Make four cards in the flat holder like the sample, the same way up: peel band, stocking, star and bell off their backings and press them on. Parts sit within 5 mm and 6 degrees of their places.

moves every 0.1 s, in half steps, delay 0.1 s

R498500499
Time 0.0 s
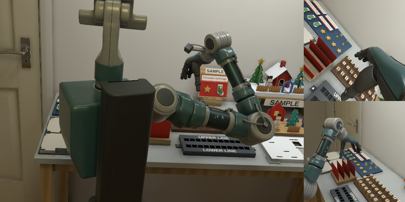C526 R552633571500600500460500592096t515488623i521606624m504606625r487607622l472604602e598640502

Rm500498500
Ri498500500m500481499r500489501l500498501
R499498497i496500500m500456485r500458494l502476507
Ri495500500m502445462r502437467l506446496
Rm502460456r503450448l507439468
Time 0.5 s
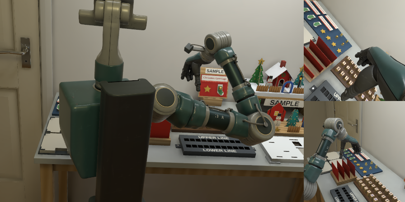C526 R552633571500600500460500592085t515488623i518605624m504572617r487576620l473589608e598640502

Ri498500500l505462455
Rl501489465
Rm500499494l500500486
Rm500500495r500501495l501500495
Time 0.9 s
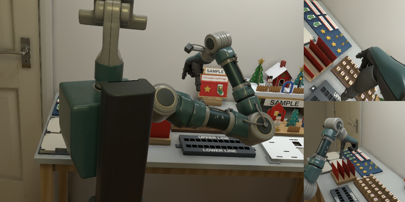C526 R552633571500600500460500592071t515488623i515605624m506543579r490539571l478538564e598640502

Rl501501497
R496500499l500501497
Rl500501499e499498491
hold
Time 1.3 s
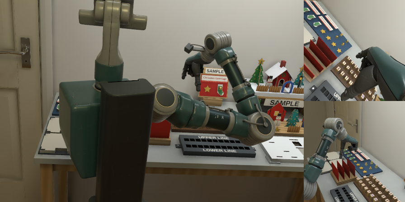C526 R551633571500600500460500592072t515488623i515605624m506544574r490540566l479539560e598640502

R499500497e498490482
Re499488478
Re498484476
R498502499e497486478
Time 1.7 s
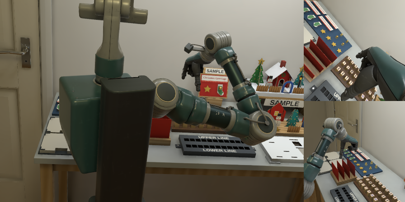C526 R551633571500600500460500592072t515488623i515606624m506544574r490540566l479539560e598638499

Re496482475
Re495480473
Re496478471
Re495478473
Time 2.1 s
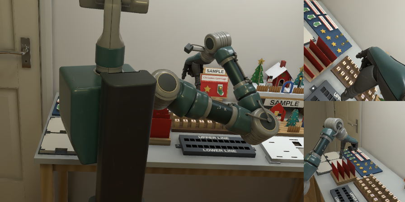C526 R551633571500600499460500592072t515488623i515606624m506544574r490540566l479539560e597634495

Re495476473
R498500499e493474472
Re493472472
Re493472472
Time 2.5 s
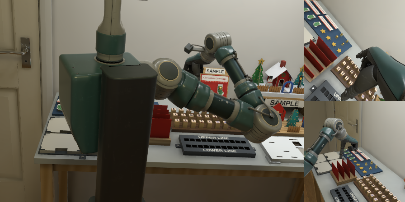C526 R551633571500600499460500592072t515488623i515606624m506544574r490540566l479539560e596629490

Re492472474
R498500499501500498500e492470474
Re492468474
Re492466474
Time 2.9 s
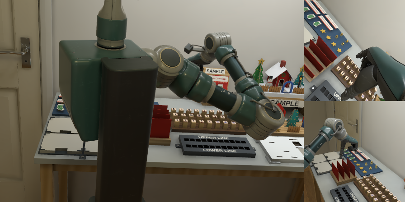C526 R551633571500600500460500592072t515488623i515606624m506544574r490540566l479539560e595622485

R499500497e492464476
Re493466478
Re494470483
Re494474487
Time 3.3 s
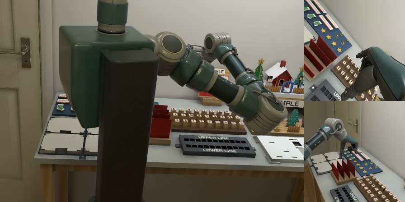C526 R551633570500600500460500592072t515488623i515606624m506544574r490540566l479539560e594615480

Re495478490
R498498499e495482492
Re496486494
hold
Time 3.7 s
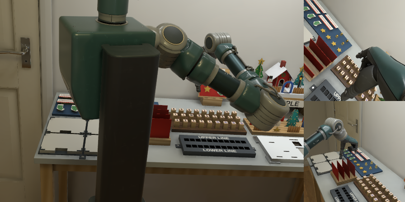C526 R552633571500600500460500592072t515488623i515606624m506544574r490540566l479539560e593610478

Re499492497
hold
hold
hold
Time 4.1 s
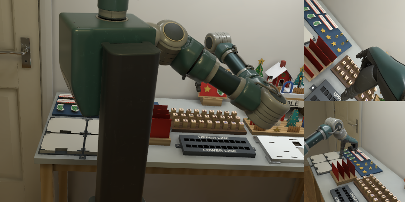C526 R552633571500600500460500592072t515488623i515606624m506544574r490540566l479539560e592609477

hold
B500502498
B502511489
B504526474
B508542458
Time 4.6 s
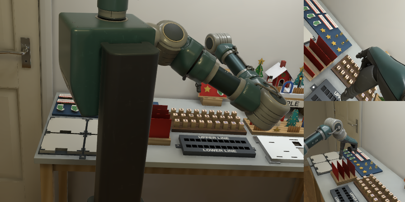C526 R552634569500600500462500592072t515488623i515606624m506544574r490540566l479539560e591609476

B510554446
B512561440
B512562438
B512558442
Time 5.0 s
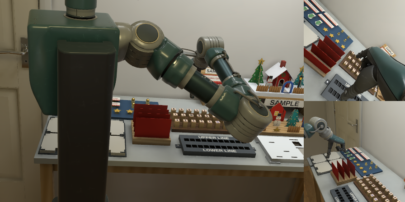C526 R544633553500600500476500597072t515488623i515606624m506544574r490540566l479539560e573609457

B511550449
B508538461
B505524475
hold
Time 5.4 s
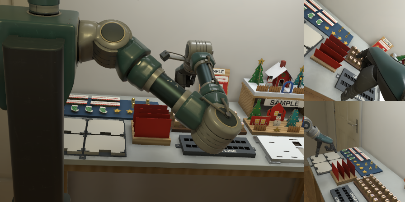C526 R537633541500600500489500599072t515488623i515606624m506544574r490540566l479539560e550609440

hold
hold
hold
hold
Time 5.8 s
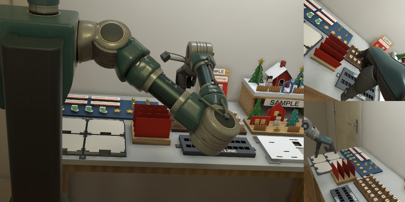C526 R539634540500600500490500600072t515488623i515606624m506544574r490540566l479539560e547609439

hold
hold
hold
hold
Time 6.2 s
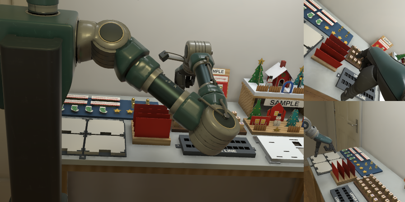C526 R537633540500600500490500600072t515488623i515606624m506544574r490540566l479539560e548609438

hold
R489508507500502500500t500501500i500499500e495518509
R480520514500504500500t500506502i500494502e491532518
R466540528500506500500t500512501i500489501e495530526
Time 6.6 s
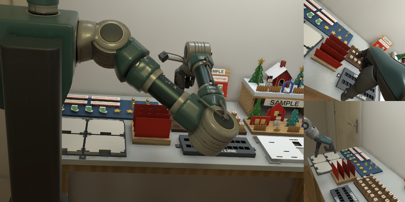C526 R536634541500600500491500600070t515489623i515604624m506544574r490540566l479539560e547610439

R454556539500510500500t500515501i500485501
R444568548500512500500i500488500
R442572549500512500500t500510500i500489500
R444572548500512500500t500512500i500488500
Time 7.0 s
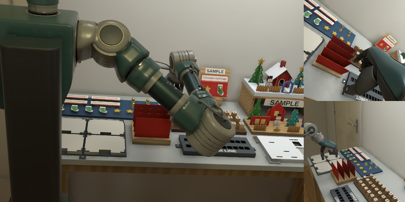C526 R527646549500600499498501600047t515504625i515588626m506544574r490540566l479539560e547614445

R451566542500510500500t500512500i500489500
R464552528501508498500t500510500i500489500
R481536512t500509500i500488500
R490520503502502501500t500509500i500489500
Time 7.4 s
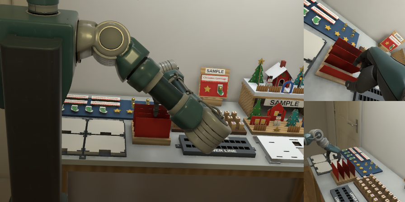C526 R519658556500600499505501600026t515517625i516574626m506543574r490540566l479539560e548619455

Rt500510500i500494500
Rt500502499i500496499
Rt500511497i501486496m500500498r500500498l500500498
Rt500503500i499499500m501500500r500499500l500500499
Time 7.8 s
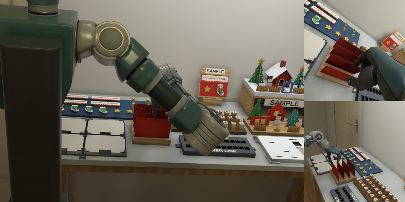C526 R519660557499600500505500600013t515526624i516565625m506543574r490541566l479539560e547620455

Rt500508499i500495499m500500499r500500499l500500499
Rt500497501i499506501m500500501r500500501l500500501
Rt500498501m500500501
hold
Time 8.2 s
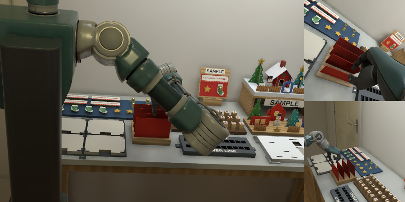C526 R519660557499600500505500600006t515531624i516561624m506543573r490540566l479539559e547620455

R497500497i500502501
hold
R496498499
hold
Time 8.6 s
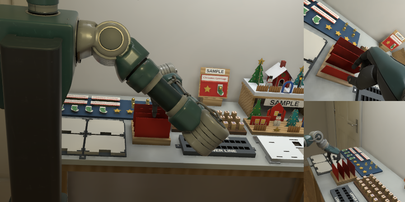C526 R519660556499600500505500600010t515529625i515564625m506543574r490540566l479539560e547620455

hold
R498514499
R500528500
R500536500
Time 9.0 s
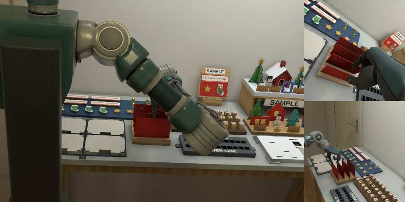C526 R519662556500600500505500600010t515529625i515564626m506543574r490540566l479539560e547621455

R498532499
R498522499
hold
hold
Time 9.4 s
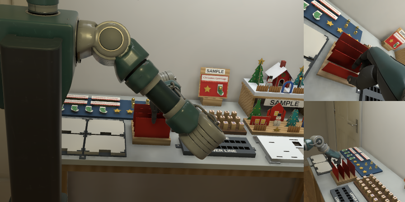C526 R519667557499600500505500600010t515529625i515564626m506543574r490540566l479539560e545623454

Rt500504500i500497500
Rt500507500i500495500
Ri500495500
Rt500506500i501494500
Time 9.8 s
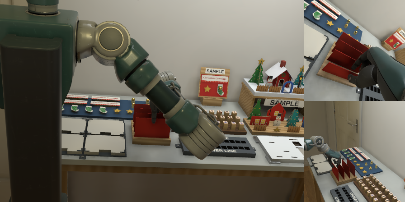C526 R519667557499600500505500600005t515532625i516562626m506543574r490540566l479539560e545623454

Rt500506500i501494500
Rt500505500i501494500
Rt500505500i501494500
Rt500505498i500496498r500500499
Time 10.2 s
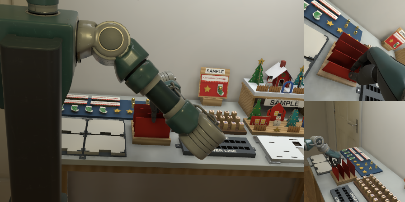C526 R519667557499600500505500600000t515540625i517554626m506543574r490540566l479539560e545623454

Rt501507497i501494497m500500497r500500497l500500498
Rl501500497
Rt501507498m500500497r500500497
R498496499m500500497r500500497l501501497
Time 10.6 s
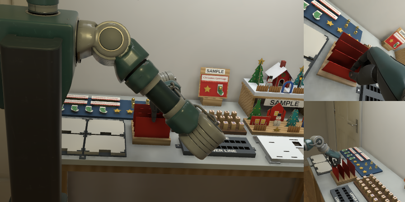C526 R519667557499600500505500600000t515541624i517553625m506543572r490540564l479539557e545623454

R498488499m500500497r500500497
R498476499
R496464499m500500497r500501498l500501498
R494458500498500499500
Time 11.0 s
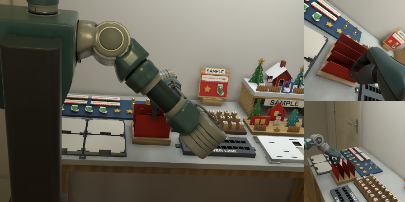C526 R519664557499600500505500600000t515542624i517554625m506544568r490540561l479540555e545622454

R475458499492500499500
R451464499487500500500
R420482497479500499500
R400502495473500499500
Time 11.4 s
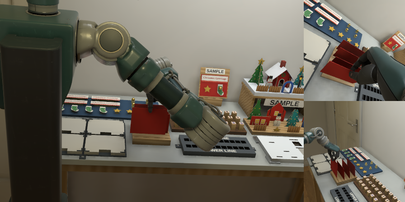C526 R513657556500600494505506600000t515542624i517554625m507544566r491541559l479541553e548620460

R389512494469500497500
R389514494469500497500
R388514491469500497500
R386516491468500499500
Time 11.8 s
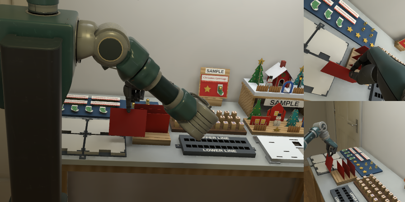C526 R491659554502596473506527596000t515542624i517554625m507544566r491541559l479541553e545625482

R384514492468498499500e426540605
R386514493469498497500e437512609
R388514491469500497500e442494607
R389516489469500497500e437490598
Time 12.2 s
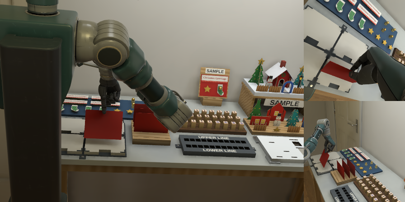C526 R472662552504589455505545589000t515542624i517554625m507544566r491541559l479541553e530634504

R389516489469500497500e432486594
R389516489469500497500e429480589
R393518491471500498500e428476580
R401520492475500499500e434474570
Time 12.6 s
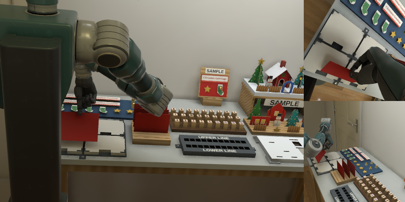C526 R447665549506575434507565575000t515542624i517554625m507544566r491541559l479541553e516631523

R430522494481502499500e454476549
R461520496489502500500e478478530
R484514496e496482516
R494506498499500502500e503486510
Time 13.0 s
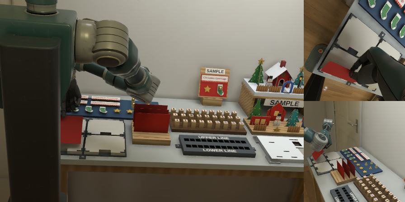C526 R434669548507566426508574567000t515542624i517554625m507544566r491541559l479541553e506626534

Re504492506
hold
R497500497
hold
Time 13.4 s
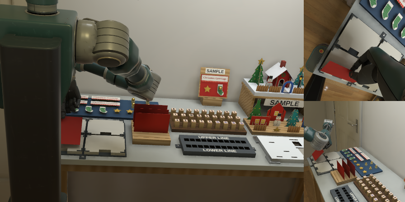C526 R434669548506566425507574567000t515542624i517554625m507544566r491541559l479541553e506624536

hold
hold
R502508490
R502516482501498498500e509496499
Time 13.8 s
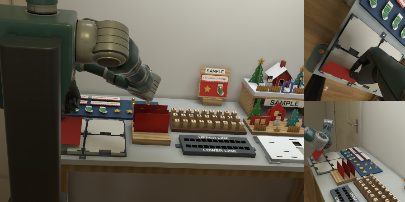C526 R434670548506566426507574567000t515542624i517554625m507544566r491541559l479541553e506625536

R502522482e510492502
R502520488503498499500e509490503
R503516492e506496500
hold
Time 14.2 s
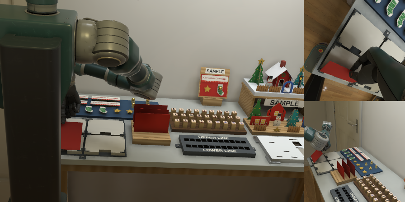C526 R435674545508567426507574567000t515542624i517554625m507544566r491541559l479541553e508624536

R498500495
R495500492
R497500490
R498502493
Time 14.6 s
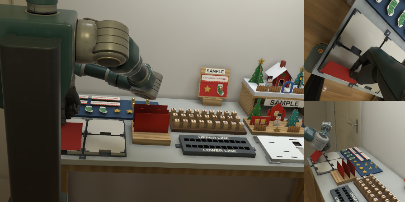C526 R435674545508567426507573568000t515542624i517554625m507544566r491541559l479541553e508624536

R500510500
R498522510
R496532516
R496538516t500504499i500496499
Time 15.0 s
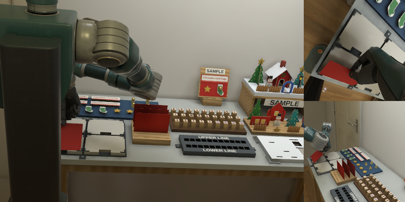C526 R435677546508567426507573568000t515542624i517554625m507544566r491541559l479541553e508624535

R497540514t500501500i500498500
R498538510t500499500i500500499
R499526504t500498500i500500499
R499514502t500498500i500501499
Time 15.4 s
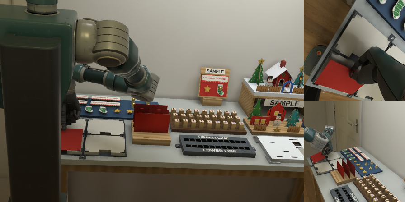C526 R434684550508567426507574567000t515541624i516556625m507544566r491541559l479541553e506625535

R499504504t500497500i500502500
R499500504t501493500i500506500m500500501r500500501l500500501
R497498503t501489500i499510500m500500504r500499503l500499502
Rt500492500i499508500m500500505r500498503l500500503
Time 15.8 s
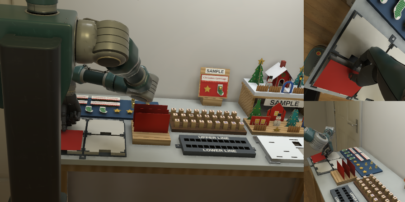C526 R435685550508567426507574567001t515536624i516560625m507544567r491541560l479541554e505626535

Rm500500505r500499503l500500503
Rl500500502
Rm500500502r500500502l500500502
R498498499m500500502
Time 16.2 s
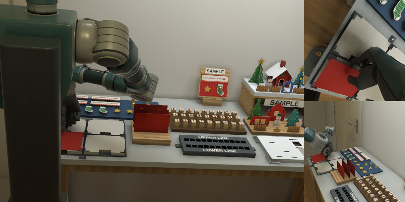C526 R434685551508567426507573567010t515530624i516566625m507543573r491540563l478540557e505626535

R498494510r499500502l500499501
R499486519r499501502l500499501
R506456517503500499500i499499500
R521428512506500500500i499498500
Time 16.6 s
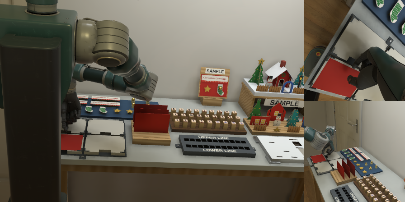C526 R434683553508567426507573568010t515529624i515566625m507543574r490540566l478540559e504625536

R556428510516500502500i500498500
R588450509525500503500
R609466510531500503500e614456461
R611470511531500503500
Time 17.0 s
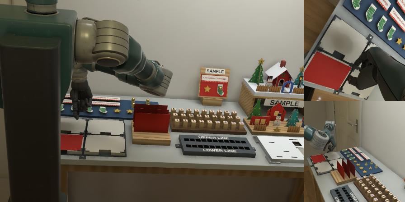C526 R447671556507576436506564577009t515529624i515565625m507543574r490540566l478540559e516619535

R611472511531500503500
R609474510531500503500
R609474510531502503500
R609474510531502503500
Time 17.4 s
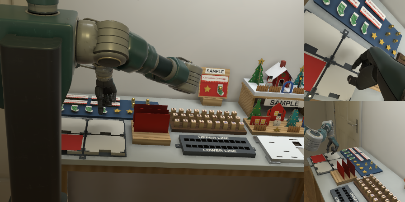C526 R470666559504589454505546589009t515529624i515564625m507543574r490540566l478540559e538609523

R611474511531500503500
R611474511532500501500
R612474509533500502500
R610474508533500503500
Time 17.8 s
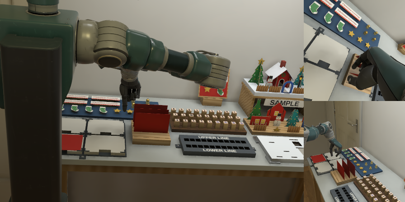C526 R493661563502597475505525597009t515529624i515564625m507543574r490540566l478539559e555596505

R607476509531500503500
R599482508529500502500
R573496505521500501500
R544506503513500500500
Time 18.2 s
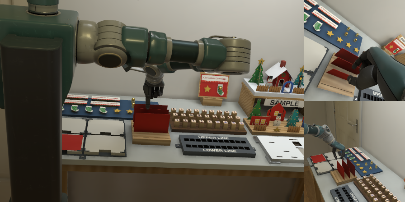C526 R514658566500600495505505600009t515529624i515564625m507543574r490540566l478539559e563577487

R516508502506500500500
R506504500
hold
R499500497
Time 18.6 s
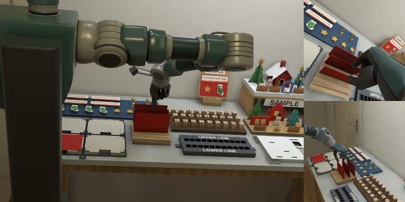C526 R518659567500600499505501600009t515529624i515564625m507543574r490540566l478539559e564573484

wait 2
R497516497
R495534496
R496544494
R498540495
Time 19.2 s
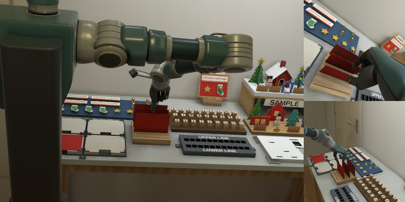C526 R518662566500600499505501600009t515529624i515564625m507543574r490540566l478539559e563574485

R497524497
R497508497
hold
Rt500503500i500498500
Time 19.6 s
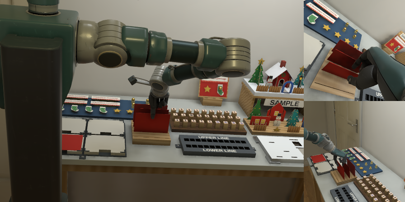C526 R518668566500600499505501600009t515529624i515564625m507543574r490540566l478539559e563577487

Rt500505500i500496500
Rt500505500
Rt500505500i500496500
Rt500505500i500496500
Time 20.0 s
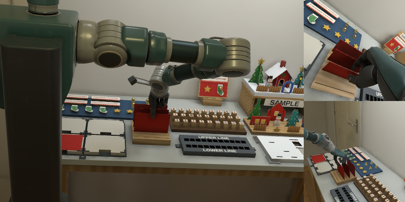C526 R518668566500600499505501600004t515534624i515561625m507543574r490540566l478539559e563577487

Rt500505500i500496500
Rt500505500i501495500
Rt500505500i501495500
Rt500504500i501495500
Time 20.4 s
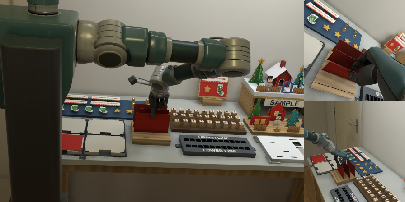C526 R518668566500600499505501600000t515539625i516557625m507543574r490540566l478539559e563577487

Rt500502500
Rt500506498i500495498m500500499r500500499
Rt501507497m500500497r500500497l501500498
Rt501509497i501494498
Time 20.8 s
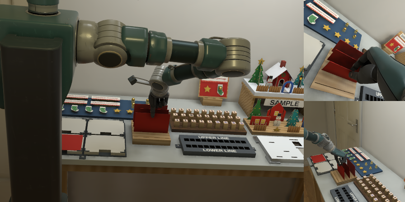C526 R518668566500600499505501600000t515541625i516554626m507543574r490540566l478539559e563577487

Rt501508498m500500497r500500497l501500497
R498488499t501507498m500500497r500500497
R498476499i501493498m500500497l500500498
R498464499
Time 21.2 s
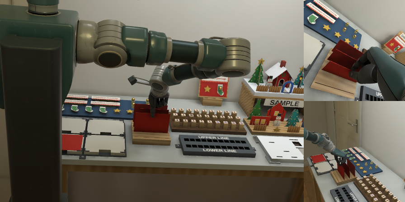C526 R518668566500600499505501600000t515542625i516554626m507543570r490540562l479540556e563577487

R494458498m500500497r500501498l500501498
R481458493492502499500
R464466489481502499500
R442486485471500498500
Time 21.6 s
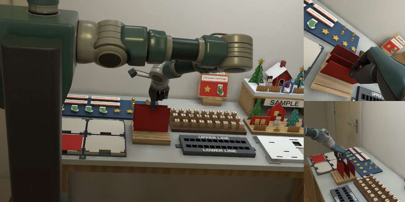C526 R517660565500600498506502600000t515542625i516554626m507544567r490541560l478541554e563574485

R430508483463500497500
R422518480458500498500e477572568
R422520480458500498500
R423518478458500498500m500501500r500501499
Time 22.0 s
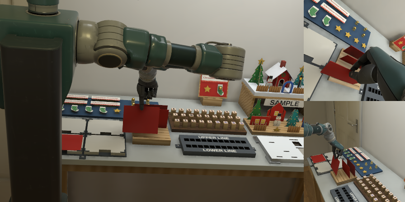C526 R504660561502597474506526596000t515542625i516554626m507543566r490541560l478541554e561585495

R423520476458500498500
R423520478459500496500
R421522478459500496500
R423522478461500496500
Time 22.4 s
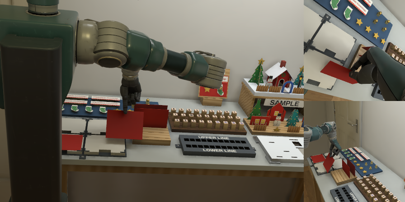C526 R489663556504585448506552585000t515542625i516554626m507544566r490541559l478541554e552599510

R429524478463500497500
R449526483473500499500
R470526489484500498500
R488518493494500500500
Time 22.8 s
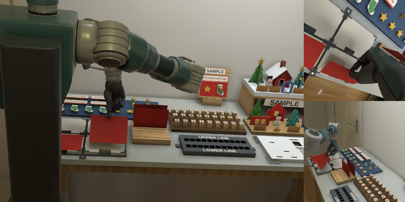C526 R476668552506569428507572569000t515542625i516554626m507544566r490541559l478541554e539609522

hold
R497502497500500500500
hold
hold
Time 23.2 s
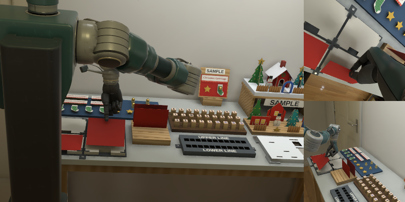C526 R474670551506567426507574567000t515542625i516554626m507544566r490541559l478541554e538611523

hold
R496504492504498499500
R497512486506496500500
R498518482506496500500
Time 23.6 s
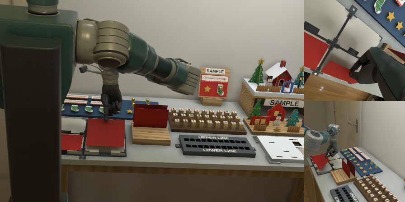C526 R474671551506568427507573568000t515542625i516554626m507544566r490541559l478541554e538611523

R499518485504498499500
R499514491
R500506494
R497500497
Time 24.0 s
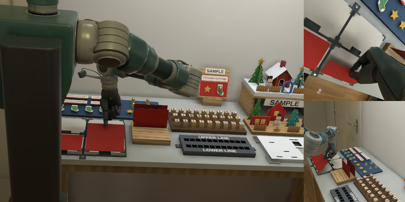C526 R474674548507570429506571570000t515542625i516554626m507544566r490541559l478541554e538612521

R496498494
R496498494
R500500494
R499508502
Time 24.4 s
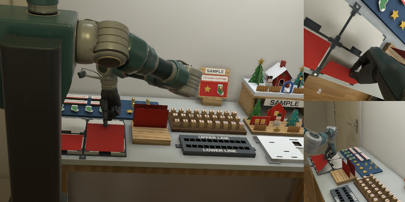C526 R474674548507570429506571570000t515542625i516554626m507544566r490541559l478541554e538612521

R498520512
R498532518
R498538518t501505499i501495498e486508510
R497538514t500502499i500498499
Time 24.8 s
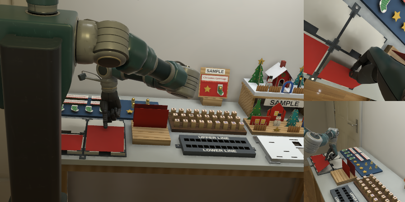C526 R474679551507569428506571570000t515542625i516554626m507544566r490541559l478541554e537613521

R498536512t500499500i500501500
R498524506t500498500
R499512504t500498500i500501500
R499502504t501497500i500501500
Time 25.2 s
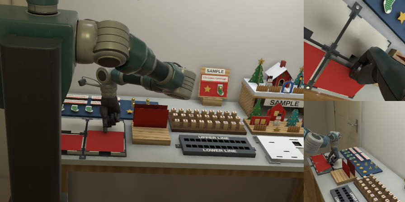C526 R473685553507569428506572570000t515541625i516556626m507544566r490541559l478541554e534615523

R499500504t500494500i499505499m500500501r500500501l500500501
Rt501489500i499510499m500499503r500499503l500500502
Rt500491500i499508500m500499504r500498503l500500503
Rt500495500m500499504r500498503l500500502
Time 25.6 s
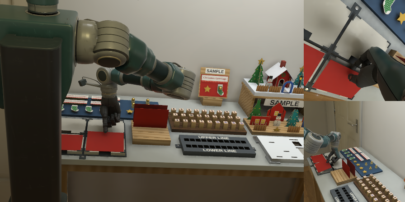C526 R473685554507569428506571570006t515532625i515563625m507544568r490541561l478541555e534615523

Rm500499504r500499503l500500502
Ri500499500m499500502
R497498501m499500502l500500501
R497494509m500501502r500501502l501499502
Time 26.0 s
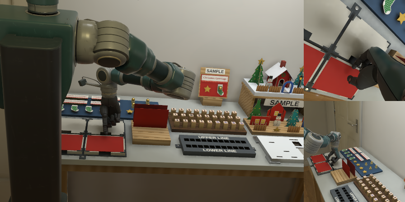C526 R473685554507570429506571570010t515529625i515565626m506543572r490539564l478541557e534615523

R497482520503500499500
R503450520506500500500
R515420516510500502500l500499501
R543416518523500502500
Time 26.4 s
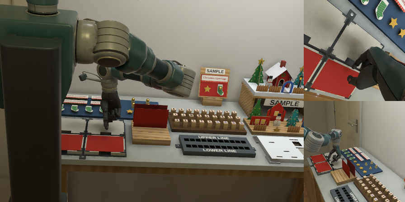C526 R474679558507571430506569572010t515529625i515565626m507544574r490540566l479540559e534614524

R565432521533500502500
R578444524539502504500
R578450524539502504500
R578452526540500502500
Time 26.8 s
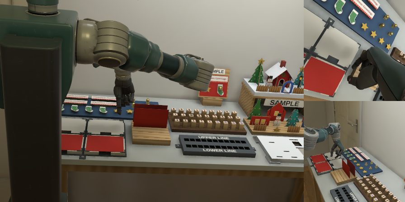C526 R487666564505586449506551586010t515529625i515565626m507544574r490540566l479539560e546604517

R576456525542500502500
R578460526541500504500
R578468524541502504500
R578482524540502502500
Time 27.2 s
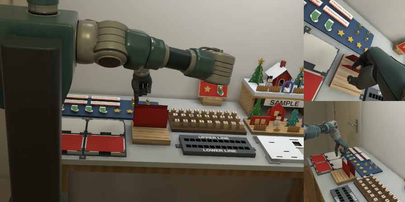C526 R503658570503597475505525597010t515529625i515565626m507544574r490540566l479539560e557591502

R571498522537500503500
R552512515527500501500
R531520509516500502500
R511516504508500501500
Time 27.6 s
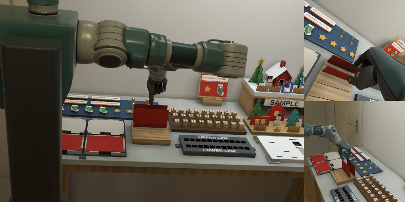C526 R516658575501600497506503600010t515529625i515565626m507544574r490540566l479539560e562581491

R504508501
hold
hold
hold
hold
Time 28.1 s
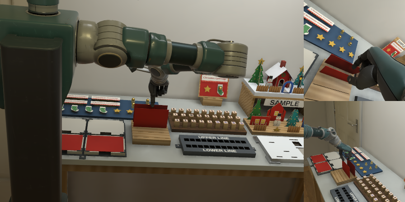C526 R517660576500600499505501600010t515529625i515565626m507544574r490540566l479539560e562581490

R497514497
R497530497
R497540497
R499536497
R499522497
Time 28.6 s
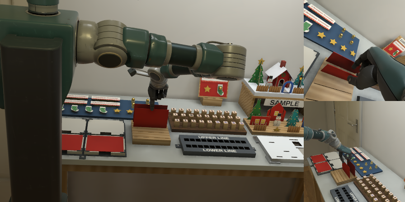C526 R517665576500600499506501600010t515529625i515565626m507544574r490540566l479539560e562583491

hold
hold
Rt500504500i500495500
Rt500506500i501493500
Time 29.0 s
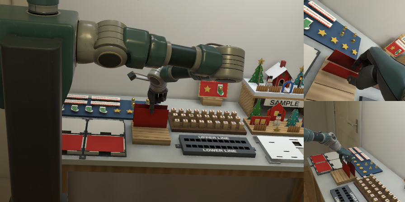C526 R517668576500600499506501600010t515529625i515565626m507544574r490540566l479539560e562584492

Rt500506500i501493500
Rt500506500i501493500
Rt500505500i501493500
Rt500505500i501493499
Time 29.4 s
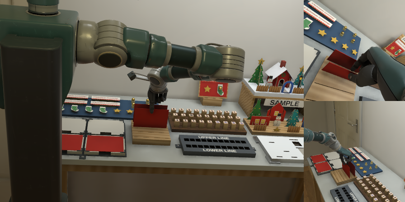C526 R517668576500600499506501600000t515537625i516556626m507544574r490540566l479539560e562584492

Rt500506500
R499500497t500506498i501493498m500500499r500500499l500500499
Rt501507497i501492497m500500497r500500497l501500497
hold
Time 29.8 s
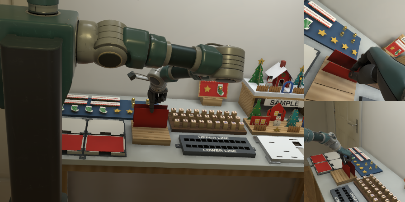C526 R517668576500600499506501600000t515540625i517552626m507544574r490540566l479539559e562584492

Ri501493498m500500497r500500497l501500497
R497496497i501494498m500500497r500500497l500500498
R496488499
R498476499m500500497r500501498l500501498
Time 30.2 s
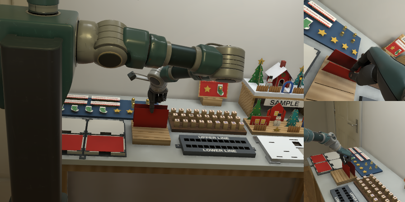C526 R517668576500600499506501600000t515539624i517551626m507544570r490540562l479539556e562584492

R498464499
R494458498
R475458497494498500500m500500499r499501499l500501499
R451462501485500499500
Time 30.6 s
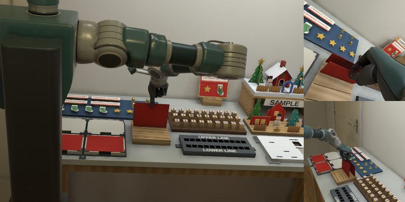C526 R517661576500600499506501600000t515539624i517551626m507544567r490541560l479540554e562582491

R420482505479500499500e480544555
R399502508473500499500
R388512508469500497500
R387514508469500497500
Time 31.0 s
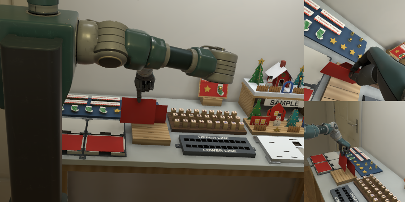C526 R500658577501599483505517598000t515539624i517551626m507544567r490541559l478541554e558589500

R385514505469500497500
R388514504469500497500
R388514504469500497500
R387516506469500497500
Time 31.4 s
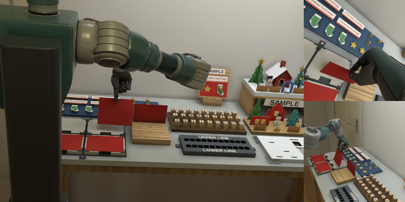C526 R478661578503592462506538592000t515539624i517551626m507544567r490541559l478541554e544604520

R387516506469500497500e399528578
R387514506471500498500
R390514505471500498500
R390516503471500498500
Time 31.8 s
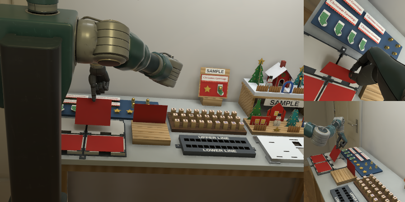C526 R456664578505582443506557582000t515539624i517551626m507544567r490541559l478541554e523610536

R394518504471500498500
R401522502473500499500
R429522502481500499500
R461520501492500499500
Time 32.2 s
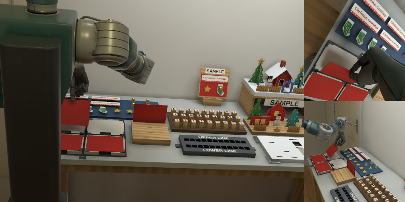C526 R435667579506569427507572569000t515539624i517551626m507544567r490541559l478541554e499614546

R485514499498502499500
hold
R497502497500500500500
hold
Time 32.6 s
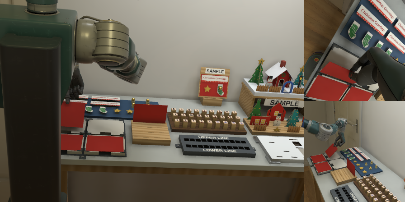C526 R432670579506567426508574567000t515539624i517551626m507544567r490541559l478541554e493615547

hold
hold
R500508494503500499500
R500516489503498497500
R498522489
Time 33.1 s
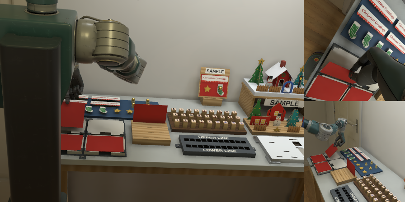C526 R432670579506567426507574567000t515539624i517551626m507544567r490541559l478541554e493615546

R499518491503498499500
R500512494
R502504494
R498500495
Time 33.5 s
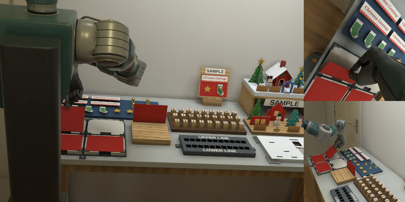C526 R432674577508568427507573568000t515539624i517551626m507544567r490541559l478541554e493617545

R496500494
R496498494
R498500495
R499508502
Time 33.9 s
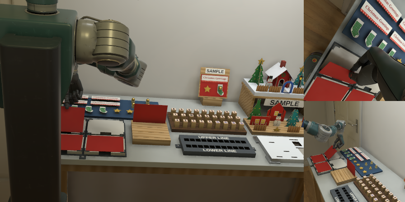C526 R432674577508568427507572569000t515539624i517551626m507544567r490541559l478541554e493617545

R500520513
R498532518
R498538518t501505499i501495499
R497538514t500502500i500498500
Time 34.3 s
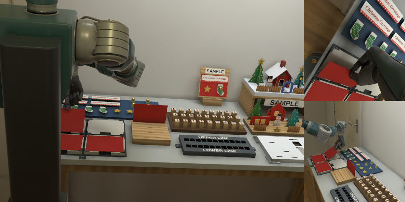C526 R432678579508568427507573568000t515540624i517551626m507544567r490541559l478541554e491617545

R498534510t500499500i500499500
R499524504t500499500i500501500
R499512502t500498500i500501500
R499502502t501498500i500502500
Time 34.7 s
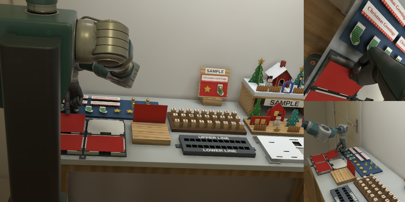C526 R432685582508568427507573568000t515538625i516553626m507544567r490541559l478541554e487619545

R499500504t501495499i499508499m500500501r500500501l500500501
Rt501490499i498515498m500500504r500500502
Rt500492499i498513498m500500506l500500503
Rt500497500i499507500m500500502r500500502l500500502
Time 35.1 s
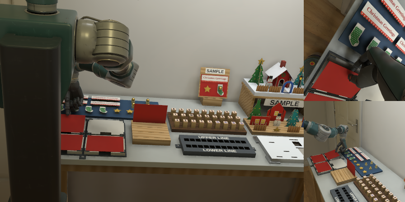C526 R432686583508568427507573568004t516532624i516558625m507544568r490541560l478541554e486619545

Ri500500501m499500502r500500502
Rm499500502r500500502l500500502
Rr500500502
R497496503m500500502r500500502
R497492514
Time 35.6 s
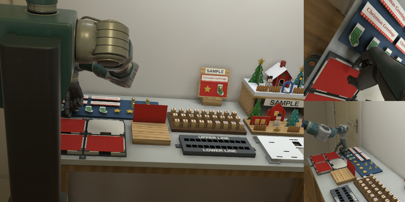C526 R432685583508568427507572569010t516529624i515565625m506544573r490541563l478541558e486619545

R501470520r500499501l501499501e495478515
R512438513504500499500r500499501e524472515
R541426504513500500500e568474506
R575440498521500501500r500500501
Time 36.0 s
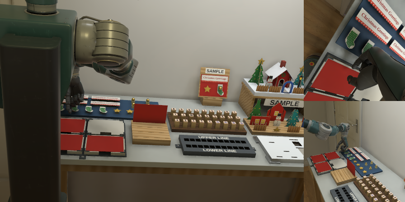C526 R432680586508569428507572569010t516529624i515564625m506543574r490540565l478540559e487615547

R602458495526500503500l500499501
R611468493528500504500
R611472493531502503500
R610474495531502503500
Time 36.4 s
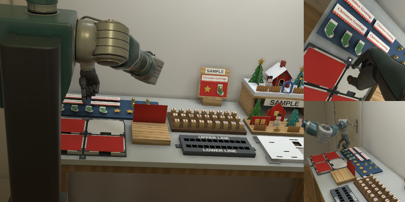C526 R451670586507580441506559581010t516529624i515564625m506543574r490540566l478539560e511612542

R610474495529500502500l501500500
R611476493529500502500e606464432
R611476493531500503500
R612474492531500503500
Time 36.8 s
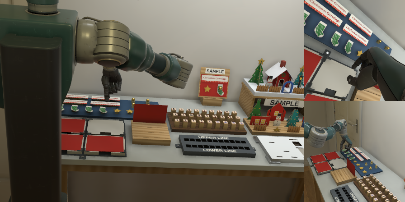C526 R473666586504591460506540591010t516529624i515564625m506543574r490540566l479539560e534607529

R613474494531500503500
R611476493529500502500
R611478493529500502500
R607480492529500502500
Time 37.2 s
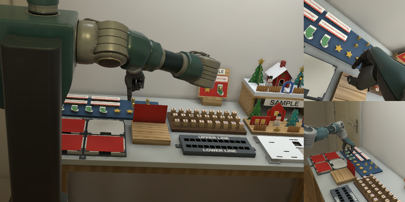C526 R496661586502598480505520598010t516529624i515564625m506543574r490540566l479539560e551598512

R589488494525500503500
R559500496516500502500
R529508498510500502500
R509508499
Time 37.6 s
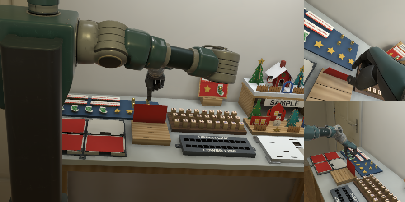C526 R515659586500600497505503600010t516529624i515564625m506543574r490540566l479539560e560588497

R503502499
R499500497
hold
hold
hold
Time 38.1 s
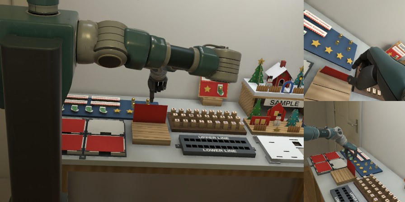C526 R516660586500600499505501600010t516529624i515564625m506543574r490540566l479539560e560587496

R497514497
R497532497501500498500
R499542497
R499540497
R499524497
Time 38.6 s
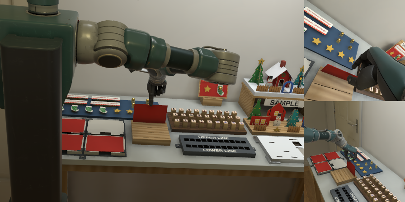C526 R516665586501600499505501600010t516529624i515564625m506543574r490540566l479539560e559589497

R497508497
hold
Rt500502500i500498500
Rt499504500i500496500
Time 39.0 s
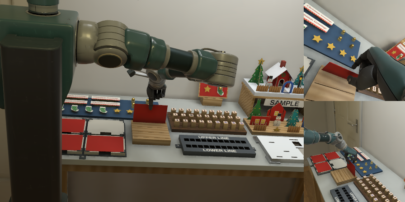C526 R516669586501600499505501600010t516529624i515564625m506543574r490540566l479539560e559591498

Rt499504500i500496500
Rt499504500i500495500
Rt500504500i500495500
Rt500504500i500495500
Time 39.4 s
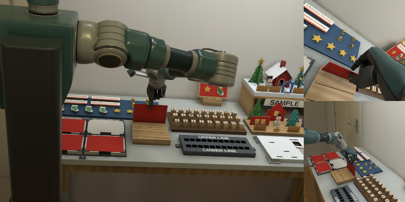C526 R516669586501600499505501600002t515534624i516559625m506544574r490540566l479539560e559591498

Rt500504500i500495500
Rt500504500i501495500
Rt500504500i501495500
Rt500504500
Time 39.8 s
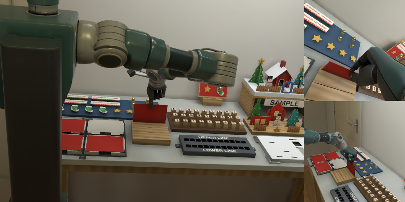C526 R516669586501600499505501600000t515538624i516554626m506544574r490540566l479539560e559591498

Rt500501499
R499500497t501505498i501494498m500500499r500500498l500500499
Ri501493498m500500497r500500497l500500497
Rt501506498
Rm500500497r500500497l501500497
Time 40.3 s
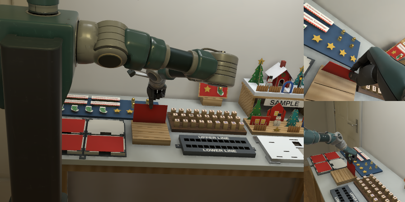C526 R516669586501600499505501600000t515539624i517552626m506544572r490540564l479539558e559591498

Rm500500497r500500497
Rm500500497l501501498
R499496497
R499488497m500500498r500501498l500501499
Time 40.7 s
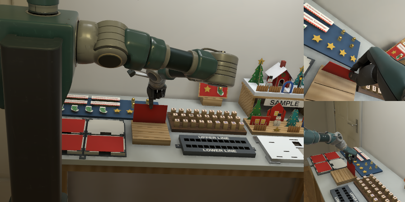C526 R516669586501600499505501600000t515539624i517551626m506544568r490540561l479540555e559591498

R496476499
R496464499
R494458498
R482454498492502499500
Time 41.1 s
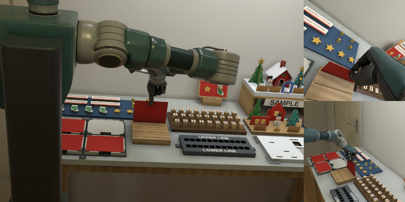C526 R516664586501600499505501600000t515539624i517551626m506544567r490541560l479540554e559589497

R462456499482502498500
R438470501471500498500e476524555
R425490501463500497500e462536576
R420502498458500498500
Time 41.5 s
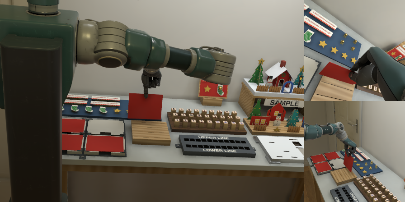C526 R508657586502599484506515599000t515539624i517551626m506544567r490541560l479540554e557591502

R418508496458500498500
R419512494458500498500
R421516495459500496500
R420524497459500496500
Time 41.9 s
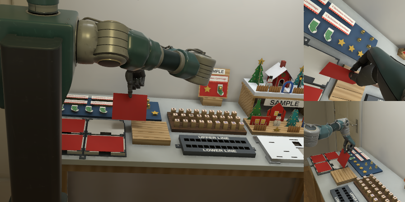C526 R492659584504590456506543590000t515539624i517551626m506544567r490541560l479540554e546599519

R420530497460500498500
R423536495460500498500
R430538494463500497500
R447538494474500497500
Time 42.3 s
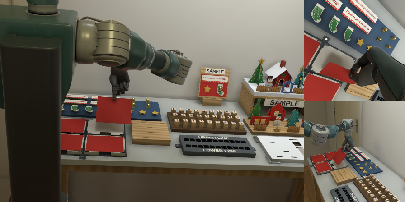C526 R477664583506574433507567574000t515539624i517551626m506544567r490541560l479540554e530606533

R467532497485500499500
R486520497494500500500
R495510496
hold
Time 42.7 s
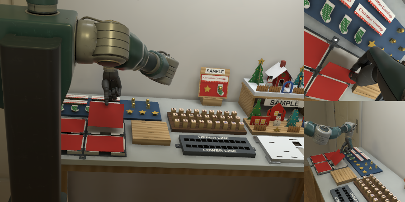C526 R471670582506566425508574567000t515539624i517551626m506544567r490541560l479540554e520610539

hold
hold
R500506494505500498500
R500514489510502497500
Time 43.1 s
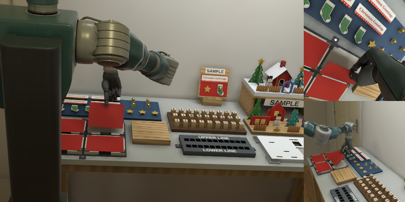C526 R471670582507567426508574567000t515539624i517551626m506544567r490541560l479540554e520610539

R501522485511502498500e515502488
R500522487509502499500
R501514492
R500506494
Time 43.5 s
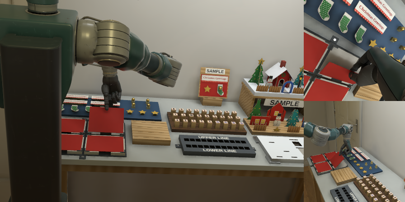C526 R472674581507571430509570571000t515539624i517551626m506544567r490541560l479540554e522611536

R498500495501500498500
R496500494
R496498494
R499500496
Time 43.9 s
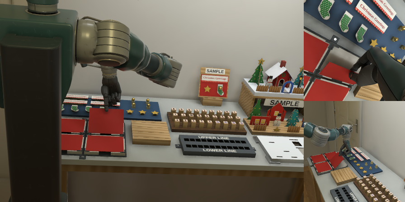C526 R471675580507571430510569572000t515539624i517551626m506544567r490541560l479540554e523611536

R499508502
R498518510
R496530516
R498536518t501504499i500496499l500500499
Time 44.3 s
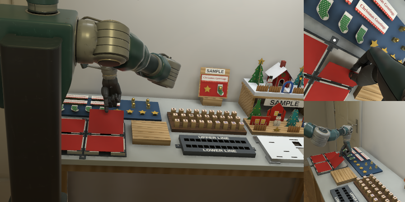C526 R471677581507571430510569571000t515539624i517551626m506544567r490541560l479540554e522612536

R497538514t500501500i500499500l500500499
R498536510t500499500i500501500l500500501
R499524504l500500501
R499512502t500498500i500501500
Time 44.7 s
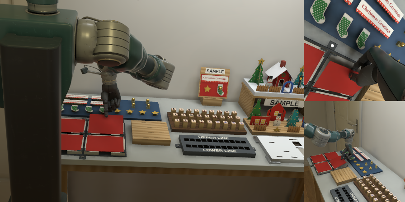C526 R471685585507571430510570571000t514538624i517553626m506544567r490541559l478540554e517614538

R497502503t501498500i500501500
R499498504t501494500i500506500m500500501r500500501
Rt501489500i498514500m500500504r500500502l500500502
R498498499t500492500i498510499m500500505
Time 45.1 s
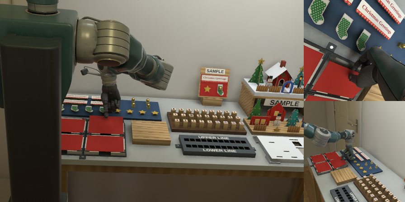C526 R471686585507571430510569571002t515534624i517557626m506544567r490541560l478540555e516615538

Rt500497500i499505499m500500505r500500502
Rt500501500m500500502r500500502l500500502
R497498501t500502500m500500502r500500502
R497494509r500500502
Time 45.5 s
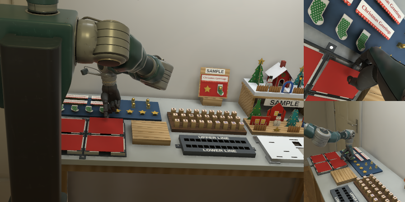C526 R471686586507571430510569572011t515528624i515565625m506544573r490541563l478540557e516615538

R495484519r500500502l501500501
R490454522504498501500r500500502
R480426520510498502500
R460424528520496503500r500499501l500499501
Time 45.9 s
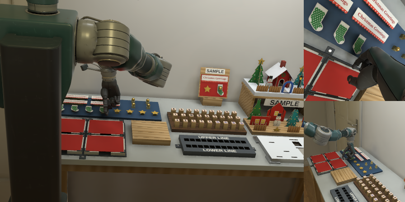C526 R470680590507572431509568573010t515529624i515565625m506544574r490541565l479540558e514613540

R443446533526496503500
R446474531524496504500
R463496519516496504500
R484504509508498503500
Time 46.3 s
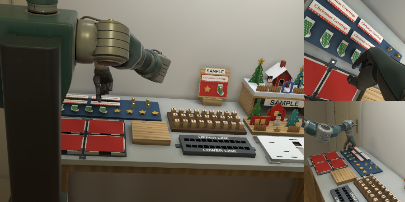C526 R460671596507582444506556583010t515529624i515565625m506544574r490540566l478539559e513610542

R493502502504500501500
hold
hold
hold
R499500497
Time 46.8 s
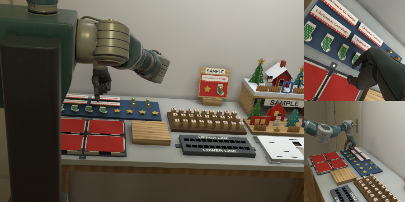C526 R459672597506584446505554584010t515529624i515565625m506544574r490540566l478539559e513610542

Re503494503
R499500496
hold
hold
hold
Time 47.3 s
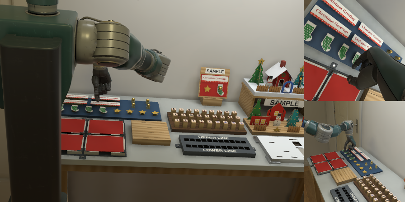C526 R459672597506584446505554584010t515529624i515565625m506544574r490540566l478539559e513610543

Rt500499501i500502501
Rt500490502i499512502
Rt499476502i499523502
Rt500466499i500533499
Rt500469497i500525497
Ri501517496
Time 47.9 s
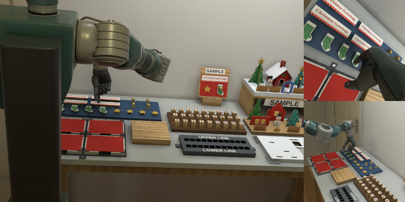C526 R459672597506584446505554584044t515507627i515589628m506544574r490540566l478539559e513610543

hold
Rt500497499i500506498
hold
hold
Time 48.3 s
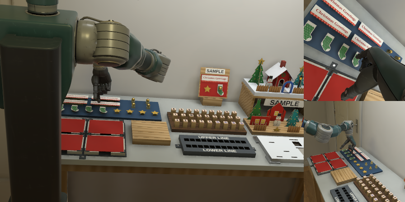C526 R459672597506584446505554584071t515488623i515604624m506544574r490540566l478539559e513610543

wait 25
R493502502504500499500t500510501i500495501
R485504505508498501500t500515501i500489501
R477506511512498502500t500515498i500489500
R470506517514498503500t500511493i500493498
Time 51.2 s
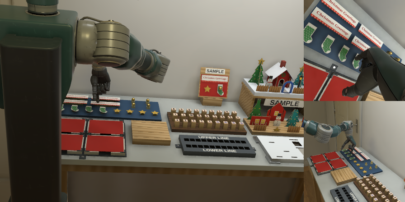C526 R458673598506586449504551586054t515500624i515594627m506544574r490540566l478539559e513610543

R463508521518496502500t501512486i500492490
R457512525520496503500t501510486i501488483
R454514528522496504500t500505491i501489484
R451514529525496503500t500505495i500497493
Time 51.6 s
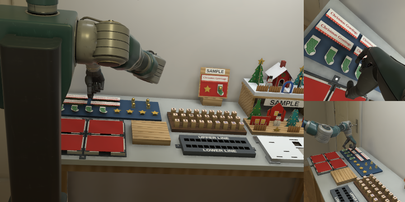C526 R450675604505591460501540591032t516515610i516579612m506544574r490540566l478539559e509612543

R451514529526496503500t500502499
R450516526526496505500t500503499i500498499m500500499r500500499l501500499
R452516527526496505500t500501499i500499499m500500501r500500501l501500500
R451514529526496505500t500502499m500500501r500500501
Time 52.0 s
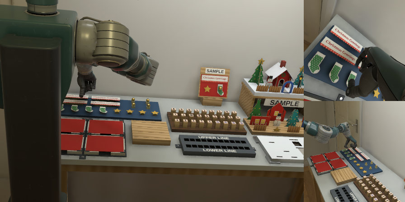C526 R440679610503597476497524597027t516518607i516577608m506544573r490540565l479539559e504615544

R452516527524496504500t500500499i500499500
R454518526522496504500
R461518520520496503500
R470518517516498502500
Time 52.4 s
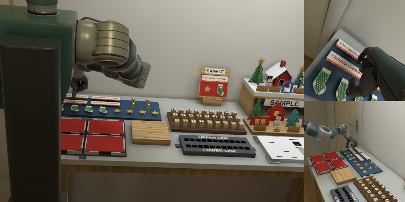C526 R431682617501600492494508599026t516518606i516576608m506544575r490540566l479539559e497618544

R479518511512498502500
R485514507508498501500
R493510502
Re495496502
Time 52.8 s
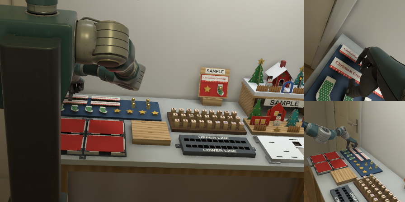C526 R427686620499600499492501600026t516518606i516576608m506544575r490540566l479539559e493620543

hold
R498498499
hold
hold
hold
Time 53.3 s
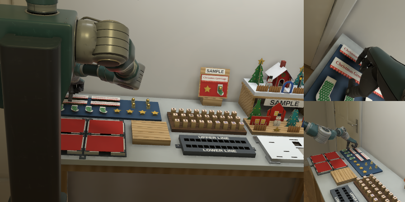C526 R427686620500600499493501600026t516518606i516576608m506544575r490540566l479539559e492620544

hold
R497496497
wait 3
R499510497
R499520497
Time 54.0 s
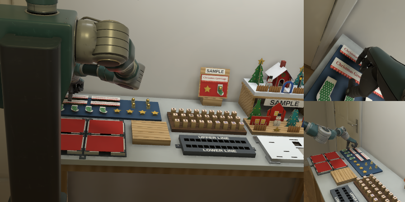C526 R427686620500600499493501600026t516518606i516576608m506544575r490540566l479539559e492620544

R499526497
R501524498502502501500
R499514497
hold
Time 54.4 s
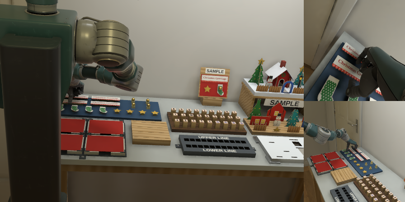C526 R427691620499600499493500600026t516518606i516576608m506544575r490540566l479539559e491621543

R498498499
Rt500502500i500497500
Rt501508500i501495500
Rt502509500i501495500
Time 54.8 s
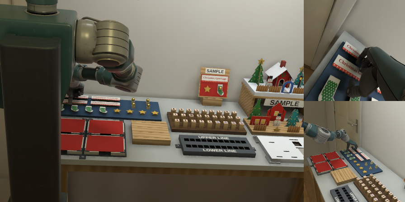C526 R427691620499600500494500600025t516519606i516574608m506544575r490540566l479539559e491622543

Rt501502500i501495500
Rt500499500i500495500
Rt499496500i500498499m500500499r500500499
R499500497t500501499i501496498m500500497r500500497l500500498
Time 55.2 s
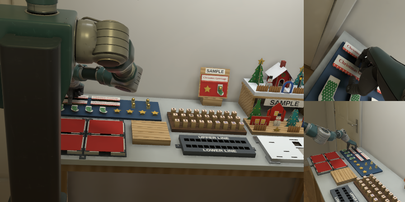C526 R427691620499600500493500600017t517524606i517568608m506544575r490540566l479539559e491622543

Rt500505499i501494498l500500497
Ri501494499m500500497r500500497
Rt501506498i501494498m500500497r500500497l501501497
Ri501493498m500500497r500500497
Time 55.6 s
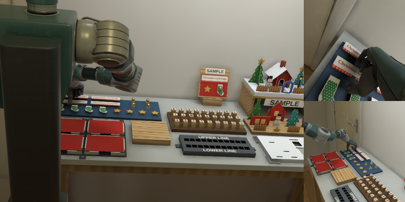C526 R427691620499600500493500600016t517524607i518567608m506544571r490540563l479539556e491622543

Rm500500497r500500497l501501498
Rt500506498m500500497r500500497l500500498
hold
Rm500500497r500501497l500500498
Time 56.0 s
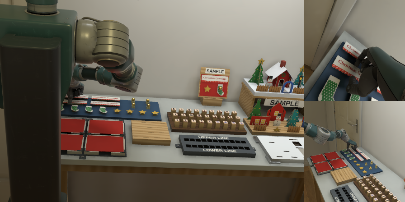C526 R427691620499600500493500600016t517524607i518567608m506544567r491540559l479540553e491622543

hold
Ri501492497m500500497l500501499
Rm500501498r499501499l500501499
hold
hold
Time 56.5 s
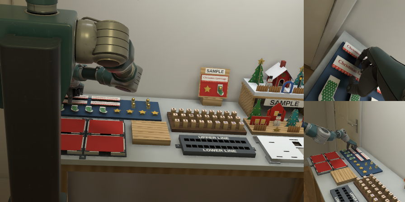C526 R427691620499600500493500600016t517524607i517567608m506544563r490541557l479541551e491622543

R499496497r500502499l500501499
R499488496
R502474477
R504462455
R505466423e556500486
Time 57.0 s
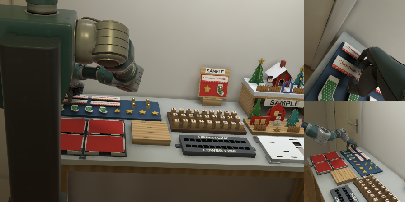C526 R427689619499600500493500600016t517524607i517567608m506545563r490543556l478542550e493621542

R505476404500498500500
R505490391
R506496389
R507502388e545518465
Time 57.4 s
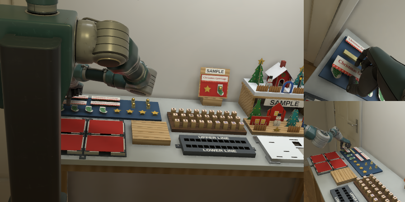C526 R429684601499600500493499600016t517524607i517567608m506545563r490543556l478542550e505623538

R507504388e540514466
R507504388498498499500e536516464
R507502388e533518463
R508502390e528518463
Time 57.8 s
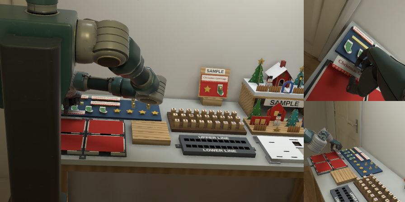C526 R430684579499600500492500600016t517524607i517567608m506545563r490543556l478542550e513627530

R508504390e524518462
R507506392e520518463
R506510400e517518464
R503514429500498500500
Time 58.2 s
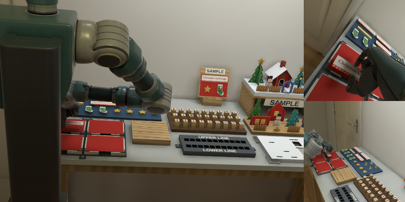C526 R433685557499600500492500600016t517524607i517567608m506545563r490543556l478542550e518631522

R501516458
R501514481
hold
R499502497
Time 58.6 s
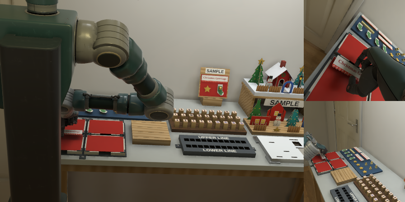C526 R433687546498600500491500600016t517524607i517567608m506545563r490543556l478542550e520633518

hold
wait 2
R498510499
R497520501498502499500
R496524501
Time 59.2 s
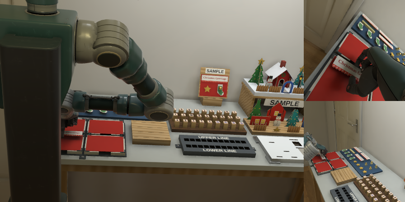C526 R434689546499600500491500600016t517524607i517567608m506545563r490543556l478542550e520633518

R496520499t499504498i501494498
R499512497499500502500t500501499i501498499
Rt500499500i500501500
R498500499t500498500
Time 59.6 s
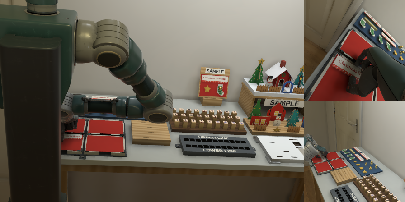C526 R433692547498600498492502600017t517524607i518567608m506545563r490543556l478542550e519634517

Rt500497500i499502500
Rt499497500i499503500
Rt499496500i499507500m500500502r500499501l500499501
Rt499498500m500499506r500499502l501497503
Ri500503500m500500506r500498506l500499504
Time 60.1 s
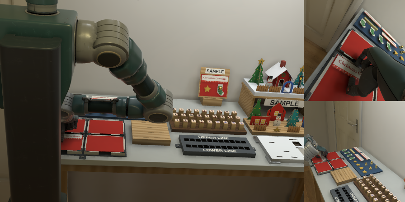C526 R433692547498600498492502600022t516520607i517571608m506545563r490543556l478542551e519634517

Rm500500506r500499504l501498504
Rm500500505l500499505
Rm500499504r500498503
Rr500498503l500500503
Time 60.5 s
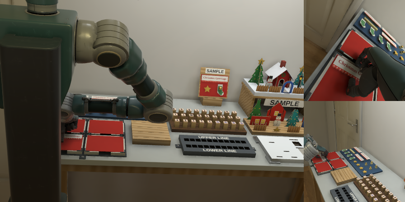C526 R433692547498600498492502600025t516519607i517574608m506544571r490541561l479539556e519634517

Rm500500502r500499503
Rm500500501r500500502l501500502
hold
Rr500501501
Rr500501501
hold
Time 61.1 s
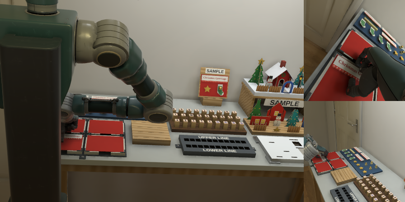C526 R433692547498600498492502600024t516519607i517574608m506543574r490539565l479539560e519634517

hold
R499502497
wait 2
Rt501500500
hold
R499494497
R499484497t501500499
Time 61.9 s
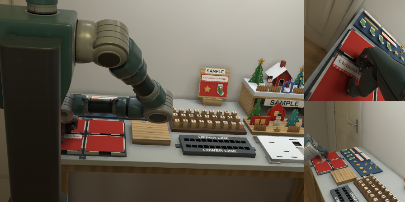C526 R433693547498600498492502600024t516520607i517574608m506543574r490540566l479539560e519634517

R504482489496500499500
R511490470491500497500t499500500e512492502
R514500462489500496500
R511508470491500497500
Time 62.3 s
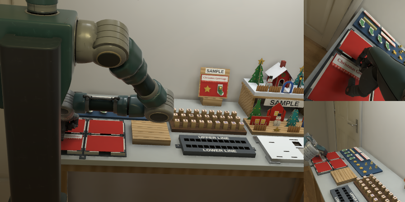C526 R434690544499600495492505600024t517520606i517574608m506543574r490540566l479539560e520634517

R506512483494500498500
R501514492
R499512496
R498510495498500499500
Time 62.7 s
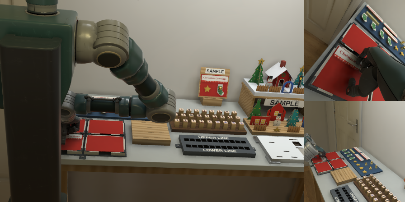C526 R436691540500600491492509599024t516520607i517574607m506543574r490540566l479539560e521633516

hold
hold
R500494494t500499500i499502502
R503478499i499503503
R512464526
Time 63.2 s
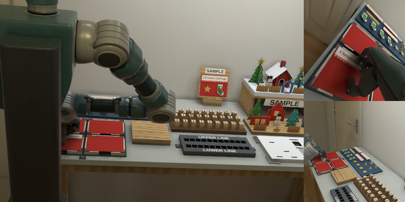C526 R436691540500600491492509599024t516520607i517574607m506543574r490540566l479539560e521634516

R524458556502500501500t500499500i500501500
R536470581i500499499e534454523
R545486593502500501500e535452521
R547496598503500499500e531458515
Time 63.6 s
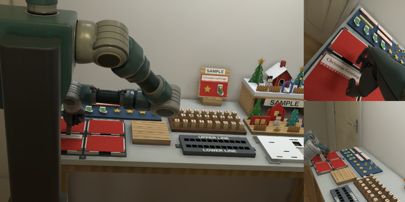C526 R441685550500600492492508599026t516518607i516576608m506543574r490540566l479539560e526628519

R548498596504500499500e526464511
R545498597e521466512
R547498598504500501500e517470512
R547498598504500501500e512472513
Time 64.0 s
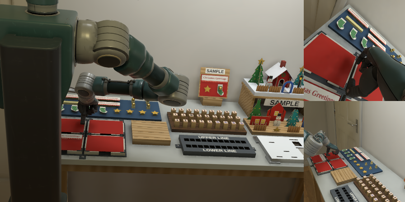C526 R450685570500600493492507599026t516518607i516575608m506543574r490540566l479539560e531620522

R548498596504502499500e507476515
R546498596504502499500e500478517
R545498597504500499500e495482519
R543498599504500499500e487486523
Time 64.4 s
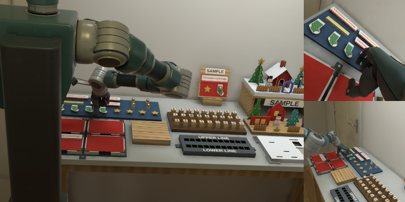C526 R460685590500600495493505600026t516518607i516575608m506543574r490540566l479539560e532615525

R538502599504500501500e480490527
R527506597e466494535
R515510593e454498539
R503510569503500499500e456502533
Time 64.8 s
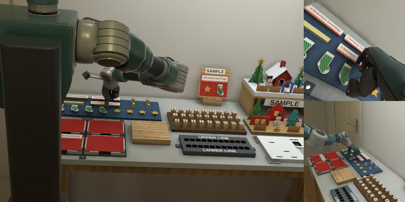C526 R468685611499600497492503600026t516518607i516575608m506543574r490540566l479539560e528613531

R497508544
R496504518
R498500506
hold
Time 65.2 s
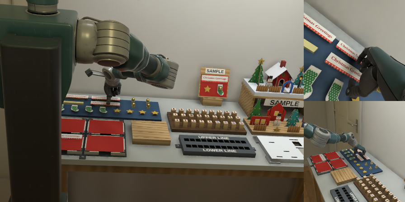C526 R468687622499600498492502600026t516518607i516575608m506543574r490540566l479539560e521613536

R499500497
hold
hold
R497508497
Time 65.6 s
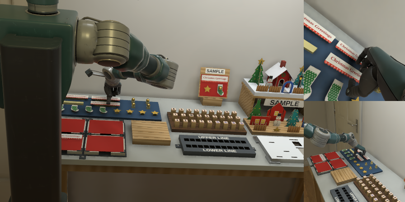C526 R469687623499600498492502600026t516518607i516575608m506543574r490540566l479539560e520613536

R496516499502502501500
R496522499
R496518499
R497512497
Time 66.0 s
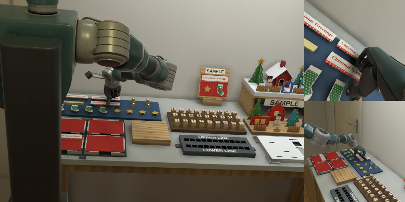C526 R468690623499600499493501600026t516518607i516575608m506543574r490540566l479539560e519615536

hold
hold
Rt500503500i500497500
Rt501505500i501495500
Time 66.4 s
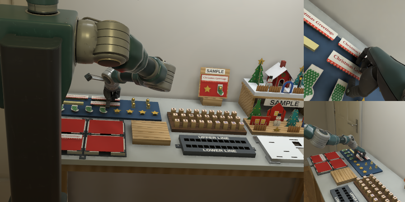C526 R468692623499600499493501600026t516518607i516575608m506543574r490540566l479539560e519616536

Ri501495500
Ri501495500
Ri500495500
Rt500501500i500500499
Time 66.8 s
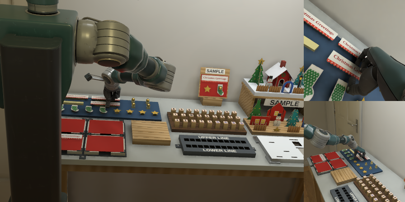C526 R468692623499600499493501600018t517523607i517570608m506543574r490540566l479539560e519616536

Rt500503500
Rt500504500
R499498497t500500499i500498500l500500499
Rt500501499i501495499m500500498r500500498l500500498
Rm500500497r500500497l500500497
Rt500502499i500495499m500500497
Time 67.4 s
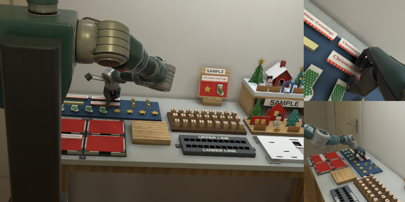C526 R468692623499600499493501600016t517525606i517569607m506543573r490540565l479539559e519616536

Rt500504499i500495499m500500497r500500497l501500497
Ri501494498m500500497r500500497
Rt501505499i501493498m500500497l501501498
Rt501506498m500500497r500500497l500501498
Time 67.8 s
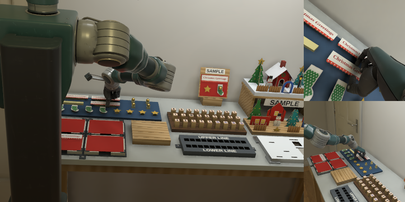C526 R468692623499600499493501600016t517525606i517569608m506544569r491540561l479539555e519616536

Rm500500497l500500498
Rm500500497r500501497l500500498
Rm500500497l500501498
hold
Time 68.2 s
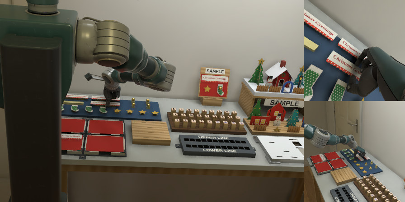C526 R468692623499600499493501600015t517525606i517569608m506544565r491541558l479540553e519615536

R497494497m500501498r499501499l500501499
R498486493
R500472477
R503462456503500499500i501493497r500501499l500501499
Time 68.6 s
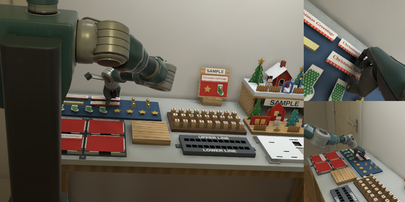C526 R468690622499600499493501600016t517525606i517568608m506545563r490542557l478541552e519615536

R505466427
R509474405e563486457
R509486393
R510496391
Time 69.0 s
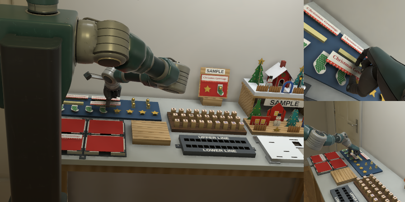C526 R470684607500600500493500600016t517525606i517568608m506545563r490542556l478542551e530613529

R508502390497498501500
R510500391
R510500391e546486449
R511502389e541482451
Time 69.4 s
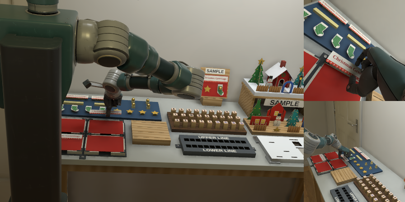C526 R472684585499600500493500600016t517525606i517568608m506545563r490542556l478542551e541612518

R511502389
R510502391498498499500
R509504395
R510506403
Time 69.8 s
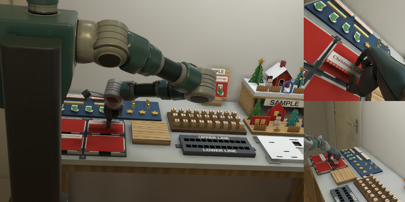C526 R475684565499600499492501600016t517525606i517568608m506545563r490542556l478542551e549609507

R506512430
R502516458
R499514480
hold
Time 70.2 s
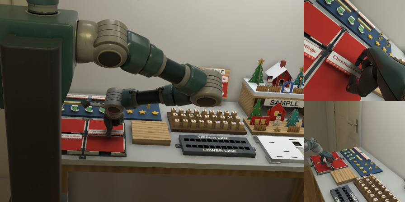C526 R476687550499600499492501600016t517525606i517568608m506545563r490542556l478542551e552608500

R499502497
hold
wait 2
R499510497499498502500
R499522497501496504500
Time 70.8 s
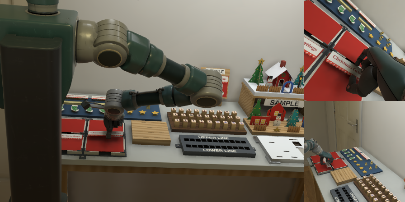C526 R476687550499600499492501600016t517525606i517568608m506545563r490542556l478542551e552608500

R499526497
R499522497501498503500t499505499i501494498r500501500
R497512497t500502499i500498499r500501500
Rt500499500i500501500r500499500
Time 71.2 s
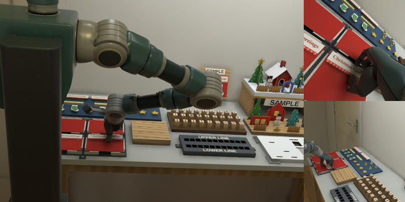C526 R476692550496600499490501599016t517525607i517568608m506545563r490542556l478542551e552609499

R498500499i500502500r500499500
R498500499t500497500i500503500
Rt499495500i499505500m500499503r500499502l500499501
Ri499505500
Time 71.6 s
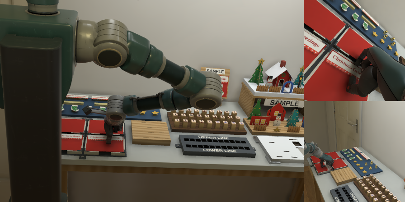C526 R476693550496600499490501599018t517524606i517570608m506545563r490542556l478542551e552609499

Rm500499504r500500503l500500502
Ri500501500m500500505r500500504l500499503
Rm500500506
Rm500500505l501498505
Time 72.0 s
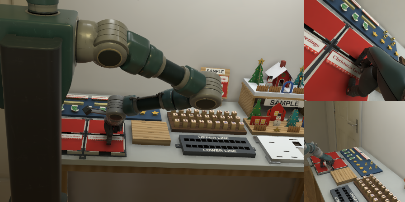C526 R476693550496600499490501599024t516520606i516574608m506543568r490541559l478541553e552609499

Rm500500504r500500502l501499504
Rl501499504
Rr500500502
Rr500500502
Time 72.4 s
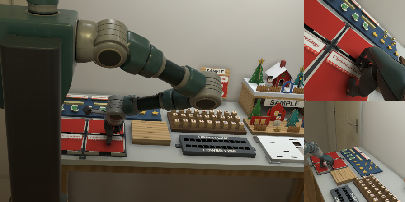C526 R476693550496600499490501599024t516520606i516574608m506543574r490541563l479539559e552609499

R499496497
R499488497r500500502
R496482492498500499500
R493486478492500497500r500499501e504488508
R490494462487500495500
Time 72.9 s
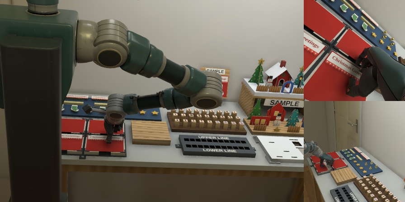C526 R476691549496600498490501599024t516520606i516574608m506543574r490541565l479539559e552608499

R491504465487500495500
R494510476491500497500
R496514488
R498512495
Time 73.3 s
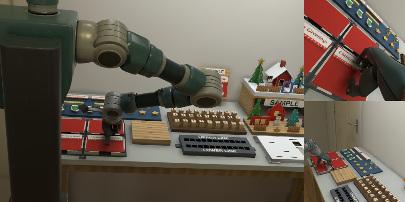C526 R475691543499600490490509599024t516520606i516574608m506543574r490540566l479539559e552608500

R499510496
R499508496
hold
hold
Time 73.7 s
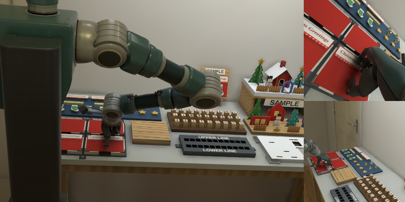C526 R475692543499600491490509599023t516520606i517573606m506543574r490540566l479539559e551609500

R499492496t500499500i499503502
R497476501i499504503
R482462527t500499500
R464458557501500498500i500500499
R449470582503502499500i500499499
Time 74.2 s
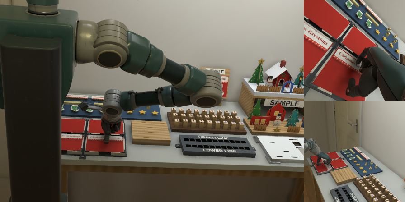C526 R474688545499600490490510599026t516519606i516577609m506543574r490540566l479539559e551608501

R443488592
R440498595504502499500e444532565
R440498595
R442496594504502499500
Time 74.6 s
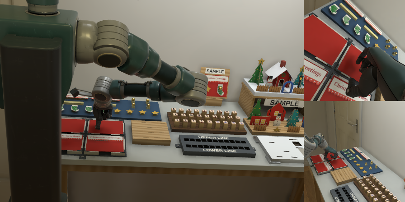C526 R463685563500600492491508599026t516519606i516576608m506543574r490540566l479539559e542615513

R441496593
R441498593504500499500
R441498593504500499500e431510556
R442498594e427504554
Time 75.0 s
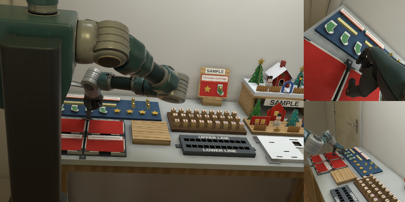C526 R451684582500600493492507599026t516519606i516576608m506543574r490540566l479539559e528620525

R442496594504502499500e423500553
R442498594506502500500e418500549
R442498594
R444498595
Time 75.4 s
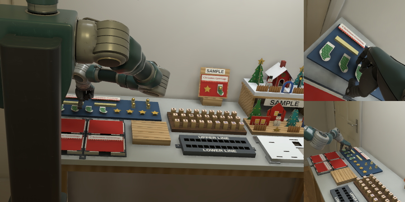C526 R440684602500600496492504600026t516519606i516576608m506543574r490540566l479539559e512620536

R448500596504502499500
R458506598
R471512592
R485512571
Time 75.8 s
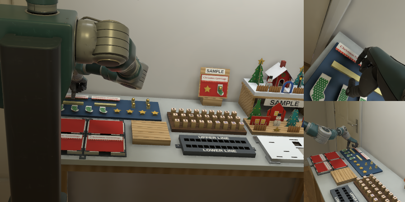C526 R429685622500600497493503600026t516519606i516576608m506543574r490540566l479539559e493618544

R492508544
R499504521
R500502506502500501500
hold
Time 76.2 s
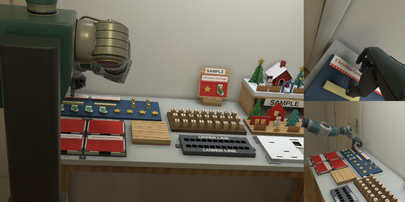C526 R427687634500600498493502600026t516519606i516576608m506543574r490540566l479539559e480616547

hold
hold
R499508497
R499516497502500501500
R499522497504500501500
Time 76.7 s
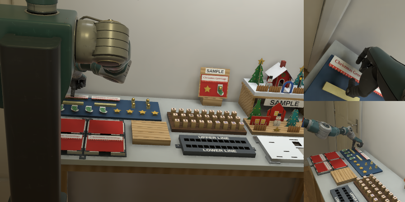C526 R427688634500600498493502600026t516519606i516576608m506543574r490540566l479539559e479616547

R499520497
R499512497
hold
hold
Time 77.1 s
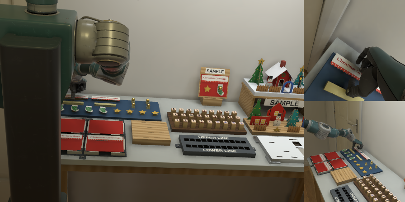C526 R427692634499600500493500600026t516519606i516576608m506543574r490540566l479539559e478618546

Rt500502500i500497500
Rt501505500i501495500
Ri501495500
Ri501495500
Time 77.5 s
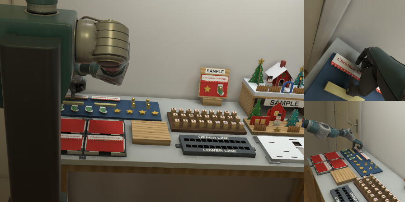C526 R427692634499600500493500600021t517522606i517572608m506543574r490540566l479539559e478618546

Rt500501500i500495500
Ri500496500
Rt500503500i500500499
Rt500504500i500501500
Rt500500499i500498499
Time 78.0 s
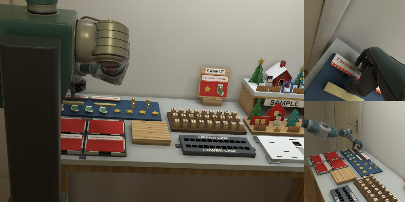C526 R427692635499600500493500600016t517525606i517568608m506543574r490540566l479539559e478617546

Rt500501499i501495499m500500499r500500499l500501499
Rt500503499i501493498m500500497r500500497l501500497
Rt500504499i501493498l501500497
Rt500506498i501492497m500500497r500500497l501500497
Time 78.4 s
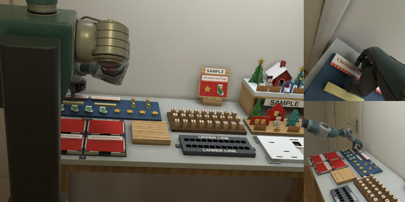C526 R427691635499600500493500600016t517525606i517568608m506543572r491540564l479539557e478617546

Rm500500497r500500497l500500498
Rm500500497l500500498
Rm500500497r500500497l500500498
hold
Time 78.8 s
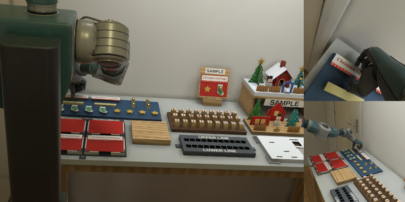C526 R427691634499600500493500600016t517525606i517568608m506543568r491540560l479539554e478617546

Rm500500497r499501497l500501498
hold
Rm500500497
R499494496m500501498r500501499l500501499
R498486493
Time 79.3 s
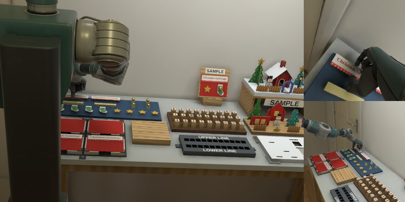C526 R427691634499600500493500600016t517525606i517568608m506544565r490541557l479540552e478617546

R499470474e540496502
R502460448m500501499r500501499l500501499e569500497
R507464417e586510485
R509478395500498500500e587518472
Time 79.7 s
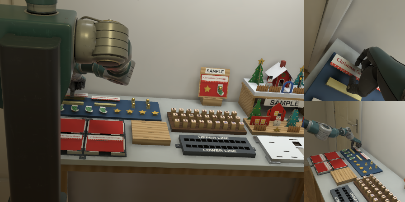C526 R427687630499600500493500600016t517525606i517568608m506545563r490541557l478541551e486617546

R507490381e578522467
R506498379e569522463
R504502378e559522462
R506504379498498499500e552522462
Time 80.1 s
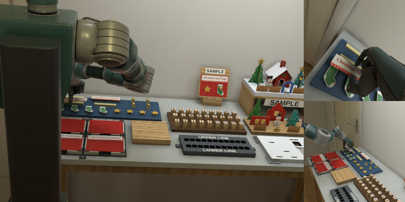C526 R429684607499600501492499600016t517525606i517568608m506545562r490542556l478542551e503621540

R507504381e546520461
R506508389e539518463
R504514418
R501518451
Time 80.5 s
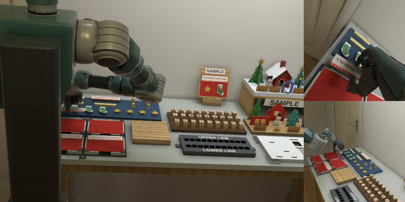C526 R431685584499600500492500600016t517525606i517568608m506545562r490542556l478542551e512626532

R499514478
R498508489498498499500
hold
hold
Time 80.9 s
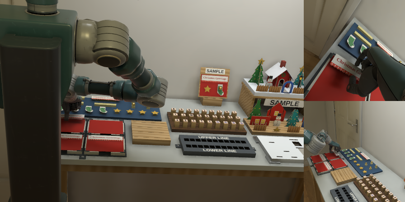C526 R432687578499600499491500600016t517525606i517568608m506545562r490542556l478542551e514628529

hold
R498510499499500502500
R499520502499502504500
R500524500499502504500
R500520500501500504500t500504498i501494498r500501500
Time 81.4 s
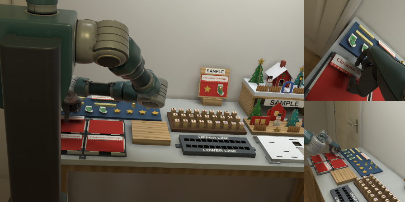C526 R432690578498600498491501600016t517525606i517568608m506545562r490542556l478542551e514628528

R499514497t500501499i500498499
Rt500499500i500501500r500499500
Rt500498500r500499500
Rt500497500i500502500
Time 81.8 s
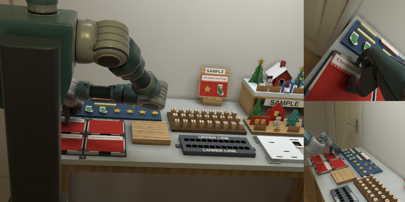C526 R432692578496600499491501600017t517525606i517568608m506545562r490542556l478542551e514629527

Rt500497500i500503500
Rt499496500i499505500
hold
Rm500499505r500498502l500499501
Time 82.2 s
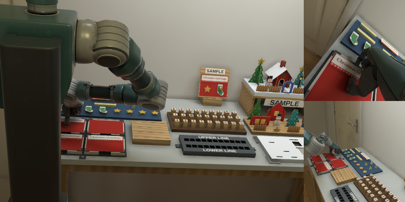C526 R432693578496600499491501600021t517522606i517571608m506545562r490542556l478542551e514629527

Rm500499506r500499506l501498505
Rm500500506r500499505l500499504
Rm500500506l500499503
Rm500499505r500500502l501498503
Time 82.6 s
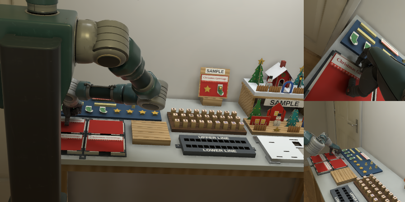C526 R432693578496600499491501600025t516519606i516574608m506544567r490540560l478540554e514629527

Rm500499504r500500502l501498503
Rr500500502
Rm500500501r500500502l500500502
Rr500500502
R498498499l500501501
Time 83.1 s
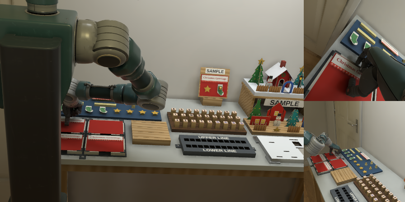C526 R432693578496600499491501600024t516519606i516574608m506543574r490540565l479538559e514629527

R499490497r500500501l500501501
R498482493498500499500
R502484477493500495500
R505494463488500493500
R506504466488500493500
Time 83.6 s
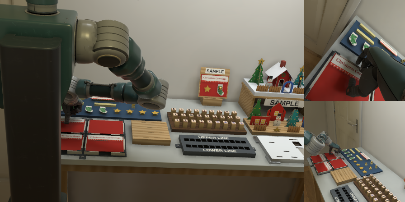C526 R432690576497600497491503600024t516519606i516574608m506543574r490540566l479539560e514628527

R502510477491500497500
R500514489
R499512496
R499510496
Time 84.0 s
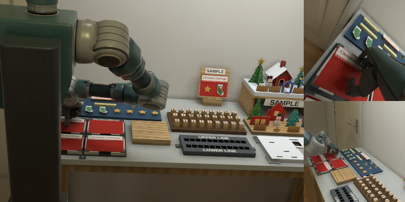C526 R433691571500600490491510599024t516519606i516574608m506543574r490540566l479539560e515629527

hold
hold
R499492496t500499500i499503502e504490508
R504474501i499504502
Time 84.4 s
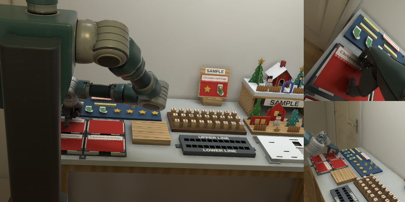C526 R433692571500600491492509599024t516519606i517573606m506543574r490540566l479539560e515629527

R521462531501500498500
R538462560503500499500i500500499
R552474585504500499500
R559488596504500501500
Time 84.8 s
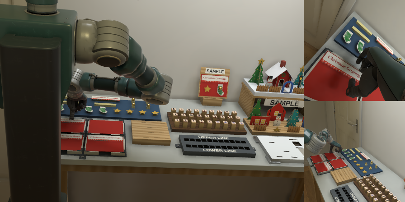C526 R438685579500600491492509599026t516518606i516576608m506543574r490540566l479539560e517625529

R562496599504502501500e518470515
R563498597504502499500e511470517
R561496597506500500500e505474517
R560496598506500500500e498480516
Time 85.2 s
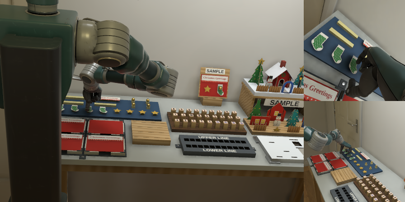C526 R451685600500600494492506600026t516518606i516576607m506543574r490540566l479539560e521619532

R560500598506502500500e491484520
R554500598506502500500e478484526
R540506602
R522510597
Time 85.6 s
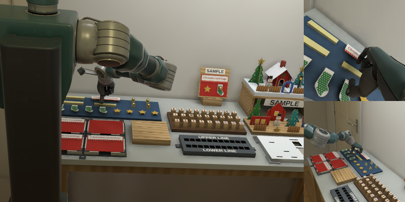C526 R463685621500600497493503600026t516518606i516576607m506543574r490540566l479539560e519615536

R506512577
R497508548
R496504522
R497500508
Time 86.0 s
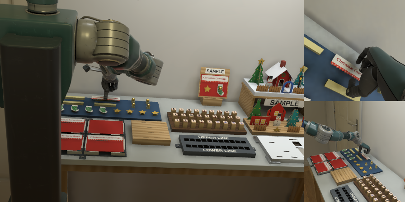C526 R464688636500600498493502600026t516518606i516576607m506543574r490540566l479539560e508614543

hold
hold
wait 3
R498498495
hold
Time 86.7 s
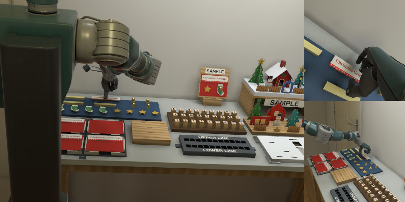C526 R464688636500600498493502600026t516518606i516576607m506543574r490540566l479539560e506614544

hold
hold
R499506497502500501500
R500514500
R500518500503500499500
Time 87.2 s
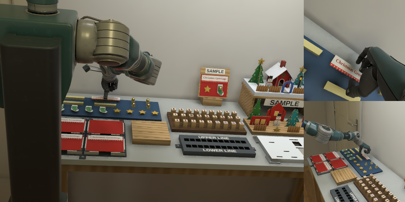C526 R464688636499600499493501600026t516518606i516576607m506543574r490540566l479539560e506614543

R498516499503500499500
hold
R499504497
R499498497
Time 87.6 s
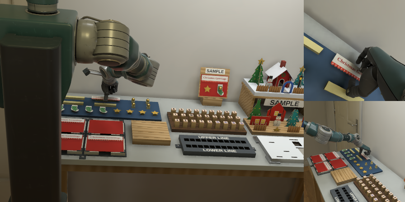C526 R464691637500600500493500600026t516518606i516576607m506543574r490540566l479539560e504615543

Rt500502500i500497500
Rt501505500i501492500
Ri501495500
Ri501495500
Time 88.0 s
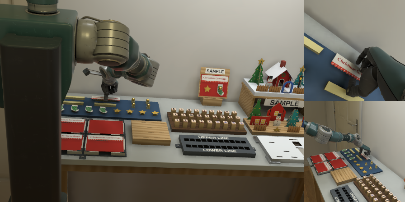C526 R464692637500600500493500600023t516520606i517572607m506543574r490540566l479539560e504615543

Ri500496500
hold
Rt500503500i500501500
Rt500504500i500501500
Rt500501499i500498499
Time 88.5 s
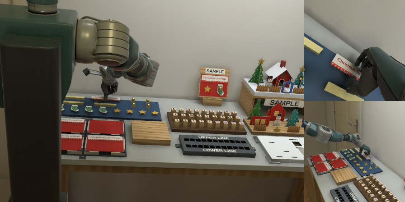C526 R464691637500600500493500600016t517525606i517569608m506543574r490540566l479539560e504615543

Rt500502499i501494498m500500498r500501498l500500498
Rt500504498i501492497m500500497r500500497l501500497
Rm500500497
Rm500500497r500500497l501501497
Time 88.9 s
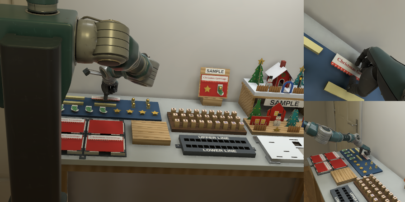C526 R464692637500600500493500600016t517525606i517569608m506544572r491540563l479539557e504615543

Rm500500497r500500497
Rm500500497l500500498
Rt500505498m500500497r499500497l500500498
hold
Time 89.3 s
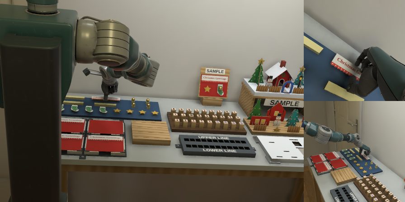C526 R464691637500600500493500600016t517525606i517568608m506544568r491540560l479540555e504615543

Rm500500497r500501497l500501498
hold
hold
R499494497m500501498r499501499l500501499
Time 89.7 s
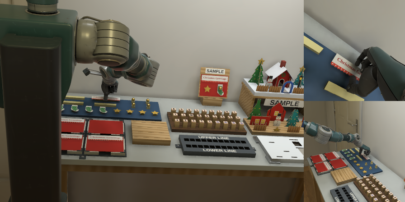C526 R464691637500600500493500600016t517525606i517568608m506544565r490541557l479541552e504615543

R498486493
R501470475
R503460450r500501499l500500499
R509466418e583492464
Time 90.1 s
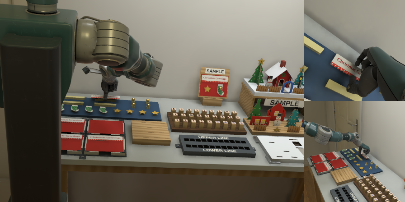C526 R464688634500600500493500600016t517525606i517568608m506545563r490542557l478542552e507615542

R509478395
R511490383
R511498383
R511502383497498501500
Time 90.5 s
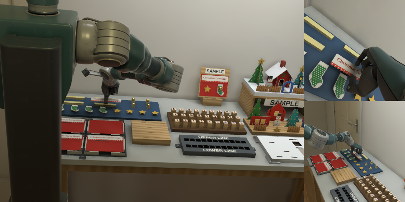C526 R467684613500600500493500600016t517525606i517568608m506545563r490542556l478541551e525614533

R509504382e561492443
R511504383
R510508391
R508514420498498499500
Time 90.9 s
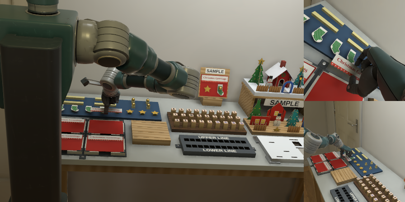C526 R470684590499600500492500600016t517525606i517568608m506545563r490542556l478541551e537614521

R502518454
R499514480
R499508491
hold
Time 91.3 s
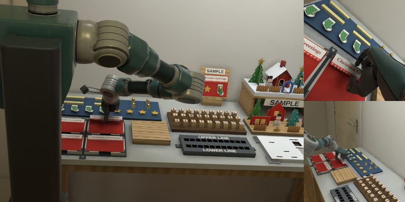C526 R470687581499600499491501600016t517525606i517568608m506545563r490542556l478541551e541614515

hold
hold
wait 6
R498510499
R498522499501500503500
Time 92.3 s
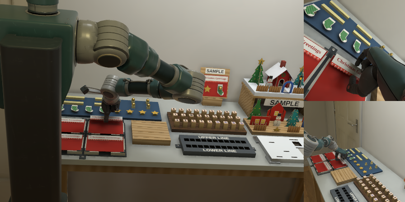C526 R471687581499600499491501600016t517525606i517568608m506545563r490542556l478541551e541614515

R499526497
R501522498t501504499i501495499
R500512500t500501500i500498500
Rt500499500i500501500
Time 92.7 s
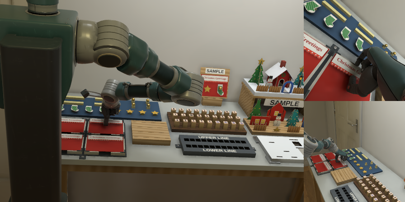C526 R471692581498600499491501600016t517525606i517568608m506545563r490542556l478541551e540616514

Ri500502500
R497500497t500497500i500503500
Rt499495500i499505500m500499504r500498502l500499501
Rm500500506r500497503l501497503
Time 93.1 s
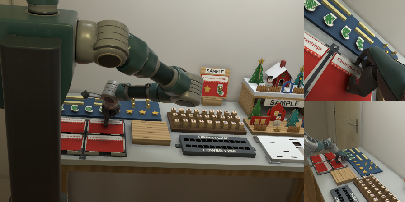C526 R471693581498600499491500600018t517524606i517570608m506545563r490542556l478541551e540616514

Rm500499507r500499506l501498505
Rm500500506r500500504
Rm500500505r500500503
Rm500500503r500500502l500500502
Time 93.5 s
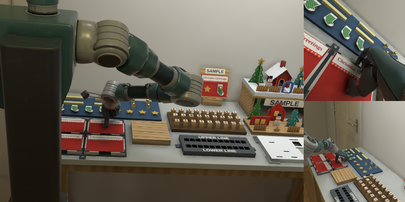C526 R471693581498600499491500600024t516520606i516574608m506544570r490540560l478539555e540616514

Rr500500502
Rm500500501r500500502l500500502
Rr500500502l501500502
Rr500500502
R499498497r500500502
R499490497l500500501
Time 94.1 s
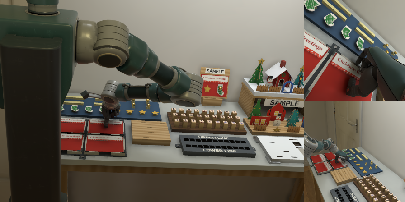C526 R471693581498600499491500600024t516520606i516574608m506544574r490540565l479539559e540616514

R500482494498500499500
R503484480492500497500
R508494467486500497500
R508504467486500497500e508486501
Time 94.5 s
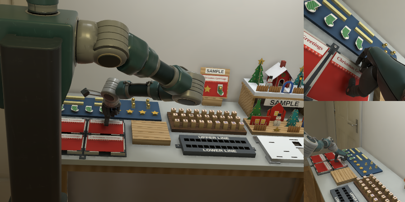C526 R471690579499600496491504600024t516520606i516574608m506544574r490540566l479539560e541615514

R504510478490500498500
R500512489
R498512495
hold
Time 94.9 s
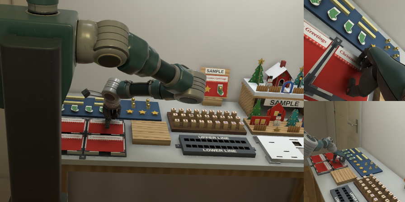C526 R472692575500600491491509599024t516520606i517574607m506544574r490540566l479539560e542613514

hold
hold
R498492495
R495476496498498499500t500502500i500498501m500500499r500500499l500500499
R481462506500486500500t501505499i501495499m500500497r500500497l501500497
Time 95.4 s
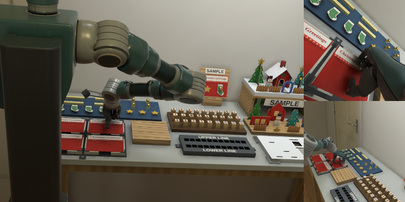C526 R472691575499600490491510599024t516520606i516574607m506544574r490540566l479539560e542614514

R467460514500474500500t501506499i501494498
R455474520500466500500t500501500i500500501m500500501r500500501l500500501
R449488524502462501500l500500502
R449498524502460501500
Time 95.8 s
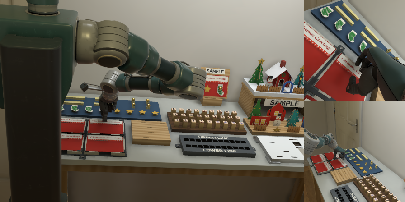C526 R467685577501600490477510597017t517524606i517569607m506544572r490540564l479539557e541611517

R449498524502460501500i500501500
R449498524501460503500e476490538
R449498524501460503500
R449496524501462503500
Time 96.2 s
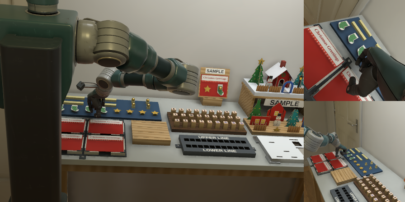C526 R457685583503600492450508586020t516523606i517571608m506544574r490540566l479539559e536611524

R448498521502462501500
R449496522502460501500
R449498522502460501500
R449498524501460503500
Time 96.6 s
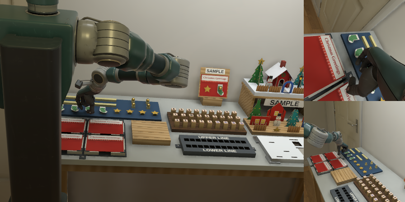C526 R447685588504600494429507570020t516523606i517571608m506544574r490540566l479539559e529609532

R449498522501460503500
R449496522502460501500
R449498522502460501500
R449498522502460501500
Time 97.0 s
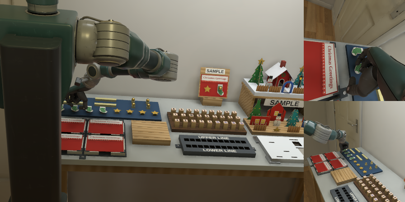C526 R437684593504600496412505547020t516523606i517571608m506544574r490540566l479539559e520608540

R449498522501460503500
R449498522502460501500
R450500520502460501500
R451500523502462501500
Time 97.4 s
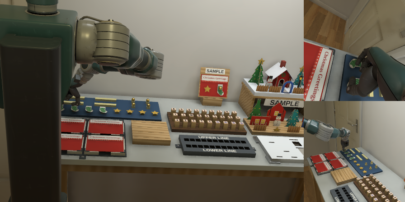C526 R428684597504600497403504524020t516523606i517571608m506544574r490540566l479539559e507610545

R455504520502464501500
R465510513502472501500
R479514505502484501500
R491512501500492500500
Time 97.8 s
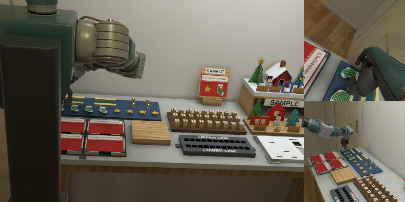C526 R418685603503600499400503497020t516523606i517571608m506544574r490540566l479539559e492612549

R496506499
hold
hold
hold
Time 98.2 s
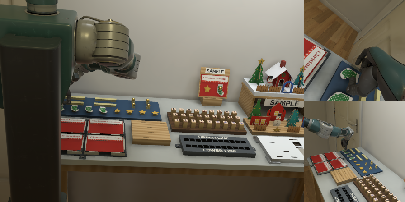C526 R417687603503600499400503493020t516523606i517571608m506544574r490540566l479539559e488613549

R503506499
R508514503503500499500
R506520502
R503520499
hold
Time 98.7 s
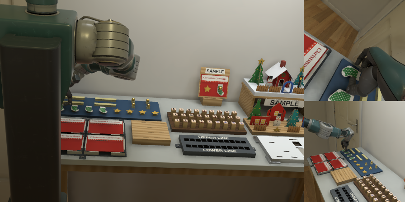C526 R418690604503600500400503493020t516523606i517571608m506544574r490540566l479539559e488614548

R499504496
hold
R499500497t501505500i501495500
hold
Ri501495500
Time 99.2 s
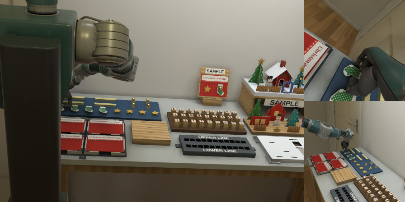C526 R418691604503600500400503493019t516523606i517570608m506544574r490540566l479539559e487614548

Ri500495500
Rt500501500i500496500
Rt500497500i500499500
Rt500500499i500498498m500500499r500500499l500500499
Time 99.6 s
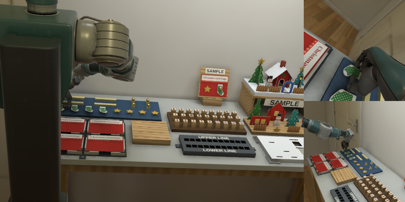C526 R418691604503600500400503493012t517527606i518564608m506544574r490540566l479539559e487615548

Rt500501499i500497498m500500497r500500497l501500497
hold
Rt501504499i501496499m500500497r500500497
Rt500502500i500497500m500500497r500500497l500500498
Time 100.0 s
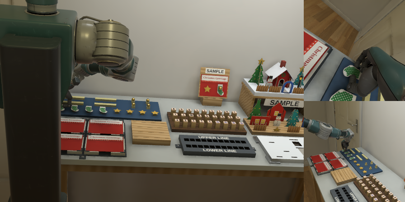C526 R418691604503600500400503493011t517527606i518563607m506544571r490540563l479539557e487614548

Rm500500497
R499498497m500500497r500501498l500501498
R499496497t500502499i501496498m500500497r500501498
R499490497m500500497l500501498
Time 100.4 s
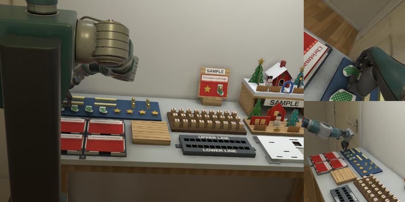C526 R418691604503600500400503493011t517528607i518564608m506544567r490540560l479540554e487614548

R500476483t500501499r500501498l500501499
R504466461m500501500r499501499
R513466435i500497499m500500501
R523474413r500500501l500500501
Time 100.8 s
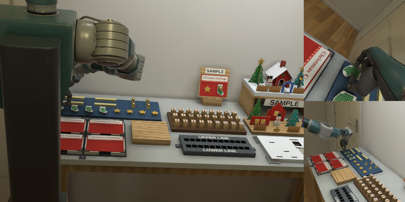C526 R419687599504600500400504493011t518528607i518563608m506544565r490541558l478541553e493613548

R532486399499500502500m500500501e596494471
R536494394499498502500t500502498i501496498e591494465
R538500395499498502500t500503498i501495498m500500499r500501499l501500499e582494462
R538502395499498502500m500500498r500501498l500501498e577496458
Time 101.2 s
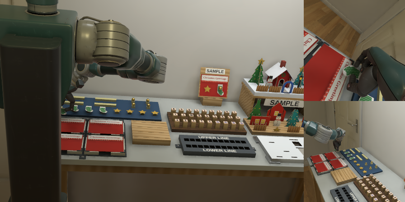C526 R426684579503600501400503493011t518528607i518564608m506544566r490541559l478541554e512612542

R540502395t499504498i501494497m500501497
R539502397497498501500i501493497r500501498l500501498
R539502397497498501500
R539502397499498502500m500500499
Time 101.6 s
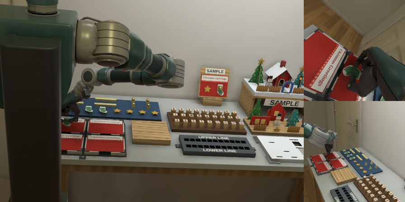C526 R434684558502600500400502492011t518528607i518564608m506545563r490543557l478542551e527611533

R539504397t499502498i501495498
R538508401499498502500t499501498i501496498m500500501l500500501
R527512425m500499502r500499501l500499501
R516516455m500499503r500499502l501499502
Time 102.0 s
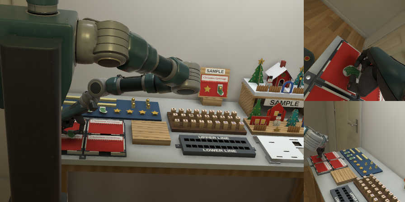C526 R443685539500600500400500491011t517528606i518564608m506545563r490543557l478542551e539610522

R506514479
R502510490t500501499
Rm500500501l500500501
Rr500500501
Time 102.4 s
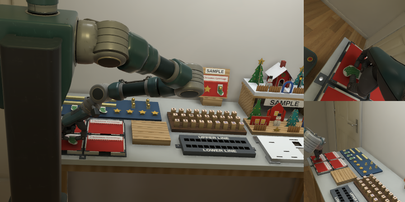C526 R444687535500600500400500491011t517528606i518564608m506544566r490542559l479541553e541610519

hold
hold
R495508496
R493516495500502500500e494504504
R494522494
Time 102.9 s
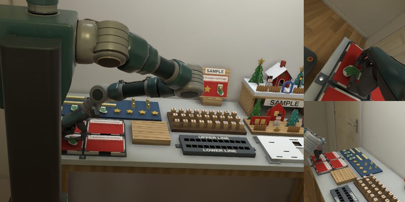C526 R444689534500600500400500491011t517528606i518564608m506544567r490542559l478541554e541611519

R497518497i500497499
R497512497t500501500i500499500
Rt500499500i500501500
Rt500498500
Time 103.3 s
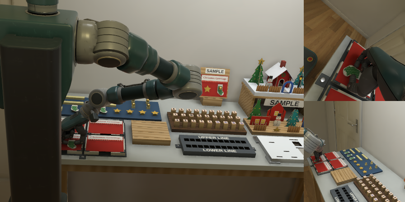C526 R443692534500600500400500492011t517528606i518564608m506544567r490542559l478541554e540612519

Rt500497501i500502500
Rt499496500i499506500m500500503r500500502l500500502
Rt499498500m500499505r500498503l500500503
Rt500499500m500500506r500498504
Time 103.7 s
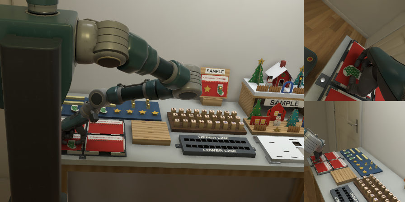C526 R443692534500600500400500492017t517524607i517568608m506544568r490542561l478541555e540612519

Rm500500504r500498503
Rr500500502l500500502
Rm500500501r500500502
Rm500500501l501498502
Rl501498502
hold
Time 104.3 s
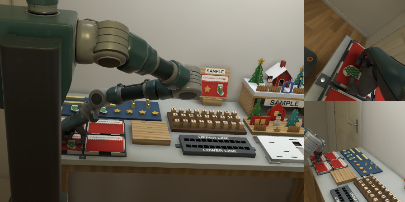C526 R443692534500600500400500492018t517524607i517570608m506544574r491540566l479539559e540612519

hold
R501490498501500498500
R504484499501500496500
R519486501501500492500
R532494501500500487500
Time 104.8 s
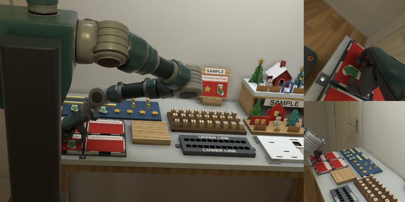C526 R444690534501600500400501492018t517524607i517570608m506544574r491540566l479539560e540611519

R530504500500500487500
R518510498502500490500
R507514498
R501512498
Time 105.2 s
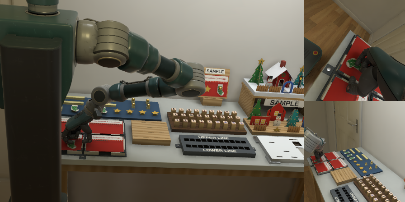C526 R450691535509600501401509492018t517524607i517570608m506544574r491540566l479539560e542609518

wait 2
R501508496
hold
Ri499502502
Ri499503503
hold
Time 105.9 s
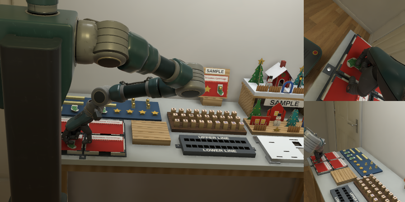C526 R450691535508600501401508492017t517524607i517568606m506544574r491540566l479539560e542610518

Ri499504503
R501504498t500498499i499506503
R501490498
R498476506t500499500i499506503
R487462536
R478460566499500502500i500499499
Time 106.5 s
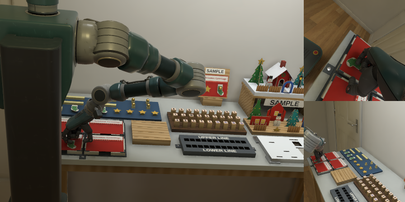C526 R450689535509600501401509492021t517522606i516574609m506544574r491540566l479539560e542609518

R471472596i501497498
R470488606499502502500
R468496612499502502500
R469498610501502504500e446504549
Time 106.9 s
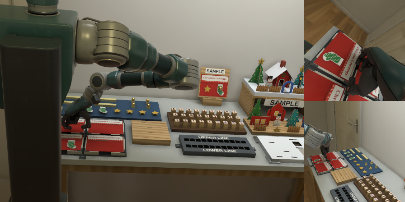C526 R445684552508600500401508492020t517522607i517572608m506544574r491540566l479539560e536608527

R469498610
R469498610501500503500
R469500610
R470500611501502503500
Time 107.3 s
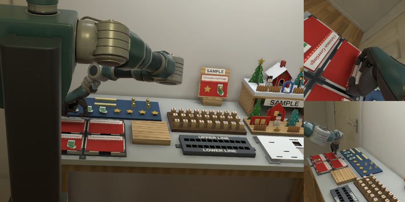C526 R439684575506600500400506492020t517522607i517572608m506544574r491540566l479539560e524609536

R476506606
R483512600
R489512577500500500500
R493508549
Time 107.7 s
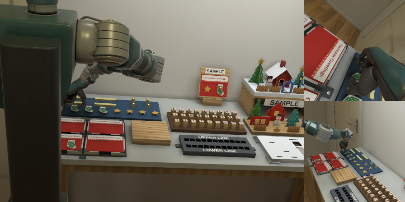C526 R434686598504600499400504493020t517522607i517572608m506544574r491540566l479539560e507612544

R498504523
hold
R500500500
hold
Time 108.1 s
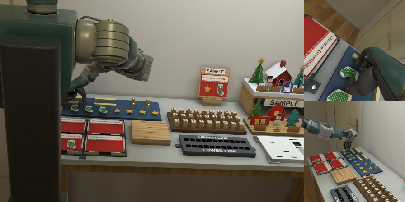C526 R433687605504600499400504493020t517522607i517572608m506544574r491540566l479539560e499612546

hold
hold
R499508497e495498502
R499516496502500501500
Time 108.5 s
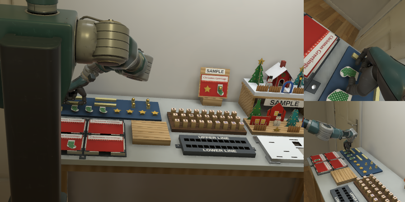C526 R433687605504600499400504493020t517522607i517572608m506544574r491540566l479539560e499612547

R499522497
R499520497
R497512497
hold
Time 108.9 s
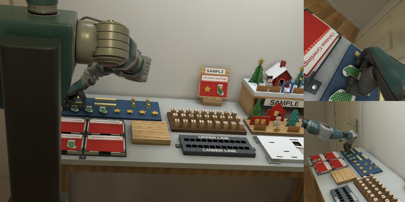C526 R433691605504600500400504493020t517522607i517572608m506544574r491540566l479539560e498614546

R499498497
Rt500502500i500497500
Rt500507500i500495500
Rt500509500i500495500
Rt500503500i500495500
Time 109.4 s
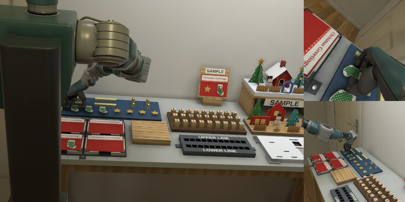C526 R433691605504600500400504493016t517525607i517569608m506544574r491540566l479539560e498614546

Rt500496499i501495500
Rt500497499i500499500
Rt501502499i501497499m500500498r499501498l500501498
Ri501497498m500500497r500500497l500500497
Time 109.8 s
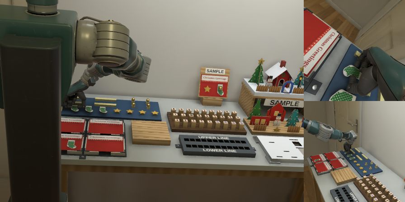C526 R433691605504600500400504493013t517525606i518564608m506544574r491540566l479539560e498614546

Rt501505499i501496498m500500497r500500497
Rt500505498i500494498m500500497r500500497l500500498
Rt500506498m500500497r500500497l501501498
R499500497i501493497m500500497r500500497l501501498
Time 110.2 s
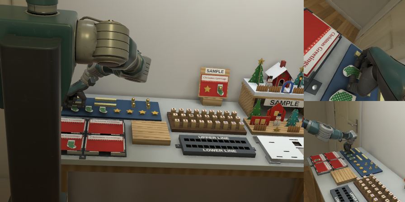C526 R433691605504600500400504493011t517528606i518564608m506544571r490540562l479539557e498614546

Rm500500497r500500497l501501498
Rm500500497l500500498
hold
Rm500500497r500501498l500500498
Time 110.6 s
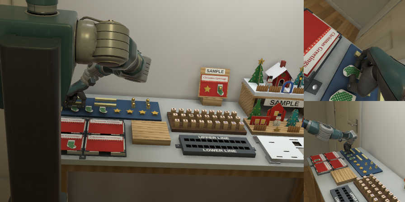C526 R433691605504600500400504493010t517528607i518564608m506544567r490540559l479540554e497614546

hold
hold
R499494497m500501499r499501499l500501499
R498488493
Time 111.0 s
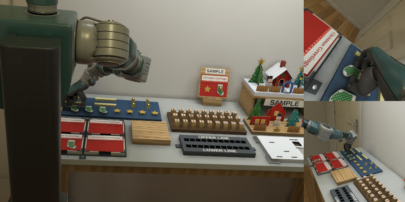C526 R433691605504600500400504493010t517528607i518564608m506544564r491541557l479540552e497614546

R500474477
R504466455r500502499l500501499
R510466425501498503500
R516476404e586488468
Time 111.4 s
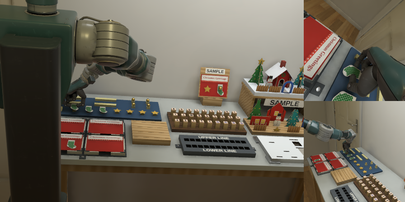C526 R434687601504600500400504493011t517528607i518564608m506545563r490542556l478541551e504612545

R517488394e584488462
R517496394499500502500e574492459
R517504394499498504500e567498456
R518508402
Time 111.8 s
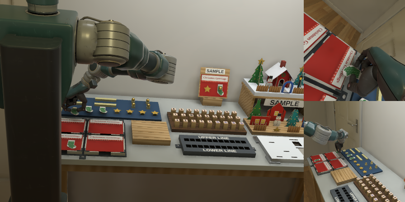C526 R437684581502600501400502492011t517528607i518564608m506545563r490543556l478542551e521610538

R513512430
R506516460499500502500
R500512483
hold
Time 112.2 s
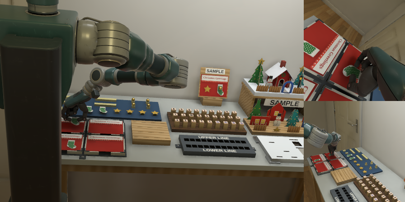C526 R441686566501600501400501492011t517528607i518564608m506545563r490543556l478542551e530610531

R499500497
hold
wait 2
R498512499
R498522499
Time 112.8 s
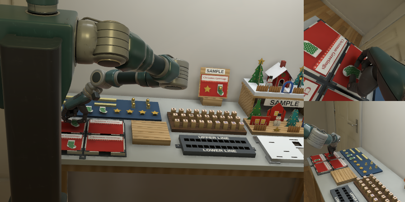C526 R441687565500600500400500492011t517528607i518564608m506545563r490543556l478542551e530611531

R499528497498498499500
R499522497t500504498i501494498
R499514497t500501499i500498499
R498504499t500499500i500501500
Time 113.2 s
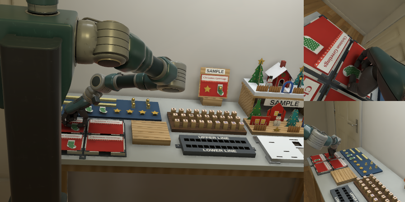C526 R441692566500600499400500491011t517528607i518564608m506545563r490543556l478542551e528613531

Rt500498500
Rt500497501i500502500
Rt500496501i500503500
Rt499494502i499504500
Rt499494501
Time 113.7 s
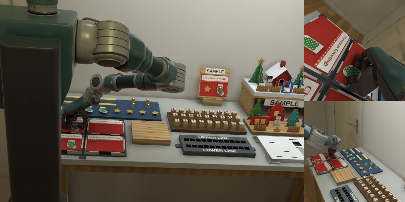C526 R441692566500600499400500491014t518527606i518566608m506545563r490543556l478542551e528613531

Rt499497500i499503500m500499502r500499502l500499501
Rt500501499i500502500m500499503
Ri500502500
Rr500500501l501500501
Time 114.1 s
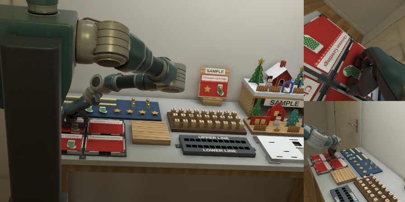C526 R441692566500600499400500491020t517522607i517570608m506544565r490542557l478541551e528613531

hold
hold
R507490498501500498500
R517484500500500494500
R529490502502500490500m500500503r500500502l500499502
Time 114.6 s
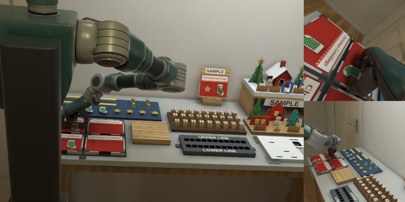C526 R442691566501600500400501491019t517523606i517571608m506544566r490542558l478541552e528613530

R532504501500500487500i500499500m500500505r500500503l500498503
R524512498500500489500m500500506r500498506l501498503
R509512499m500500505l501498503
R501510498501500498500
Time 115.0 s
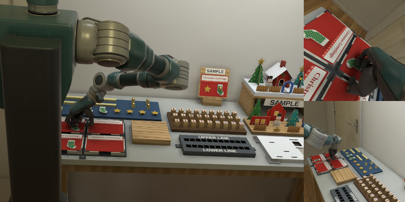C526 R447692566508600500401508491018t517523606i517570607m506544572r490541563l479539556e530611530

Rr500500502l500500502
R501508496
Ri499502502
R501506496t500499500i499504502l500501501
R501494496i499504503
R502480501i499504503l500500501
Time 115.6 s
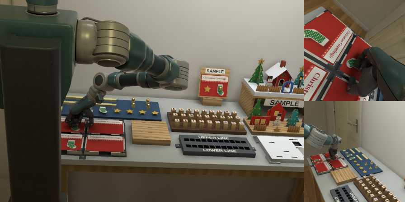C526 R447692566507600500401507491018t517523606i517569606m506544574r490540565l479539558e530611530

R500464523500500500500i499503502
R501454549501502503500i500500499m500500501
R504466576i500499499e480486525
R508486590499502502500e465494532
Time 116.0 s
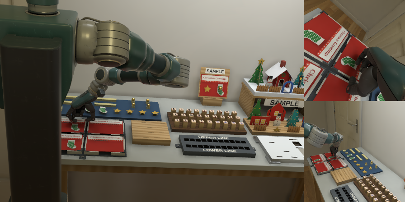C526 R448686571507600500401507492020t517523606i516573609m506544574r490540566l478539559e530609532

R509498599499502504500i500499499e451506535
R504502599501502504500e443510535
R502508594
R496510586
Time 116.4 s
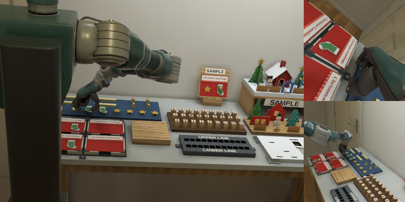C526 R449685591505600499400504493020t517522606i517572608m506544574r490540566l478539559e522609538

R495510562
R497506537
R498504516
hold
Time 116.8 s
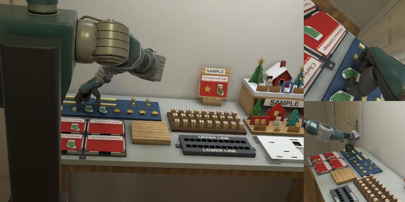C526 R449687604504600499400504493020t517522606i517572607m506544574r490540566l478539559e509611544

R498500499500500500500
hold
hold
hold
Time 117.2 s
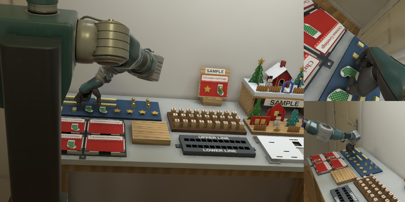C526 R449687606504600499400504493020t517522606i517572607m506544574r490540566l478539559e508611544

R499508497
R499516497
R497520497501500503500
R497518497
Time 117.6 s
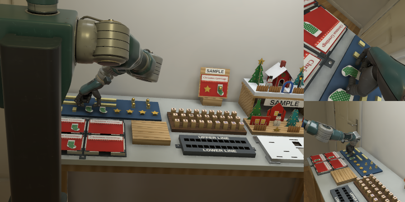C526 R449689606504600499400504493020t517522606i517572607m506544574r490540566l478539559e507612544

R499512497
hold
hold
Rt500502500i500498500
Rt501505500i501495500
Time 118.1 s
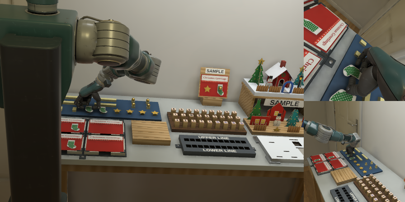C526 R449692606503600500400503493020t517522606i517571607m506544574r490540566l478539559e506613544

hold
Rt500503500i500495500
Rt500502500i500495500
hold
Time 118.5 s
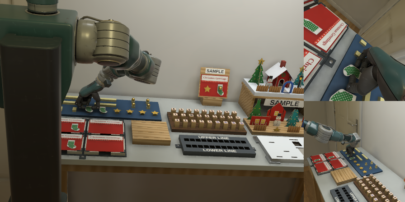C526 R449692606503600500400503493012t517527607i517566607m506544574r490540566l478539559e506613544

Rt500502500i500499500
Rt500500499i500498499m500500499
Rt501502498i501496498m500500497r500500498l501501498
Rt501503498i501495498r500500497
Rm500500497l501501497
Rt501505498i501493497m500500497r500500497
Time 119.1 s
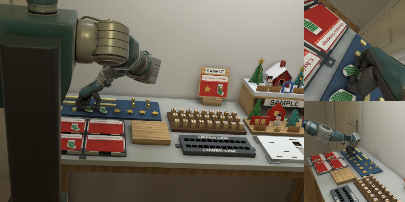C526 R449691606503600500400503493011t517528606i518564608m506544572r490540563l479540557e506613544

Rm500500497r500500497l500500498
Rm500500497r500500497l500500498
Rm500500497r500500497l500500498
hold
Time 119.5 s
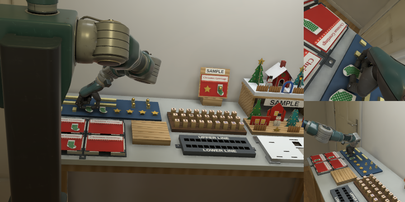C526 R449691606503600500400503493010t517528606i518564608m506544568r490540560l479540554e506613544

Rm500500497r500501497l500501498
hold
hold
R499492497m500501498r499501499l500501499
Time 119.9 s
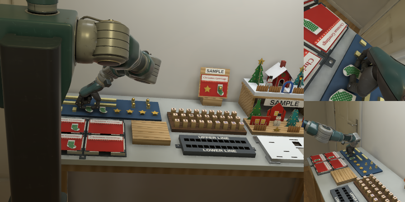C526 R449691606503600500400503493010t517528606i518564608m507544565r491541557l479541552e506613544

R500486494
R502472477
R504464453t500503498i501495498r500501499l500500499e561480484
R521466425t499501499i500496499m500500501r500501500l501500500
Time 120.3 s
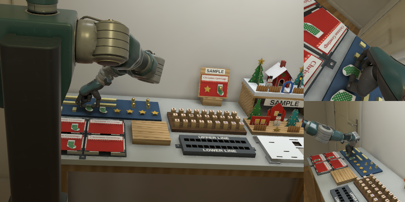C526 R449689605503600500400503493011t518528607i518564608m507545563r490542557l478542551e509612543

R536476407t499502499m500500502r500500501l501499501
R548488398499500502500i501495498
R548496396t500503498
R550500399499498502500t500504498i501494497m500500499r500501499e578480437
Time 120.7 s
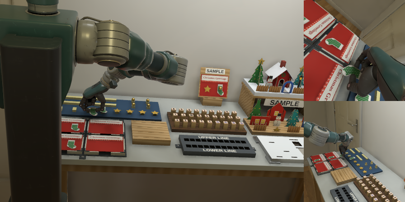C526 R457684585503600500400503493011t518528607i518564608m506545565r490542557l479541552e528608534

R551502400499498502500t500503498i501495498l500501499
R553502400t500504498i501494497
R554502398t500502499i501496498
R552500398499498502500t500501499m500500501r500500501l500499501
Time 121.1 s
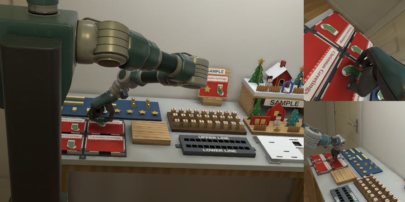C526 R468684565502600500400502492011t518528607i518564608m507545564r490543556l478542551e544604520

R552500398m500500502r500499502l500499502
R551502401
R548506409497500501500m500499502r500499502
R533514433
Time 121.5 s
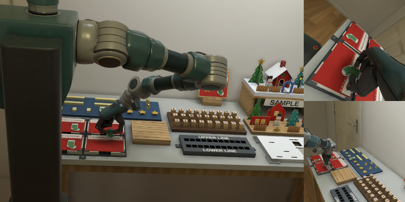C526 R479684545500600500400500492011t518528607i518564608m507545566r490542558l478541553e555597505

R518518462499500502500
R506512483
R502506494
R499500497
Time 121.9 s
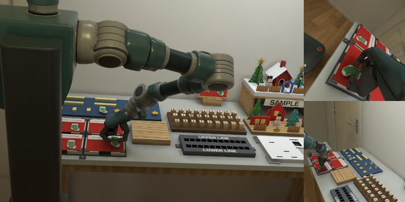C526 R483687538499600500400499492010t518528607i518564608m507544567r490541559l478541553e558594499

hold
hold
R496510499500496500500
R494520500499494497500
R492524499499494497500
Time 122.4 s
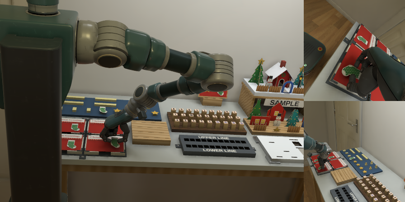C526 R483689538499600500400499490010t518528607i518564608m507544567r490541559l478541553e558594499

R494520500t499501499i500497499
R499512497500498500500i500499500
R499506497t500499500i500501500
Rt500498500i500501500
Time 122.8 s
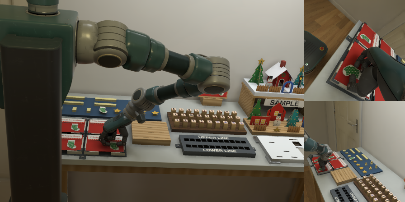C526 R482692538500600499401500488010t518528607i518564608m507544567r490541559l478541553e556597501

Rt500497501i500502500
Rt499495500i499506500m500500502r500500502l500500502
Rt499497500m500500504r500499503
hold
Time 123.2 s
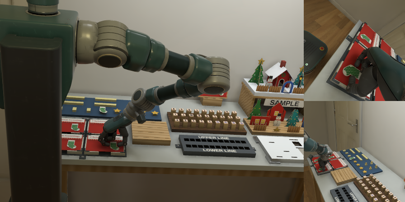C526 R482692538500600499401500488017t517524607i517568608m507544568r490541560l478541554e556597501

Rl500500501
Rr500500501
Rl500499501
hold
Rl501499501
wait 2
R507488498501500496500
R518482498503500492500
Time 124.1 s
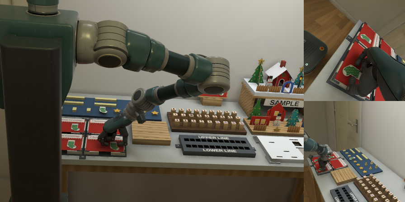C526 R482692538500600499401500488019t517523607i517570608m507544571r490541563l479540557e556597501

R530490500504500489500m500500501r500500501l500500501e508476495
R532504501502500488500m500500503r500500502l500500502
R523512502502500490500
R507512498r500500502
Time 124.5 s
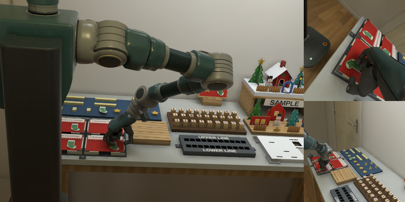C526 R488691538507600501401507488019t517523607i517570608m507543572r490540564l478539558e557594500

Rt500501499m500500501l500500501
hold
hold
R499490497t500498500i499504502
R497472503t500498500
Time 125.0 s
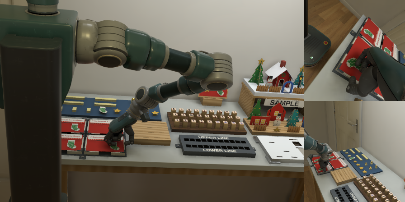C526 R489692539508600501401508488017t517524606i517569606m506543574r490540566l478539559e557594500

R481460534500500500500
R468460565499502502500i500500499
R458474593
R454488603499502502500
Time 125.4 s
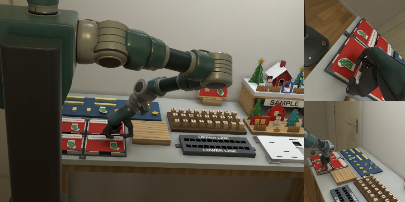C526 R486685545508600501401508489021t517522606i516572608m506543574r490540566l478539559e556594503

R450496607499504504500e453536572
R453498606
R453496606501502503500
R453498606501502503500
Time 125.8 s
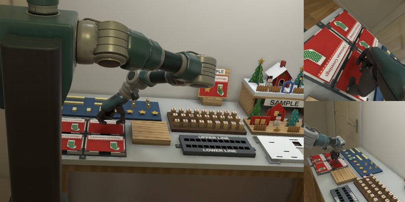C526 R477684567506600499401506490020t517522606i517572607m506543574r490540566l478539559e547601517

R453498606501504503500
R455500605e419520571
R464506606501502503500e412516568
R474510601
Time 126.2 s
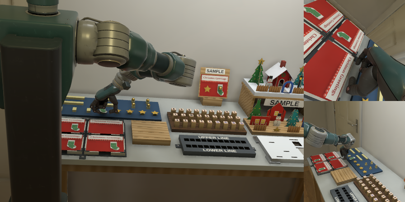C526 R468684589504600499400504492020t517522606i517572607m506543574r490540566l478539559e532607531

R485512576
R493508549
R498504523
R499500508
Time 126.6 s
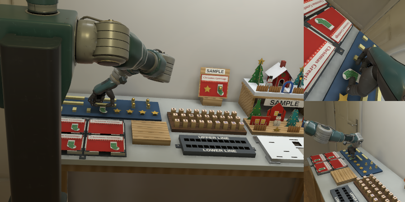C526 R464687606503600499400503492020t517522606i517572607m506544574r490540566l478539559e516610541

R500500500
hold
hold
R499508497
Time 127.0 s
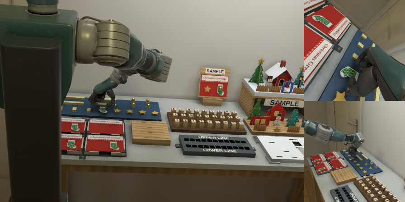C526 R464687607503600500400503492020t517522606i517572607m506544574r490540566l478539559e515610542

R499516497
R499522497
R499520497
hold
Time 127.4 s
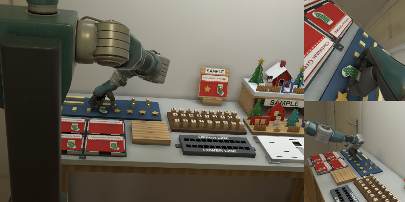C526 R464690607503600500400503492020t517522606i517572607m506544574r490540566l478539559e513611542

R499504497
hold
Rt501505500i501495500
Ri501490500
Rt500504500i500496500
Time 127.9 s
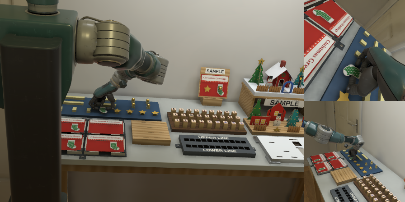C526 R464692607503600500400503492017t517524606i517569607m506544574r490540566l478539559e512612542

Rt500502500i501495500
Ri500500501
Rt500502500
Rt500503500
Rt500500499i500498499
Rt500502499i500496498m500500499r500500499l501500499
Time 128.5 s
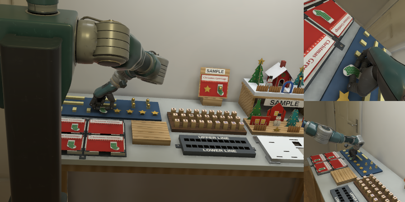C526 R464692607503600500400503492011t517528606i518565608m507543574r490540566l478539559e512612542

Rm500500497r500500497l501500497
hold
Rm500500497r500500497
Rm500500497r500500497l500500498
Rm500500497
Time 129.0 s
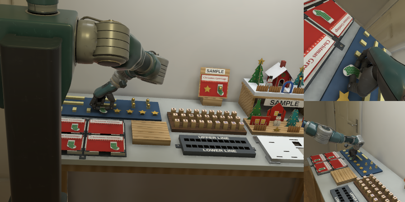C526 R464692607503600500400503492010t517529606i518564608m507544570r490540562l479540556e512612542

hold
Rt501502499i501496499r499501499l500501499
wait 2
R499492497
R498486493
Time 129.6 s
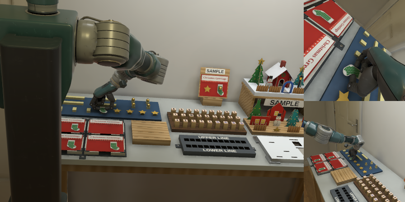C526 R464691607503600500400503492010t517529607i518564608m507544568r490541560l478541554e512612542

R500472477
R506464453
R521466425e587480455
R532476405499500502500e593478444
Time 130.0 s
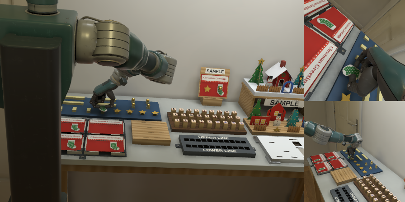C526 R465686601503600500400503492010t518528607i518564608m507544568r490541560l478541554e519610539

R541488398i500496498m500501499r500501499e590480435
R543498399499500504500t500503498m500501498r500501498l500500499e578484432
R545504399499498504500t500504498i501495498m500500497l500501498e570484430
R542508409m500500498r500501498e557484436
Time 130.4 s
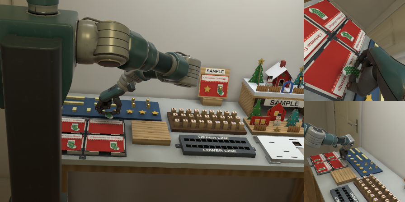C526 R474684581502600500400502493011t518529607i518564608m507544566r490542559l478541554e538606526

R530512434t499502499i500496499l501500499e538488454
R516516461499500502500m500500501r500500501l501499501
R504512482i500496498
R501506492
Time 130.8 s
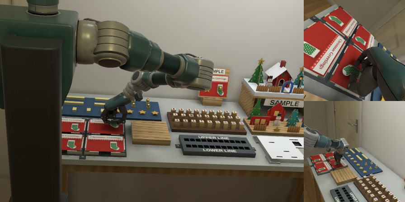C526 R479686570500600500400500492010t518529607i517564609m507544565r490542558l479541553e546603516

R499500497
hold
hold
R498510499500496500500
R500522500500494500500
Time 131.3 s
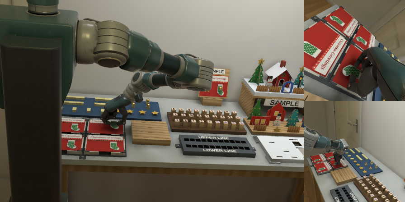C526 R480687569500600499400500492010t517529607i517564608m507544566r490542559l479540554e547603516

R498526499
R499522497500498500500i501497499m500500501
R499512497t500501500i500499500m500500501
R499504497t500499500i500501500m500500499
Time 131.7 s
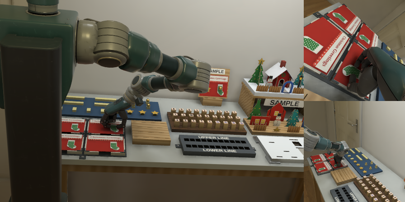C526 R480692569500600499401500489010t517529607i518564608m507544566r490542559l479540554e545606517

Rt500498500i500502500m500500499
Rt500497500i500503500
Rt500497500i500503500
Rt500496500i499505500m500500502r500500501l500500501
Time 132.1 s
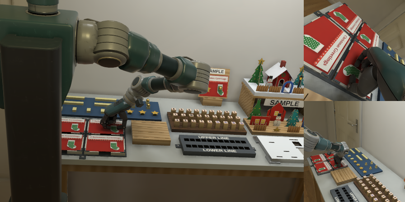C526 R480693569500600499401500489013t517527607i518566608m507544566r490542559l479540554e545606517

Rt500498500i499505500m500499505r500500502l500499502
Ri499504500m500500506l501498503
Rm500500505r500500502l501498503
Rm500500503r500500502
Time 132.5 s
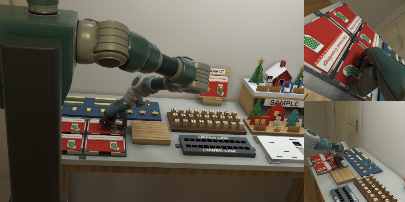C526 R480692569500600499401500489018t517523607i517571608m507543570r490542561l479539556e545606517

Rm500500502r500500502l500500502
Ri500500499r500500502
Rr500500502
Ri500499500l500501501
Rr500499501
Rm500500501r500499501
R501498498i500499500
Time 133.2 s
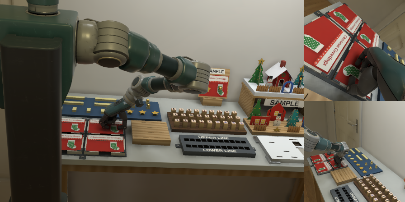C526 R480693569500600499401500489019t517524607i517571608m507544574r490541565l478539559e545606517

R509490499501500496500r500499501
R517484500501500492500
R525490501502500488500
R530504500502500488500
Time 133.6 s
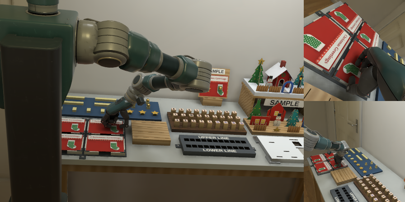C526 R482691570503600500401503489018t517524607i517570608m507544575r490540566l478539559e545605516

R522510499501500492500
R509510499
R501508498
hold
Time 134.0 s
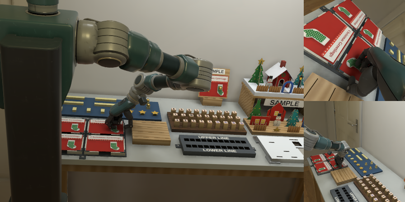C526 R486692570507600501401507489018t517524607i517569606m507544575r490540566l478539559e546604516

hold
Ri499502502
hold
Ri499503503
hold
R498504495i499504503
R498490495i499505503
R497476501501502498500i499505503
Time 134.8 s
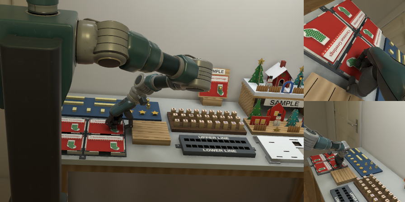C526 R486692570507600500401507489017t517524607i517569607m507544575r490540566l478539559e546604516

R494460523500512500500
R492456546502522501500i500499499
R491470565501532503500i500497498e487494523
R490488573501536504500
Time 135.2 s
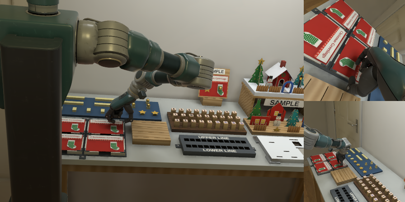C526 R486686575507600500400507496020t517524607i516573609m507544575r490540566l478539559e547602517

R489496577501538504500i500499499
R489498577503538503500
R489496577503538503500
R490498575503538503500
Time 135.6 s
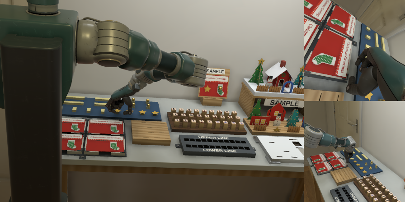C526 R484684590504600498403505522018t517524607i517571608m507544575r490540566l478539559e542604522

R490500573503538503500
R491502565503534503500e469506531
R494508547501524503500
R496514524502514501500
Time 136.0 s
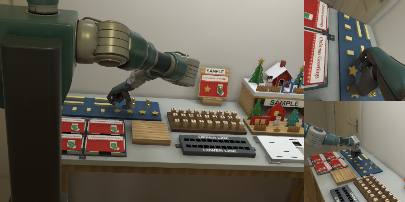C526 R482684606501600498411502547018t517524607i517571608m507544575r490540566l478539559e536606528

R497512508
R499506502
R498500499500500500500
hold
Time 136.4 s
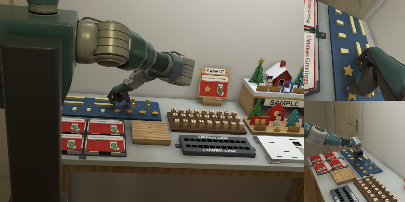C526 R482687609501600499415501552018t517524607i517571608m507544575r490540566l478539559e533607530

hold
hold
R497506497
R497516497502502501500
R495522496501502503500
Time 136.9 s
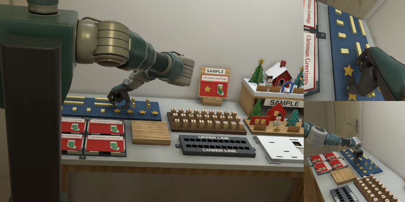C526 R482687609501600499415501552018t517524607i517571608m507544575r490540566l478539559e533607530

R497520497
R496512499
hold
hold
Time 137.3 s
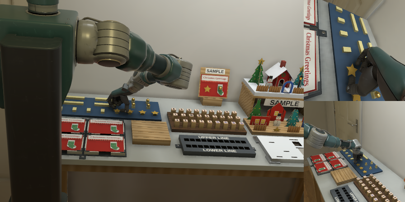C526 R481691609499600499415500553018t517524607i517571608m507544575r490540566l478539559e531610530

Rt499502499i500497500
Rt500508499i501492500
Rt500504500i500499500
Rt500502499i500498499m500500498r500500499l501500499
Rt500496500i501496500m499500500r500501500l501500500
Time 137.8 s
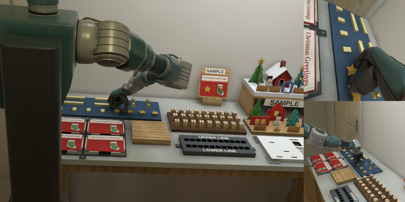C526 R481691609499600499415500553012t517529606i517567608m507544574r490540566l478539559e531610530

Ri501495500r500500501
Ri501496501m500500501r500500501l500500501
Rt500502500i500500499
Rt501505499i500498499m500500498r500500498l500500499
Rt501504500i500498500m500500501r500500499l500499500
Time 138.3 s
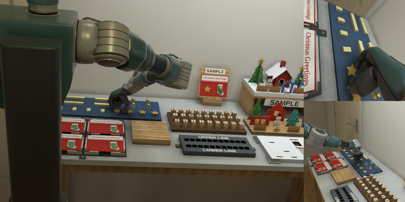C526 R481691609499600499415500553012t517525606i518562608m506544574r490540566l479539560e531610530

Rt501505500m500500501
Rt500501500i500499500m500500501
Rt500503498i500497498m500500498r500500499l500501499
Rt500504498i500496497m500500497r500500497l501500497
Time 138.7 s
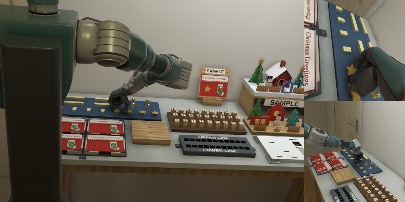C526 R481691610499600499415500553008t517529607i518562608m506543575r490540565l479538560e531610530

Rt500502499i500498499m500500497l501501497
Rt500500499m500500497r500500497
Rt500500499m500500497r500500497l500500498
Rm500500497r500501498l500500498
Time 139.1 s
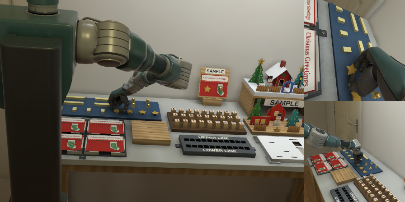C526 R481691609499600499415500553008t517530606i518562608m506544570r490540562l479540556e531610530

Rt500502500i501496499m500500497r500501498l500501498
hold
hold
hold
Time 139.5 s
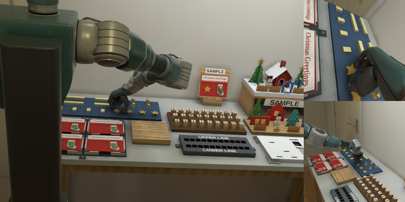C526 R481691609499600499415500553007t518530607i518561608m506544567r490541560l479540554e531610530

R499492497
R498484493
R499470474
R493462449
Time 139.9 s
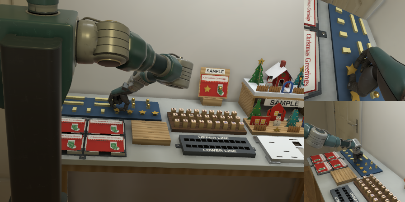C526 R481690609499600499415500553007t518530607i518561608m506544567r490541560l479540554e532609530

R474464425502500501500
R450476409t500502498i500496498
R431490403t500503498m500501499r499501499l500500499e527480478
R424498404i501495497m500501498r499501498
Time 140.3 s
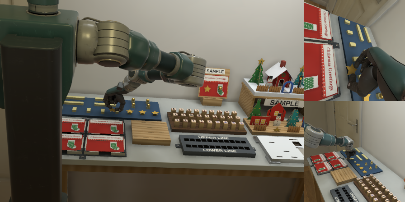C526 R475684593499600500415499553007t518530607i518561608m506544567r490541560l479540554e541604523

R423500406500498500500t500504498i501494497m500501498l500501498
R424502404t500505497m500500498r500501498
R424500404t500506497i501493497m500500498r500501498l500501498
R425502402
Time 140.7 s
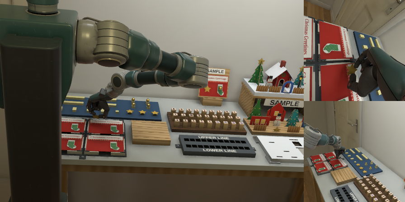C526 R460684574499600500415499552008t518530607i518561608m506545564r490542557l478541552e544603520

R424502404
R424502404i501493496
R423500406498498499500t500505497i501494497
R425502407t500502498i501496498
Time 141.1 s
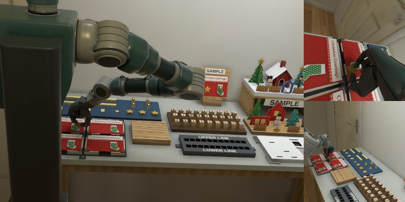C526 R445684555499600500415500552008t518530607i518561608m506545563r490543556l478542551e542611517

R425504407m500500501r500500501l501499501
R430506411m500500502r500500502l501499502
R449512435m500500503r500499502e469542491
R469516461
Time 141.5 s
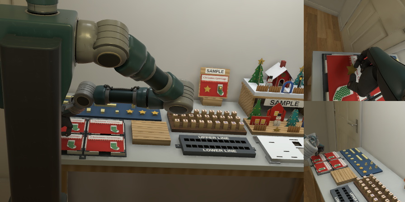C526 R431685537499600499414500551008t518530607i518562608m506545565r490542558l479541552e535623514

R487514483
R495508492
hold
hold
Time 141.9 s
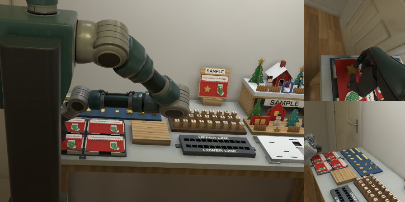C526 R429687534500600499414500552008t518530607i518562608m506545566r490542558l479541553e532627513

hold
R497510501503496499500
R497522503503494499500
R495526502
R496522501500496500500t499501499i500497499r500500501l500500501
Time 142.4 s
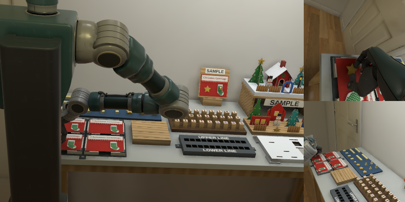C526 R429690535500600500413500549008t518530607i518562608m506545566r490542558l479541553e531627513

R497514497t500501500i500499500r500500501
R499506497t500499500i500501500r500500499l500500499
Rt500498500r500500499l500500499
Rt500497500i500503500
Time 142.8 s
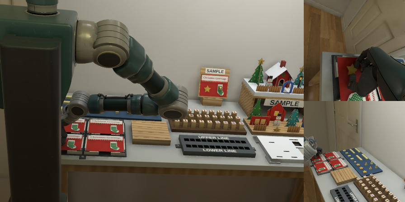C526 R428692535500600500412500548008t518530607i518562608m506545566r490542559l478541553e530628513

Rt500497500i500503500
Rt500495500i499508500m500500501r500500501l501500501
Rt500497500i499508500m500499504r500500503l500500503
Rm500499505r500500504l500500503
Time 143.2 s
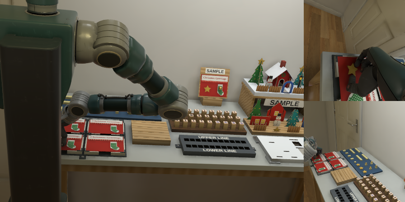C526 R428692535500600500412500548016t518525607i518567608m506545567r490541559l478541553e530628513

Ri499504500m500499505r500500504l500500503
Ri499502500m500500504
Ri499501500r500500502l500500502
Rr500500502
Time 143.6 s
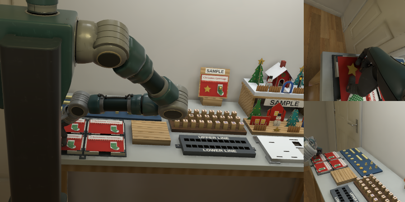C526 R428692535500600500412500548018t518524607i517572607m506543574r490541563l478541557e530628513

Rt500501499r500499503l501498503
Rt499504499i500498500m500500499r500499501l501499501
Rt500506498i501495499m500500497r500500497l501500498
Rt500506498i501494498r500500497
R499498497m500500497r500500497
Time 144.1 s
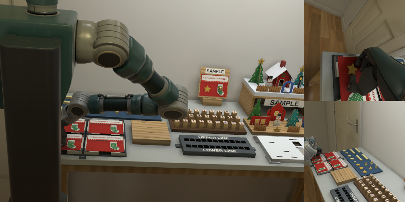C526 R428692535500600500412500548014t517528606i517570607m506544573r490541565l479540558e530628513

R499490497t500495501i500502501m500500503r500500502l500499503
R502482494499500497500l500499503
R511486487496500492500r500500502l500500502
R518496479492500487500r500500502l500500501
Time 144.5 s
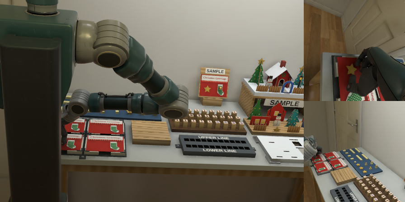C526 R429690534501600499412501548015t517526606i517569607m506544574r490541565l479539559e531628513

R518506481493500489500
R511510487496500492500
R505514493
R499512496499500497500
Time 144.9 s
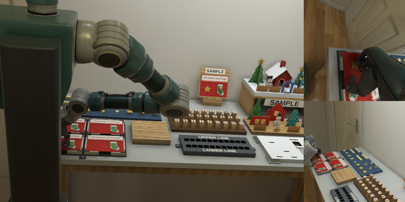C526 R433691531508600496413509548016t517525606i517569607m506544574r490541566l478539560e531627514

hold
Ri499501502
Ri499501503
hold
R501506496t499498500i499503503
R501494496i499504503
R504480501i499504503
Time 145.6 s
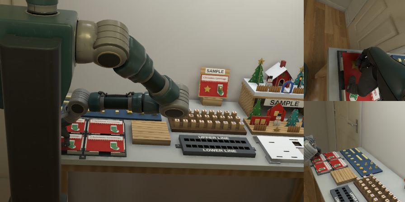C526 R432691531507600495413509548016t517524606i517568607m506544574r490541566l478539560e531627514

R519464524500502500500i499503502
R539458550i500500499
R557472572501502503500i500499498
R566488581e543436509
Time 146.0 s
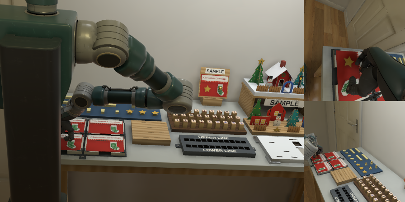C526 R436686536508600495413509549020t516523606i516572609m506544574r490541566l478539560e535622515

R569498585501502503500
R569498585
R569498585501502503500
R570498587503502503500
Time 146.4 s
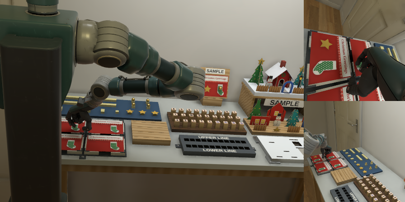C526 R450684553506600495413507549019t516523606i517571608m506544574r490541566l478539560e542611516

R569498585
R569498585502502501500
R569498585501502503500
R569498585501502503500
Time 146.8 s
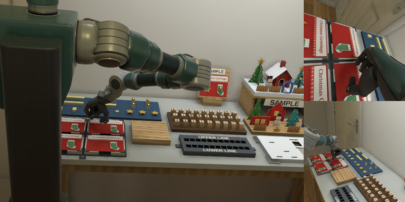C526 R464684571504600497414505551019t516523606i517571608m506544574r490541566l478539560e545603518

R570498583501502503500
R568498582
R568498582502502501500
R565498583503502503500
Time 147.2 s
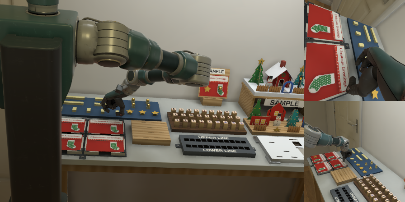C526 R479684589502600497415503552019t516523606i517571608m506544574r490541566l478539560e545602520

R564500581
R561504573
R545510552502500501500
R526514529
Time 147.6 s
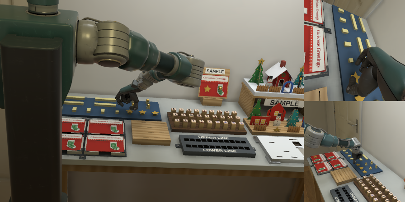C526 R492685606500600498415501553019t516523606i517571608m506544574r490541566l478539560e539605525

R509512510
R501504503
hold
hold
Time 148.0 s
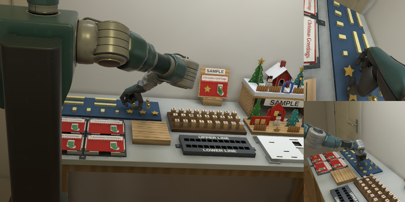C526 R496687610500600499415500553019t516523606i517571608m506544574r490541566l478539560e536607527

hold
R499508497
R499516497
R497520497502502501500e490508505
R494516498
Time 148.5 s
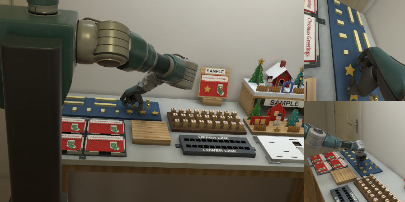C526 R496689610500600499415501553019t516523606i517571608m506544574r490541566l478539560e535608527

R496510499
hold
hold
Rt500502500i500497500
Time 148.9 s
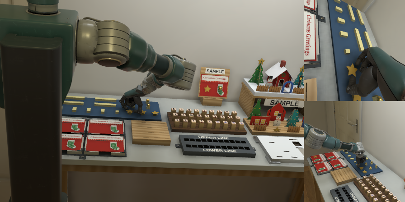C526 R496692611499600499415500553019t516523606i517571608m506544574r490541566l478539560e534609528

Rt501508500i501492500
Rt501506501i500499500
Rt500503499i500498499m500500499r500500498l501500499
Rt500499500i500496500m499500500r500499500
Rt500501500m500500501
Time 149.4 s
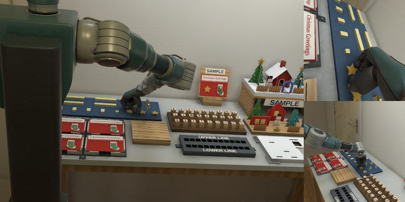C526 R496692611499600500415500553011t517529606i517567607m506544574r490541566l479539560e534609528

Rt501502500i501496500m500500501r500500501
Rt500504500i500497500l500500501
R499498497t500502500
Rt500500499i500498499m500500499r500500499l499500500
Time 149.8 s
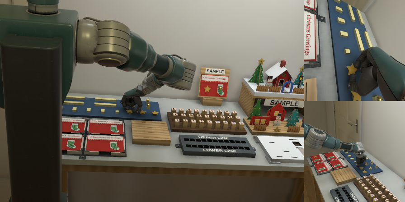C526 R496692611499600500415500553008t517530606i518562608m506543574r490540566l479539559e534609528

Rt501502498i501496497m500500497r500500497l500500497
Rt501501499i501497498
Rt500502499m500500497r500500497
Ri500497499m500500497r500500497l501501498
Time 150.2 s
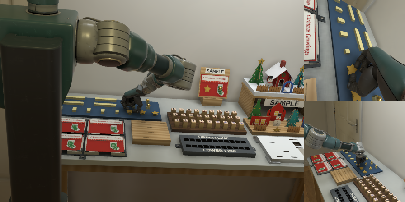C526 R496692611499600500415500553007t518530606i518562607m506544572r490540564l479539557e534609528

Rm500500497l501501498
Rm500500497r500501498l500501498
hold
hold
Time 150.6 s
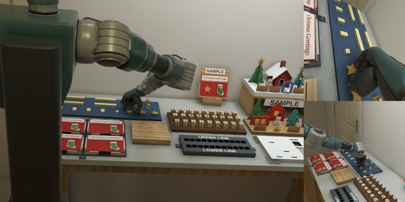C526 R496692611499600500415500553007t518531606i518562608m506544568r490541561l479540555e534609528

R499492497
R497482497
R488464491
R473454482
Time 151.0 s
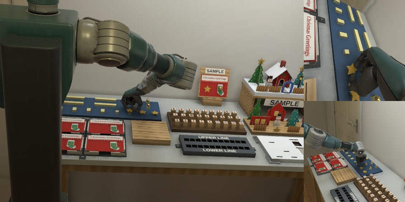C526 R496690610499600500415500553007t518531606i518562608m506544567r490541561l479540555e535608528

R445464465
R420482450
R406496442500498500500e510488497
R405498440
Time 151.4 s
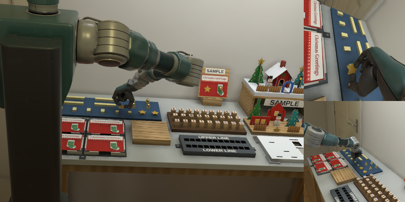C526 R484684603500600500415500553007t518531606i518562608m506544567r490541561l479540555e539604525

R405500440t500502499i501496499m500501499r499501499l500500499
R405500438500500500500
R404500437
R405500438
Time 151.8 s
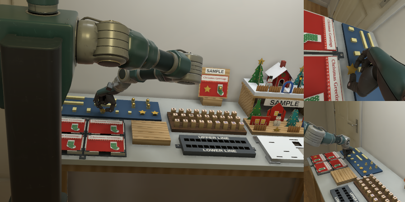C526 R465684591500600500415500553008t518531607i518562608m506544567r490542560l478540554e539603526

R405502440
R405500440
R405500440500498500500
R405500438
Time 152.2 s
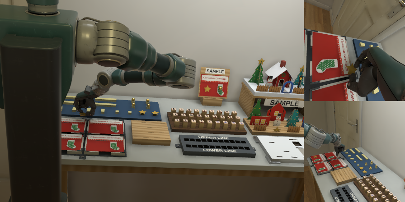C526 R449684580500600499415500553008t518531607i518562608m506545566r490542560l478540554e535608528

R409504441
R415506446e455538511
R440512461
R464516476
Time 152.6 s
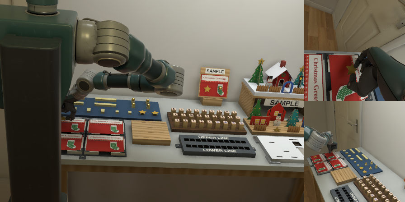C526 R429685568500600499414500552008t518531607i518562608m506545566r490542560l478540554e527616529

R486514491
R493506495
hold
hold
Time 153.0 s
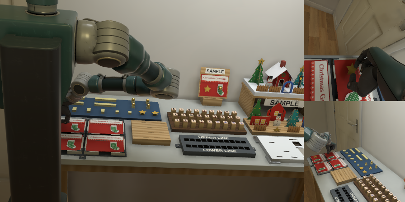C526 R426687566500600499414500552008t518531607i518562608m506545566r490542560l478540554e523619530

hold
R499510497501498498500
R501522498501494498500
R501528498
R500524500500496500500t499501499i500497498
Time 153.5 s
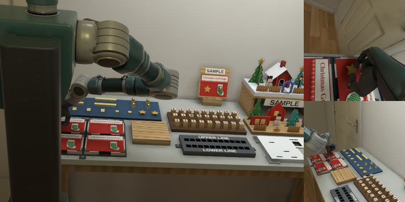C526 R426690566501600500413501550008t518531607i518562608m506545566r490542560l478540554e523620530

Rt500501500i500499500
R499504497t500499500i500501500
Rt500498500i500502500
Rt500497500i500503500
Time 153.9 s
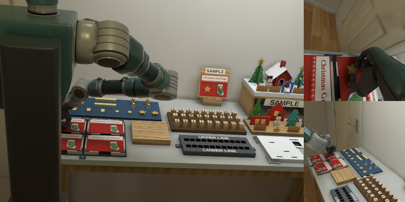C526 R426692566500600499413501549008t518530607i518562608m506545566r490542560l478540554e522620530

Rt500497500i500503500
Rt499495500i499507500m500500501r500500501l500500501
Rt500497500m500499504r500499503l501499502
Rm500499505r500499505l501499504
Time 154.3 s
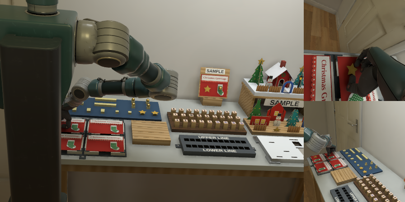C526 R426692566500600499413501549016t517525607i518568608m506544567r490542560l478540554e522621530

Rm500499505l501499504
Rm500500504
Rr500500502l500500502
Rt499500500i499500500
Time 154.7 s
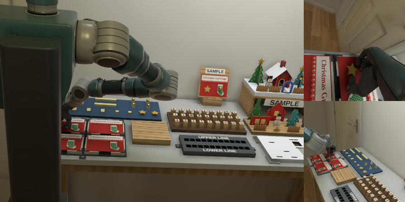C526 R426692566500600500413501549017t518525607i517570608m506543574r490541565l479539559e522621530

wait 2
R503490492499500497500
R510484484496500492500
R516492480493500489500i500499500
R519506477493500489500
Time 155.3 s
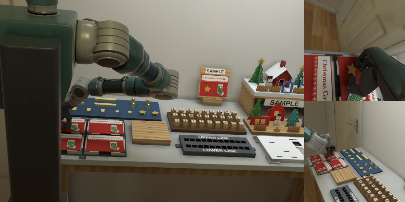C526 R427691565502600498413503549017t517524607i517570608m506544574r490541566l478539560e523620530

R514512486496500492500
R505512491
hold
hold
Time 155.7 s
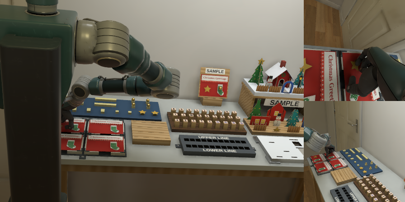C526 R430692562507600496413508549017t517524607i517569607m506544574r490541566l478539560e524619530

hold
R501494496t500499500i500502502
R509478499
R532464516
R557460536499500502500i500500499
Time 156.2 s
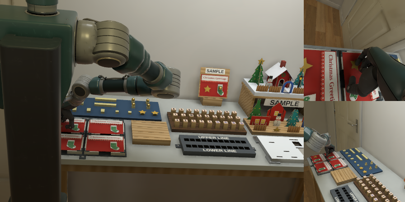C526 R431690562507600495413509549018t517524607i517571608m506544574r490541566l478539560e525618530

R582472551501502503500
R594486558501502503500e550448486
R598496557501502503500
R598498559501502503500
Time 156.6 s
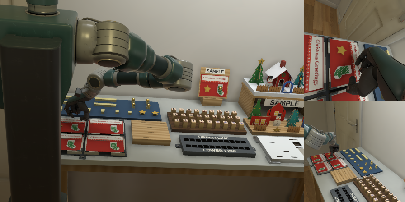C526 R446685571506600496413507549018t517524607i517571608m506544574r490541566l478539560e534609528

R597500556
R598498557501502503500
R598496559
R598498557501502503500
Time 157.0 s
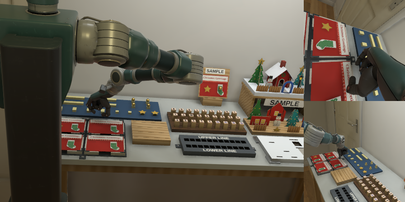C526 R466685584504600496414505550018t517524607i517571607m506544574r490541566l478539560e541602524

R597498556
R597500554502502501500
R596498558504502501500
R595498556501502503500
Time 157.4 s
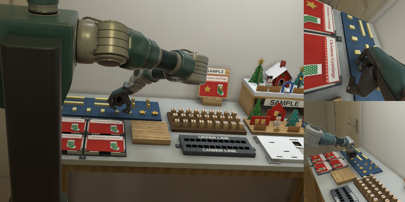C526 R486684596502600497414504552018t517524607i517571607m506544574r490541566l478539560e543602522

R593500555501500503500e481512518
R586502550e473512526
R564508536502500501500e472514524
R536514519
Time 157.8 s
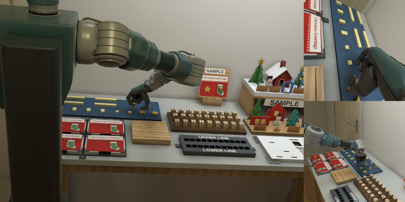C526 R505685608500600498415501552018t517524607i517571607m506544574r490541566l478539560e540604525

R515514505
hold
hold
R498498499
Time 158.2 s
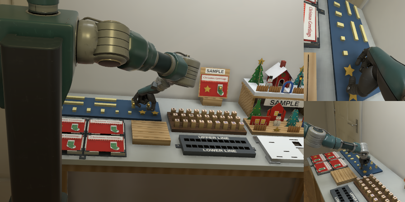C526 R510687611500600498415501552018t517524607i517571607m506544574r490541566l478539560e537606527

hold
hold
R497506497
R497514497502502501500
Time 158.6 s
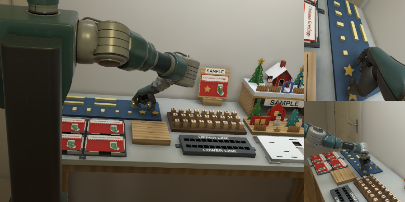C526 R510687612500600498415501552018t517524607i517571607m506544574r490541566l478539560e536606527

R496518499
R496516499502500501500
R494510498
hold
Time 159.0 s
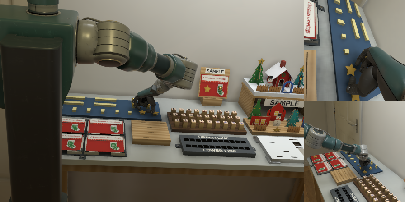C526 R510691612499600499415500553018t517524607i517571607m506544574r490541566l478539560e535608528

R499498497
Rt501503500i500497500
R499498497t501505500i501492500
hold
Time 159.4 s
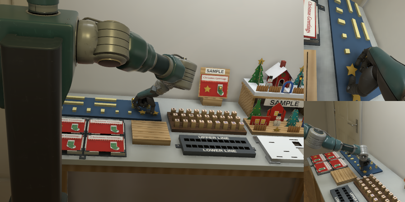C526 R510692612499600499415500553016t517525607i517569608m506544574r490541566l478539560e534609528

hold
Ri500496500
Rt500501500
Rt500503500
Rt500504500i500500499
Rt500501499i500498499
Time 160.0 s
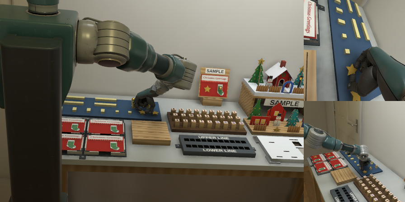C526 R510692612499600499415500553008t517530607i518561608m506543574r490541566l478539560e534609528

Rt501503498i501495498m500500498r500500498l500500498
Ri501495498m500500497r500500497l501500497
Ri501496499m500500497
Rm500500497r500500497l501501497
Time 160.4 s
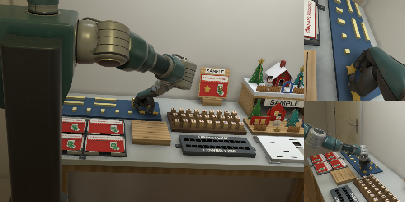C526 R510692612499600499415500553007t518530607i518561608m506544572r490541564l478539558e534609528

Rt499502498m500500497r500500497
Rm500500497
hold
Rr500501499l500500499
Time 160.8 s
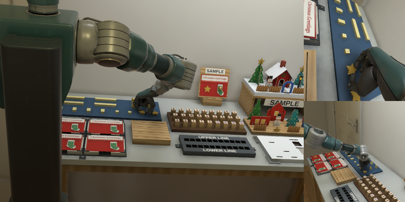C526 R510692612499600499415500553007t518530607i518562608m506544568r490541561l479540555e534609528

hold
hold
R499492497
R498484493
R498470476
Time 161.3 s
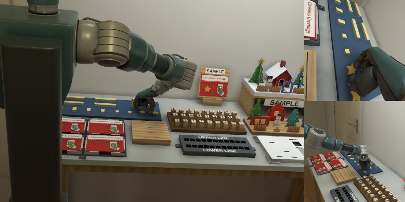C526 R510691612499600499415500553007t518530606i518562609m506544567r490541560l479540554e534608528

R496464454
R484466428
R463476410e559460443
R446488404e550464446
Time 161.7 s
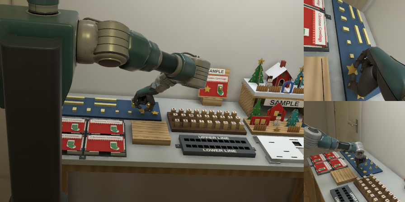C526 R508685601500600500415500553007t518530606i518562609m506544567r490541560l479540554e544604520

R439494405i501495497m500501499r500500499
R436500407500498500500t500503499i501494497m500501498r500501498l500501499
R437500405m500501498l500501498
R437500405t500504498i501493497m500500497r500501498
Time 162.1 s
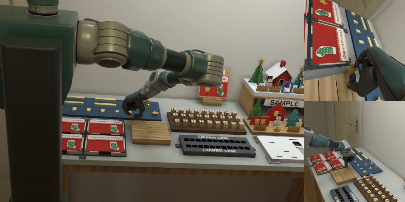C526 R496684582500600500415500552008t518530607i518562608m506545566r490542559l478541553e552597510

R437500405t500505497i501493496r500501498l500501498
R439500405m500500498
R437500405
R437500405500498500500r500500499
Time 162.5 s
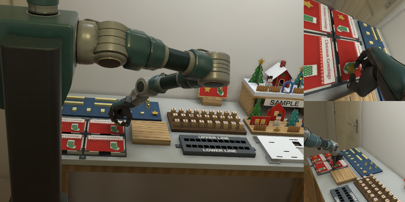C526 R484684563500600500415500552008t518530607i518561608m506545563r490543557l478542551e556594504

R437502405
R440504408
R443506416t499504498i500495498
R459512438t499502498i500496498m500500501r500500501l501500501
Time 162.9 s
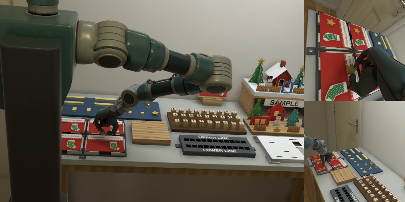C526 R472684544500600500414500552008t518530607i518561608m506545563r490543556l478542551e557596500

R475516463m500500502r500499502l501499502
R488514485m500500503
Rr500499502l500499502
R499502497
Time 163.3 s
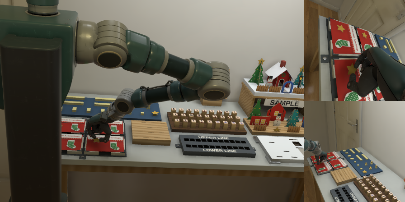C526 R468687538500600500414500552008t518530607i518562608m506545565r490542558l479541553e556600498

hold
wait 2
R499510497500496500500
R496518499499492502500
R496524499499492502500
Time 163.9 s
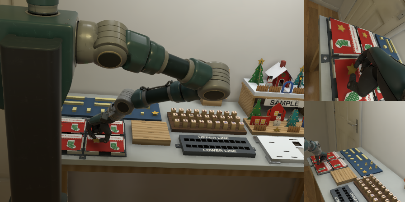C526 R468688538500600500414500551008t518530607i518562608m506545566r490542559l478541554e556601498

R498522499500494500500t500501499i501497498
R499516497i500499500
Rt500499500i500501500
Rt500498500
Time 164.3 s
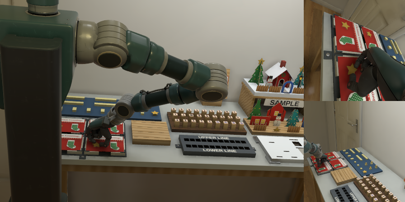C526 R468692538499600499412500547008t518530607i518562608m506545566r490542559l478541554e555603499

Rt500497501i500502500
Rt499494500i499507500m500499503r500500502l500500502
Rt499496500m500499505l500499504
Rt499498499m500500505
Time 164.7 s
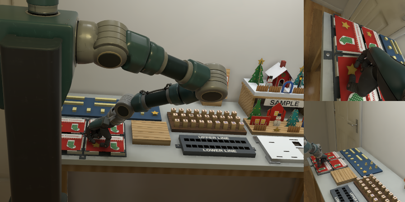C526 R468692538499600499412500547013t518527607i518565608m506544567r490542560l478540554e555603499

Rm500500505r500500502l501499503
hold
Rr500500502
Rr499500502l500500501
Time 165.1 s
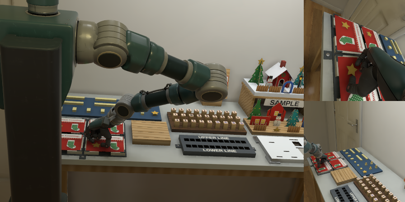C526 R468692538499600499412500547017t517525606i517569608m506544574r490541563l479539559e555603499

hold
Rr500500502
Rr500499501
Rr500499501
Rr500499501
R499498496498500499500
R503490491497500497500
R510484484496500492500
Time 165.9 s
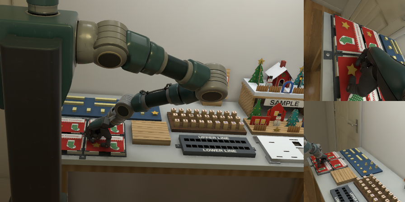C526 R468692538499600499412500547017t517525606i517569608m506544574r490540566l478539559e555603499

R516492478495500490500
R519506477493500489500
R512512483
R505512493
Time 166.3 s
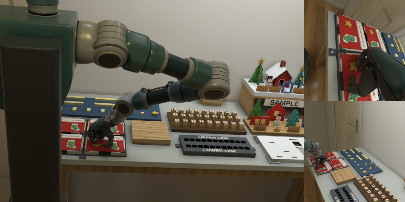C526 R471691534505600495412507547017t517525606i517569608m506544574r490540566l478539559e556600498

R501510496499500497500
Ri500501501
hold
hold
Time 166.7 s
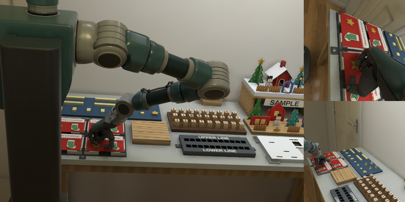C526 R472692534506600495412508547016t517525606i517568606m506544574r490540566l478539559e556600499

R501492496t500499500i499503502
R506474502i499504502
R519460528502500501500t500499500
R536458558502502501500i500500499
R552472580502502501500
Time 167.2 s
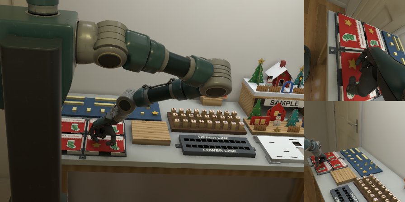C526 R474687536507600494412508547019t517524606i517572608m506544574r490540566l478539559e557597498

R559488590501502503500
R564498593501502503500
R565498596503504503500
R563498595e492498523
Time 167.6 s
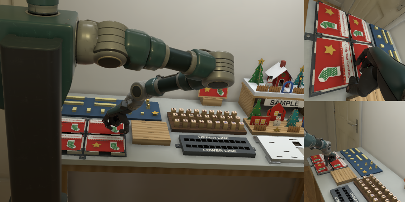C526 R485684553505600495413507548019t517524606i517571607m506544574r490540566l478539559e558592500

R564498593504502501500e488504528
R562498593502502501500
R562498593501504503500
R560498592
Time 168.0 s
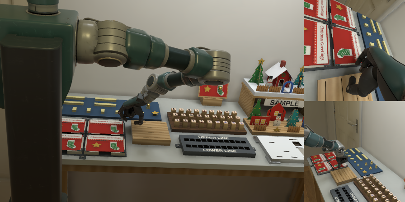C526 R499684573504600497414505550019t517524606i517571607m506544574r490540566l478539559e556593505

R562498593504502501500
R562498593504502501500
R564498593504502501500
R563500591502502501500
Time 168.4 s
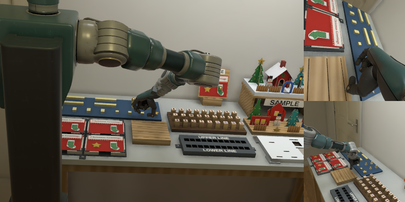C526 R510684591502600498414503551019t517524606i517571607m506544574r490540566l478539559e550599513

R557504584502504501500
R540510559
R524514532
R511510510
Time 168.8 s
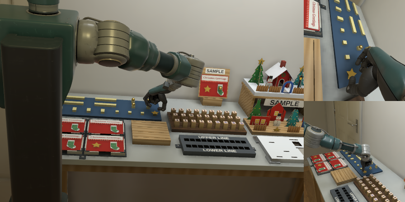C526 R523686611500600499415500553019t517524606i517571607m506544574r490540566l478539559e538605526

R504504501
hold
R499500497
hold
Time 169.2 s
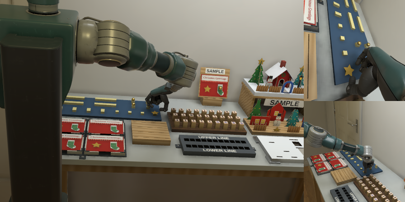C526 R525687613500600499415501553019t517524606i517571607m506544574r490540566l478539559e535606529

hold
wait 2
R498496495
hold
R498496495
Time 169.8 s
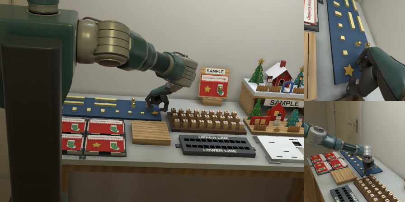C526 R525687613500600499415501553019t517524606i517571607m506544574r490540566l478539559e535606529

hold
hold
hold
R497506497502500501500
R494514498501500503500
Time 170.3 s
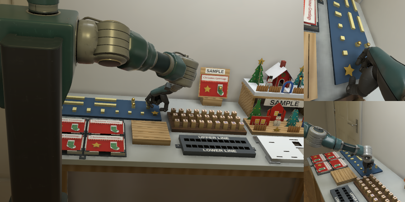C526 R525687612500600499415501553019t517524606i517571607m506544574r490540566l478539559e535606529

R494520498
R494518498502498501500
hold
hold
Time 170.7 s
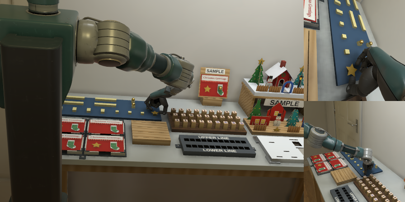C526 R524691613499600500415499553019t517524606i517571607m506544574r490540566l478539559e532609530

hold
R497498497t500503500i500498500
Rt501505500i501492500
Ri501490500
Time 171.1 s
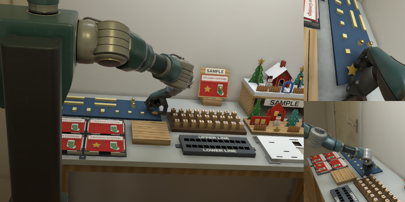C526 R524692613499600500415499553017t517525606i517570607m506544574r490540566l478539559e532609530

Ri500495500
Rt500501500i501496500
Rt499497500i500499500
Rt500500499i501496499m500500499r500500499l500500499
Rt500504498i501494497m500500497r500500497l501500497
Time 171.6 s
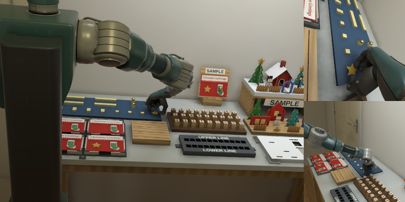C526 R524692613499600500415499553010t517527606i518562608m506544574r490540566l478539559e531609530

Rt500506498i501493497
Rm500500497r500500497l501501497
Rt500503498i501495498m500500497r500500497l501501498
Ri501495498m500500497l500500498
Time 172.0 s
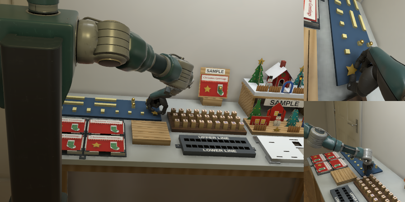C526 R524691613499600500415499553008t518529607i518561608m506544571r490540563l479539556e531609530

Ri501494498m500500497r500500497l500500498
Rt500503498m500500497l500500498
Ri501493497m500500497r500501497l500501498
Rt500504497m500500497l500501498
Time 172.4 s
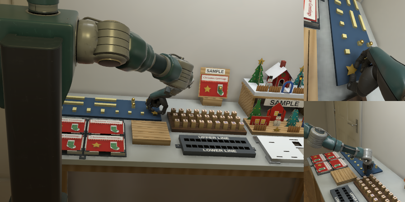C526 R524691613499600500415499553008t518530606i518561608m506544567r490540559l479540554e531609530

Ri501492496r500501498
Rm500501498r500501499l500501499
Rl500501499
hold
R497492497r499501499
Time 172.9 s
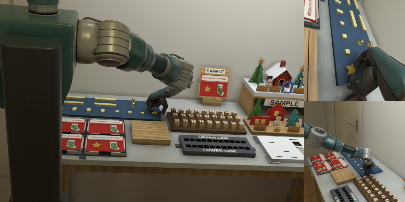C526 R524691613499600500415499553008t518530607i518561608m506545563r490541557l478542551e531609530

R496484494
R489466490e531478486
R476454478
R448460462
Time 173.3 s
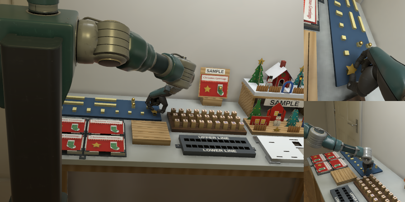C526 R523689612499600500415500552008t518530607i518561608m506545563r490542556l478542551e535607528

R422480444
R408494432t499503498r500501499
R406498432e531480469
R406500432
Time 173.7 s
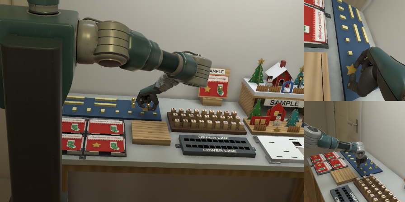C526 R510684602500600500415500553008t518530607i518561608m506545563r490542556l478542551e545602519

R408500432499498502500
R406500432
R408498432
R406498432
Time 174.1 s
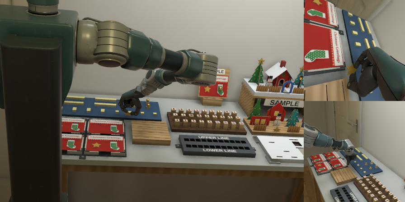C526 R492684589499600500415500552008t518530607i518561608m506545563r490543556l478542551e549598515

R408500432
R409504433t498502498i501494497
R416506438t498501498r500500501
R440512455t498499499i501496498m500500501l501499501e488516509
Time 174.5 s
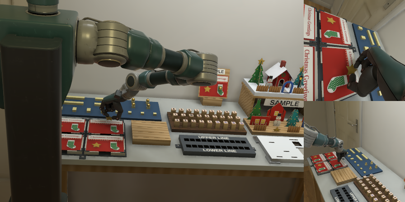C526 R474684575499600500415499552008t518530607i518561608m506545563r490543556l478542551e549599515

R465516474m500499503r500499503l501499502
R485512488t500501499i501496498l501499502
R492506493t500502498
R497500497500498500500t500503498i500496498m500500501l500500501
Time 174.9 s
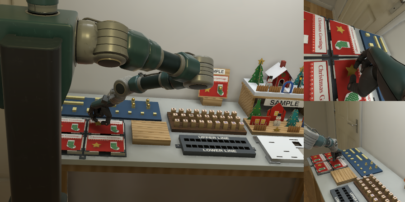C526 R465687569499600499415499552009t516528607i518560608m506544565r490542558l479541553e547602516

hold
Ri501495498
R499500497
hold
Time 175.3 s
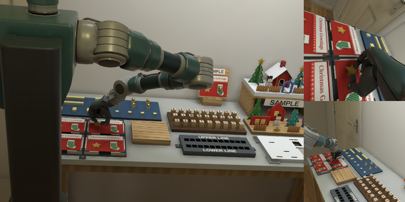C526 R465687569499600499414499551008t517529607i518561608m506544566r490542559l478541553e547602516

hold
R499500497
Rm500500499r500500499l500500499
R499500497t500503498i501494497
hold
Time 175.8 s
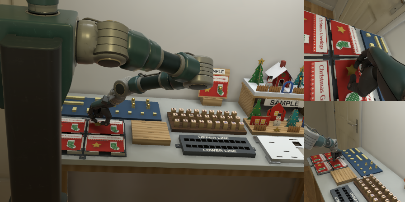C526 R465687569499600499414499551008t517529607i518561608m506544566r490542558l478541553e547602516

R498500499
Rm500501499r500501499
R498506499l501501499
R498516499501500498500i501493497r500501499
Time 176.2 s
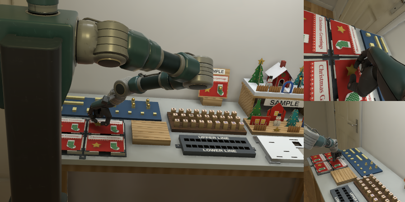C526 R465687569499600499414499551008t517529607i518561608m506545565r490542558l478541552e547602516

R498524499m500500499
R496524501t500503498r500500499
R498516499t500502499i500496498
R499508497t500500499i500500499m500500501r500500501
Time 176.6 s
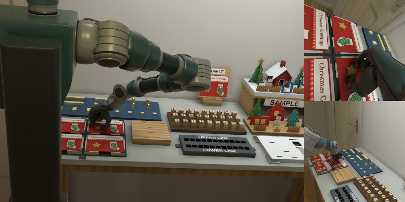C526 R465692569499600499414500551008t517530607i518561609m506545564r490543557l479542552e545604517

R499502497t500499500i500501500r500500501
Rt500497500i500502500
Rt500497500i500503500
Rt500496500i500505500l500500501
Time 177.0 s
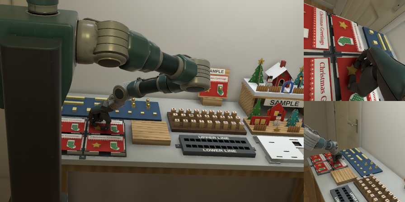C526 R465693569499600499414500551010t517528607i518562608m506545565r490543558l479542552e545605517

Rt500496500i499508500m500499504r500498503l500498502
Rt500498500i499506500m500499507r500498504l501498503
Ri499503500m500499507r500499502l500499502
Rm500500505r500500502l500500502
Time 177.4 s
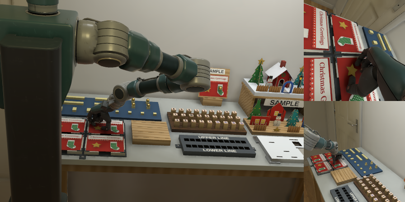C526 R465692569499600499414500551017t517524607i517569608m506544570r490541561l479540554e545605517

Rr500500502l500500502
hold
Rm500500501r500500502l500500502
Rr500500502
Rr500500502l500500502
Rr500500502
hold
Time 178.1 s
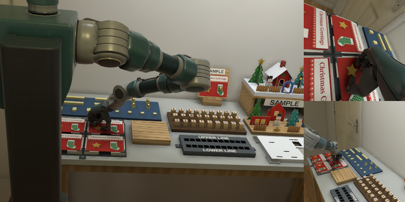C526 R465692569499600499414500551017t517524607i517569608m506544574r490541565l478540558e545605517

R499494497r500499501l501500501
R499484496
R506482489498500495500
R516488478493500489500l500499501
R520500475491500488500
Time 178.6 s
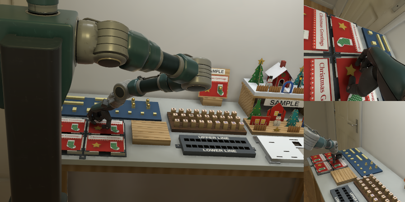C526 R466690569501600499414501551017t517524607i517569608m506544574r490540566l479540559e546603517

R516508480493500491500
R509512488
R502512494
R499510496
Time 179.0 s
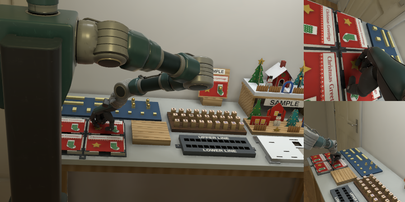C526 R469691565507600494414509551017t517524607i517569608m506544574r490540566l479539560e547602516

hold
Ri500500501
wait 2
R499494496i500501502
R503476499
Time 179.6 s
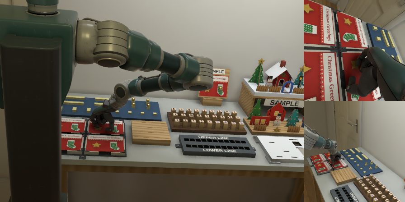C526 R469692565506600494414508551017t517524607i517568607m506544574r490540566l479539560e547603516

R511452517501504498500
R524436539502510501500
R535442557502516501500i500499499
R542458566501520503500
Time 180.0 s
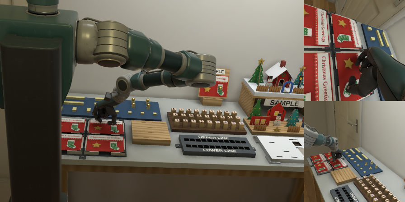C526 R472684569506600494416509554017t517524607i517570609m506544574r490540566l479539560e549599515

R534482553501516503500
R520500533502510501500
R506506513
R501502504
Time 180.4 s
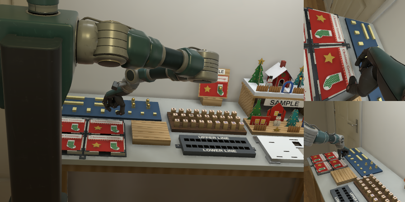C526 R479679580504600494422507562017t517524607i517569608m506544574r490540566l479539560e550597515

hold
hold
R499500497
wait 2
Rt501498503i500504506m500500504
Rt501489513i500515515m499502521
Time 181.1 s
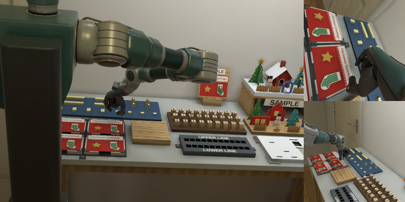C526 R479680581505600495422507563017t517524607i517569608m506544574r490540566l479539560e549597516

Rt501477517i502528516m498522542
Rt498470512i503528509m499555544
Rt499475503i506519501m501553527
Rt498487499i505508500m502539508
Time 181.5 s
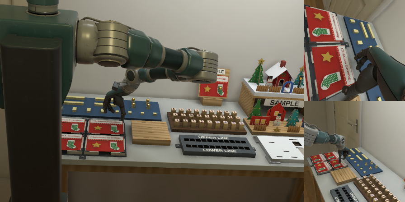C526 R479680581505600495422507563078t517497625i519600625m504579624r490540566l479539560e549597516

Rt498494499i504504500m501517500
hold
hold
R505498510502504501500t500507502i500498501m500498500
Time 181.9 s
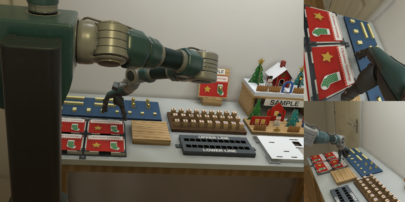C526 R479680581505600495422507563096t515488623i524605625m506606625r490540566l479539560e549597516

R515496524502508501500t500513502i500493501m500491500
R531494550503514503500t500515501i500488501m500488500e496492511
R542490571503518503500t500511500i500488500m500488500e492494516
R552488585505522504500t500509499i500490499m500488500
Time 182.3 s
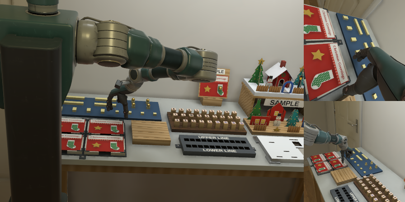C526 R484679588503600496427505568078t515502625i524594626m506596625r490540566l479539560e549596517

R553488589505524504500t500511500i500490500m500488500
R552492591506524502500t500513500i500489500m500488500
R545494593506522502500t500512500i500488500m500488500
R532502593504516501500t500510500i500488500m500488500
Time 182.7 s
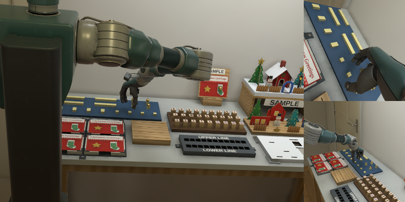C526 R494678607500600498439501579050t515515625i524581626m506581626r490540566l479539560e546597521

R517506589502510501500t500509500i500488500m500488500
R503508569t500509500i500494500m500495500
R497506544t500503500i500494500m500494500
R498504518i500499500m500499500
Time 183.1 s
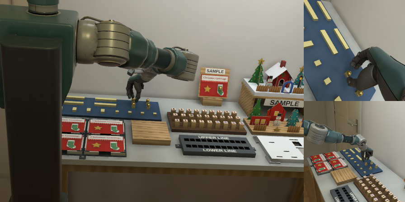C526 R498679624499600499444500583027t515526625i524569626m506569626r490540566l479539560e536602530

R498500506t500503499i500496499m500496499l500500499
Rt500502500i500499500m500499500
Rt500504499i500497499m500498499
Rt501507498i499496499m500497499r500501498l500501498
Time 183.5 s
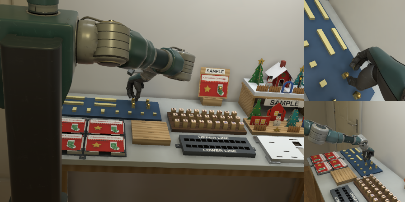C526 R498680626499600499444500583022t515528624i524565625m506565625r490540566l479539559e533603532

Rt500499500i500501500m501500500r500501500l500500501
Rt500498501i500502501m500501501r500500501
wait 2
R497496497
hold
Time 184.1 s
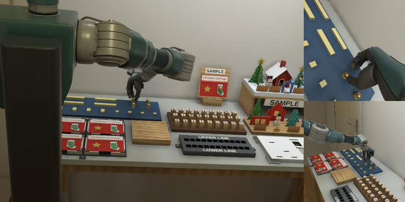C526 R498680626499600500444500583022t515529624i524565626m506565626r490540566l478539560e533603532

hold
hold
R498512495
R498526495
R498534495e483516505
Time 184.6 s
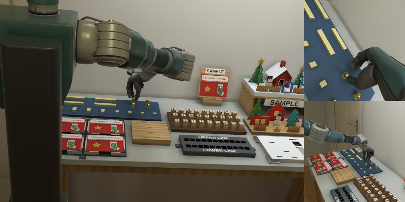C526 R498680626499600500444500583022t515529624i524565626m506565626r490540566l478539560e533603532

R499530496500502500500e485512505
R499518496
R498506495
hold
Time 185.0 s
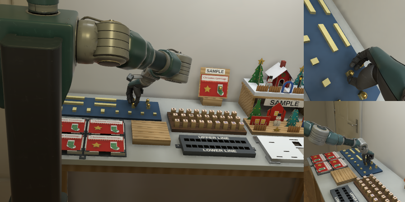C526 R498687625499600499444500583022t515529624i524565626m506565626r490540566l478539560e531606533

Rt500503500i500496500m500497500
Rt500506500i500494500m500495500
Ri500494500m500494500
Rt500501500i500499500m500499500
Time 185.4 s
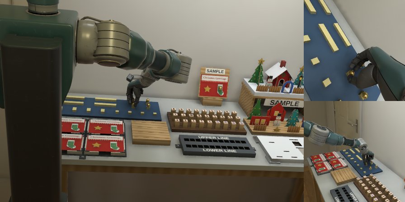C526 R498687625499600499444500583014t515532625i524561626m506562626r490540566l478539560e531606533

Rt500505499i500497499m500497499r500500499l501500499
Rt501509497i499495498m500495498r500500497l501500497
Rt501512496i499493498m500494497
Rr500500497l501500497
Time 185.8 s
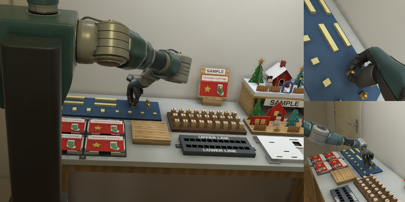C526 R498687625499600499444500583009t516535624i524558625m506559625r490540564l479539558e531606533

Rr500500497l501501497
Rr500500497
Rr500500497l500500498
Rr500500497l500500498
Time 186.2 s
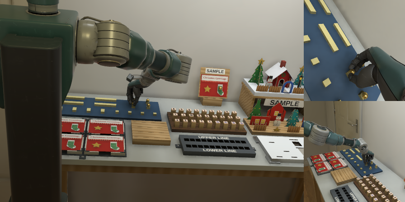C526 R498687625499600499444500583008t516536624i524558625m506559625r491540561l480540555e531606533

hold
hold
R499492497r499501498l500501498
R498484493
R497470473
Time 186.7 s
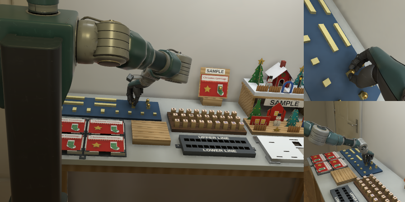C526 R498686625499600499444500583008t516536624i524558625m506559625r490540558l479540553e531606533

R494462447t500509497r500501499l500501499
R478464420
R456476403
R437488398500498500500r500502499l500501500
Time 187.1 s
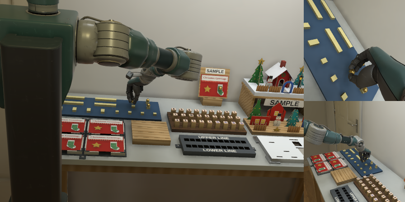C526 R496680616499600500444500583008t515536624i524558625m506559625r490541557l478541551e540600527

R430494400
R428498399
R430498400
R431498398
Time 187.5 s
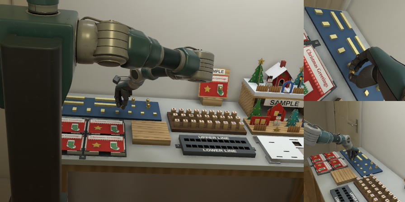C526 R484679596500600500444500583008t515536624i524558625m506559625r490543556l478542551e547598518

R430500400
R430500400e504516482
R430498400500498500500
R432498401
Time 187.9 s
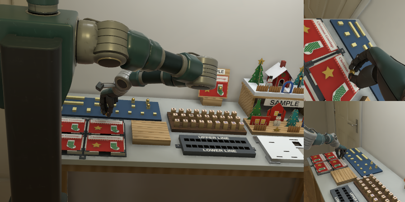C526 R470678576499600499444500583008t515536624i524558625m506559625r490543556l478542551e549601513

R431500398
R431500398
R430498400
R433500403
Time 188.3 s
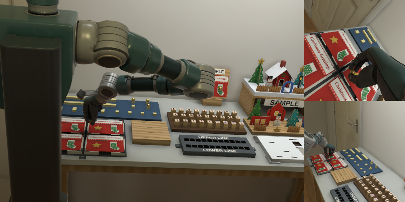C526 R457678555499600500443500582008t515536624i524558625m506559625r490543556l478542551e547608511

R437504409e468550499
R452512432
R471516457
R486514480
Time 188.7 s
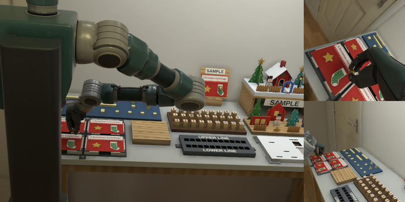C526 R445678538499600500443500582008t515536624i524558625m506559625r490543556l478542551e541618510

R495508490
hold
R499500497
hold
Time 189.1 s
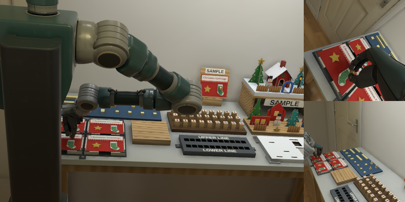C526 R443680535499600499443500582008t515536624i524558625m506559625r490543556l478542551e540621509

R498498499501500498500
hold
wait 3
R498502499
hold
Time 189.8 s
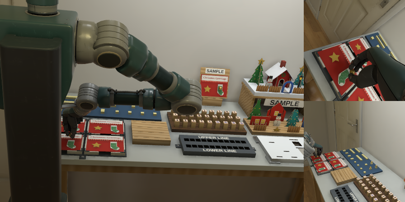C526 R443680536500600500443500582008t515536624i524558625m506559625r490543556l478542551e540621509

hold
hold
R499506497500502500500
R499514497500506500500
R499520497499510502500
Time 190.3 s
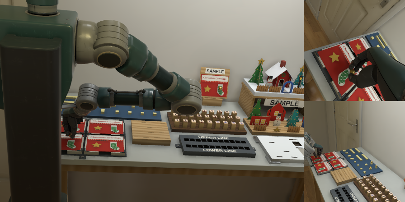C526 R443681536500600500444500583008t515536624i524558625m506559625r490543556l478542551e540621509

R499522497499512502500
R498522499
R498520499500504500500t501507498i499496499m500496499
R496512499500502500500t500502500i500499500m500499500
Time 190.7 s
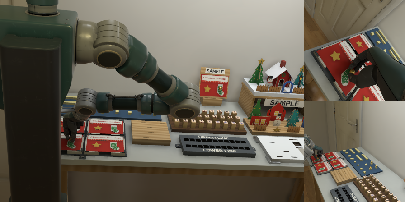C526 R443685536499600499449500586008t515536624i524558625m506559625r490543556l478542551e539624507

Rt500499500i500501500m500501500
Rt500499500i500502500
Rt500499500i500502500m500502500
R499500497t500498500i500503500m500503500
Rt500496500i500504500m500504500
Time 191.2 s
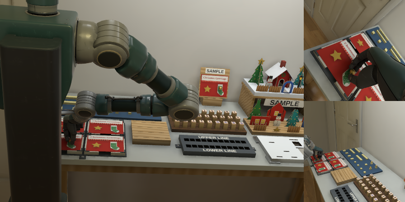C526 R443687536499600499450501587012t515533624i524559625m506561625r490543556l478542551e538625507

hold
Rt500498500i500503500m500501500r500500501l500500501
hold
Rr500499502l500499501
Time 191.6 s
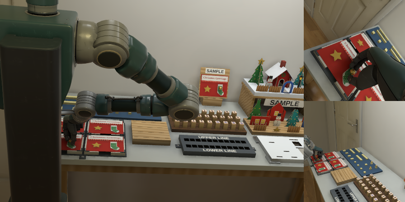C526 R443687536499600499450501587019t515530624i524564625m506564625r490543557l478542552e538625507

Rt500499500i500501500r500498503l501497503
Rm500501500r500499503l500499503
Rr500497504l500499502
Rt500499500r500499506l501498503
Rl501498503
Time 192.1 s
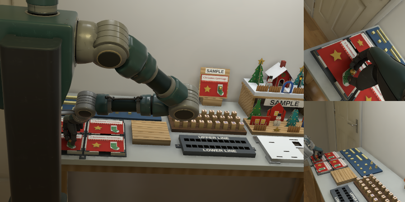C526 R443687536499600499450501587021t515529624i524565625m506565625r490541560l478540555e538625507

Rl501499503
R499496497r500500502
R499480497r500500501l500500501
R501466496l500500501
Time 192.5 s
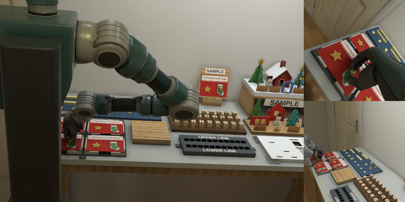C526 R443687536499600499450501587021t515529624i524565625m506565625r490540565l479538558e538625507

R514472490l500501501
R526488482
R523500485
R510506491
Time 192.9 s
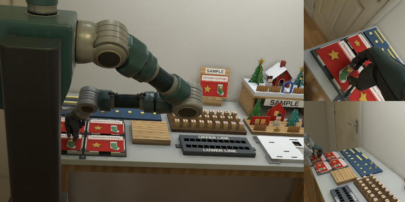C526 R446682534499600499450500587021t515529624i524565625m506565625r490540566l479539559e541621506

R499508497
R496508499
R496506499
hold
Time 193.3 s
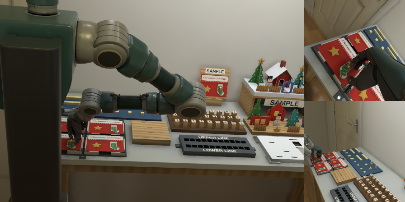C526 R447683533499600499450500587021t515529624i524564625m506565625r490540566l479539559e542621505

hold
R499498497i500502501
R500490500e504488508
R512478515
R524468534
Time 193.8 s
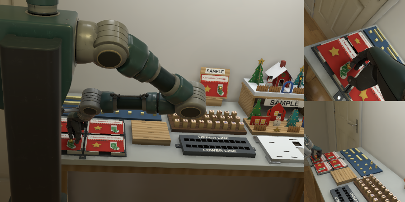C526 R448683533499600499450500587022t515529624i524566626m506565625r490540566l479539559e542620505

R544476561
R558488581500498500500
R569496591
R570494594500498500500
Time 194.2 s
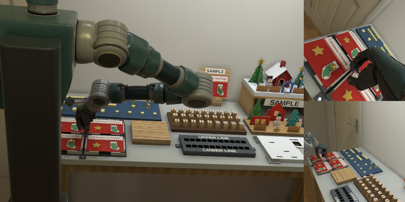C526 R456679545499600499450501586022t515529624i524566626m506565625r490540566l479539559e548611507

R568494593500498500500
R568496593
R568496593500498500500
R568496593
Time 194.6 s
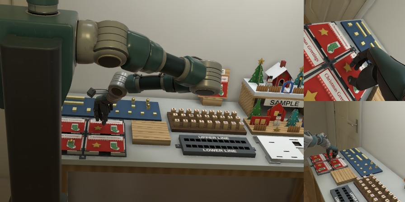C526 R470678564499600498448501586022t515529624i524566626m506565625r490540566l479539559e552601507

R566496592503498499500e501470522
R567496590
R569494591500498500500
R567496590500498500500
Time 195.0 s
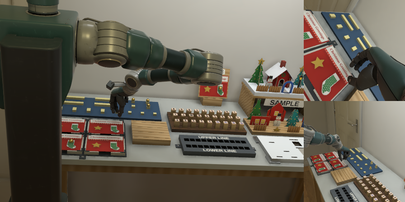C526 R484678583499600499447501585022t515529624i524566626m506565625r490540566l479539559e552596511

R567496590
R567496590501498498500
R567496590500496500500
R565496590
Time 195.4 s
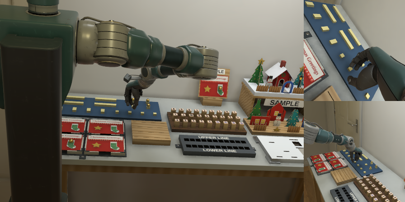C526 R498677603499600498446501584022t515529624i524566626m506565625r490540566l479539559e549594518

R564498587
R560502581501498498500
R545510557
R525514530
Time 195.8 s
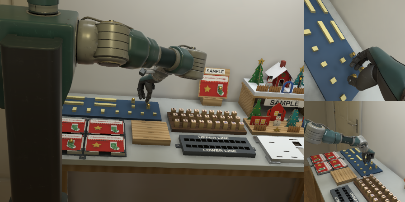C526 R511677622499600498445501583022t515529624i524566626m506565625r490540566l479539559e540599528

R511512510
R504504501
R501500498
hold
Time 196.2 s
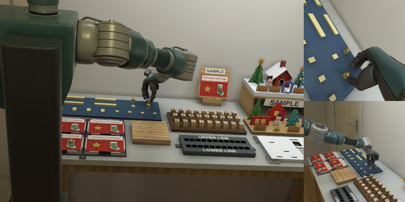C526 R515680626499600498444501583022t515529624i524566626m506565625r490540566l479539559e535602531

hold
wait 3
R497496497
R497494497
hold
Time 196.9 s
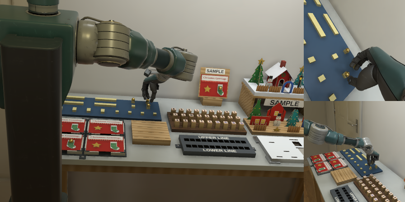C526 R515680626500600499444501583022t515529624i524566626m506565625r490540566l479539559e534602531

hold
hold
R497512497
R497526497
R497534497502498501500
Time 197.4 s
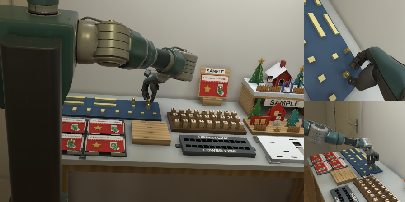C526 R515681626500600499444501583022t515529624i524566626m506565625r490540566l479539559e534603532

R499530497
R497520497
hold
R497498497
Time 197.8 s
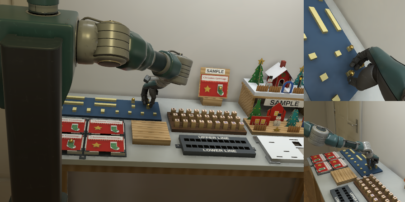C526 R515687627499600500444500583022t515529624i524566626m506565625r490540566l479539559e531607532

Rt500502500i500496499m500498500
Rt500504500i500494499m500496500
Rm500496500
Rt500501500i500496500m500496500
Rt500498500i500497500m500496500
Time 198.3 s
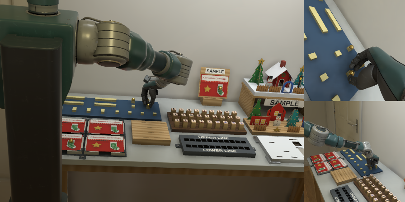C526 R515687627499600500444500583015t515531624i524561625m506562625r490540566l479539559e531607532

Rt501503499i500501500m500499500
Rt501509498i499498499m500498499r500500498l500500498
Rt501513497i499497499m500497498r500500497l501500497
Ri499496499
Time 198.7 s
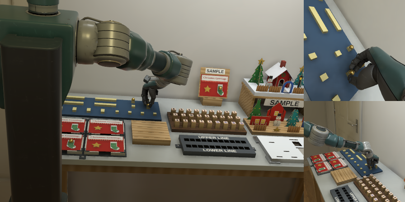C526 R515687627499600500444500583011t515533624i523560625m506559625r490540566l479539559e531607533

Rt500508498i499495499m500496498r500500497l501501498
Ri499494498m500495498r500500497l500500498
Rr500500497l500500498
Rr500500497l500500498
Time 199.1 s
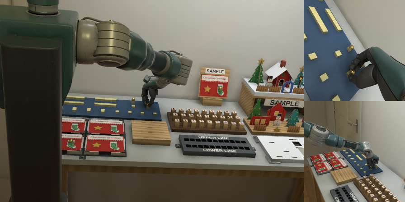C526 R515687627499600500444500583009t515535624i523559625m506559624r490540562l479540555e531607533

hold
Rt501509498i500496499r500501497l500501498
hold
hold
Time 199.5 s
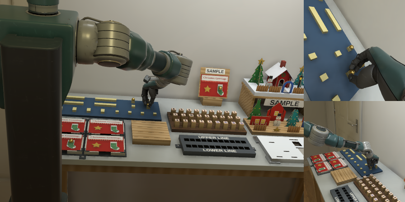C526 R515687627499600500444500583009t515535624i523558625m506559624r491540559l479540553e531607533

R497492497t501510497i499495499m500495499r499501499l500501499
R498484493
R499470474
R498460446r500501499e563464457
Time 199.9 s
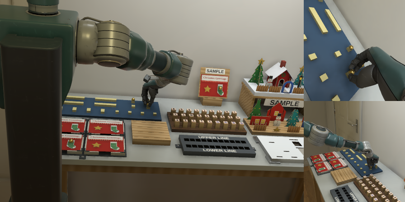C526 R515686626499600499444500583008t515535624i524558625m506559625r490541557l478541552e532606532

R486464416e576454438
R471474398
R456488388
R451494389
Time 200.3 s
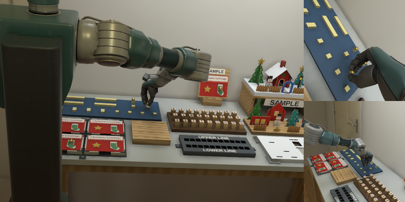C526 R513679612500600500444500583008t515535624i524558625m506559625r490542556l478542551e546597520

R449496388
R449496388t502509497r500501499
R449498388
R449498388
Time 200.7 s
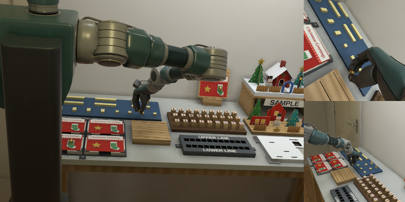C526 R504678589500600500444500583008t515535624i524558625m506559625r490542556l478542551e555591508

R449498388500498500500
R452498387
R451498389
R451500389
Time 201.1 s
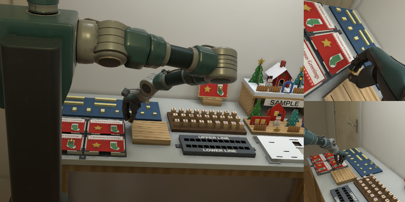C526 R494678567500600500443500582008t516535624i524558625m506558625r490543556l478542551e559588498

R452502391
R457504397
R468510424
R480516455
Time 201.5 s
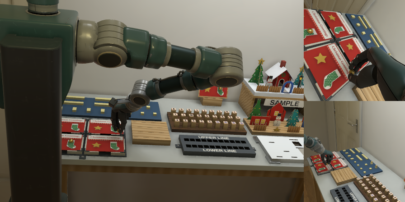C526 R485678545499600500443500582008t516535624i524558625m506558625r490543556l478542551e561587491

R490514479498498499500
R495506492
hold
hold
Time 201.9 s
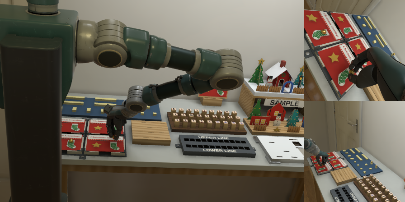C526 R483680539499600499443501582008t516535624i524558625m506558625r490543556l478542551e561588491

hold
R498500499
R498502499
hold
hold
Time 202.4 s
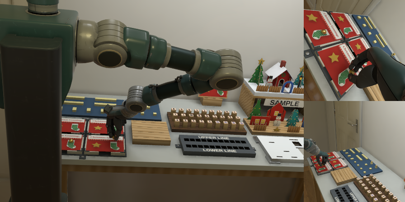C526 R483681539499600499443501582008t516535624i524558625m506558625r490543556l478542551e561588491

hold
R498512499500504500500
R497526501500506500500
R498532499
R498526499502504501500t500508498i499496499m500497499e497510509
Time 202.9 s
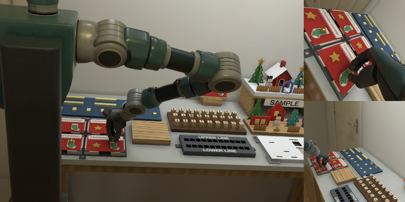C526 R483684539499600499445501583008t516535624i524558625m506558625r490543556l478542551e560590491

R499516497t500503499i500499499m500499499e497504508
Rt500499500i500501500m500501500e499500502
Rt500499500i500502500
Rt500498500i500502500m500502500
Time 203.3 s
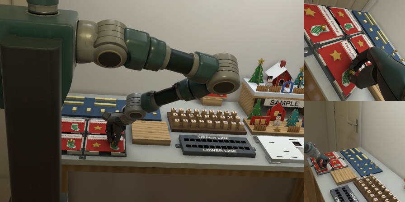C526 R483687539499600499446500584011t515533624i524559625m506560625r490543556l478542551e560592493

R498500499t500498500i500502500m500503500
Rt500495500i500506500m500506500r500499501l500499501
Rt500496500i500505500r500499502l500499504
Rm500503500r500500505l500499503
Rr500499504l501499506
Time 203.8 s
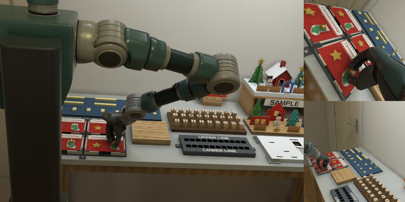C526 R483687539499600499446500584021t515529624i524565625m506565625r490542557l478541553e560592493

Rr500499507
Rl501499504
Rr500499504
hold
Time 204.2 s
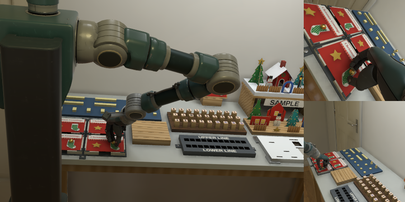C526 R483687539499600499446500584022t515528624i524566625m506566625r490541564l479539559e560592493

hold
R498480499
R501466496
R515470488
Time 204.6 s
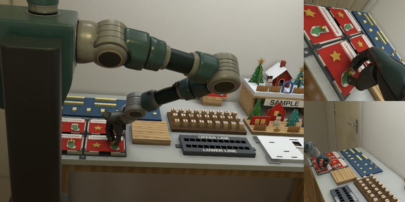C526 R483685540499600499446500584022t515528624i524566625m506566625r490540566l479539559e560592492

R525488477
R522500480
R510506491
R498508499
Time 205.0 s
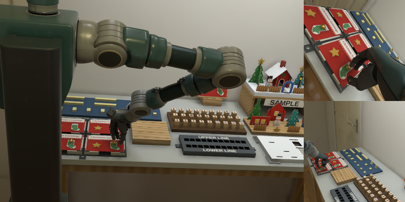C526 R487682537499600499446500584022t515528624i524566625m506566625r490540566l479539559e562586489

R496508499
R498506499
hold
hold
R499496497
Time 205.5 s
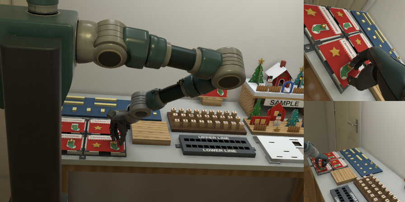C526 R487684537498600500446500584022t515528624i524565625m506566625r490540566l479539559e562586489

R500490500
R502478518498502499500
R504470542500506500500
R507474575500512500500
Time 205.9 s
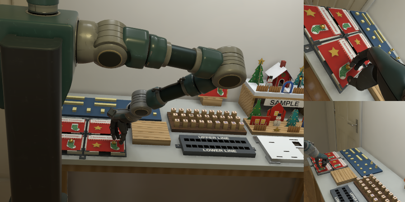C526 R487682538499600499446500584022t515528624i524566625m506566625r490540566l479539559e562585489

R509486597500516500500
R512494613500518500500
R513496616501520498500
R512494613501520498500
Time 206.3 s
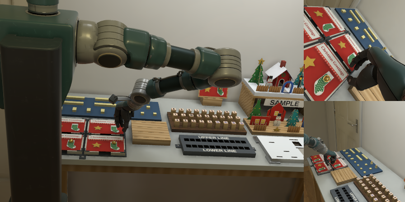C526 R489678556498600499455501589022t515528624i524566625m506566625r490540566l479539559e560589494

R513494611500518500500
R513494611502518501500e474522554
R513496611503518499500
R513494611501520498500
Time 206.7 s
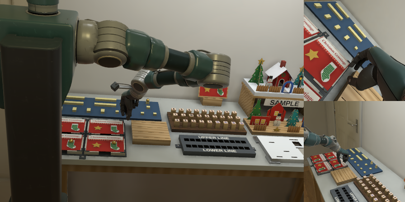C526 R492678580498600498467501594022t515528624i524566625m506566625r490540566l479539559e555595505

R513496611500520500500
R512494613502518501500
R513496611503518499500
R513496611501518498500
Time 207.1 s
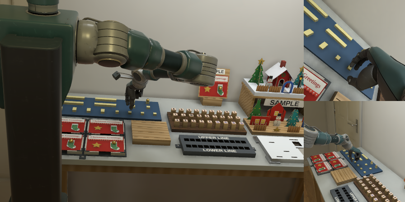C526 R495678603498600498479501598022t515528624i524566625m506566625r490540566l479539559e547600517

R511498610501516498500e436512570
R505504608501512498500e427508573
R500510600503508499500
R497512573
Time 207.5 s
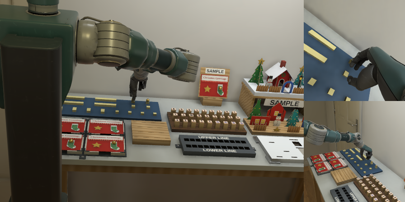C526 R497678626499600498490502600022t515528624i524566625m506566625r490540566l479539559e535603531

R496508545503502499500
R497502520
R497500508
R498500499
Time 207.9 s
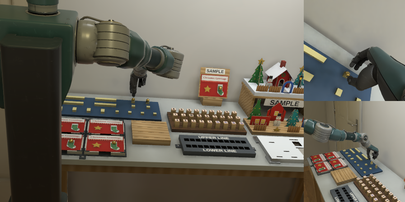C526 R497680638498600499492501600022t515528624i524566625m506566625r490540566l479539559e524605539

hold
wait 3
R498498495
hold
hold
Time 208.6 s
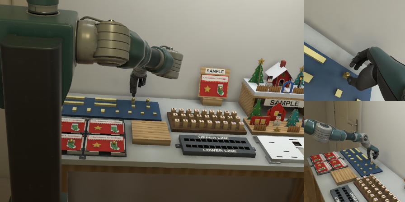C526 R497680638499600499492501600022t515528624i524566625m506566625r490540566l479539559e523605539

R499498496
hold
R499500496
R497510497
R499524497
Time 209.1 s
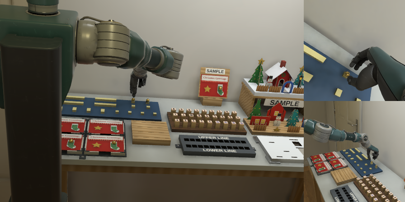C526 R497680638499600499492501600022t515528624i524566625m506566625r490540566l479539559e524605539

R499532497
R499530497501502498500
R497518497
hold
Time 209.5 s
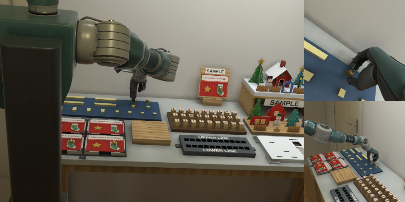C526 R497686638499600499493501600022t515528624i524566625m506566625r490540566l479539559e521608539

hold
Rt500502500i500498500m500497500
Rt500504500i500496500m500495500
Rt500504500i500495500m500495500
Rt500504500i500495500m500495500
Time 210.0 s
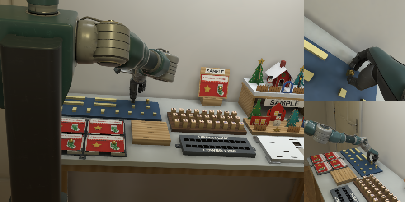C526 R497687638499600499493501600018t515530624i524564625m506563625r490540566l479539559e520608540

Rt500499500i500497500m500499500
Rt500504499i499498499m500498499
Rt501508498i499497499m500496498r500500498l500500498
Rt501512497i499495499m499494498r500500497
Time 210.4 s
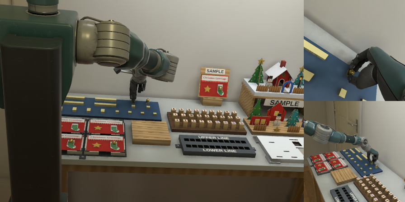C526 R497687638499600499493501600012t515532624i524559625m506560625r490540566l479539559e520608540

Rt501508498i499496499m499496499l501500497
Rm500496499r500500497
Rt500507498i499496498m500496498r500500497l501501497
hold
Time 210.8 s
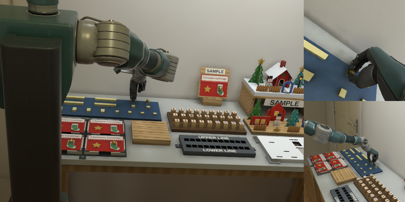C526 R497687638499600499493501600009t516535624i523559625m506558625r491540562l479539556e520608540

Rt500508497r500500497l500500498
Rl500500498
Rt500509497r500501497l500500498
Rl500501498
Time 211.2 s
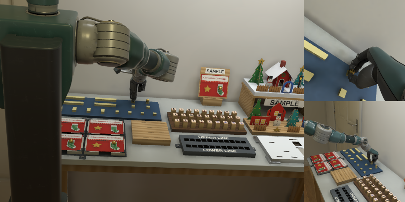C526 R497687638499600499493501600008t515535624i523558625m506558625r491540559l479540554e520608540

hold
R499496497r499501499l500501499
R499492497
R498484493
R498470471r500502499l500501499
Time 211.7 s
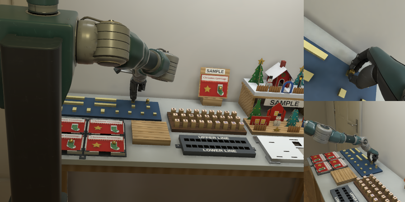C526 R497686638499600499493501600008t515535623i523559625m506558625r490541557l479541551e520608540

R494462447
R472466424
R447478413
R427488409e535498468
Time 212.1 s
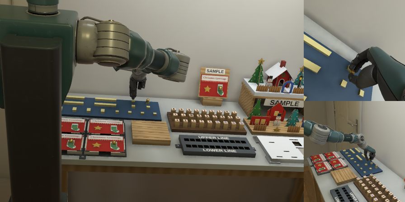C526 R496680630500600500493500600008t515535623i523559625m506558625r490543556l478542551e531605533

R418494409e522502476
R418498410
R418500410
R419498411499498502500
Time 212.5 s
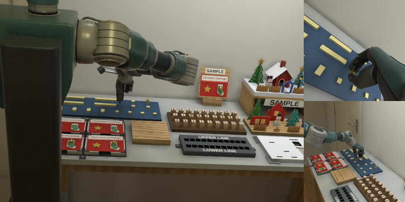C526 R480679611500600500493500600008t515535623i523559625m506558625r490543556l478542551e536606528

R419496411
R419498411t499508498m500495498
R418498410e482524502
R417498412e478524507
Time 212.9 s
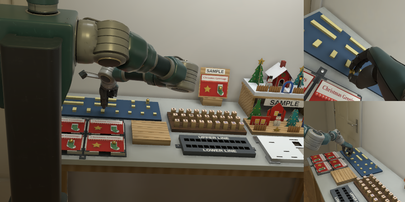C526 R465678593499600500492500600008t515535624i523558625m506558625r490543556l478542551e536611525

R419498413
R421500414498498499500
R426504418t500507498m500496499
R445510440t499505499i500498500m500497499
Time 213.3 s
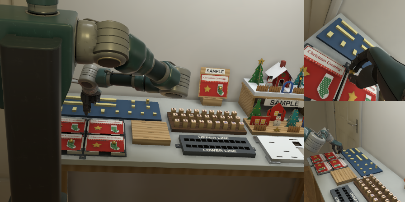C526 R449678576499600499492501600009t515535624i523558624m506558625r490543556l478542551e530617526

R469516463
R486514484t500506498
R495508492l500500501
hold
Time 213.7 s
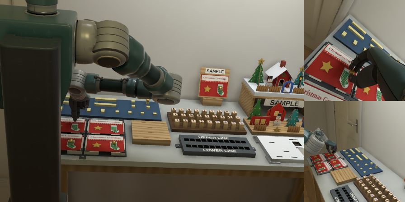C526 R441680567499600499492501600009t514534624i524558625m506558625r490543556l478542551e525622526

hold
hold
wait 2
R497500501
hold
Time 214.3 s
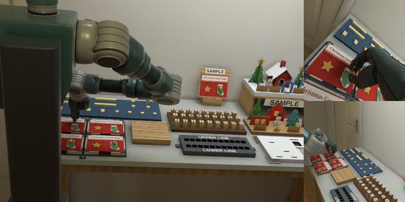C526 R441681567499600499492501600009t514534624i524558625m506558625r490543556l478542551e525622526

hold
hold
R499512497503506499500
R499524496503510499500
R498532495500510500500
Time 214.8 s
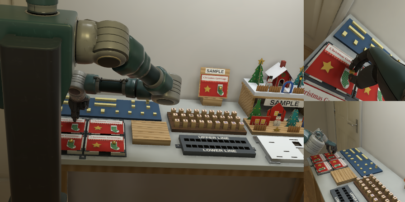C526 R441681568499600499493501600009t514534624i524558625m506558625r490543556l478542551e524623526

R499528497500508500500t500504499m500497499e492508497
R499518497t500501500i500499500m500499500
R498506499t500499500i500501500m500501500
Rt500499500i500502500m500501500
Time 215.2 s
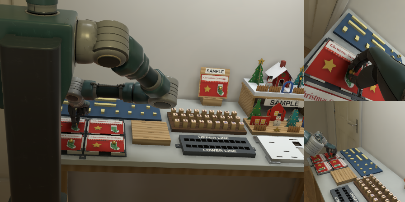C526 R441687567499600499499501600010t514534624i524558625m506559625r490543556l478542551e523625525

Rt500498500i500503500m500502500
Rt500498500i500503500m500503500
Rt500497500i500503500m500504500
Ri500504500m500504500r500499502l500499501
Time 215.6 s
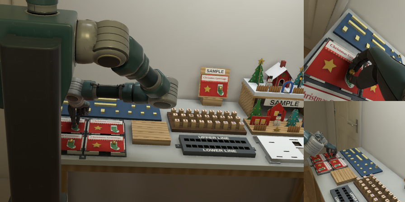C526 R441687567499600499499501600014t514532624i524561625m506561625r490543556l478542551e522625525

Rt501498500r500498506l501497503
Rr500499504l501497504
Rr500497504l501499505
Rt500499500r500498504
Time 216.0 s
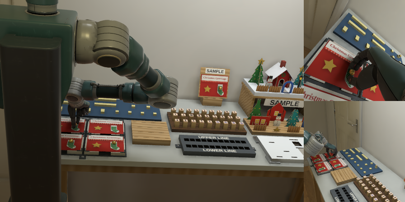C526 R441687567499600499499501600021t515529624i524565625m506565625r490541560l478539554e522625525

Rl500500503
hold
Rr500501502l500500502
hold
hold
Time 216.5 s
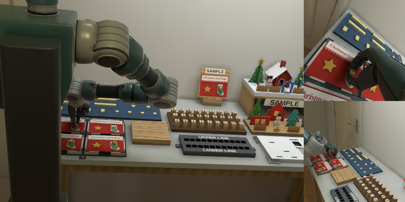C526 R441687567499600499499501600021t515528624i524565625m506565625r490540565l478539559e522625525

R499484497
R499468497500498500500
R497460501500490500500
R497468501500480500500
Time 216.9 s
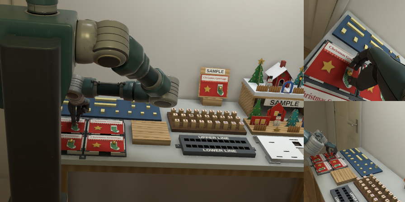C526 R441683567499600499498501600021t515528624i524565625m506565625r490540566l478539560e523625525

R497482501500478500500
R498494499500484500500
R498500499500492500500
R498500499500496500500
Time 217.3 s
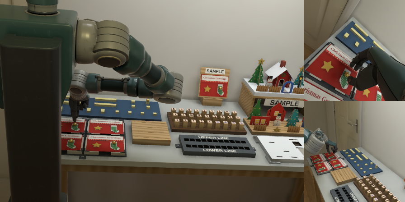C526 R441680568499600499485501599021t515528624i524565625m506565625r490540566l478539560e526621526

hold
hold
R499512497
R499526497
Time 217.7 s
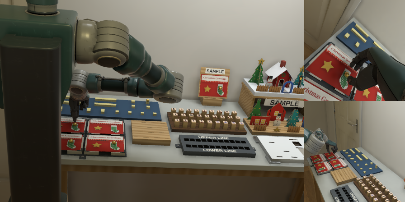C526 R441680568499600499484501599021t515528624i524565625m506565625r490540566l478539560e526621526

R499534497
R499530497500498500500
R499520497e500500500
hold
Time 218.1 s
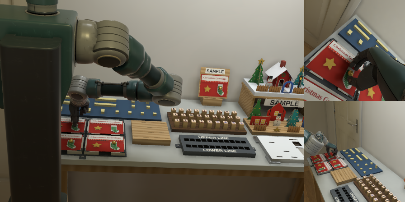C526 R441686568499600499483501599021t515528624i524565625m506565625r490540566l478539560e526623525

hold
Rt500502500i500498500m500497500
Rt500504500i500496500m500495500
Ri500496500m500495500
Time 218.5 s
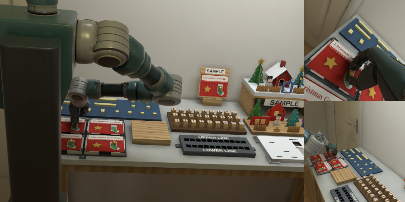C526 R441687568499600499483501599019t515529624i524564625m506563625r490540566l478539560e526622525

Rt500503500i500495500m500495500
Rt500503500i500496500
Rt500503500
Rt500501500i500499500
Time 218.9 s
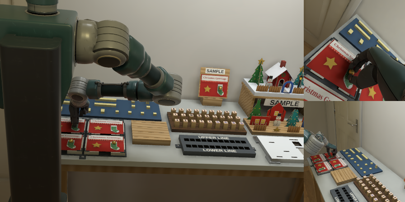C526 R441687568499600499483501599011t515533624i524559626m506558626r490540566l478539560e526622525

Rt501505498i499498499m500497498r500500499l501500499
Rt501509497i499496498m500495497r500500497l501500497
Rt501510497i499495498
Rm500495498r500500497l501500497
Rr500500497l500500498
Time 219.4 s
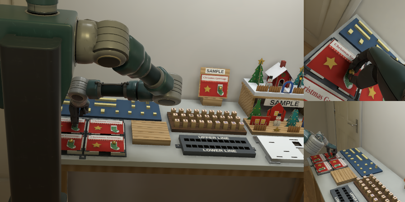C526 R441687568499600499483501599009t515534624i524558625m506557625r490540563l479539557e526622525

Rl500500498
Rr500500497l500500498
hold
Rr500501497l500501498
hold
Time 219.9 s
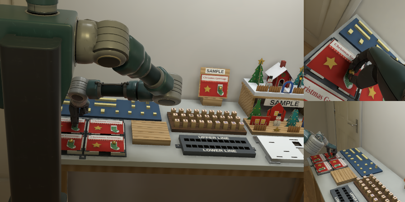C526 R441687568499600499483501599008t515534624i524558625m506557625r491540559l479539554e526622525

hold
R499498497500510500500t500510497r499501499l500501498
R499496497500518500500
R499496497500522500500
R499498497500520500500r500501499l500501499
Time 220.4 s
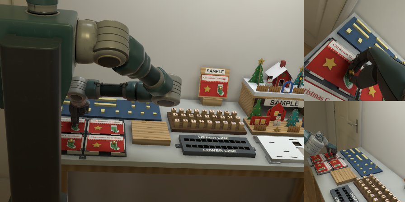C526 R441687568499600499487501599008t515534624i524558625m506557625r490541557l478541552e525624525

R499494497500514500500
R499486497
R497474497501496498500
R499468496499492497500
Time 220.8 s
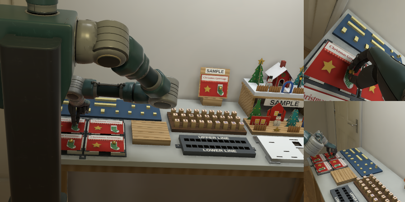C526 R441685568498600499499501600008t515534624i524558625m506557625r490542556l478542551e523625525

R498474495500490500500
R499490496500490500500
R499498496500492500500
R499500497
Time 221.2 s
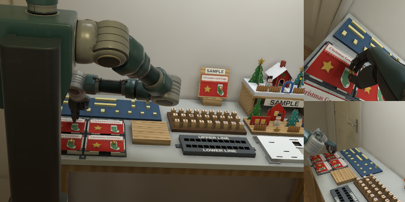C526 R441681567499600499493501600008t515534624i524558625m506557625r490542556l478542551e525623525

hold
hold
R498514499500502500500e499500502
R498526499500504500500
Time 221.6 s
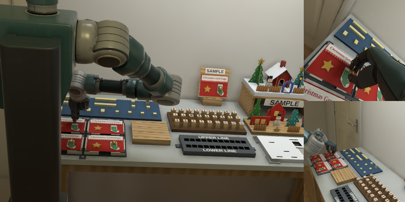C526 R441681567499600498491501600008t515534624i524558625m506557625r490542556l478542551e525623525

R498532499502504501500
R498526499t500507498i499497499m500497499r500501500
R501516498500502500500t500502500i500499500m500499500
R498506499t500499500i500501500m500501500r500499500
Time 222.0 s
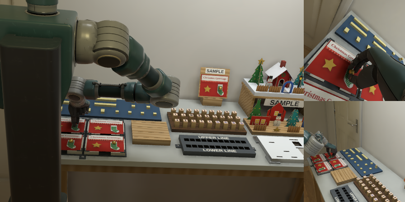C526 R441687567499600499493501600009t515534624i524558625m506557625r490543556l478542551e524625524

Rt500499500i500501500m500501500r500499500
Rt500498500i500502500m500502500
R499500497t500498500i500503500m500503500
Rt500497500i500504500m500504500
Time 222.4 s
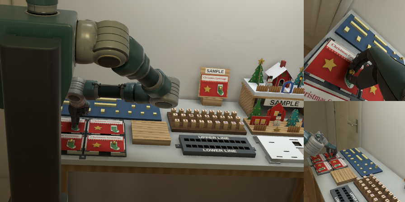C526 R441687567499600498494501600013t515532624i524560625m506559625r490542556l478542550e524625524

Rm500505500r500499502l500499501
Rr500500503
Ri500501500r500499503l501498505
Ri500501500m500501500r499501505l501499503
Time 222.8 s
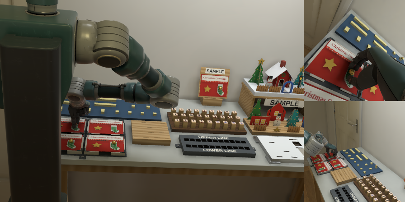C526 R441687567499600498494501600020t515529624i524564625m506564625r490541558l478541552e524625524

Rm500501500r500499505l501498504
Rt500499500r500499504l500499505
Rr500499503
Rr500500502l500500502
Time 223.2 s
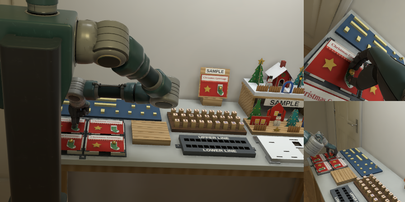C526 R441687567499600498494501600021t515529624i524565625m506565625r490540564l478539558e524625524

Rr500500502l501500501
hold
R499496497
R499480497
R499466496
R506470483
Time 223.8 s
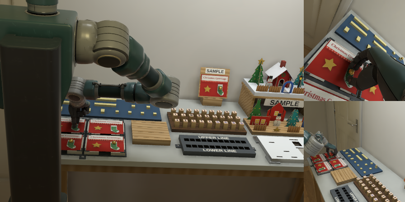C526 R441686567499600498494501600022t515528624i524565625m506565625r490540566l479539559e524625524

R512486468
R510502472
R505508487
R499510497
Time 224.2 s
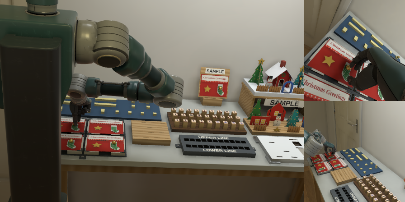C526 R443682563499600499494501600022t515528624i524565625m506565625r490540566l479539559e527624523

R498508499
hold
hold
R499496497i500502501e501494504
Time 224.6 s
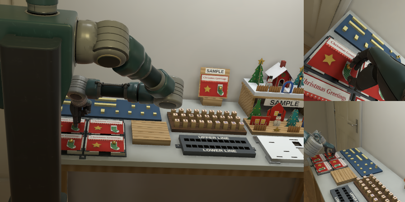C526 R443684563499600499494501600021t515528624i524564625m506565625r490540566l479539559e527624522

R501490498e504490506
R512478513e512480507
R529470532
R552474557i500499499
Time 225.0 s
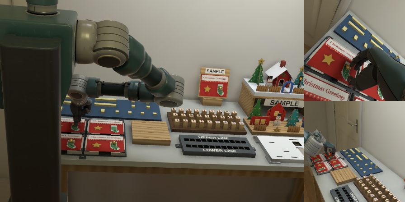C526 R444682564499600498494502600022t515528624i524566626m506565625r490540566l479539559e528622523

R571486573
R581494583
R582496585e536456496
R579496586503500499500e528458499
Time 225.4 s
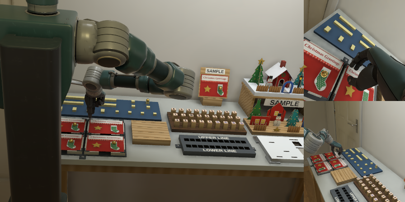C526 R457679578499600498494502600022t515528624i524565625m506565625r490540566l479539559e535614522

R580496584
R580496584
R581494583
R581494583
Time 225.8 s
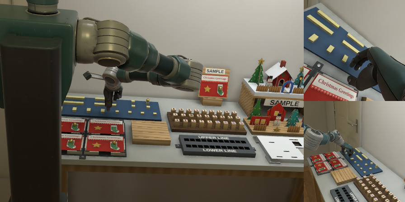C526 R472678594499600499494501600022t515528624i524565625m506565625r490540566l479539559e540607523

R581494583
R578494584
R578496584
R578496584
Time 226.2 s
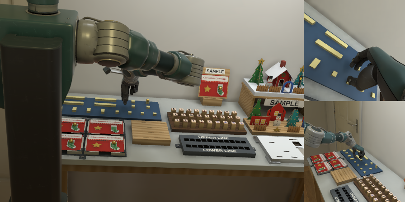C526 R490678613499600499494501600022t515528624i524565625m506565625r490540566l479539559e540604525

R579496582e470486540
R578498579501498498500e460492545
R573500575
R553508553
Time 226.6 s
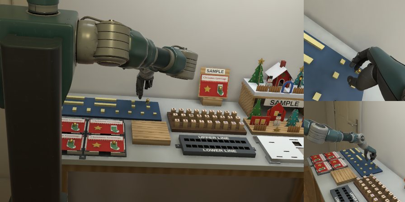C526 R506677631499600499493501600022t515528624i524565625m506565625r490540566l479539559e534601533

R530514530
R512512509
R504506501
hold
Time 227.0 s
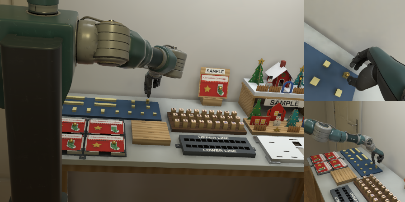C526 R514680640499600499493501600022t515528624i524565625m506565625r490540566l479539559e526603538

hold
hold
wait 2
R496496494
R496496492
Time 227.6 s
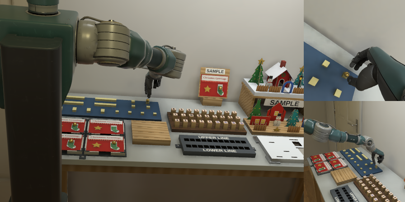C526 R515680640500600499493500600022t515528624i524565625m506565625r490540566l479539559e526604538

hold
hold
hold
R497510497
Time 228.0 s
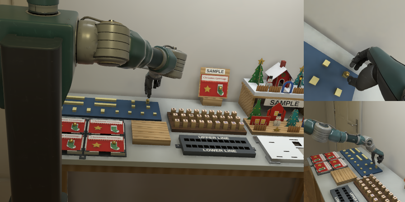C526 R515680639500600499493501600022t515528624i524565625m506565625r490540566l479539559e526604538

R497522497
R495532496
R497528497
R497518497
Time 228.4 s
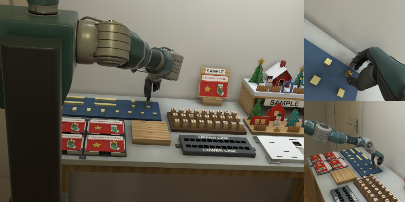C526 R514685640500600499493501600022t515528624i524565625m506565625r490540566l479539559e524606539

hold
hold
Rt500502500i500499500m500498500
Rt500504500i500497500m500495500
hold
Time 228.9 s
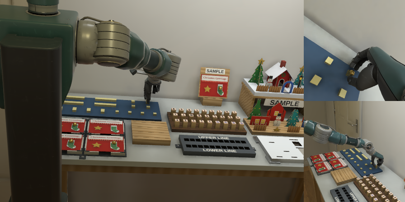C526 R514687640500600500493500600021t515529624i524565625m506565625r490540566l479539559e522607539

Rt500504500i500497500m500495500
Rt500499500i500497500m500496500
Ri500497500
Ri500497500
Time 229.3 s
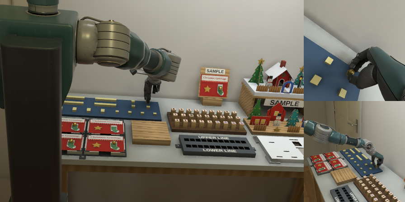C526 R514687640500600500493500600013t515532624i524561625m506559625r490540566l479539559e522607539

Rt500504499i500501500m500499499
Rt501509498i499499499m500497498r500500498l500501498
Rt500504500i500498500m500500501r500500501l500501500
Rt500501500i500499500m500499500r500500501
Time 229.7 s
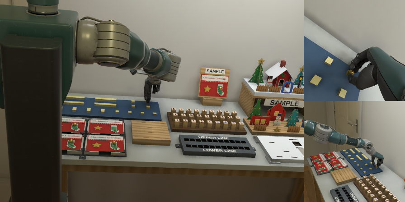C526 R514687640500600500493500600011t515533624i524560625m506557625r490540566l479539559e522607539

Rt500504499i500497500m500496499r500500499l500500499
Rt501507498i499497499m500495497r500500497l500500497
Rt500505498m500496498
Rt500507498i499496499m500496498r500500497l501501498
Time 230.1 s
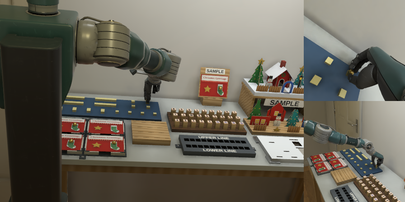C526 R514687640500600500493500600010t515533624i524559625m506556625r490540564l479540558e522607539

Rr500500497l501501498
Rl500501498
Rm499496499r500500497l500500498
hold
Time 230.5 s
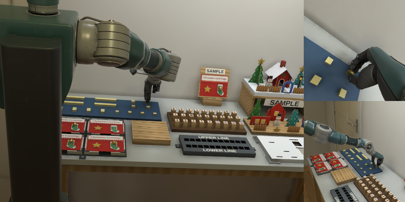C526 R514687640500600500493500600009t515533624i523558625m507556624r490540561l479541555e522607539

Rr500501497l500501498
hold
hold
R497490497m500497499r499501499l500500499
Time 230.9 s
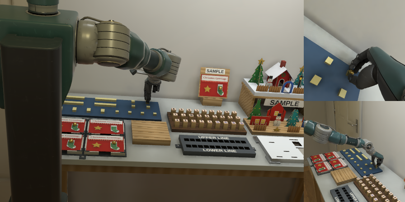C526 R514687640500600500493500600009t515533624i523558625m506556625r490541558l478542552e522607539

R496482492
R499470474502500501500
R497464450r500502499
R482466421
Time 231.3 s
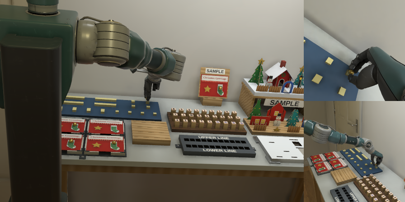C526 R514684638500600500493500600009t515533624i523559625m506556625r490541557l478542552e526606537

R461474403t500509498i500496499m500496498
R446486395m500495498e561480443
R439494397t501510497i499495498
R439498399t501509498i499494498m500495498
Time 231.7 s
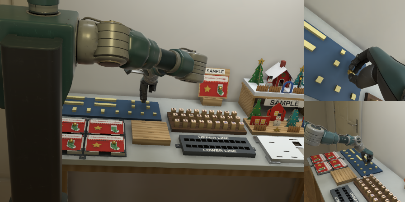C526 R507679618500600501493499600001t515538623i524556625m506553624r490543556l478542551e542601525

R439498399497498501500t500496502i500502501m500506502r500497510l501497508
R442498402i501504502
R460498434
hold
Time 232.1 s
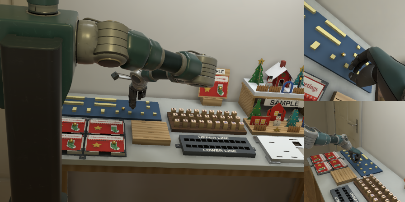C526 R497678601499600500492500600003t515538624i523556625m506556625r490540564l479539558e548600515

hold
R498500499500500500500
hold
hold
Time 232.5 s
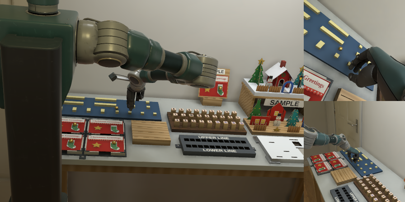C526 R495678597499600500492500600006t515537624i524558626m506558626r490540566l479539559e549600514

hold
hold
hold
hold
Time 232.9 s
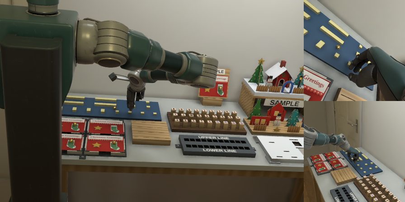C526 R495678597499600500492500600006t515537624i524558626m506558626r490540566l479539559e549600514

hold
hold
hold
R494498500501494498500
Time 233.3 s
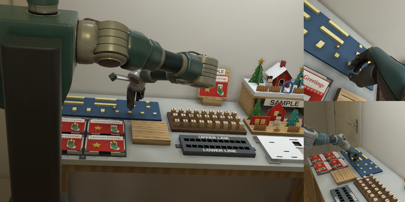C526 R495678597499600500492500600006t515537624i524558626m506558626r490540566l479539559e549600514

R488496504504486495500
R481496510507476492500
R476494513509468488500
R474494514509462486500
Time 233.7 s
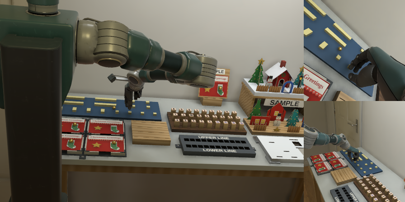C526 R493678599502600502483498599006t515537624i524558626m506558626r490540566l479539559e548600515

R472496513509462486500
R477502511508472490500
R485506505505482493500
R493506502503490497500
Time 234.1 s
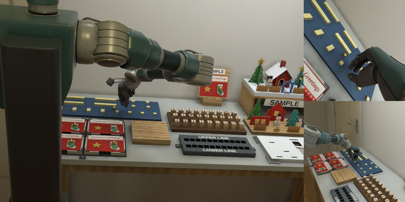C526 R488678602510599510458495591006t515537624i524558626m506558626r490540566l479539559e547600518

hold
hold
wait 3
R498500499
hold
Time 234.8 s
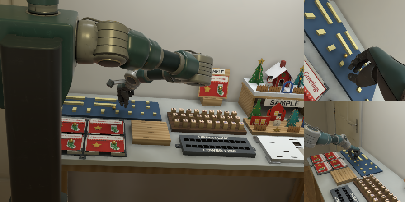C526 R488679602510599511456494589006t515537624i524558626m506558626r490540566l479539559e546601518

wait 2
Rt500498501i500502501m500499499
Rt500488503i500514503m500494494
Rt500475503i499528503m499484475
Rt500463500i493535499m500486460
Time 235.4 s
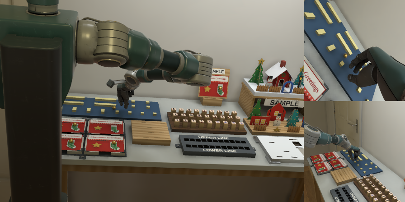C526 R488679603510599511456494589015t515529626i524566628m506553621r490540566l479539559e546601519

Rt501469498i494530497m501495461
Rt500476495i495521495m501501477
Rt500487497i496511497
Rm500501496
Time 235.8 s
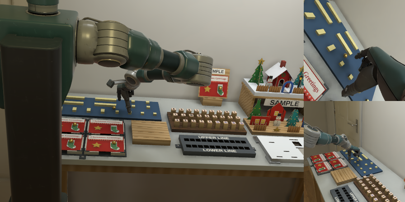C526 R488679603510599511456494589065t515493624i517603625m506543577r490540566l479539559e546601519

hold
hold
R496500501501496498500t500505501i500495501
R493500502501492496500t500510502i500489502
R488500504504486495500t500515501i500488501
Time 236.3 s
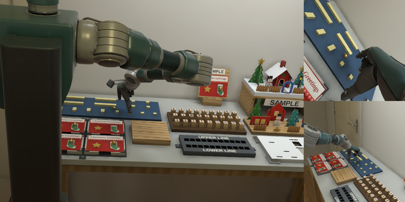C526 R488679603510599512455494589070t515489623i515604624m506544574r490540566l479539559e546601519

R485498505505480493500t500513500i500487500
R482500508507476492500t500510500i500488500
R481500510508474490500t500510500i500488500
R479500510508474490500t500513500i500487500
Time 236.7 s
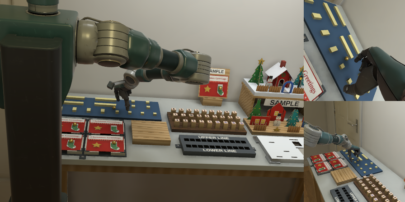C526 R486679605513598516444494582045t515506625i515587625m506544574r490540566l479539559e545600521

R477498511506474489500i500488500
R478502509505472491500t500509500i500488500
R479500510507472492500t500509500i500495500
R479500510508472490500t500508500i500495500e487482525
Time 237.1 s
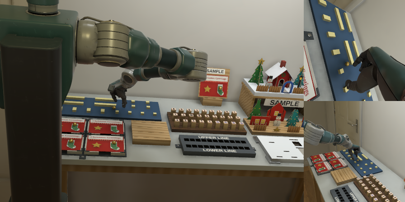C526 R482679607516596524429494570024t515518625i515572625m506544574r490540566l479539559e542599524

R478500509506472489500t500502499i500495499m500500499r500500499
R479500511506472489500t500501500i500498500m500499500r501500500
R479504510505474491500t500502500i500498500r501500500
R480506508507476492500t500507499i500495499m500500499r500500499l500501499
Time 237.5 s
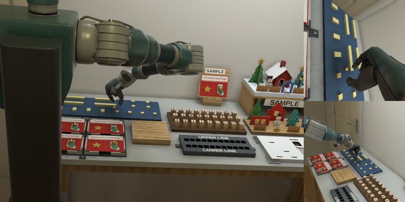C526 R478680610517594531416497554016t515524624i515566625m506544574r490540566l479539559e539596529

R483508505507480492500t500501500i500499500m500501500r499500500l500501500
R488510504505484493500i500502500
R491512501501490496500m500500501l500500501
R494508498t500499500
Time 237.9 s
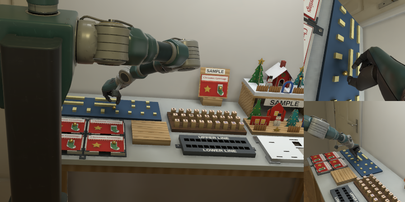C526 R475681612516591538409499541012t515527624i515566625m506544574r490540566l479539559e536594533

R495504496500498500500
hold
hold
hold
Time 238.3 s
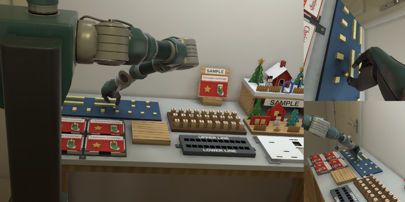C526 R475683613516591538408500539014t515526624i515567625m506544574r490540566l478539560e535594534

R500512500
R503526503
R504534508
R503530510
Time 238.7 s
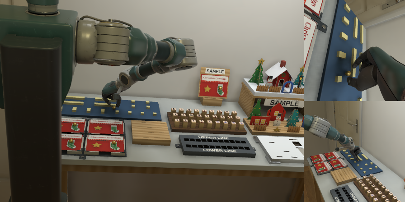C526 R475686614516591538408500539014t515526624i515567625m506544574r490540566l478539560e534594535

R501516504
R498504499
hold
Rt500503500i500499500
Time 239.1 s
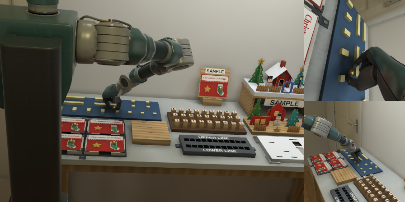C526 R476690615516591538408500539014t515526624i515567625m506544574r490540566l478539560e531595537

Rt500505500i500493500
R498500495i500491500
Rt500504500i500496500
Rt500504500i501497500
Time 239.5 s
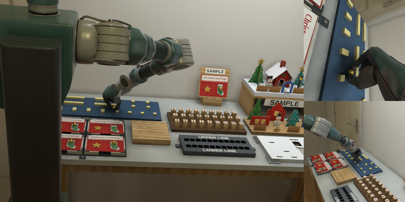C526 R476690615516591538408500539006t515531624i516560625m506544574r490540566l478539560e531595537

R496498494t500502500i500501500
Rt500502499i500496499m500500499r500500499l501500499
Rm500500497r500500498l501500498
Rt501503499i501495499r500500497l500500497
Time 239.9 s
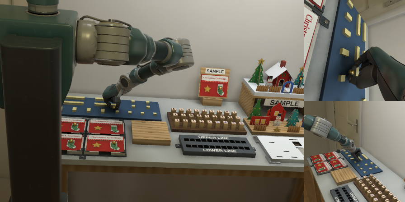C526 R476690615516591538408500539005t515532624i516560625m506544574r490540565l479539559e531595537

Rm500500497
Ri500497499r500501498
Rt500504499m500500498l501500499
hold
hold
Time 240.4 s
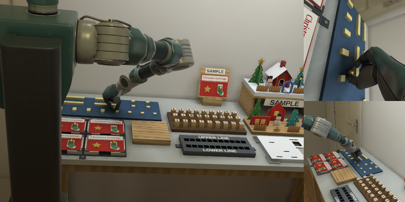C526 R476690615516591538408500539005t515531624i516559625m506544570r490541562l478539557e531595537

hold
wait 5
R496498494
hold
hold
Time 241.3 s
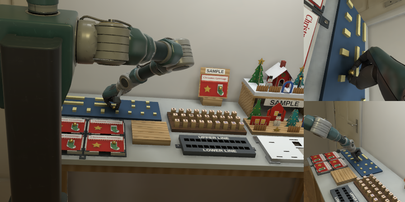C526 R476690615516591538408500539005t515532624i516559625m506544569r490541562l479539556e531595537

hold
R498492495
R498486495
R497478497
R495474496
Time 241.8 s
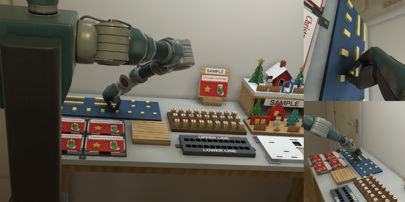C526 R476689615516591538408500539005t515532624i516559625m506544569r490541562l479539556e532595537

R496478494494504504500
R497488490486510510500
R497494490479516516500
R496498488475518521500
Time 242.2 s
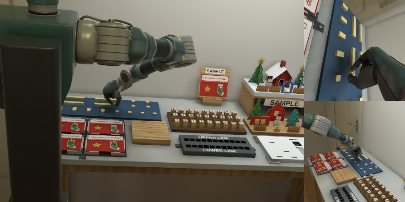C526 R476685614514593534409499542005t515532624i516559625m506544569r490541562l479539556e533592537

R497496486473518522500
R497498484473518522500
R498496487473518522500e501520492
R498496487473518522500
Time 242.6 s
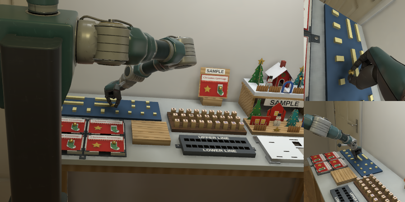C526 R475685612503599515416495553005t515532624i516559625m506544569r490541562l479539556e534594536

R496496488475518523500
R498500487473520522500
R498498487473520522500
R498498487473518522500
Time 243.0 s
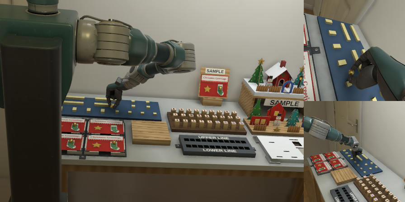C526 R475685609488599496424493565005t515532624i516559625m506544569r490541562l479539556e534597534

R498498487473518522500
R498500487473518522500
R500500489475518521500
R500504489476518519500
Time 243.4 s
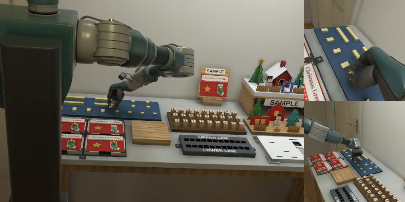C526 R474684606472594480434496575005t515532624i516559625m506544569r490541562l479539556e533601533

R500508489482514515500
R497510490488508510500
R498508495
hold
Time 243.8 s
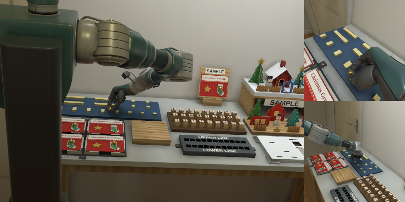C526 R474685604459587471442500582005t515532624i516559625m506544569r490541562l479539556e532604532

R499500497500500500500t501504499r500500499
R499498497
R499498497
hold
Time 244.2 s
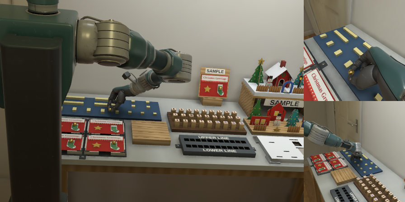C526 R474686604458586470442500582005t515532624i516559625m506544569r490541562l479539556e532605532

hold
hold
hold
R500498500
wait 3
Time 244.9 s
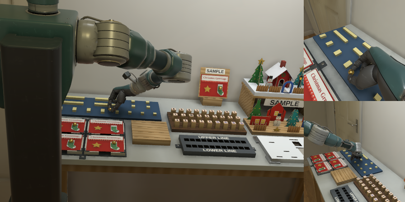C526 R474686605458586471442500582005t515532624i516559625m506544569r490541562l479539556e532605532

R499504497
R499512497
R498516499
R498514499t500503500i500498500
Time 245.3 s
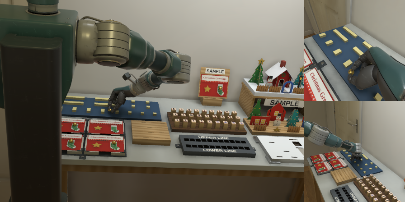C526 R474688605458586470442500582005t515532624i516559625m506544569r490541562l479539556e531606532

Rt500501500i500499500
R498502499t500499500i500501500
Rt500498500
Rt500498500i500502500
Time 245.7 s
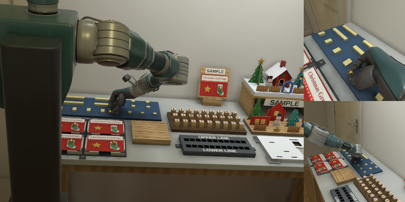C526 R474689605458586471442500582006t515531624i516560625m507544569r490541562l479539556e530608533

Rt500497500i499503500
Rt500496500i499504500
hold
Ri500502500
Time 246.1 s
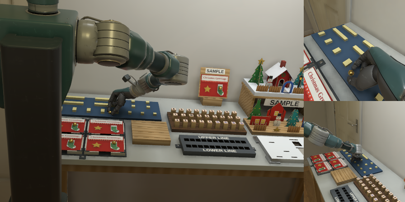C526 R474689605458586470442500582010t515528624i515563625m507544569r490541562l479539556e529608533

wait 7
R499496497
R504482501e504486506
R511468506i500502500m500500501r500500501l500500501
R514458509m500500502r500500502l500500502
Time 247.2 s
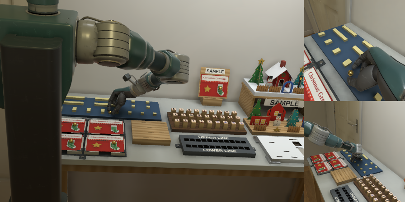C526 R475687606458586471442500582013t515526624i515564625m507544569r490541562l479539556e530607533

R511464506i500502500m500499503
R508474503m500500502r500500502l500500502
Rm500500502r500500502l500500502
Rm500500502
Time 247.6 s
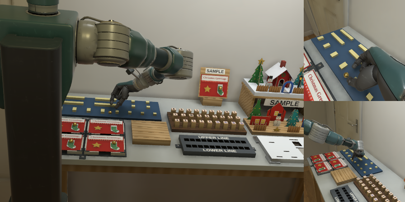C526 R477681607458586471442500582014t515526624i515566625m507543572r490541564l479539558e533603533

R497498497r500500501
hold
hold
R497496497500506494500
R495492496502512488500
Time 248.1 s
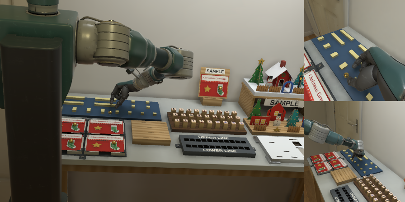C526 R477681607459586471442500582014t515526624i515567625m507543574r490541565l478539559e533602533

R491486495507518481500
R490484492510524478500
R490486492509522480500
R491490495505514487500
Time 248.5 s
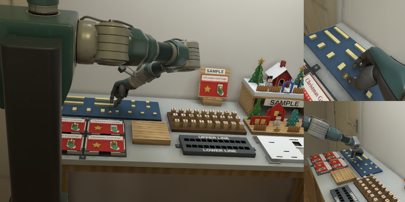C526 R476680606467592480454503589014t515526624i515567625m507543574r490541565l478539559e537595533

R495496496503508492500
R495498496
hold
hold
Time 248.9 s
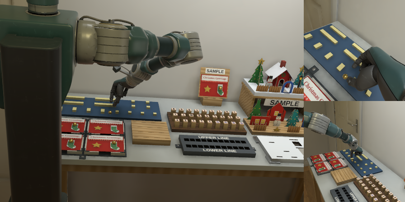C526 R476679606470594483459504591014t515526624i515567625m507543574r490541565l478539559e537588534

R499498497
hold
Ri500501500
Rt500496501i500506501m499500504
Rt499485502i500519502m499505522
R497498497t500472501i503526501m498527543
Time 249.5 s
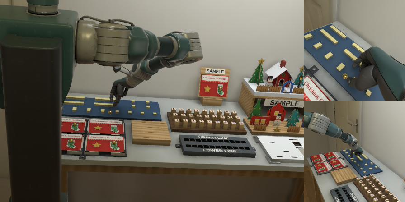C526 R476679606470594483459504591018t515524625i516571626m506543577r490541565l478539559e537588534

Rt500468498i507530498m499551544
Rt501476496i507520497m500551526
Rt500488497i505511497m503537507
Rm502518500
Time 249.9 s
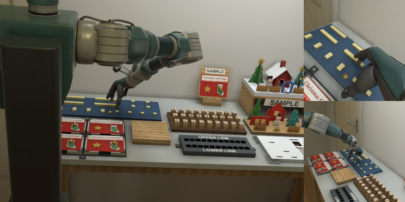C526 R476679606470594483459504591093t515490624i522604625m505594625r490541565l478539559e537588534

hold
hold
hold
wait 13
R495500496501504496500t500508501i501499500m500496500e491482512
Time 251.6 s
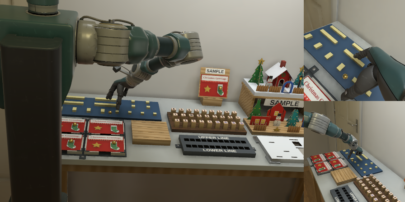C526 R476679606470594483459504591096t515488623i523602626m507606625r490541565l478539559e537588534

R493500495503508492500t500514502i501494500m500490501e486466521
R490500498504510489500t500516501i500492499m500487500e476458530
R491500497504510489500t500513500i500494499m500488500
R493498491503508491500t500511500i500492499m500489500e477458523
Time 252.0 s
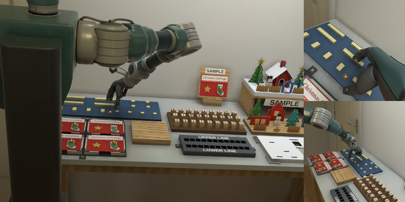C526 R475680606475596486464504593076t515503625i524593626m506594625r490541565l478539559e535582538

R493498489501508492500t500512500i500489500m500488500e490484509
R493502489502510490500t500514500i500489500m500488500e503508497
R489504490506516483500t500511500i500488500m500488500e517540483
R488506491510524478500t500509500i500488500m500488500
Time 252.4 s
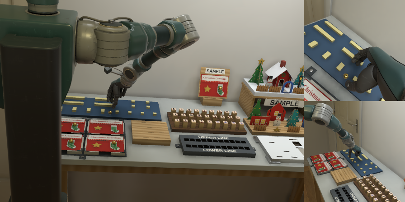C526 R475680605481597489470505595047t515518625i524581626m506580625r490541565l478539559e532577540

R489504494511528474500t500508500i500488500m500488500
R489504496511526476500t500499500i500499500m500499500
R489504496509518482500t500503499i500498499m500498499r500500499l500500499
R493506495504510489500t500503500i500495500m500497500r500500501l501500500
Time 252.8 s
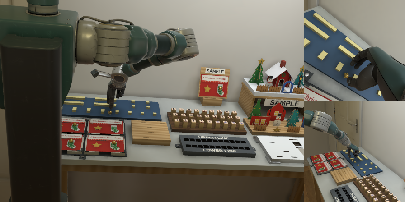C526 R473682604495600498488502599031t515524625i524571626m506570625r490541565l478539559e534587538

R497502497502506494500t500504500i500496500m500497500r500499500
Rt500502500m500498500r500500498l500500499
R497500497501500498500t500500499i500499500r500500501l500500501
Rt500503499i500498499m500498499r500500499l500500499
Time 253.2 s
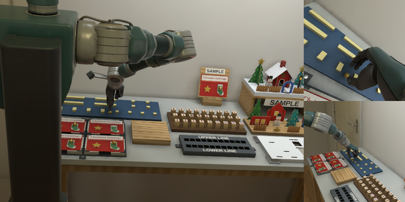C526 R473682604499600499492501600024t515528624i524567625m506567625r490540564l479539559e532588539

Rt500500501i500498500m500499500r500500501l500500501
Rt500502500i500499500m500499500l500500499
R501500498t500503499i500499500m500498500r500500499l500500499
R501512498t500499500m500500501r500500501l500500501
R501526496
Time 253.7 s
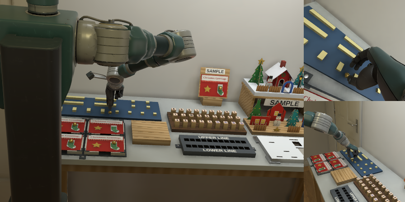C526 R473682604500600499492501600020t515530624i524565625m506565625r490540565l478539559e532589539

R499534496m500501500
R499532497i500501500
R501520498
R499508497
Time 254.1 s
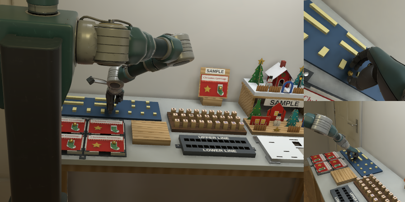C526 R473688604499600499492501600022t515528624i524565625m506566625r490540566l478539560e531592539

hold
Rt500503500i500499500m500498500
Rt500505500i500497500m500495500
Rt500505500i500497500
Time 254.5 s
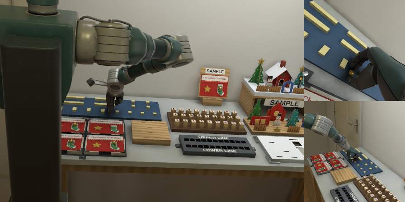C526 R473690604499600499492501600020t515529624i524565625m506565625r490540566l478539560e530593539

Rt500505500i500496500m500495500
Rt500504500i500496500m500496500
hold
Rt500501499i500500501m500499499
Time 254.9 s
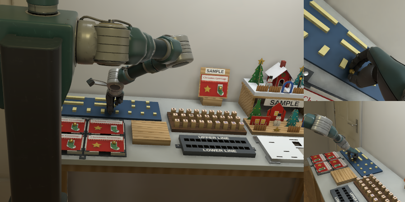C526 R473690604499600499492501600011t515534625i524561625m506559626r490540566l478539560e530593539

Rt500506498i500499500m500498499r500500499l501500499
Rt501510497i499497499m500496498r500500497l501500497
Rt501511497i499495498m500495498
Rr500500497l501500497
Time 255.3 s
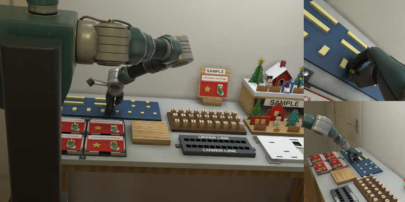C526 R473690604499600499492501600009t515536624i524561626m507559625r490540564l479539558e530593539

Ri499494498m499494498r500500497l501500497
Rr500500497
Rt500510497r500500497l500500498
Rm500496498r500500497l500500498
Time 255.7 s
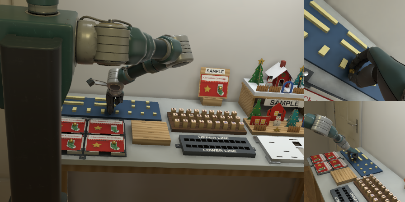C526 R473690604499600499492501600008t516536624i524560625m506558625r490540561l479539555e530593539

hold
Rr500501498l500501498
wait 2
R499492497r499501499l500501499
R499484497
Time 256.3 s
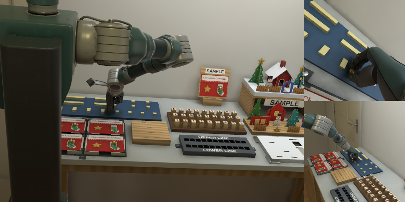C526 R473690604499600499492501600008t516536624i524560625m506558625r491541558l479540552e530593539

R499464496e508472501
R500450487500496500500r500501499l500501499e520466492
R505452462500484500500e535462479
R511468436499472502500e550472461
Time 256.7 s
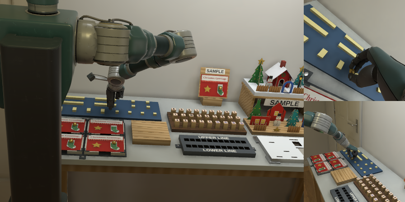C526 R473682603500600499490501599007t516536624i524561625m506557625r490542556l478542551e533589538

R515482423500466500500
R516492421500464500500
R515496418498464499500
R514498420498464499500
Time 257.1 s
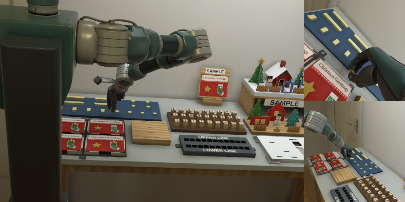C526 R477679588499600499467500594007t516536624i524561625m506557624r490542556l478542551e543584529

R513500422500466500500
R513504428500468500500e530484460
R508510448500478500500e517488476
R505514470500488500500t499509497i499494498m500497499r500501500e505494493
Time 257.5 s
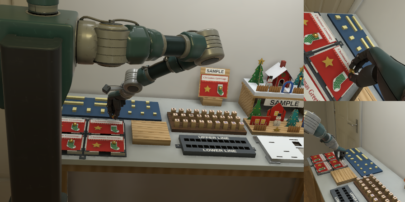C526 R480679573500600499446500584007t516536624i524561625m506557624r490542556l478542551e550581520

R500512487498494499500e504502495
R499506496e501504498
Re500500500
hold
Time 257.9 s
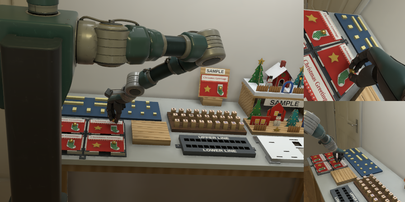C526 R480681571500600499443501582007t515536624i524560625m506558625r490543556l478542551e551581519

R499498497
hold
R499500497
R499512497500494500500
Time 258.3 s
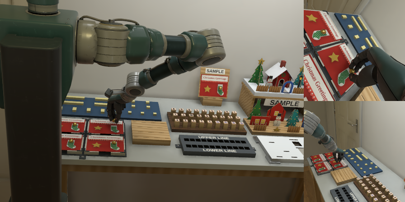C526 R481681570500600499443501582007t513537624i524560625m506558625r490543556l478542551e551581519

R499522496500490500500
R499530496499488502500
R499528496499492502500t501507498i499495498m500497499
R499518497500496500500t500502500i500498500m500499500
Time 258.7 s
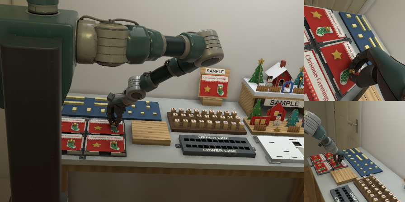C526 R481686570499600498438501578007t513537624i524560625m506558625r490543556l478542551e550582520

Rt500499500i500501500m500501500
Rt500499500i500502500m500501500
Rt500499500i500502500m500502500
Rt500498500i500502500m500503500
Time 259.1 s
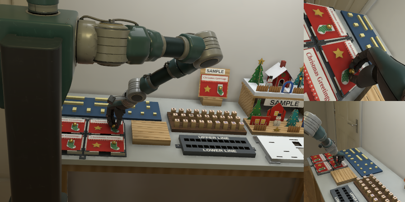C526 R481687570499600498437501578011t513535624i524562625m506559625r490543556l478542551e550584520

Rt501495500i500504500m500506500r500499501l500499501
Rt501495500r500500503
Rt501496500i500502500r500499504l501498505
Rt501498500i499500500r500497505l501499504
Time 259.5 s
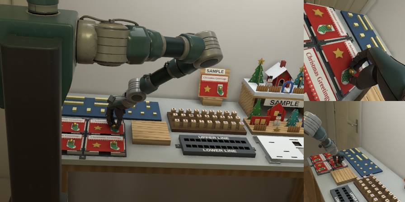C526 R481687570499600498437501578020t514530624i524566625m506565625r490542558l478541552e550584520

Rr500498506l501499506
Rr500499505
Rl500499503
Rt500499500r500500502
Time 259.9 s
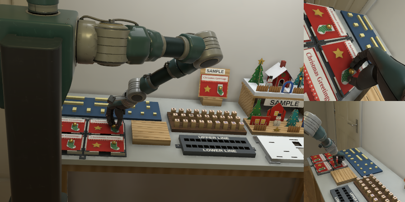C526 R481687570499600498437501578021t515529624i523566625m506565625r490540565l479539558e550584520

Rl500500501
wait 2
R499482497
R499468496
R512470490e518486475
R523488483e520494469
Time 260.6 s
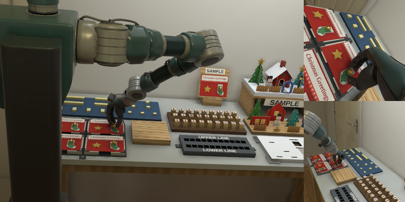C526 R481684570499600498437501578022t515528624i523565625m506565625r490540566l479539559e550582520

R523502485e511498481
R506506494
R498508499
R496508499
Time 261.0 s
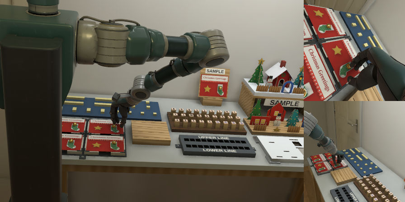C526 R485683568499600499437501578022t515528624i523565625m506565625r490540566l479539559e553581516

hold
hold
R499498496i501501501
R499490496
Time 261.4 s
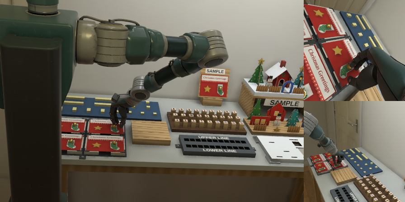C526 R484684568499600499437500578022t515528624i523565625m506565625r490540566l479539559e553581516

R496468492e511488483
R494446487t500497500i500502500m500503500e517482470
R488424474t500492500i500508500m500509500e527482450
R484410462t500487500i500513500m500514500
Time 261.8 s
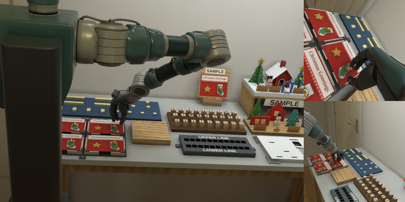C526 R484678567499600498437501578023t515527624i524566626m506566625r490540566l479539559e555579513

R480406456t501484500i500516500m500516500
R479412458t501482500i500517499m500517500
R484438467t500482500i500518499m500517500
R489464477t500483500i500518500m500517500
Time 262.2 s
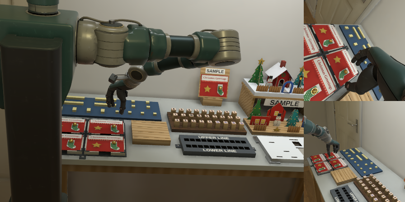C526 R481660559499600499437500578059t515510624i524584626m506585625r490540566l479539559e560575501

R494486487t500485499i499513500m500516500
R496494494t500490498
Ri500504499
hold
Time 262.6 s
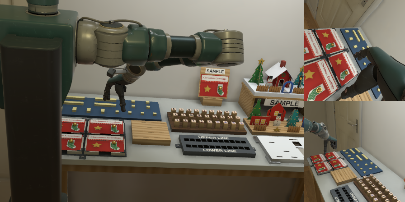C526 R480655556499600499437501577096t515490624i523603625m506605626r490540566l479539559e561575498

R497500497
Rt500499500
hold
hold
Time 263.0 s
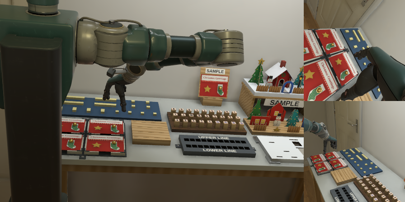C526 R480655556499600499437501577096t515488623i524605625m506606626r490540566l479539559e561575498

hold
hold
hold
hold
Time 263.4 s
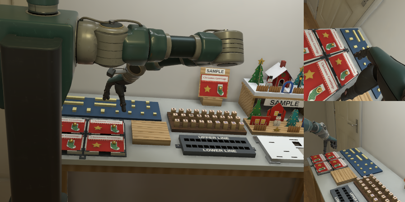C526 R480655556499600498437501577096t515488623i524605625m506606626r490540566l479539559e561575498

hold
hold
hold
hold
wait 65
done
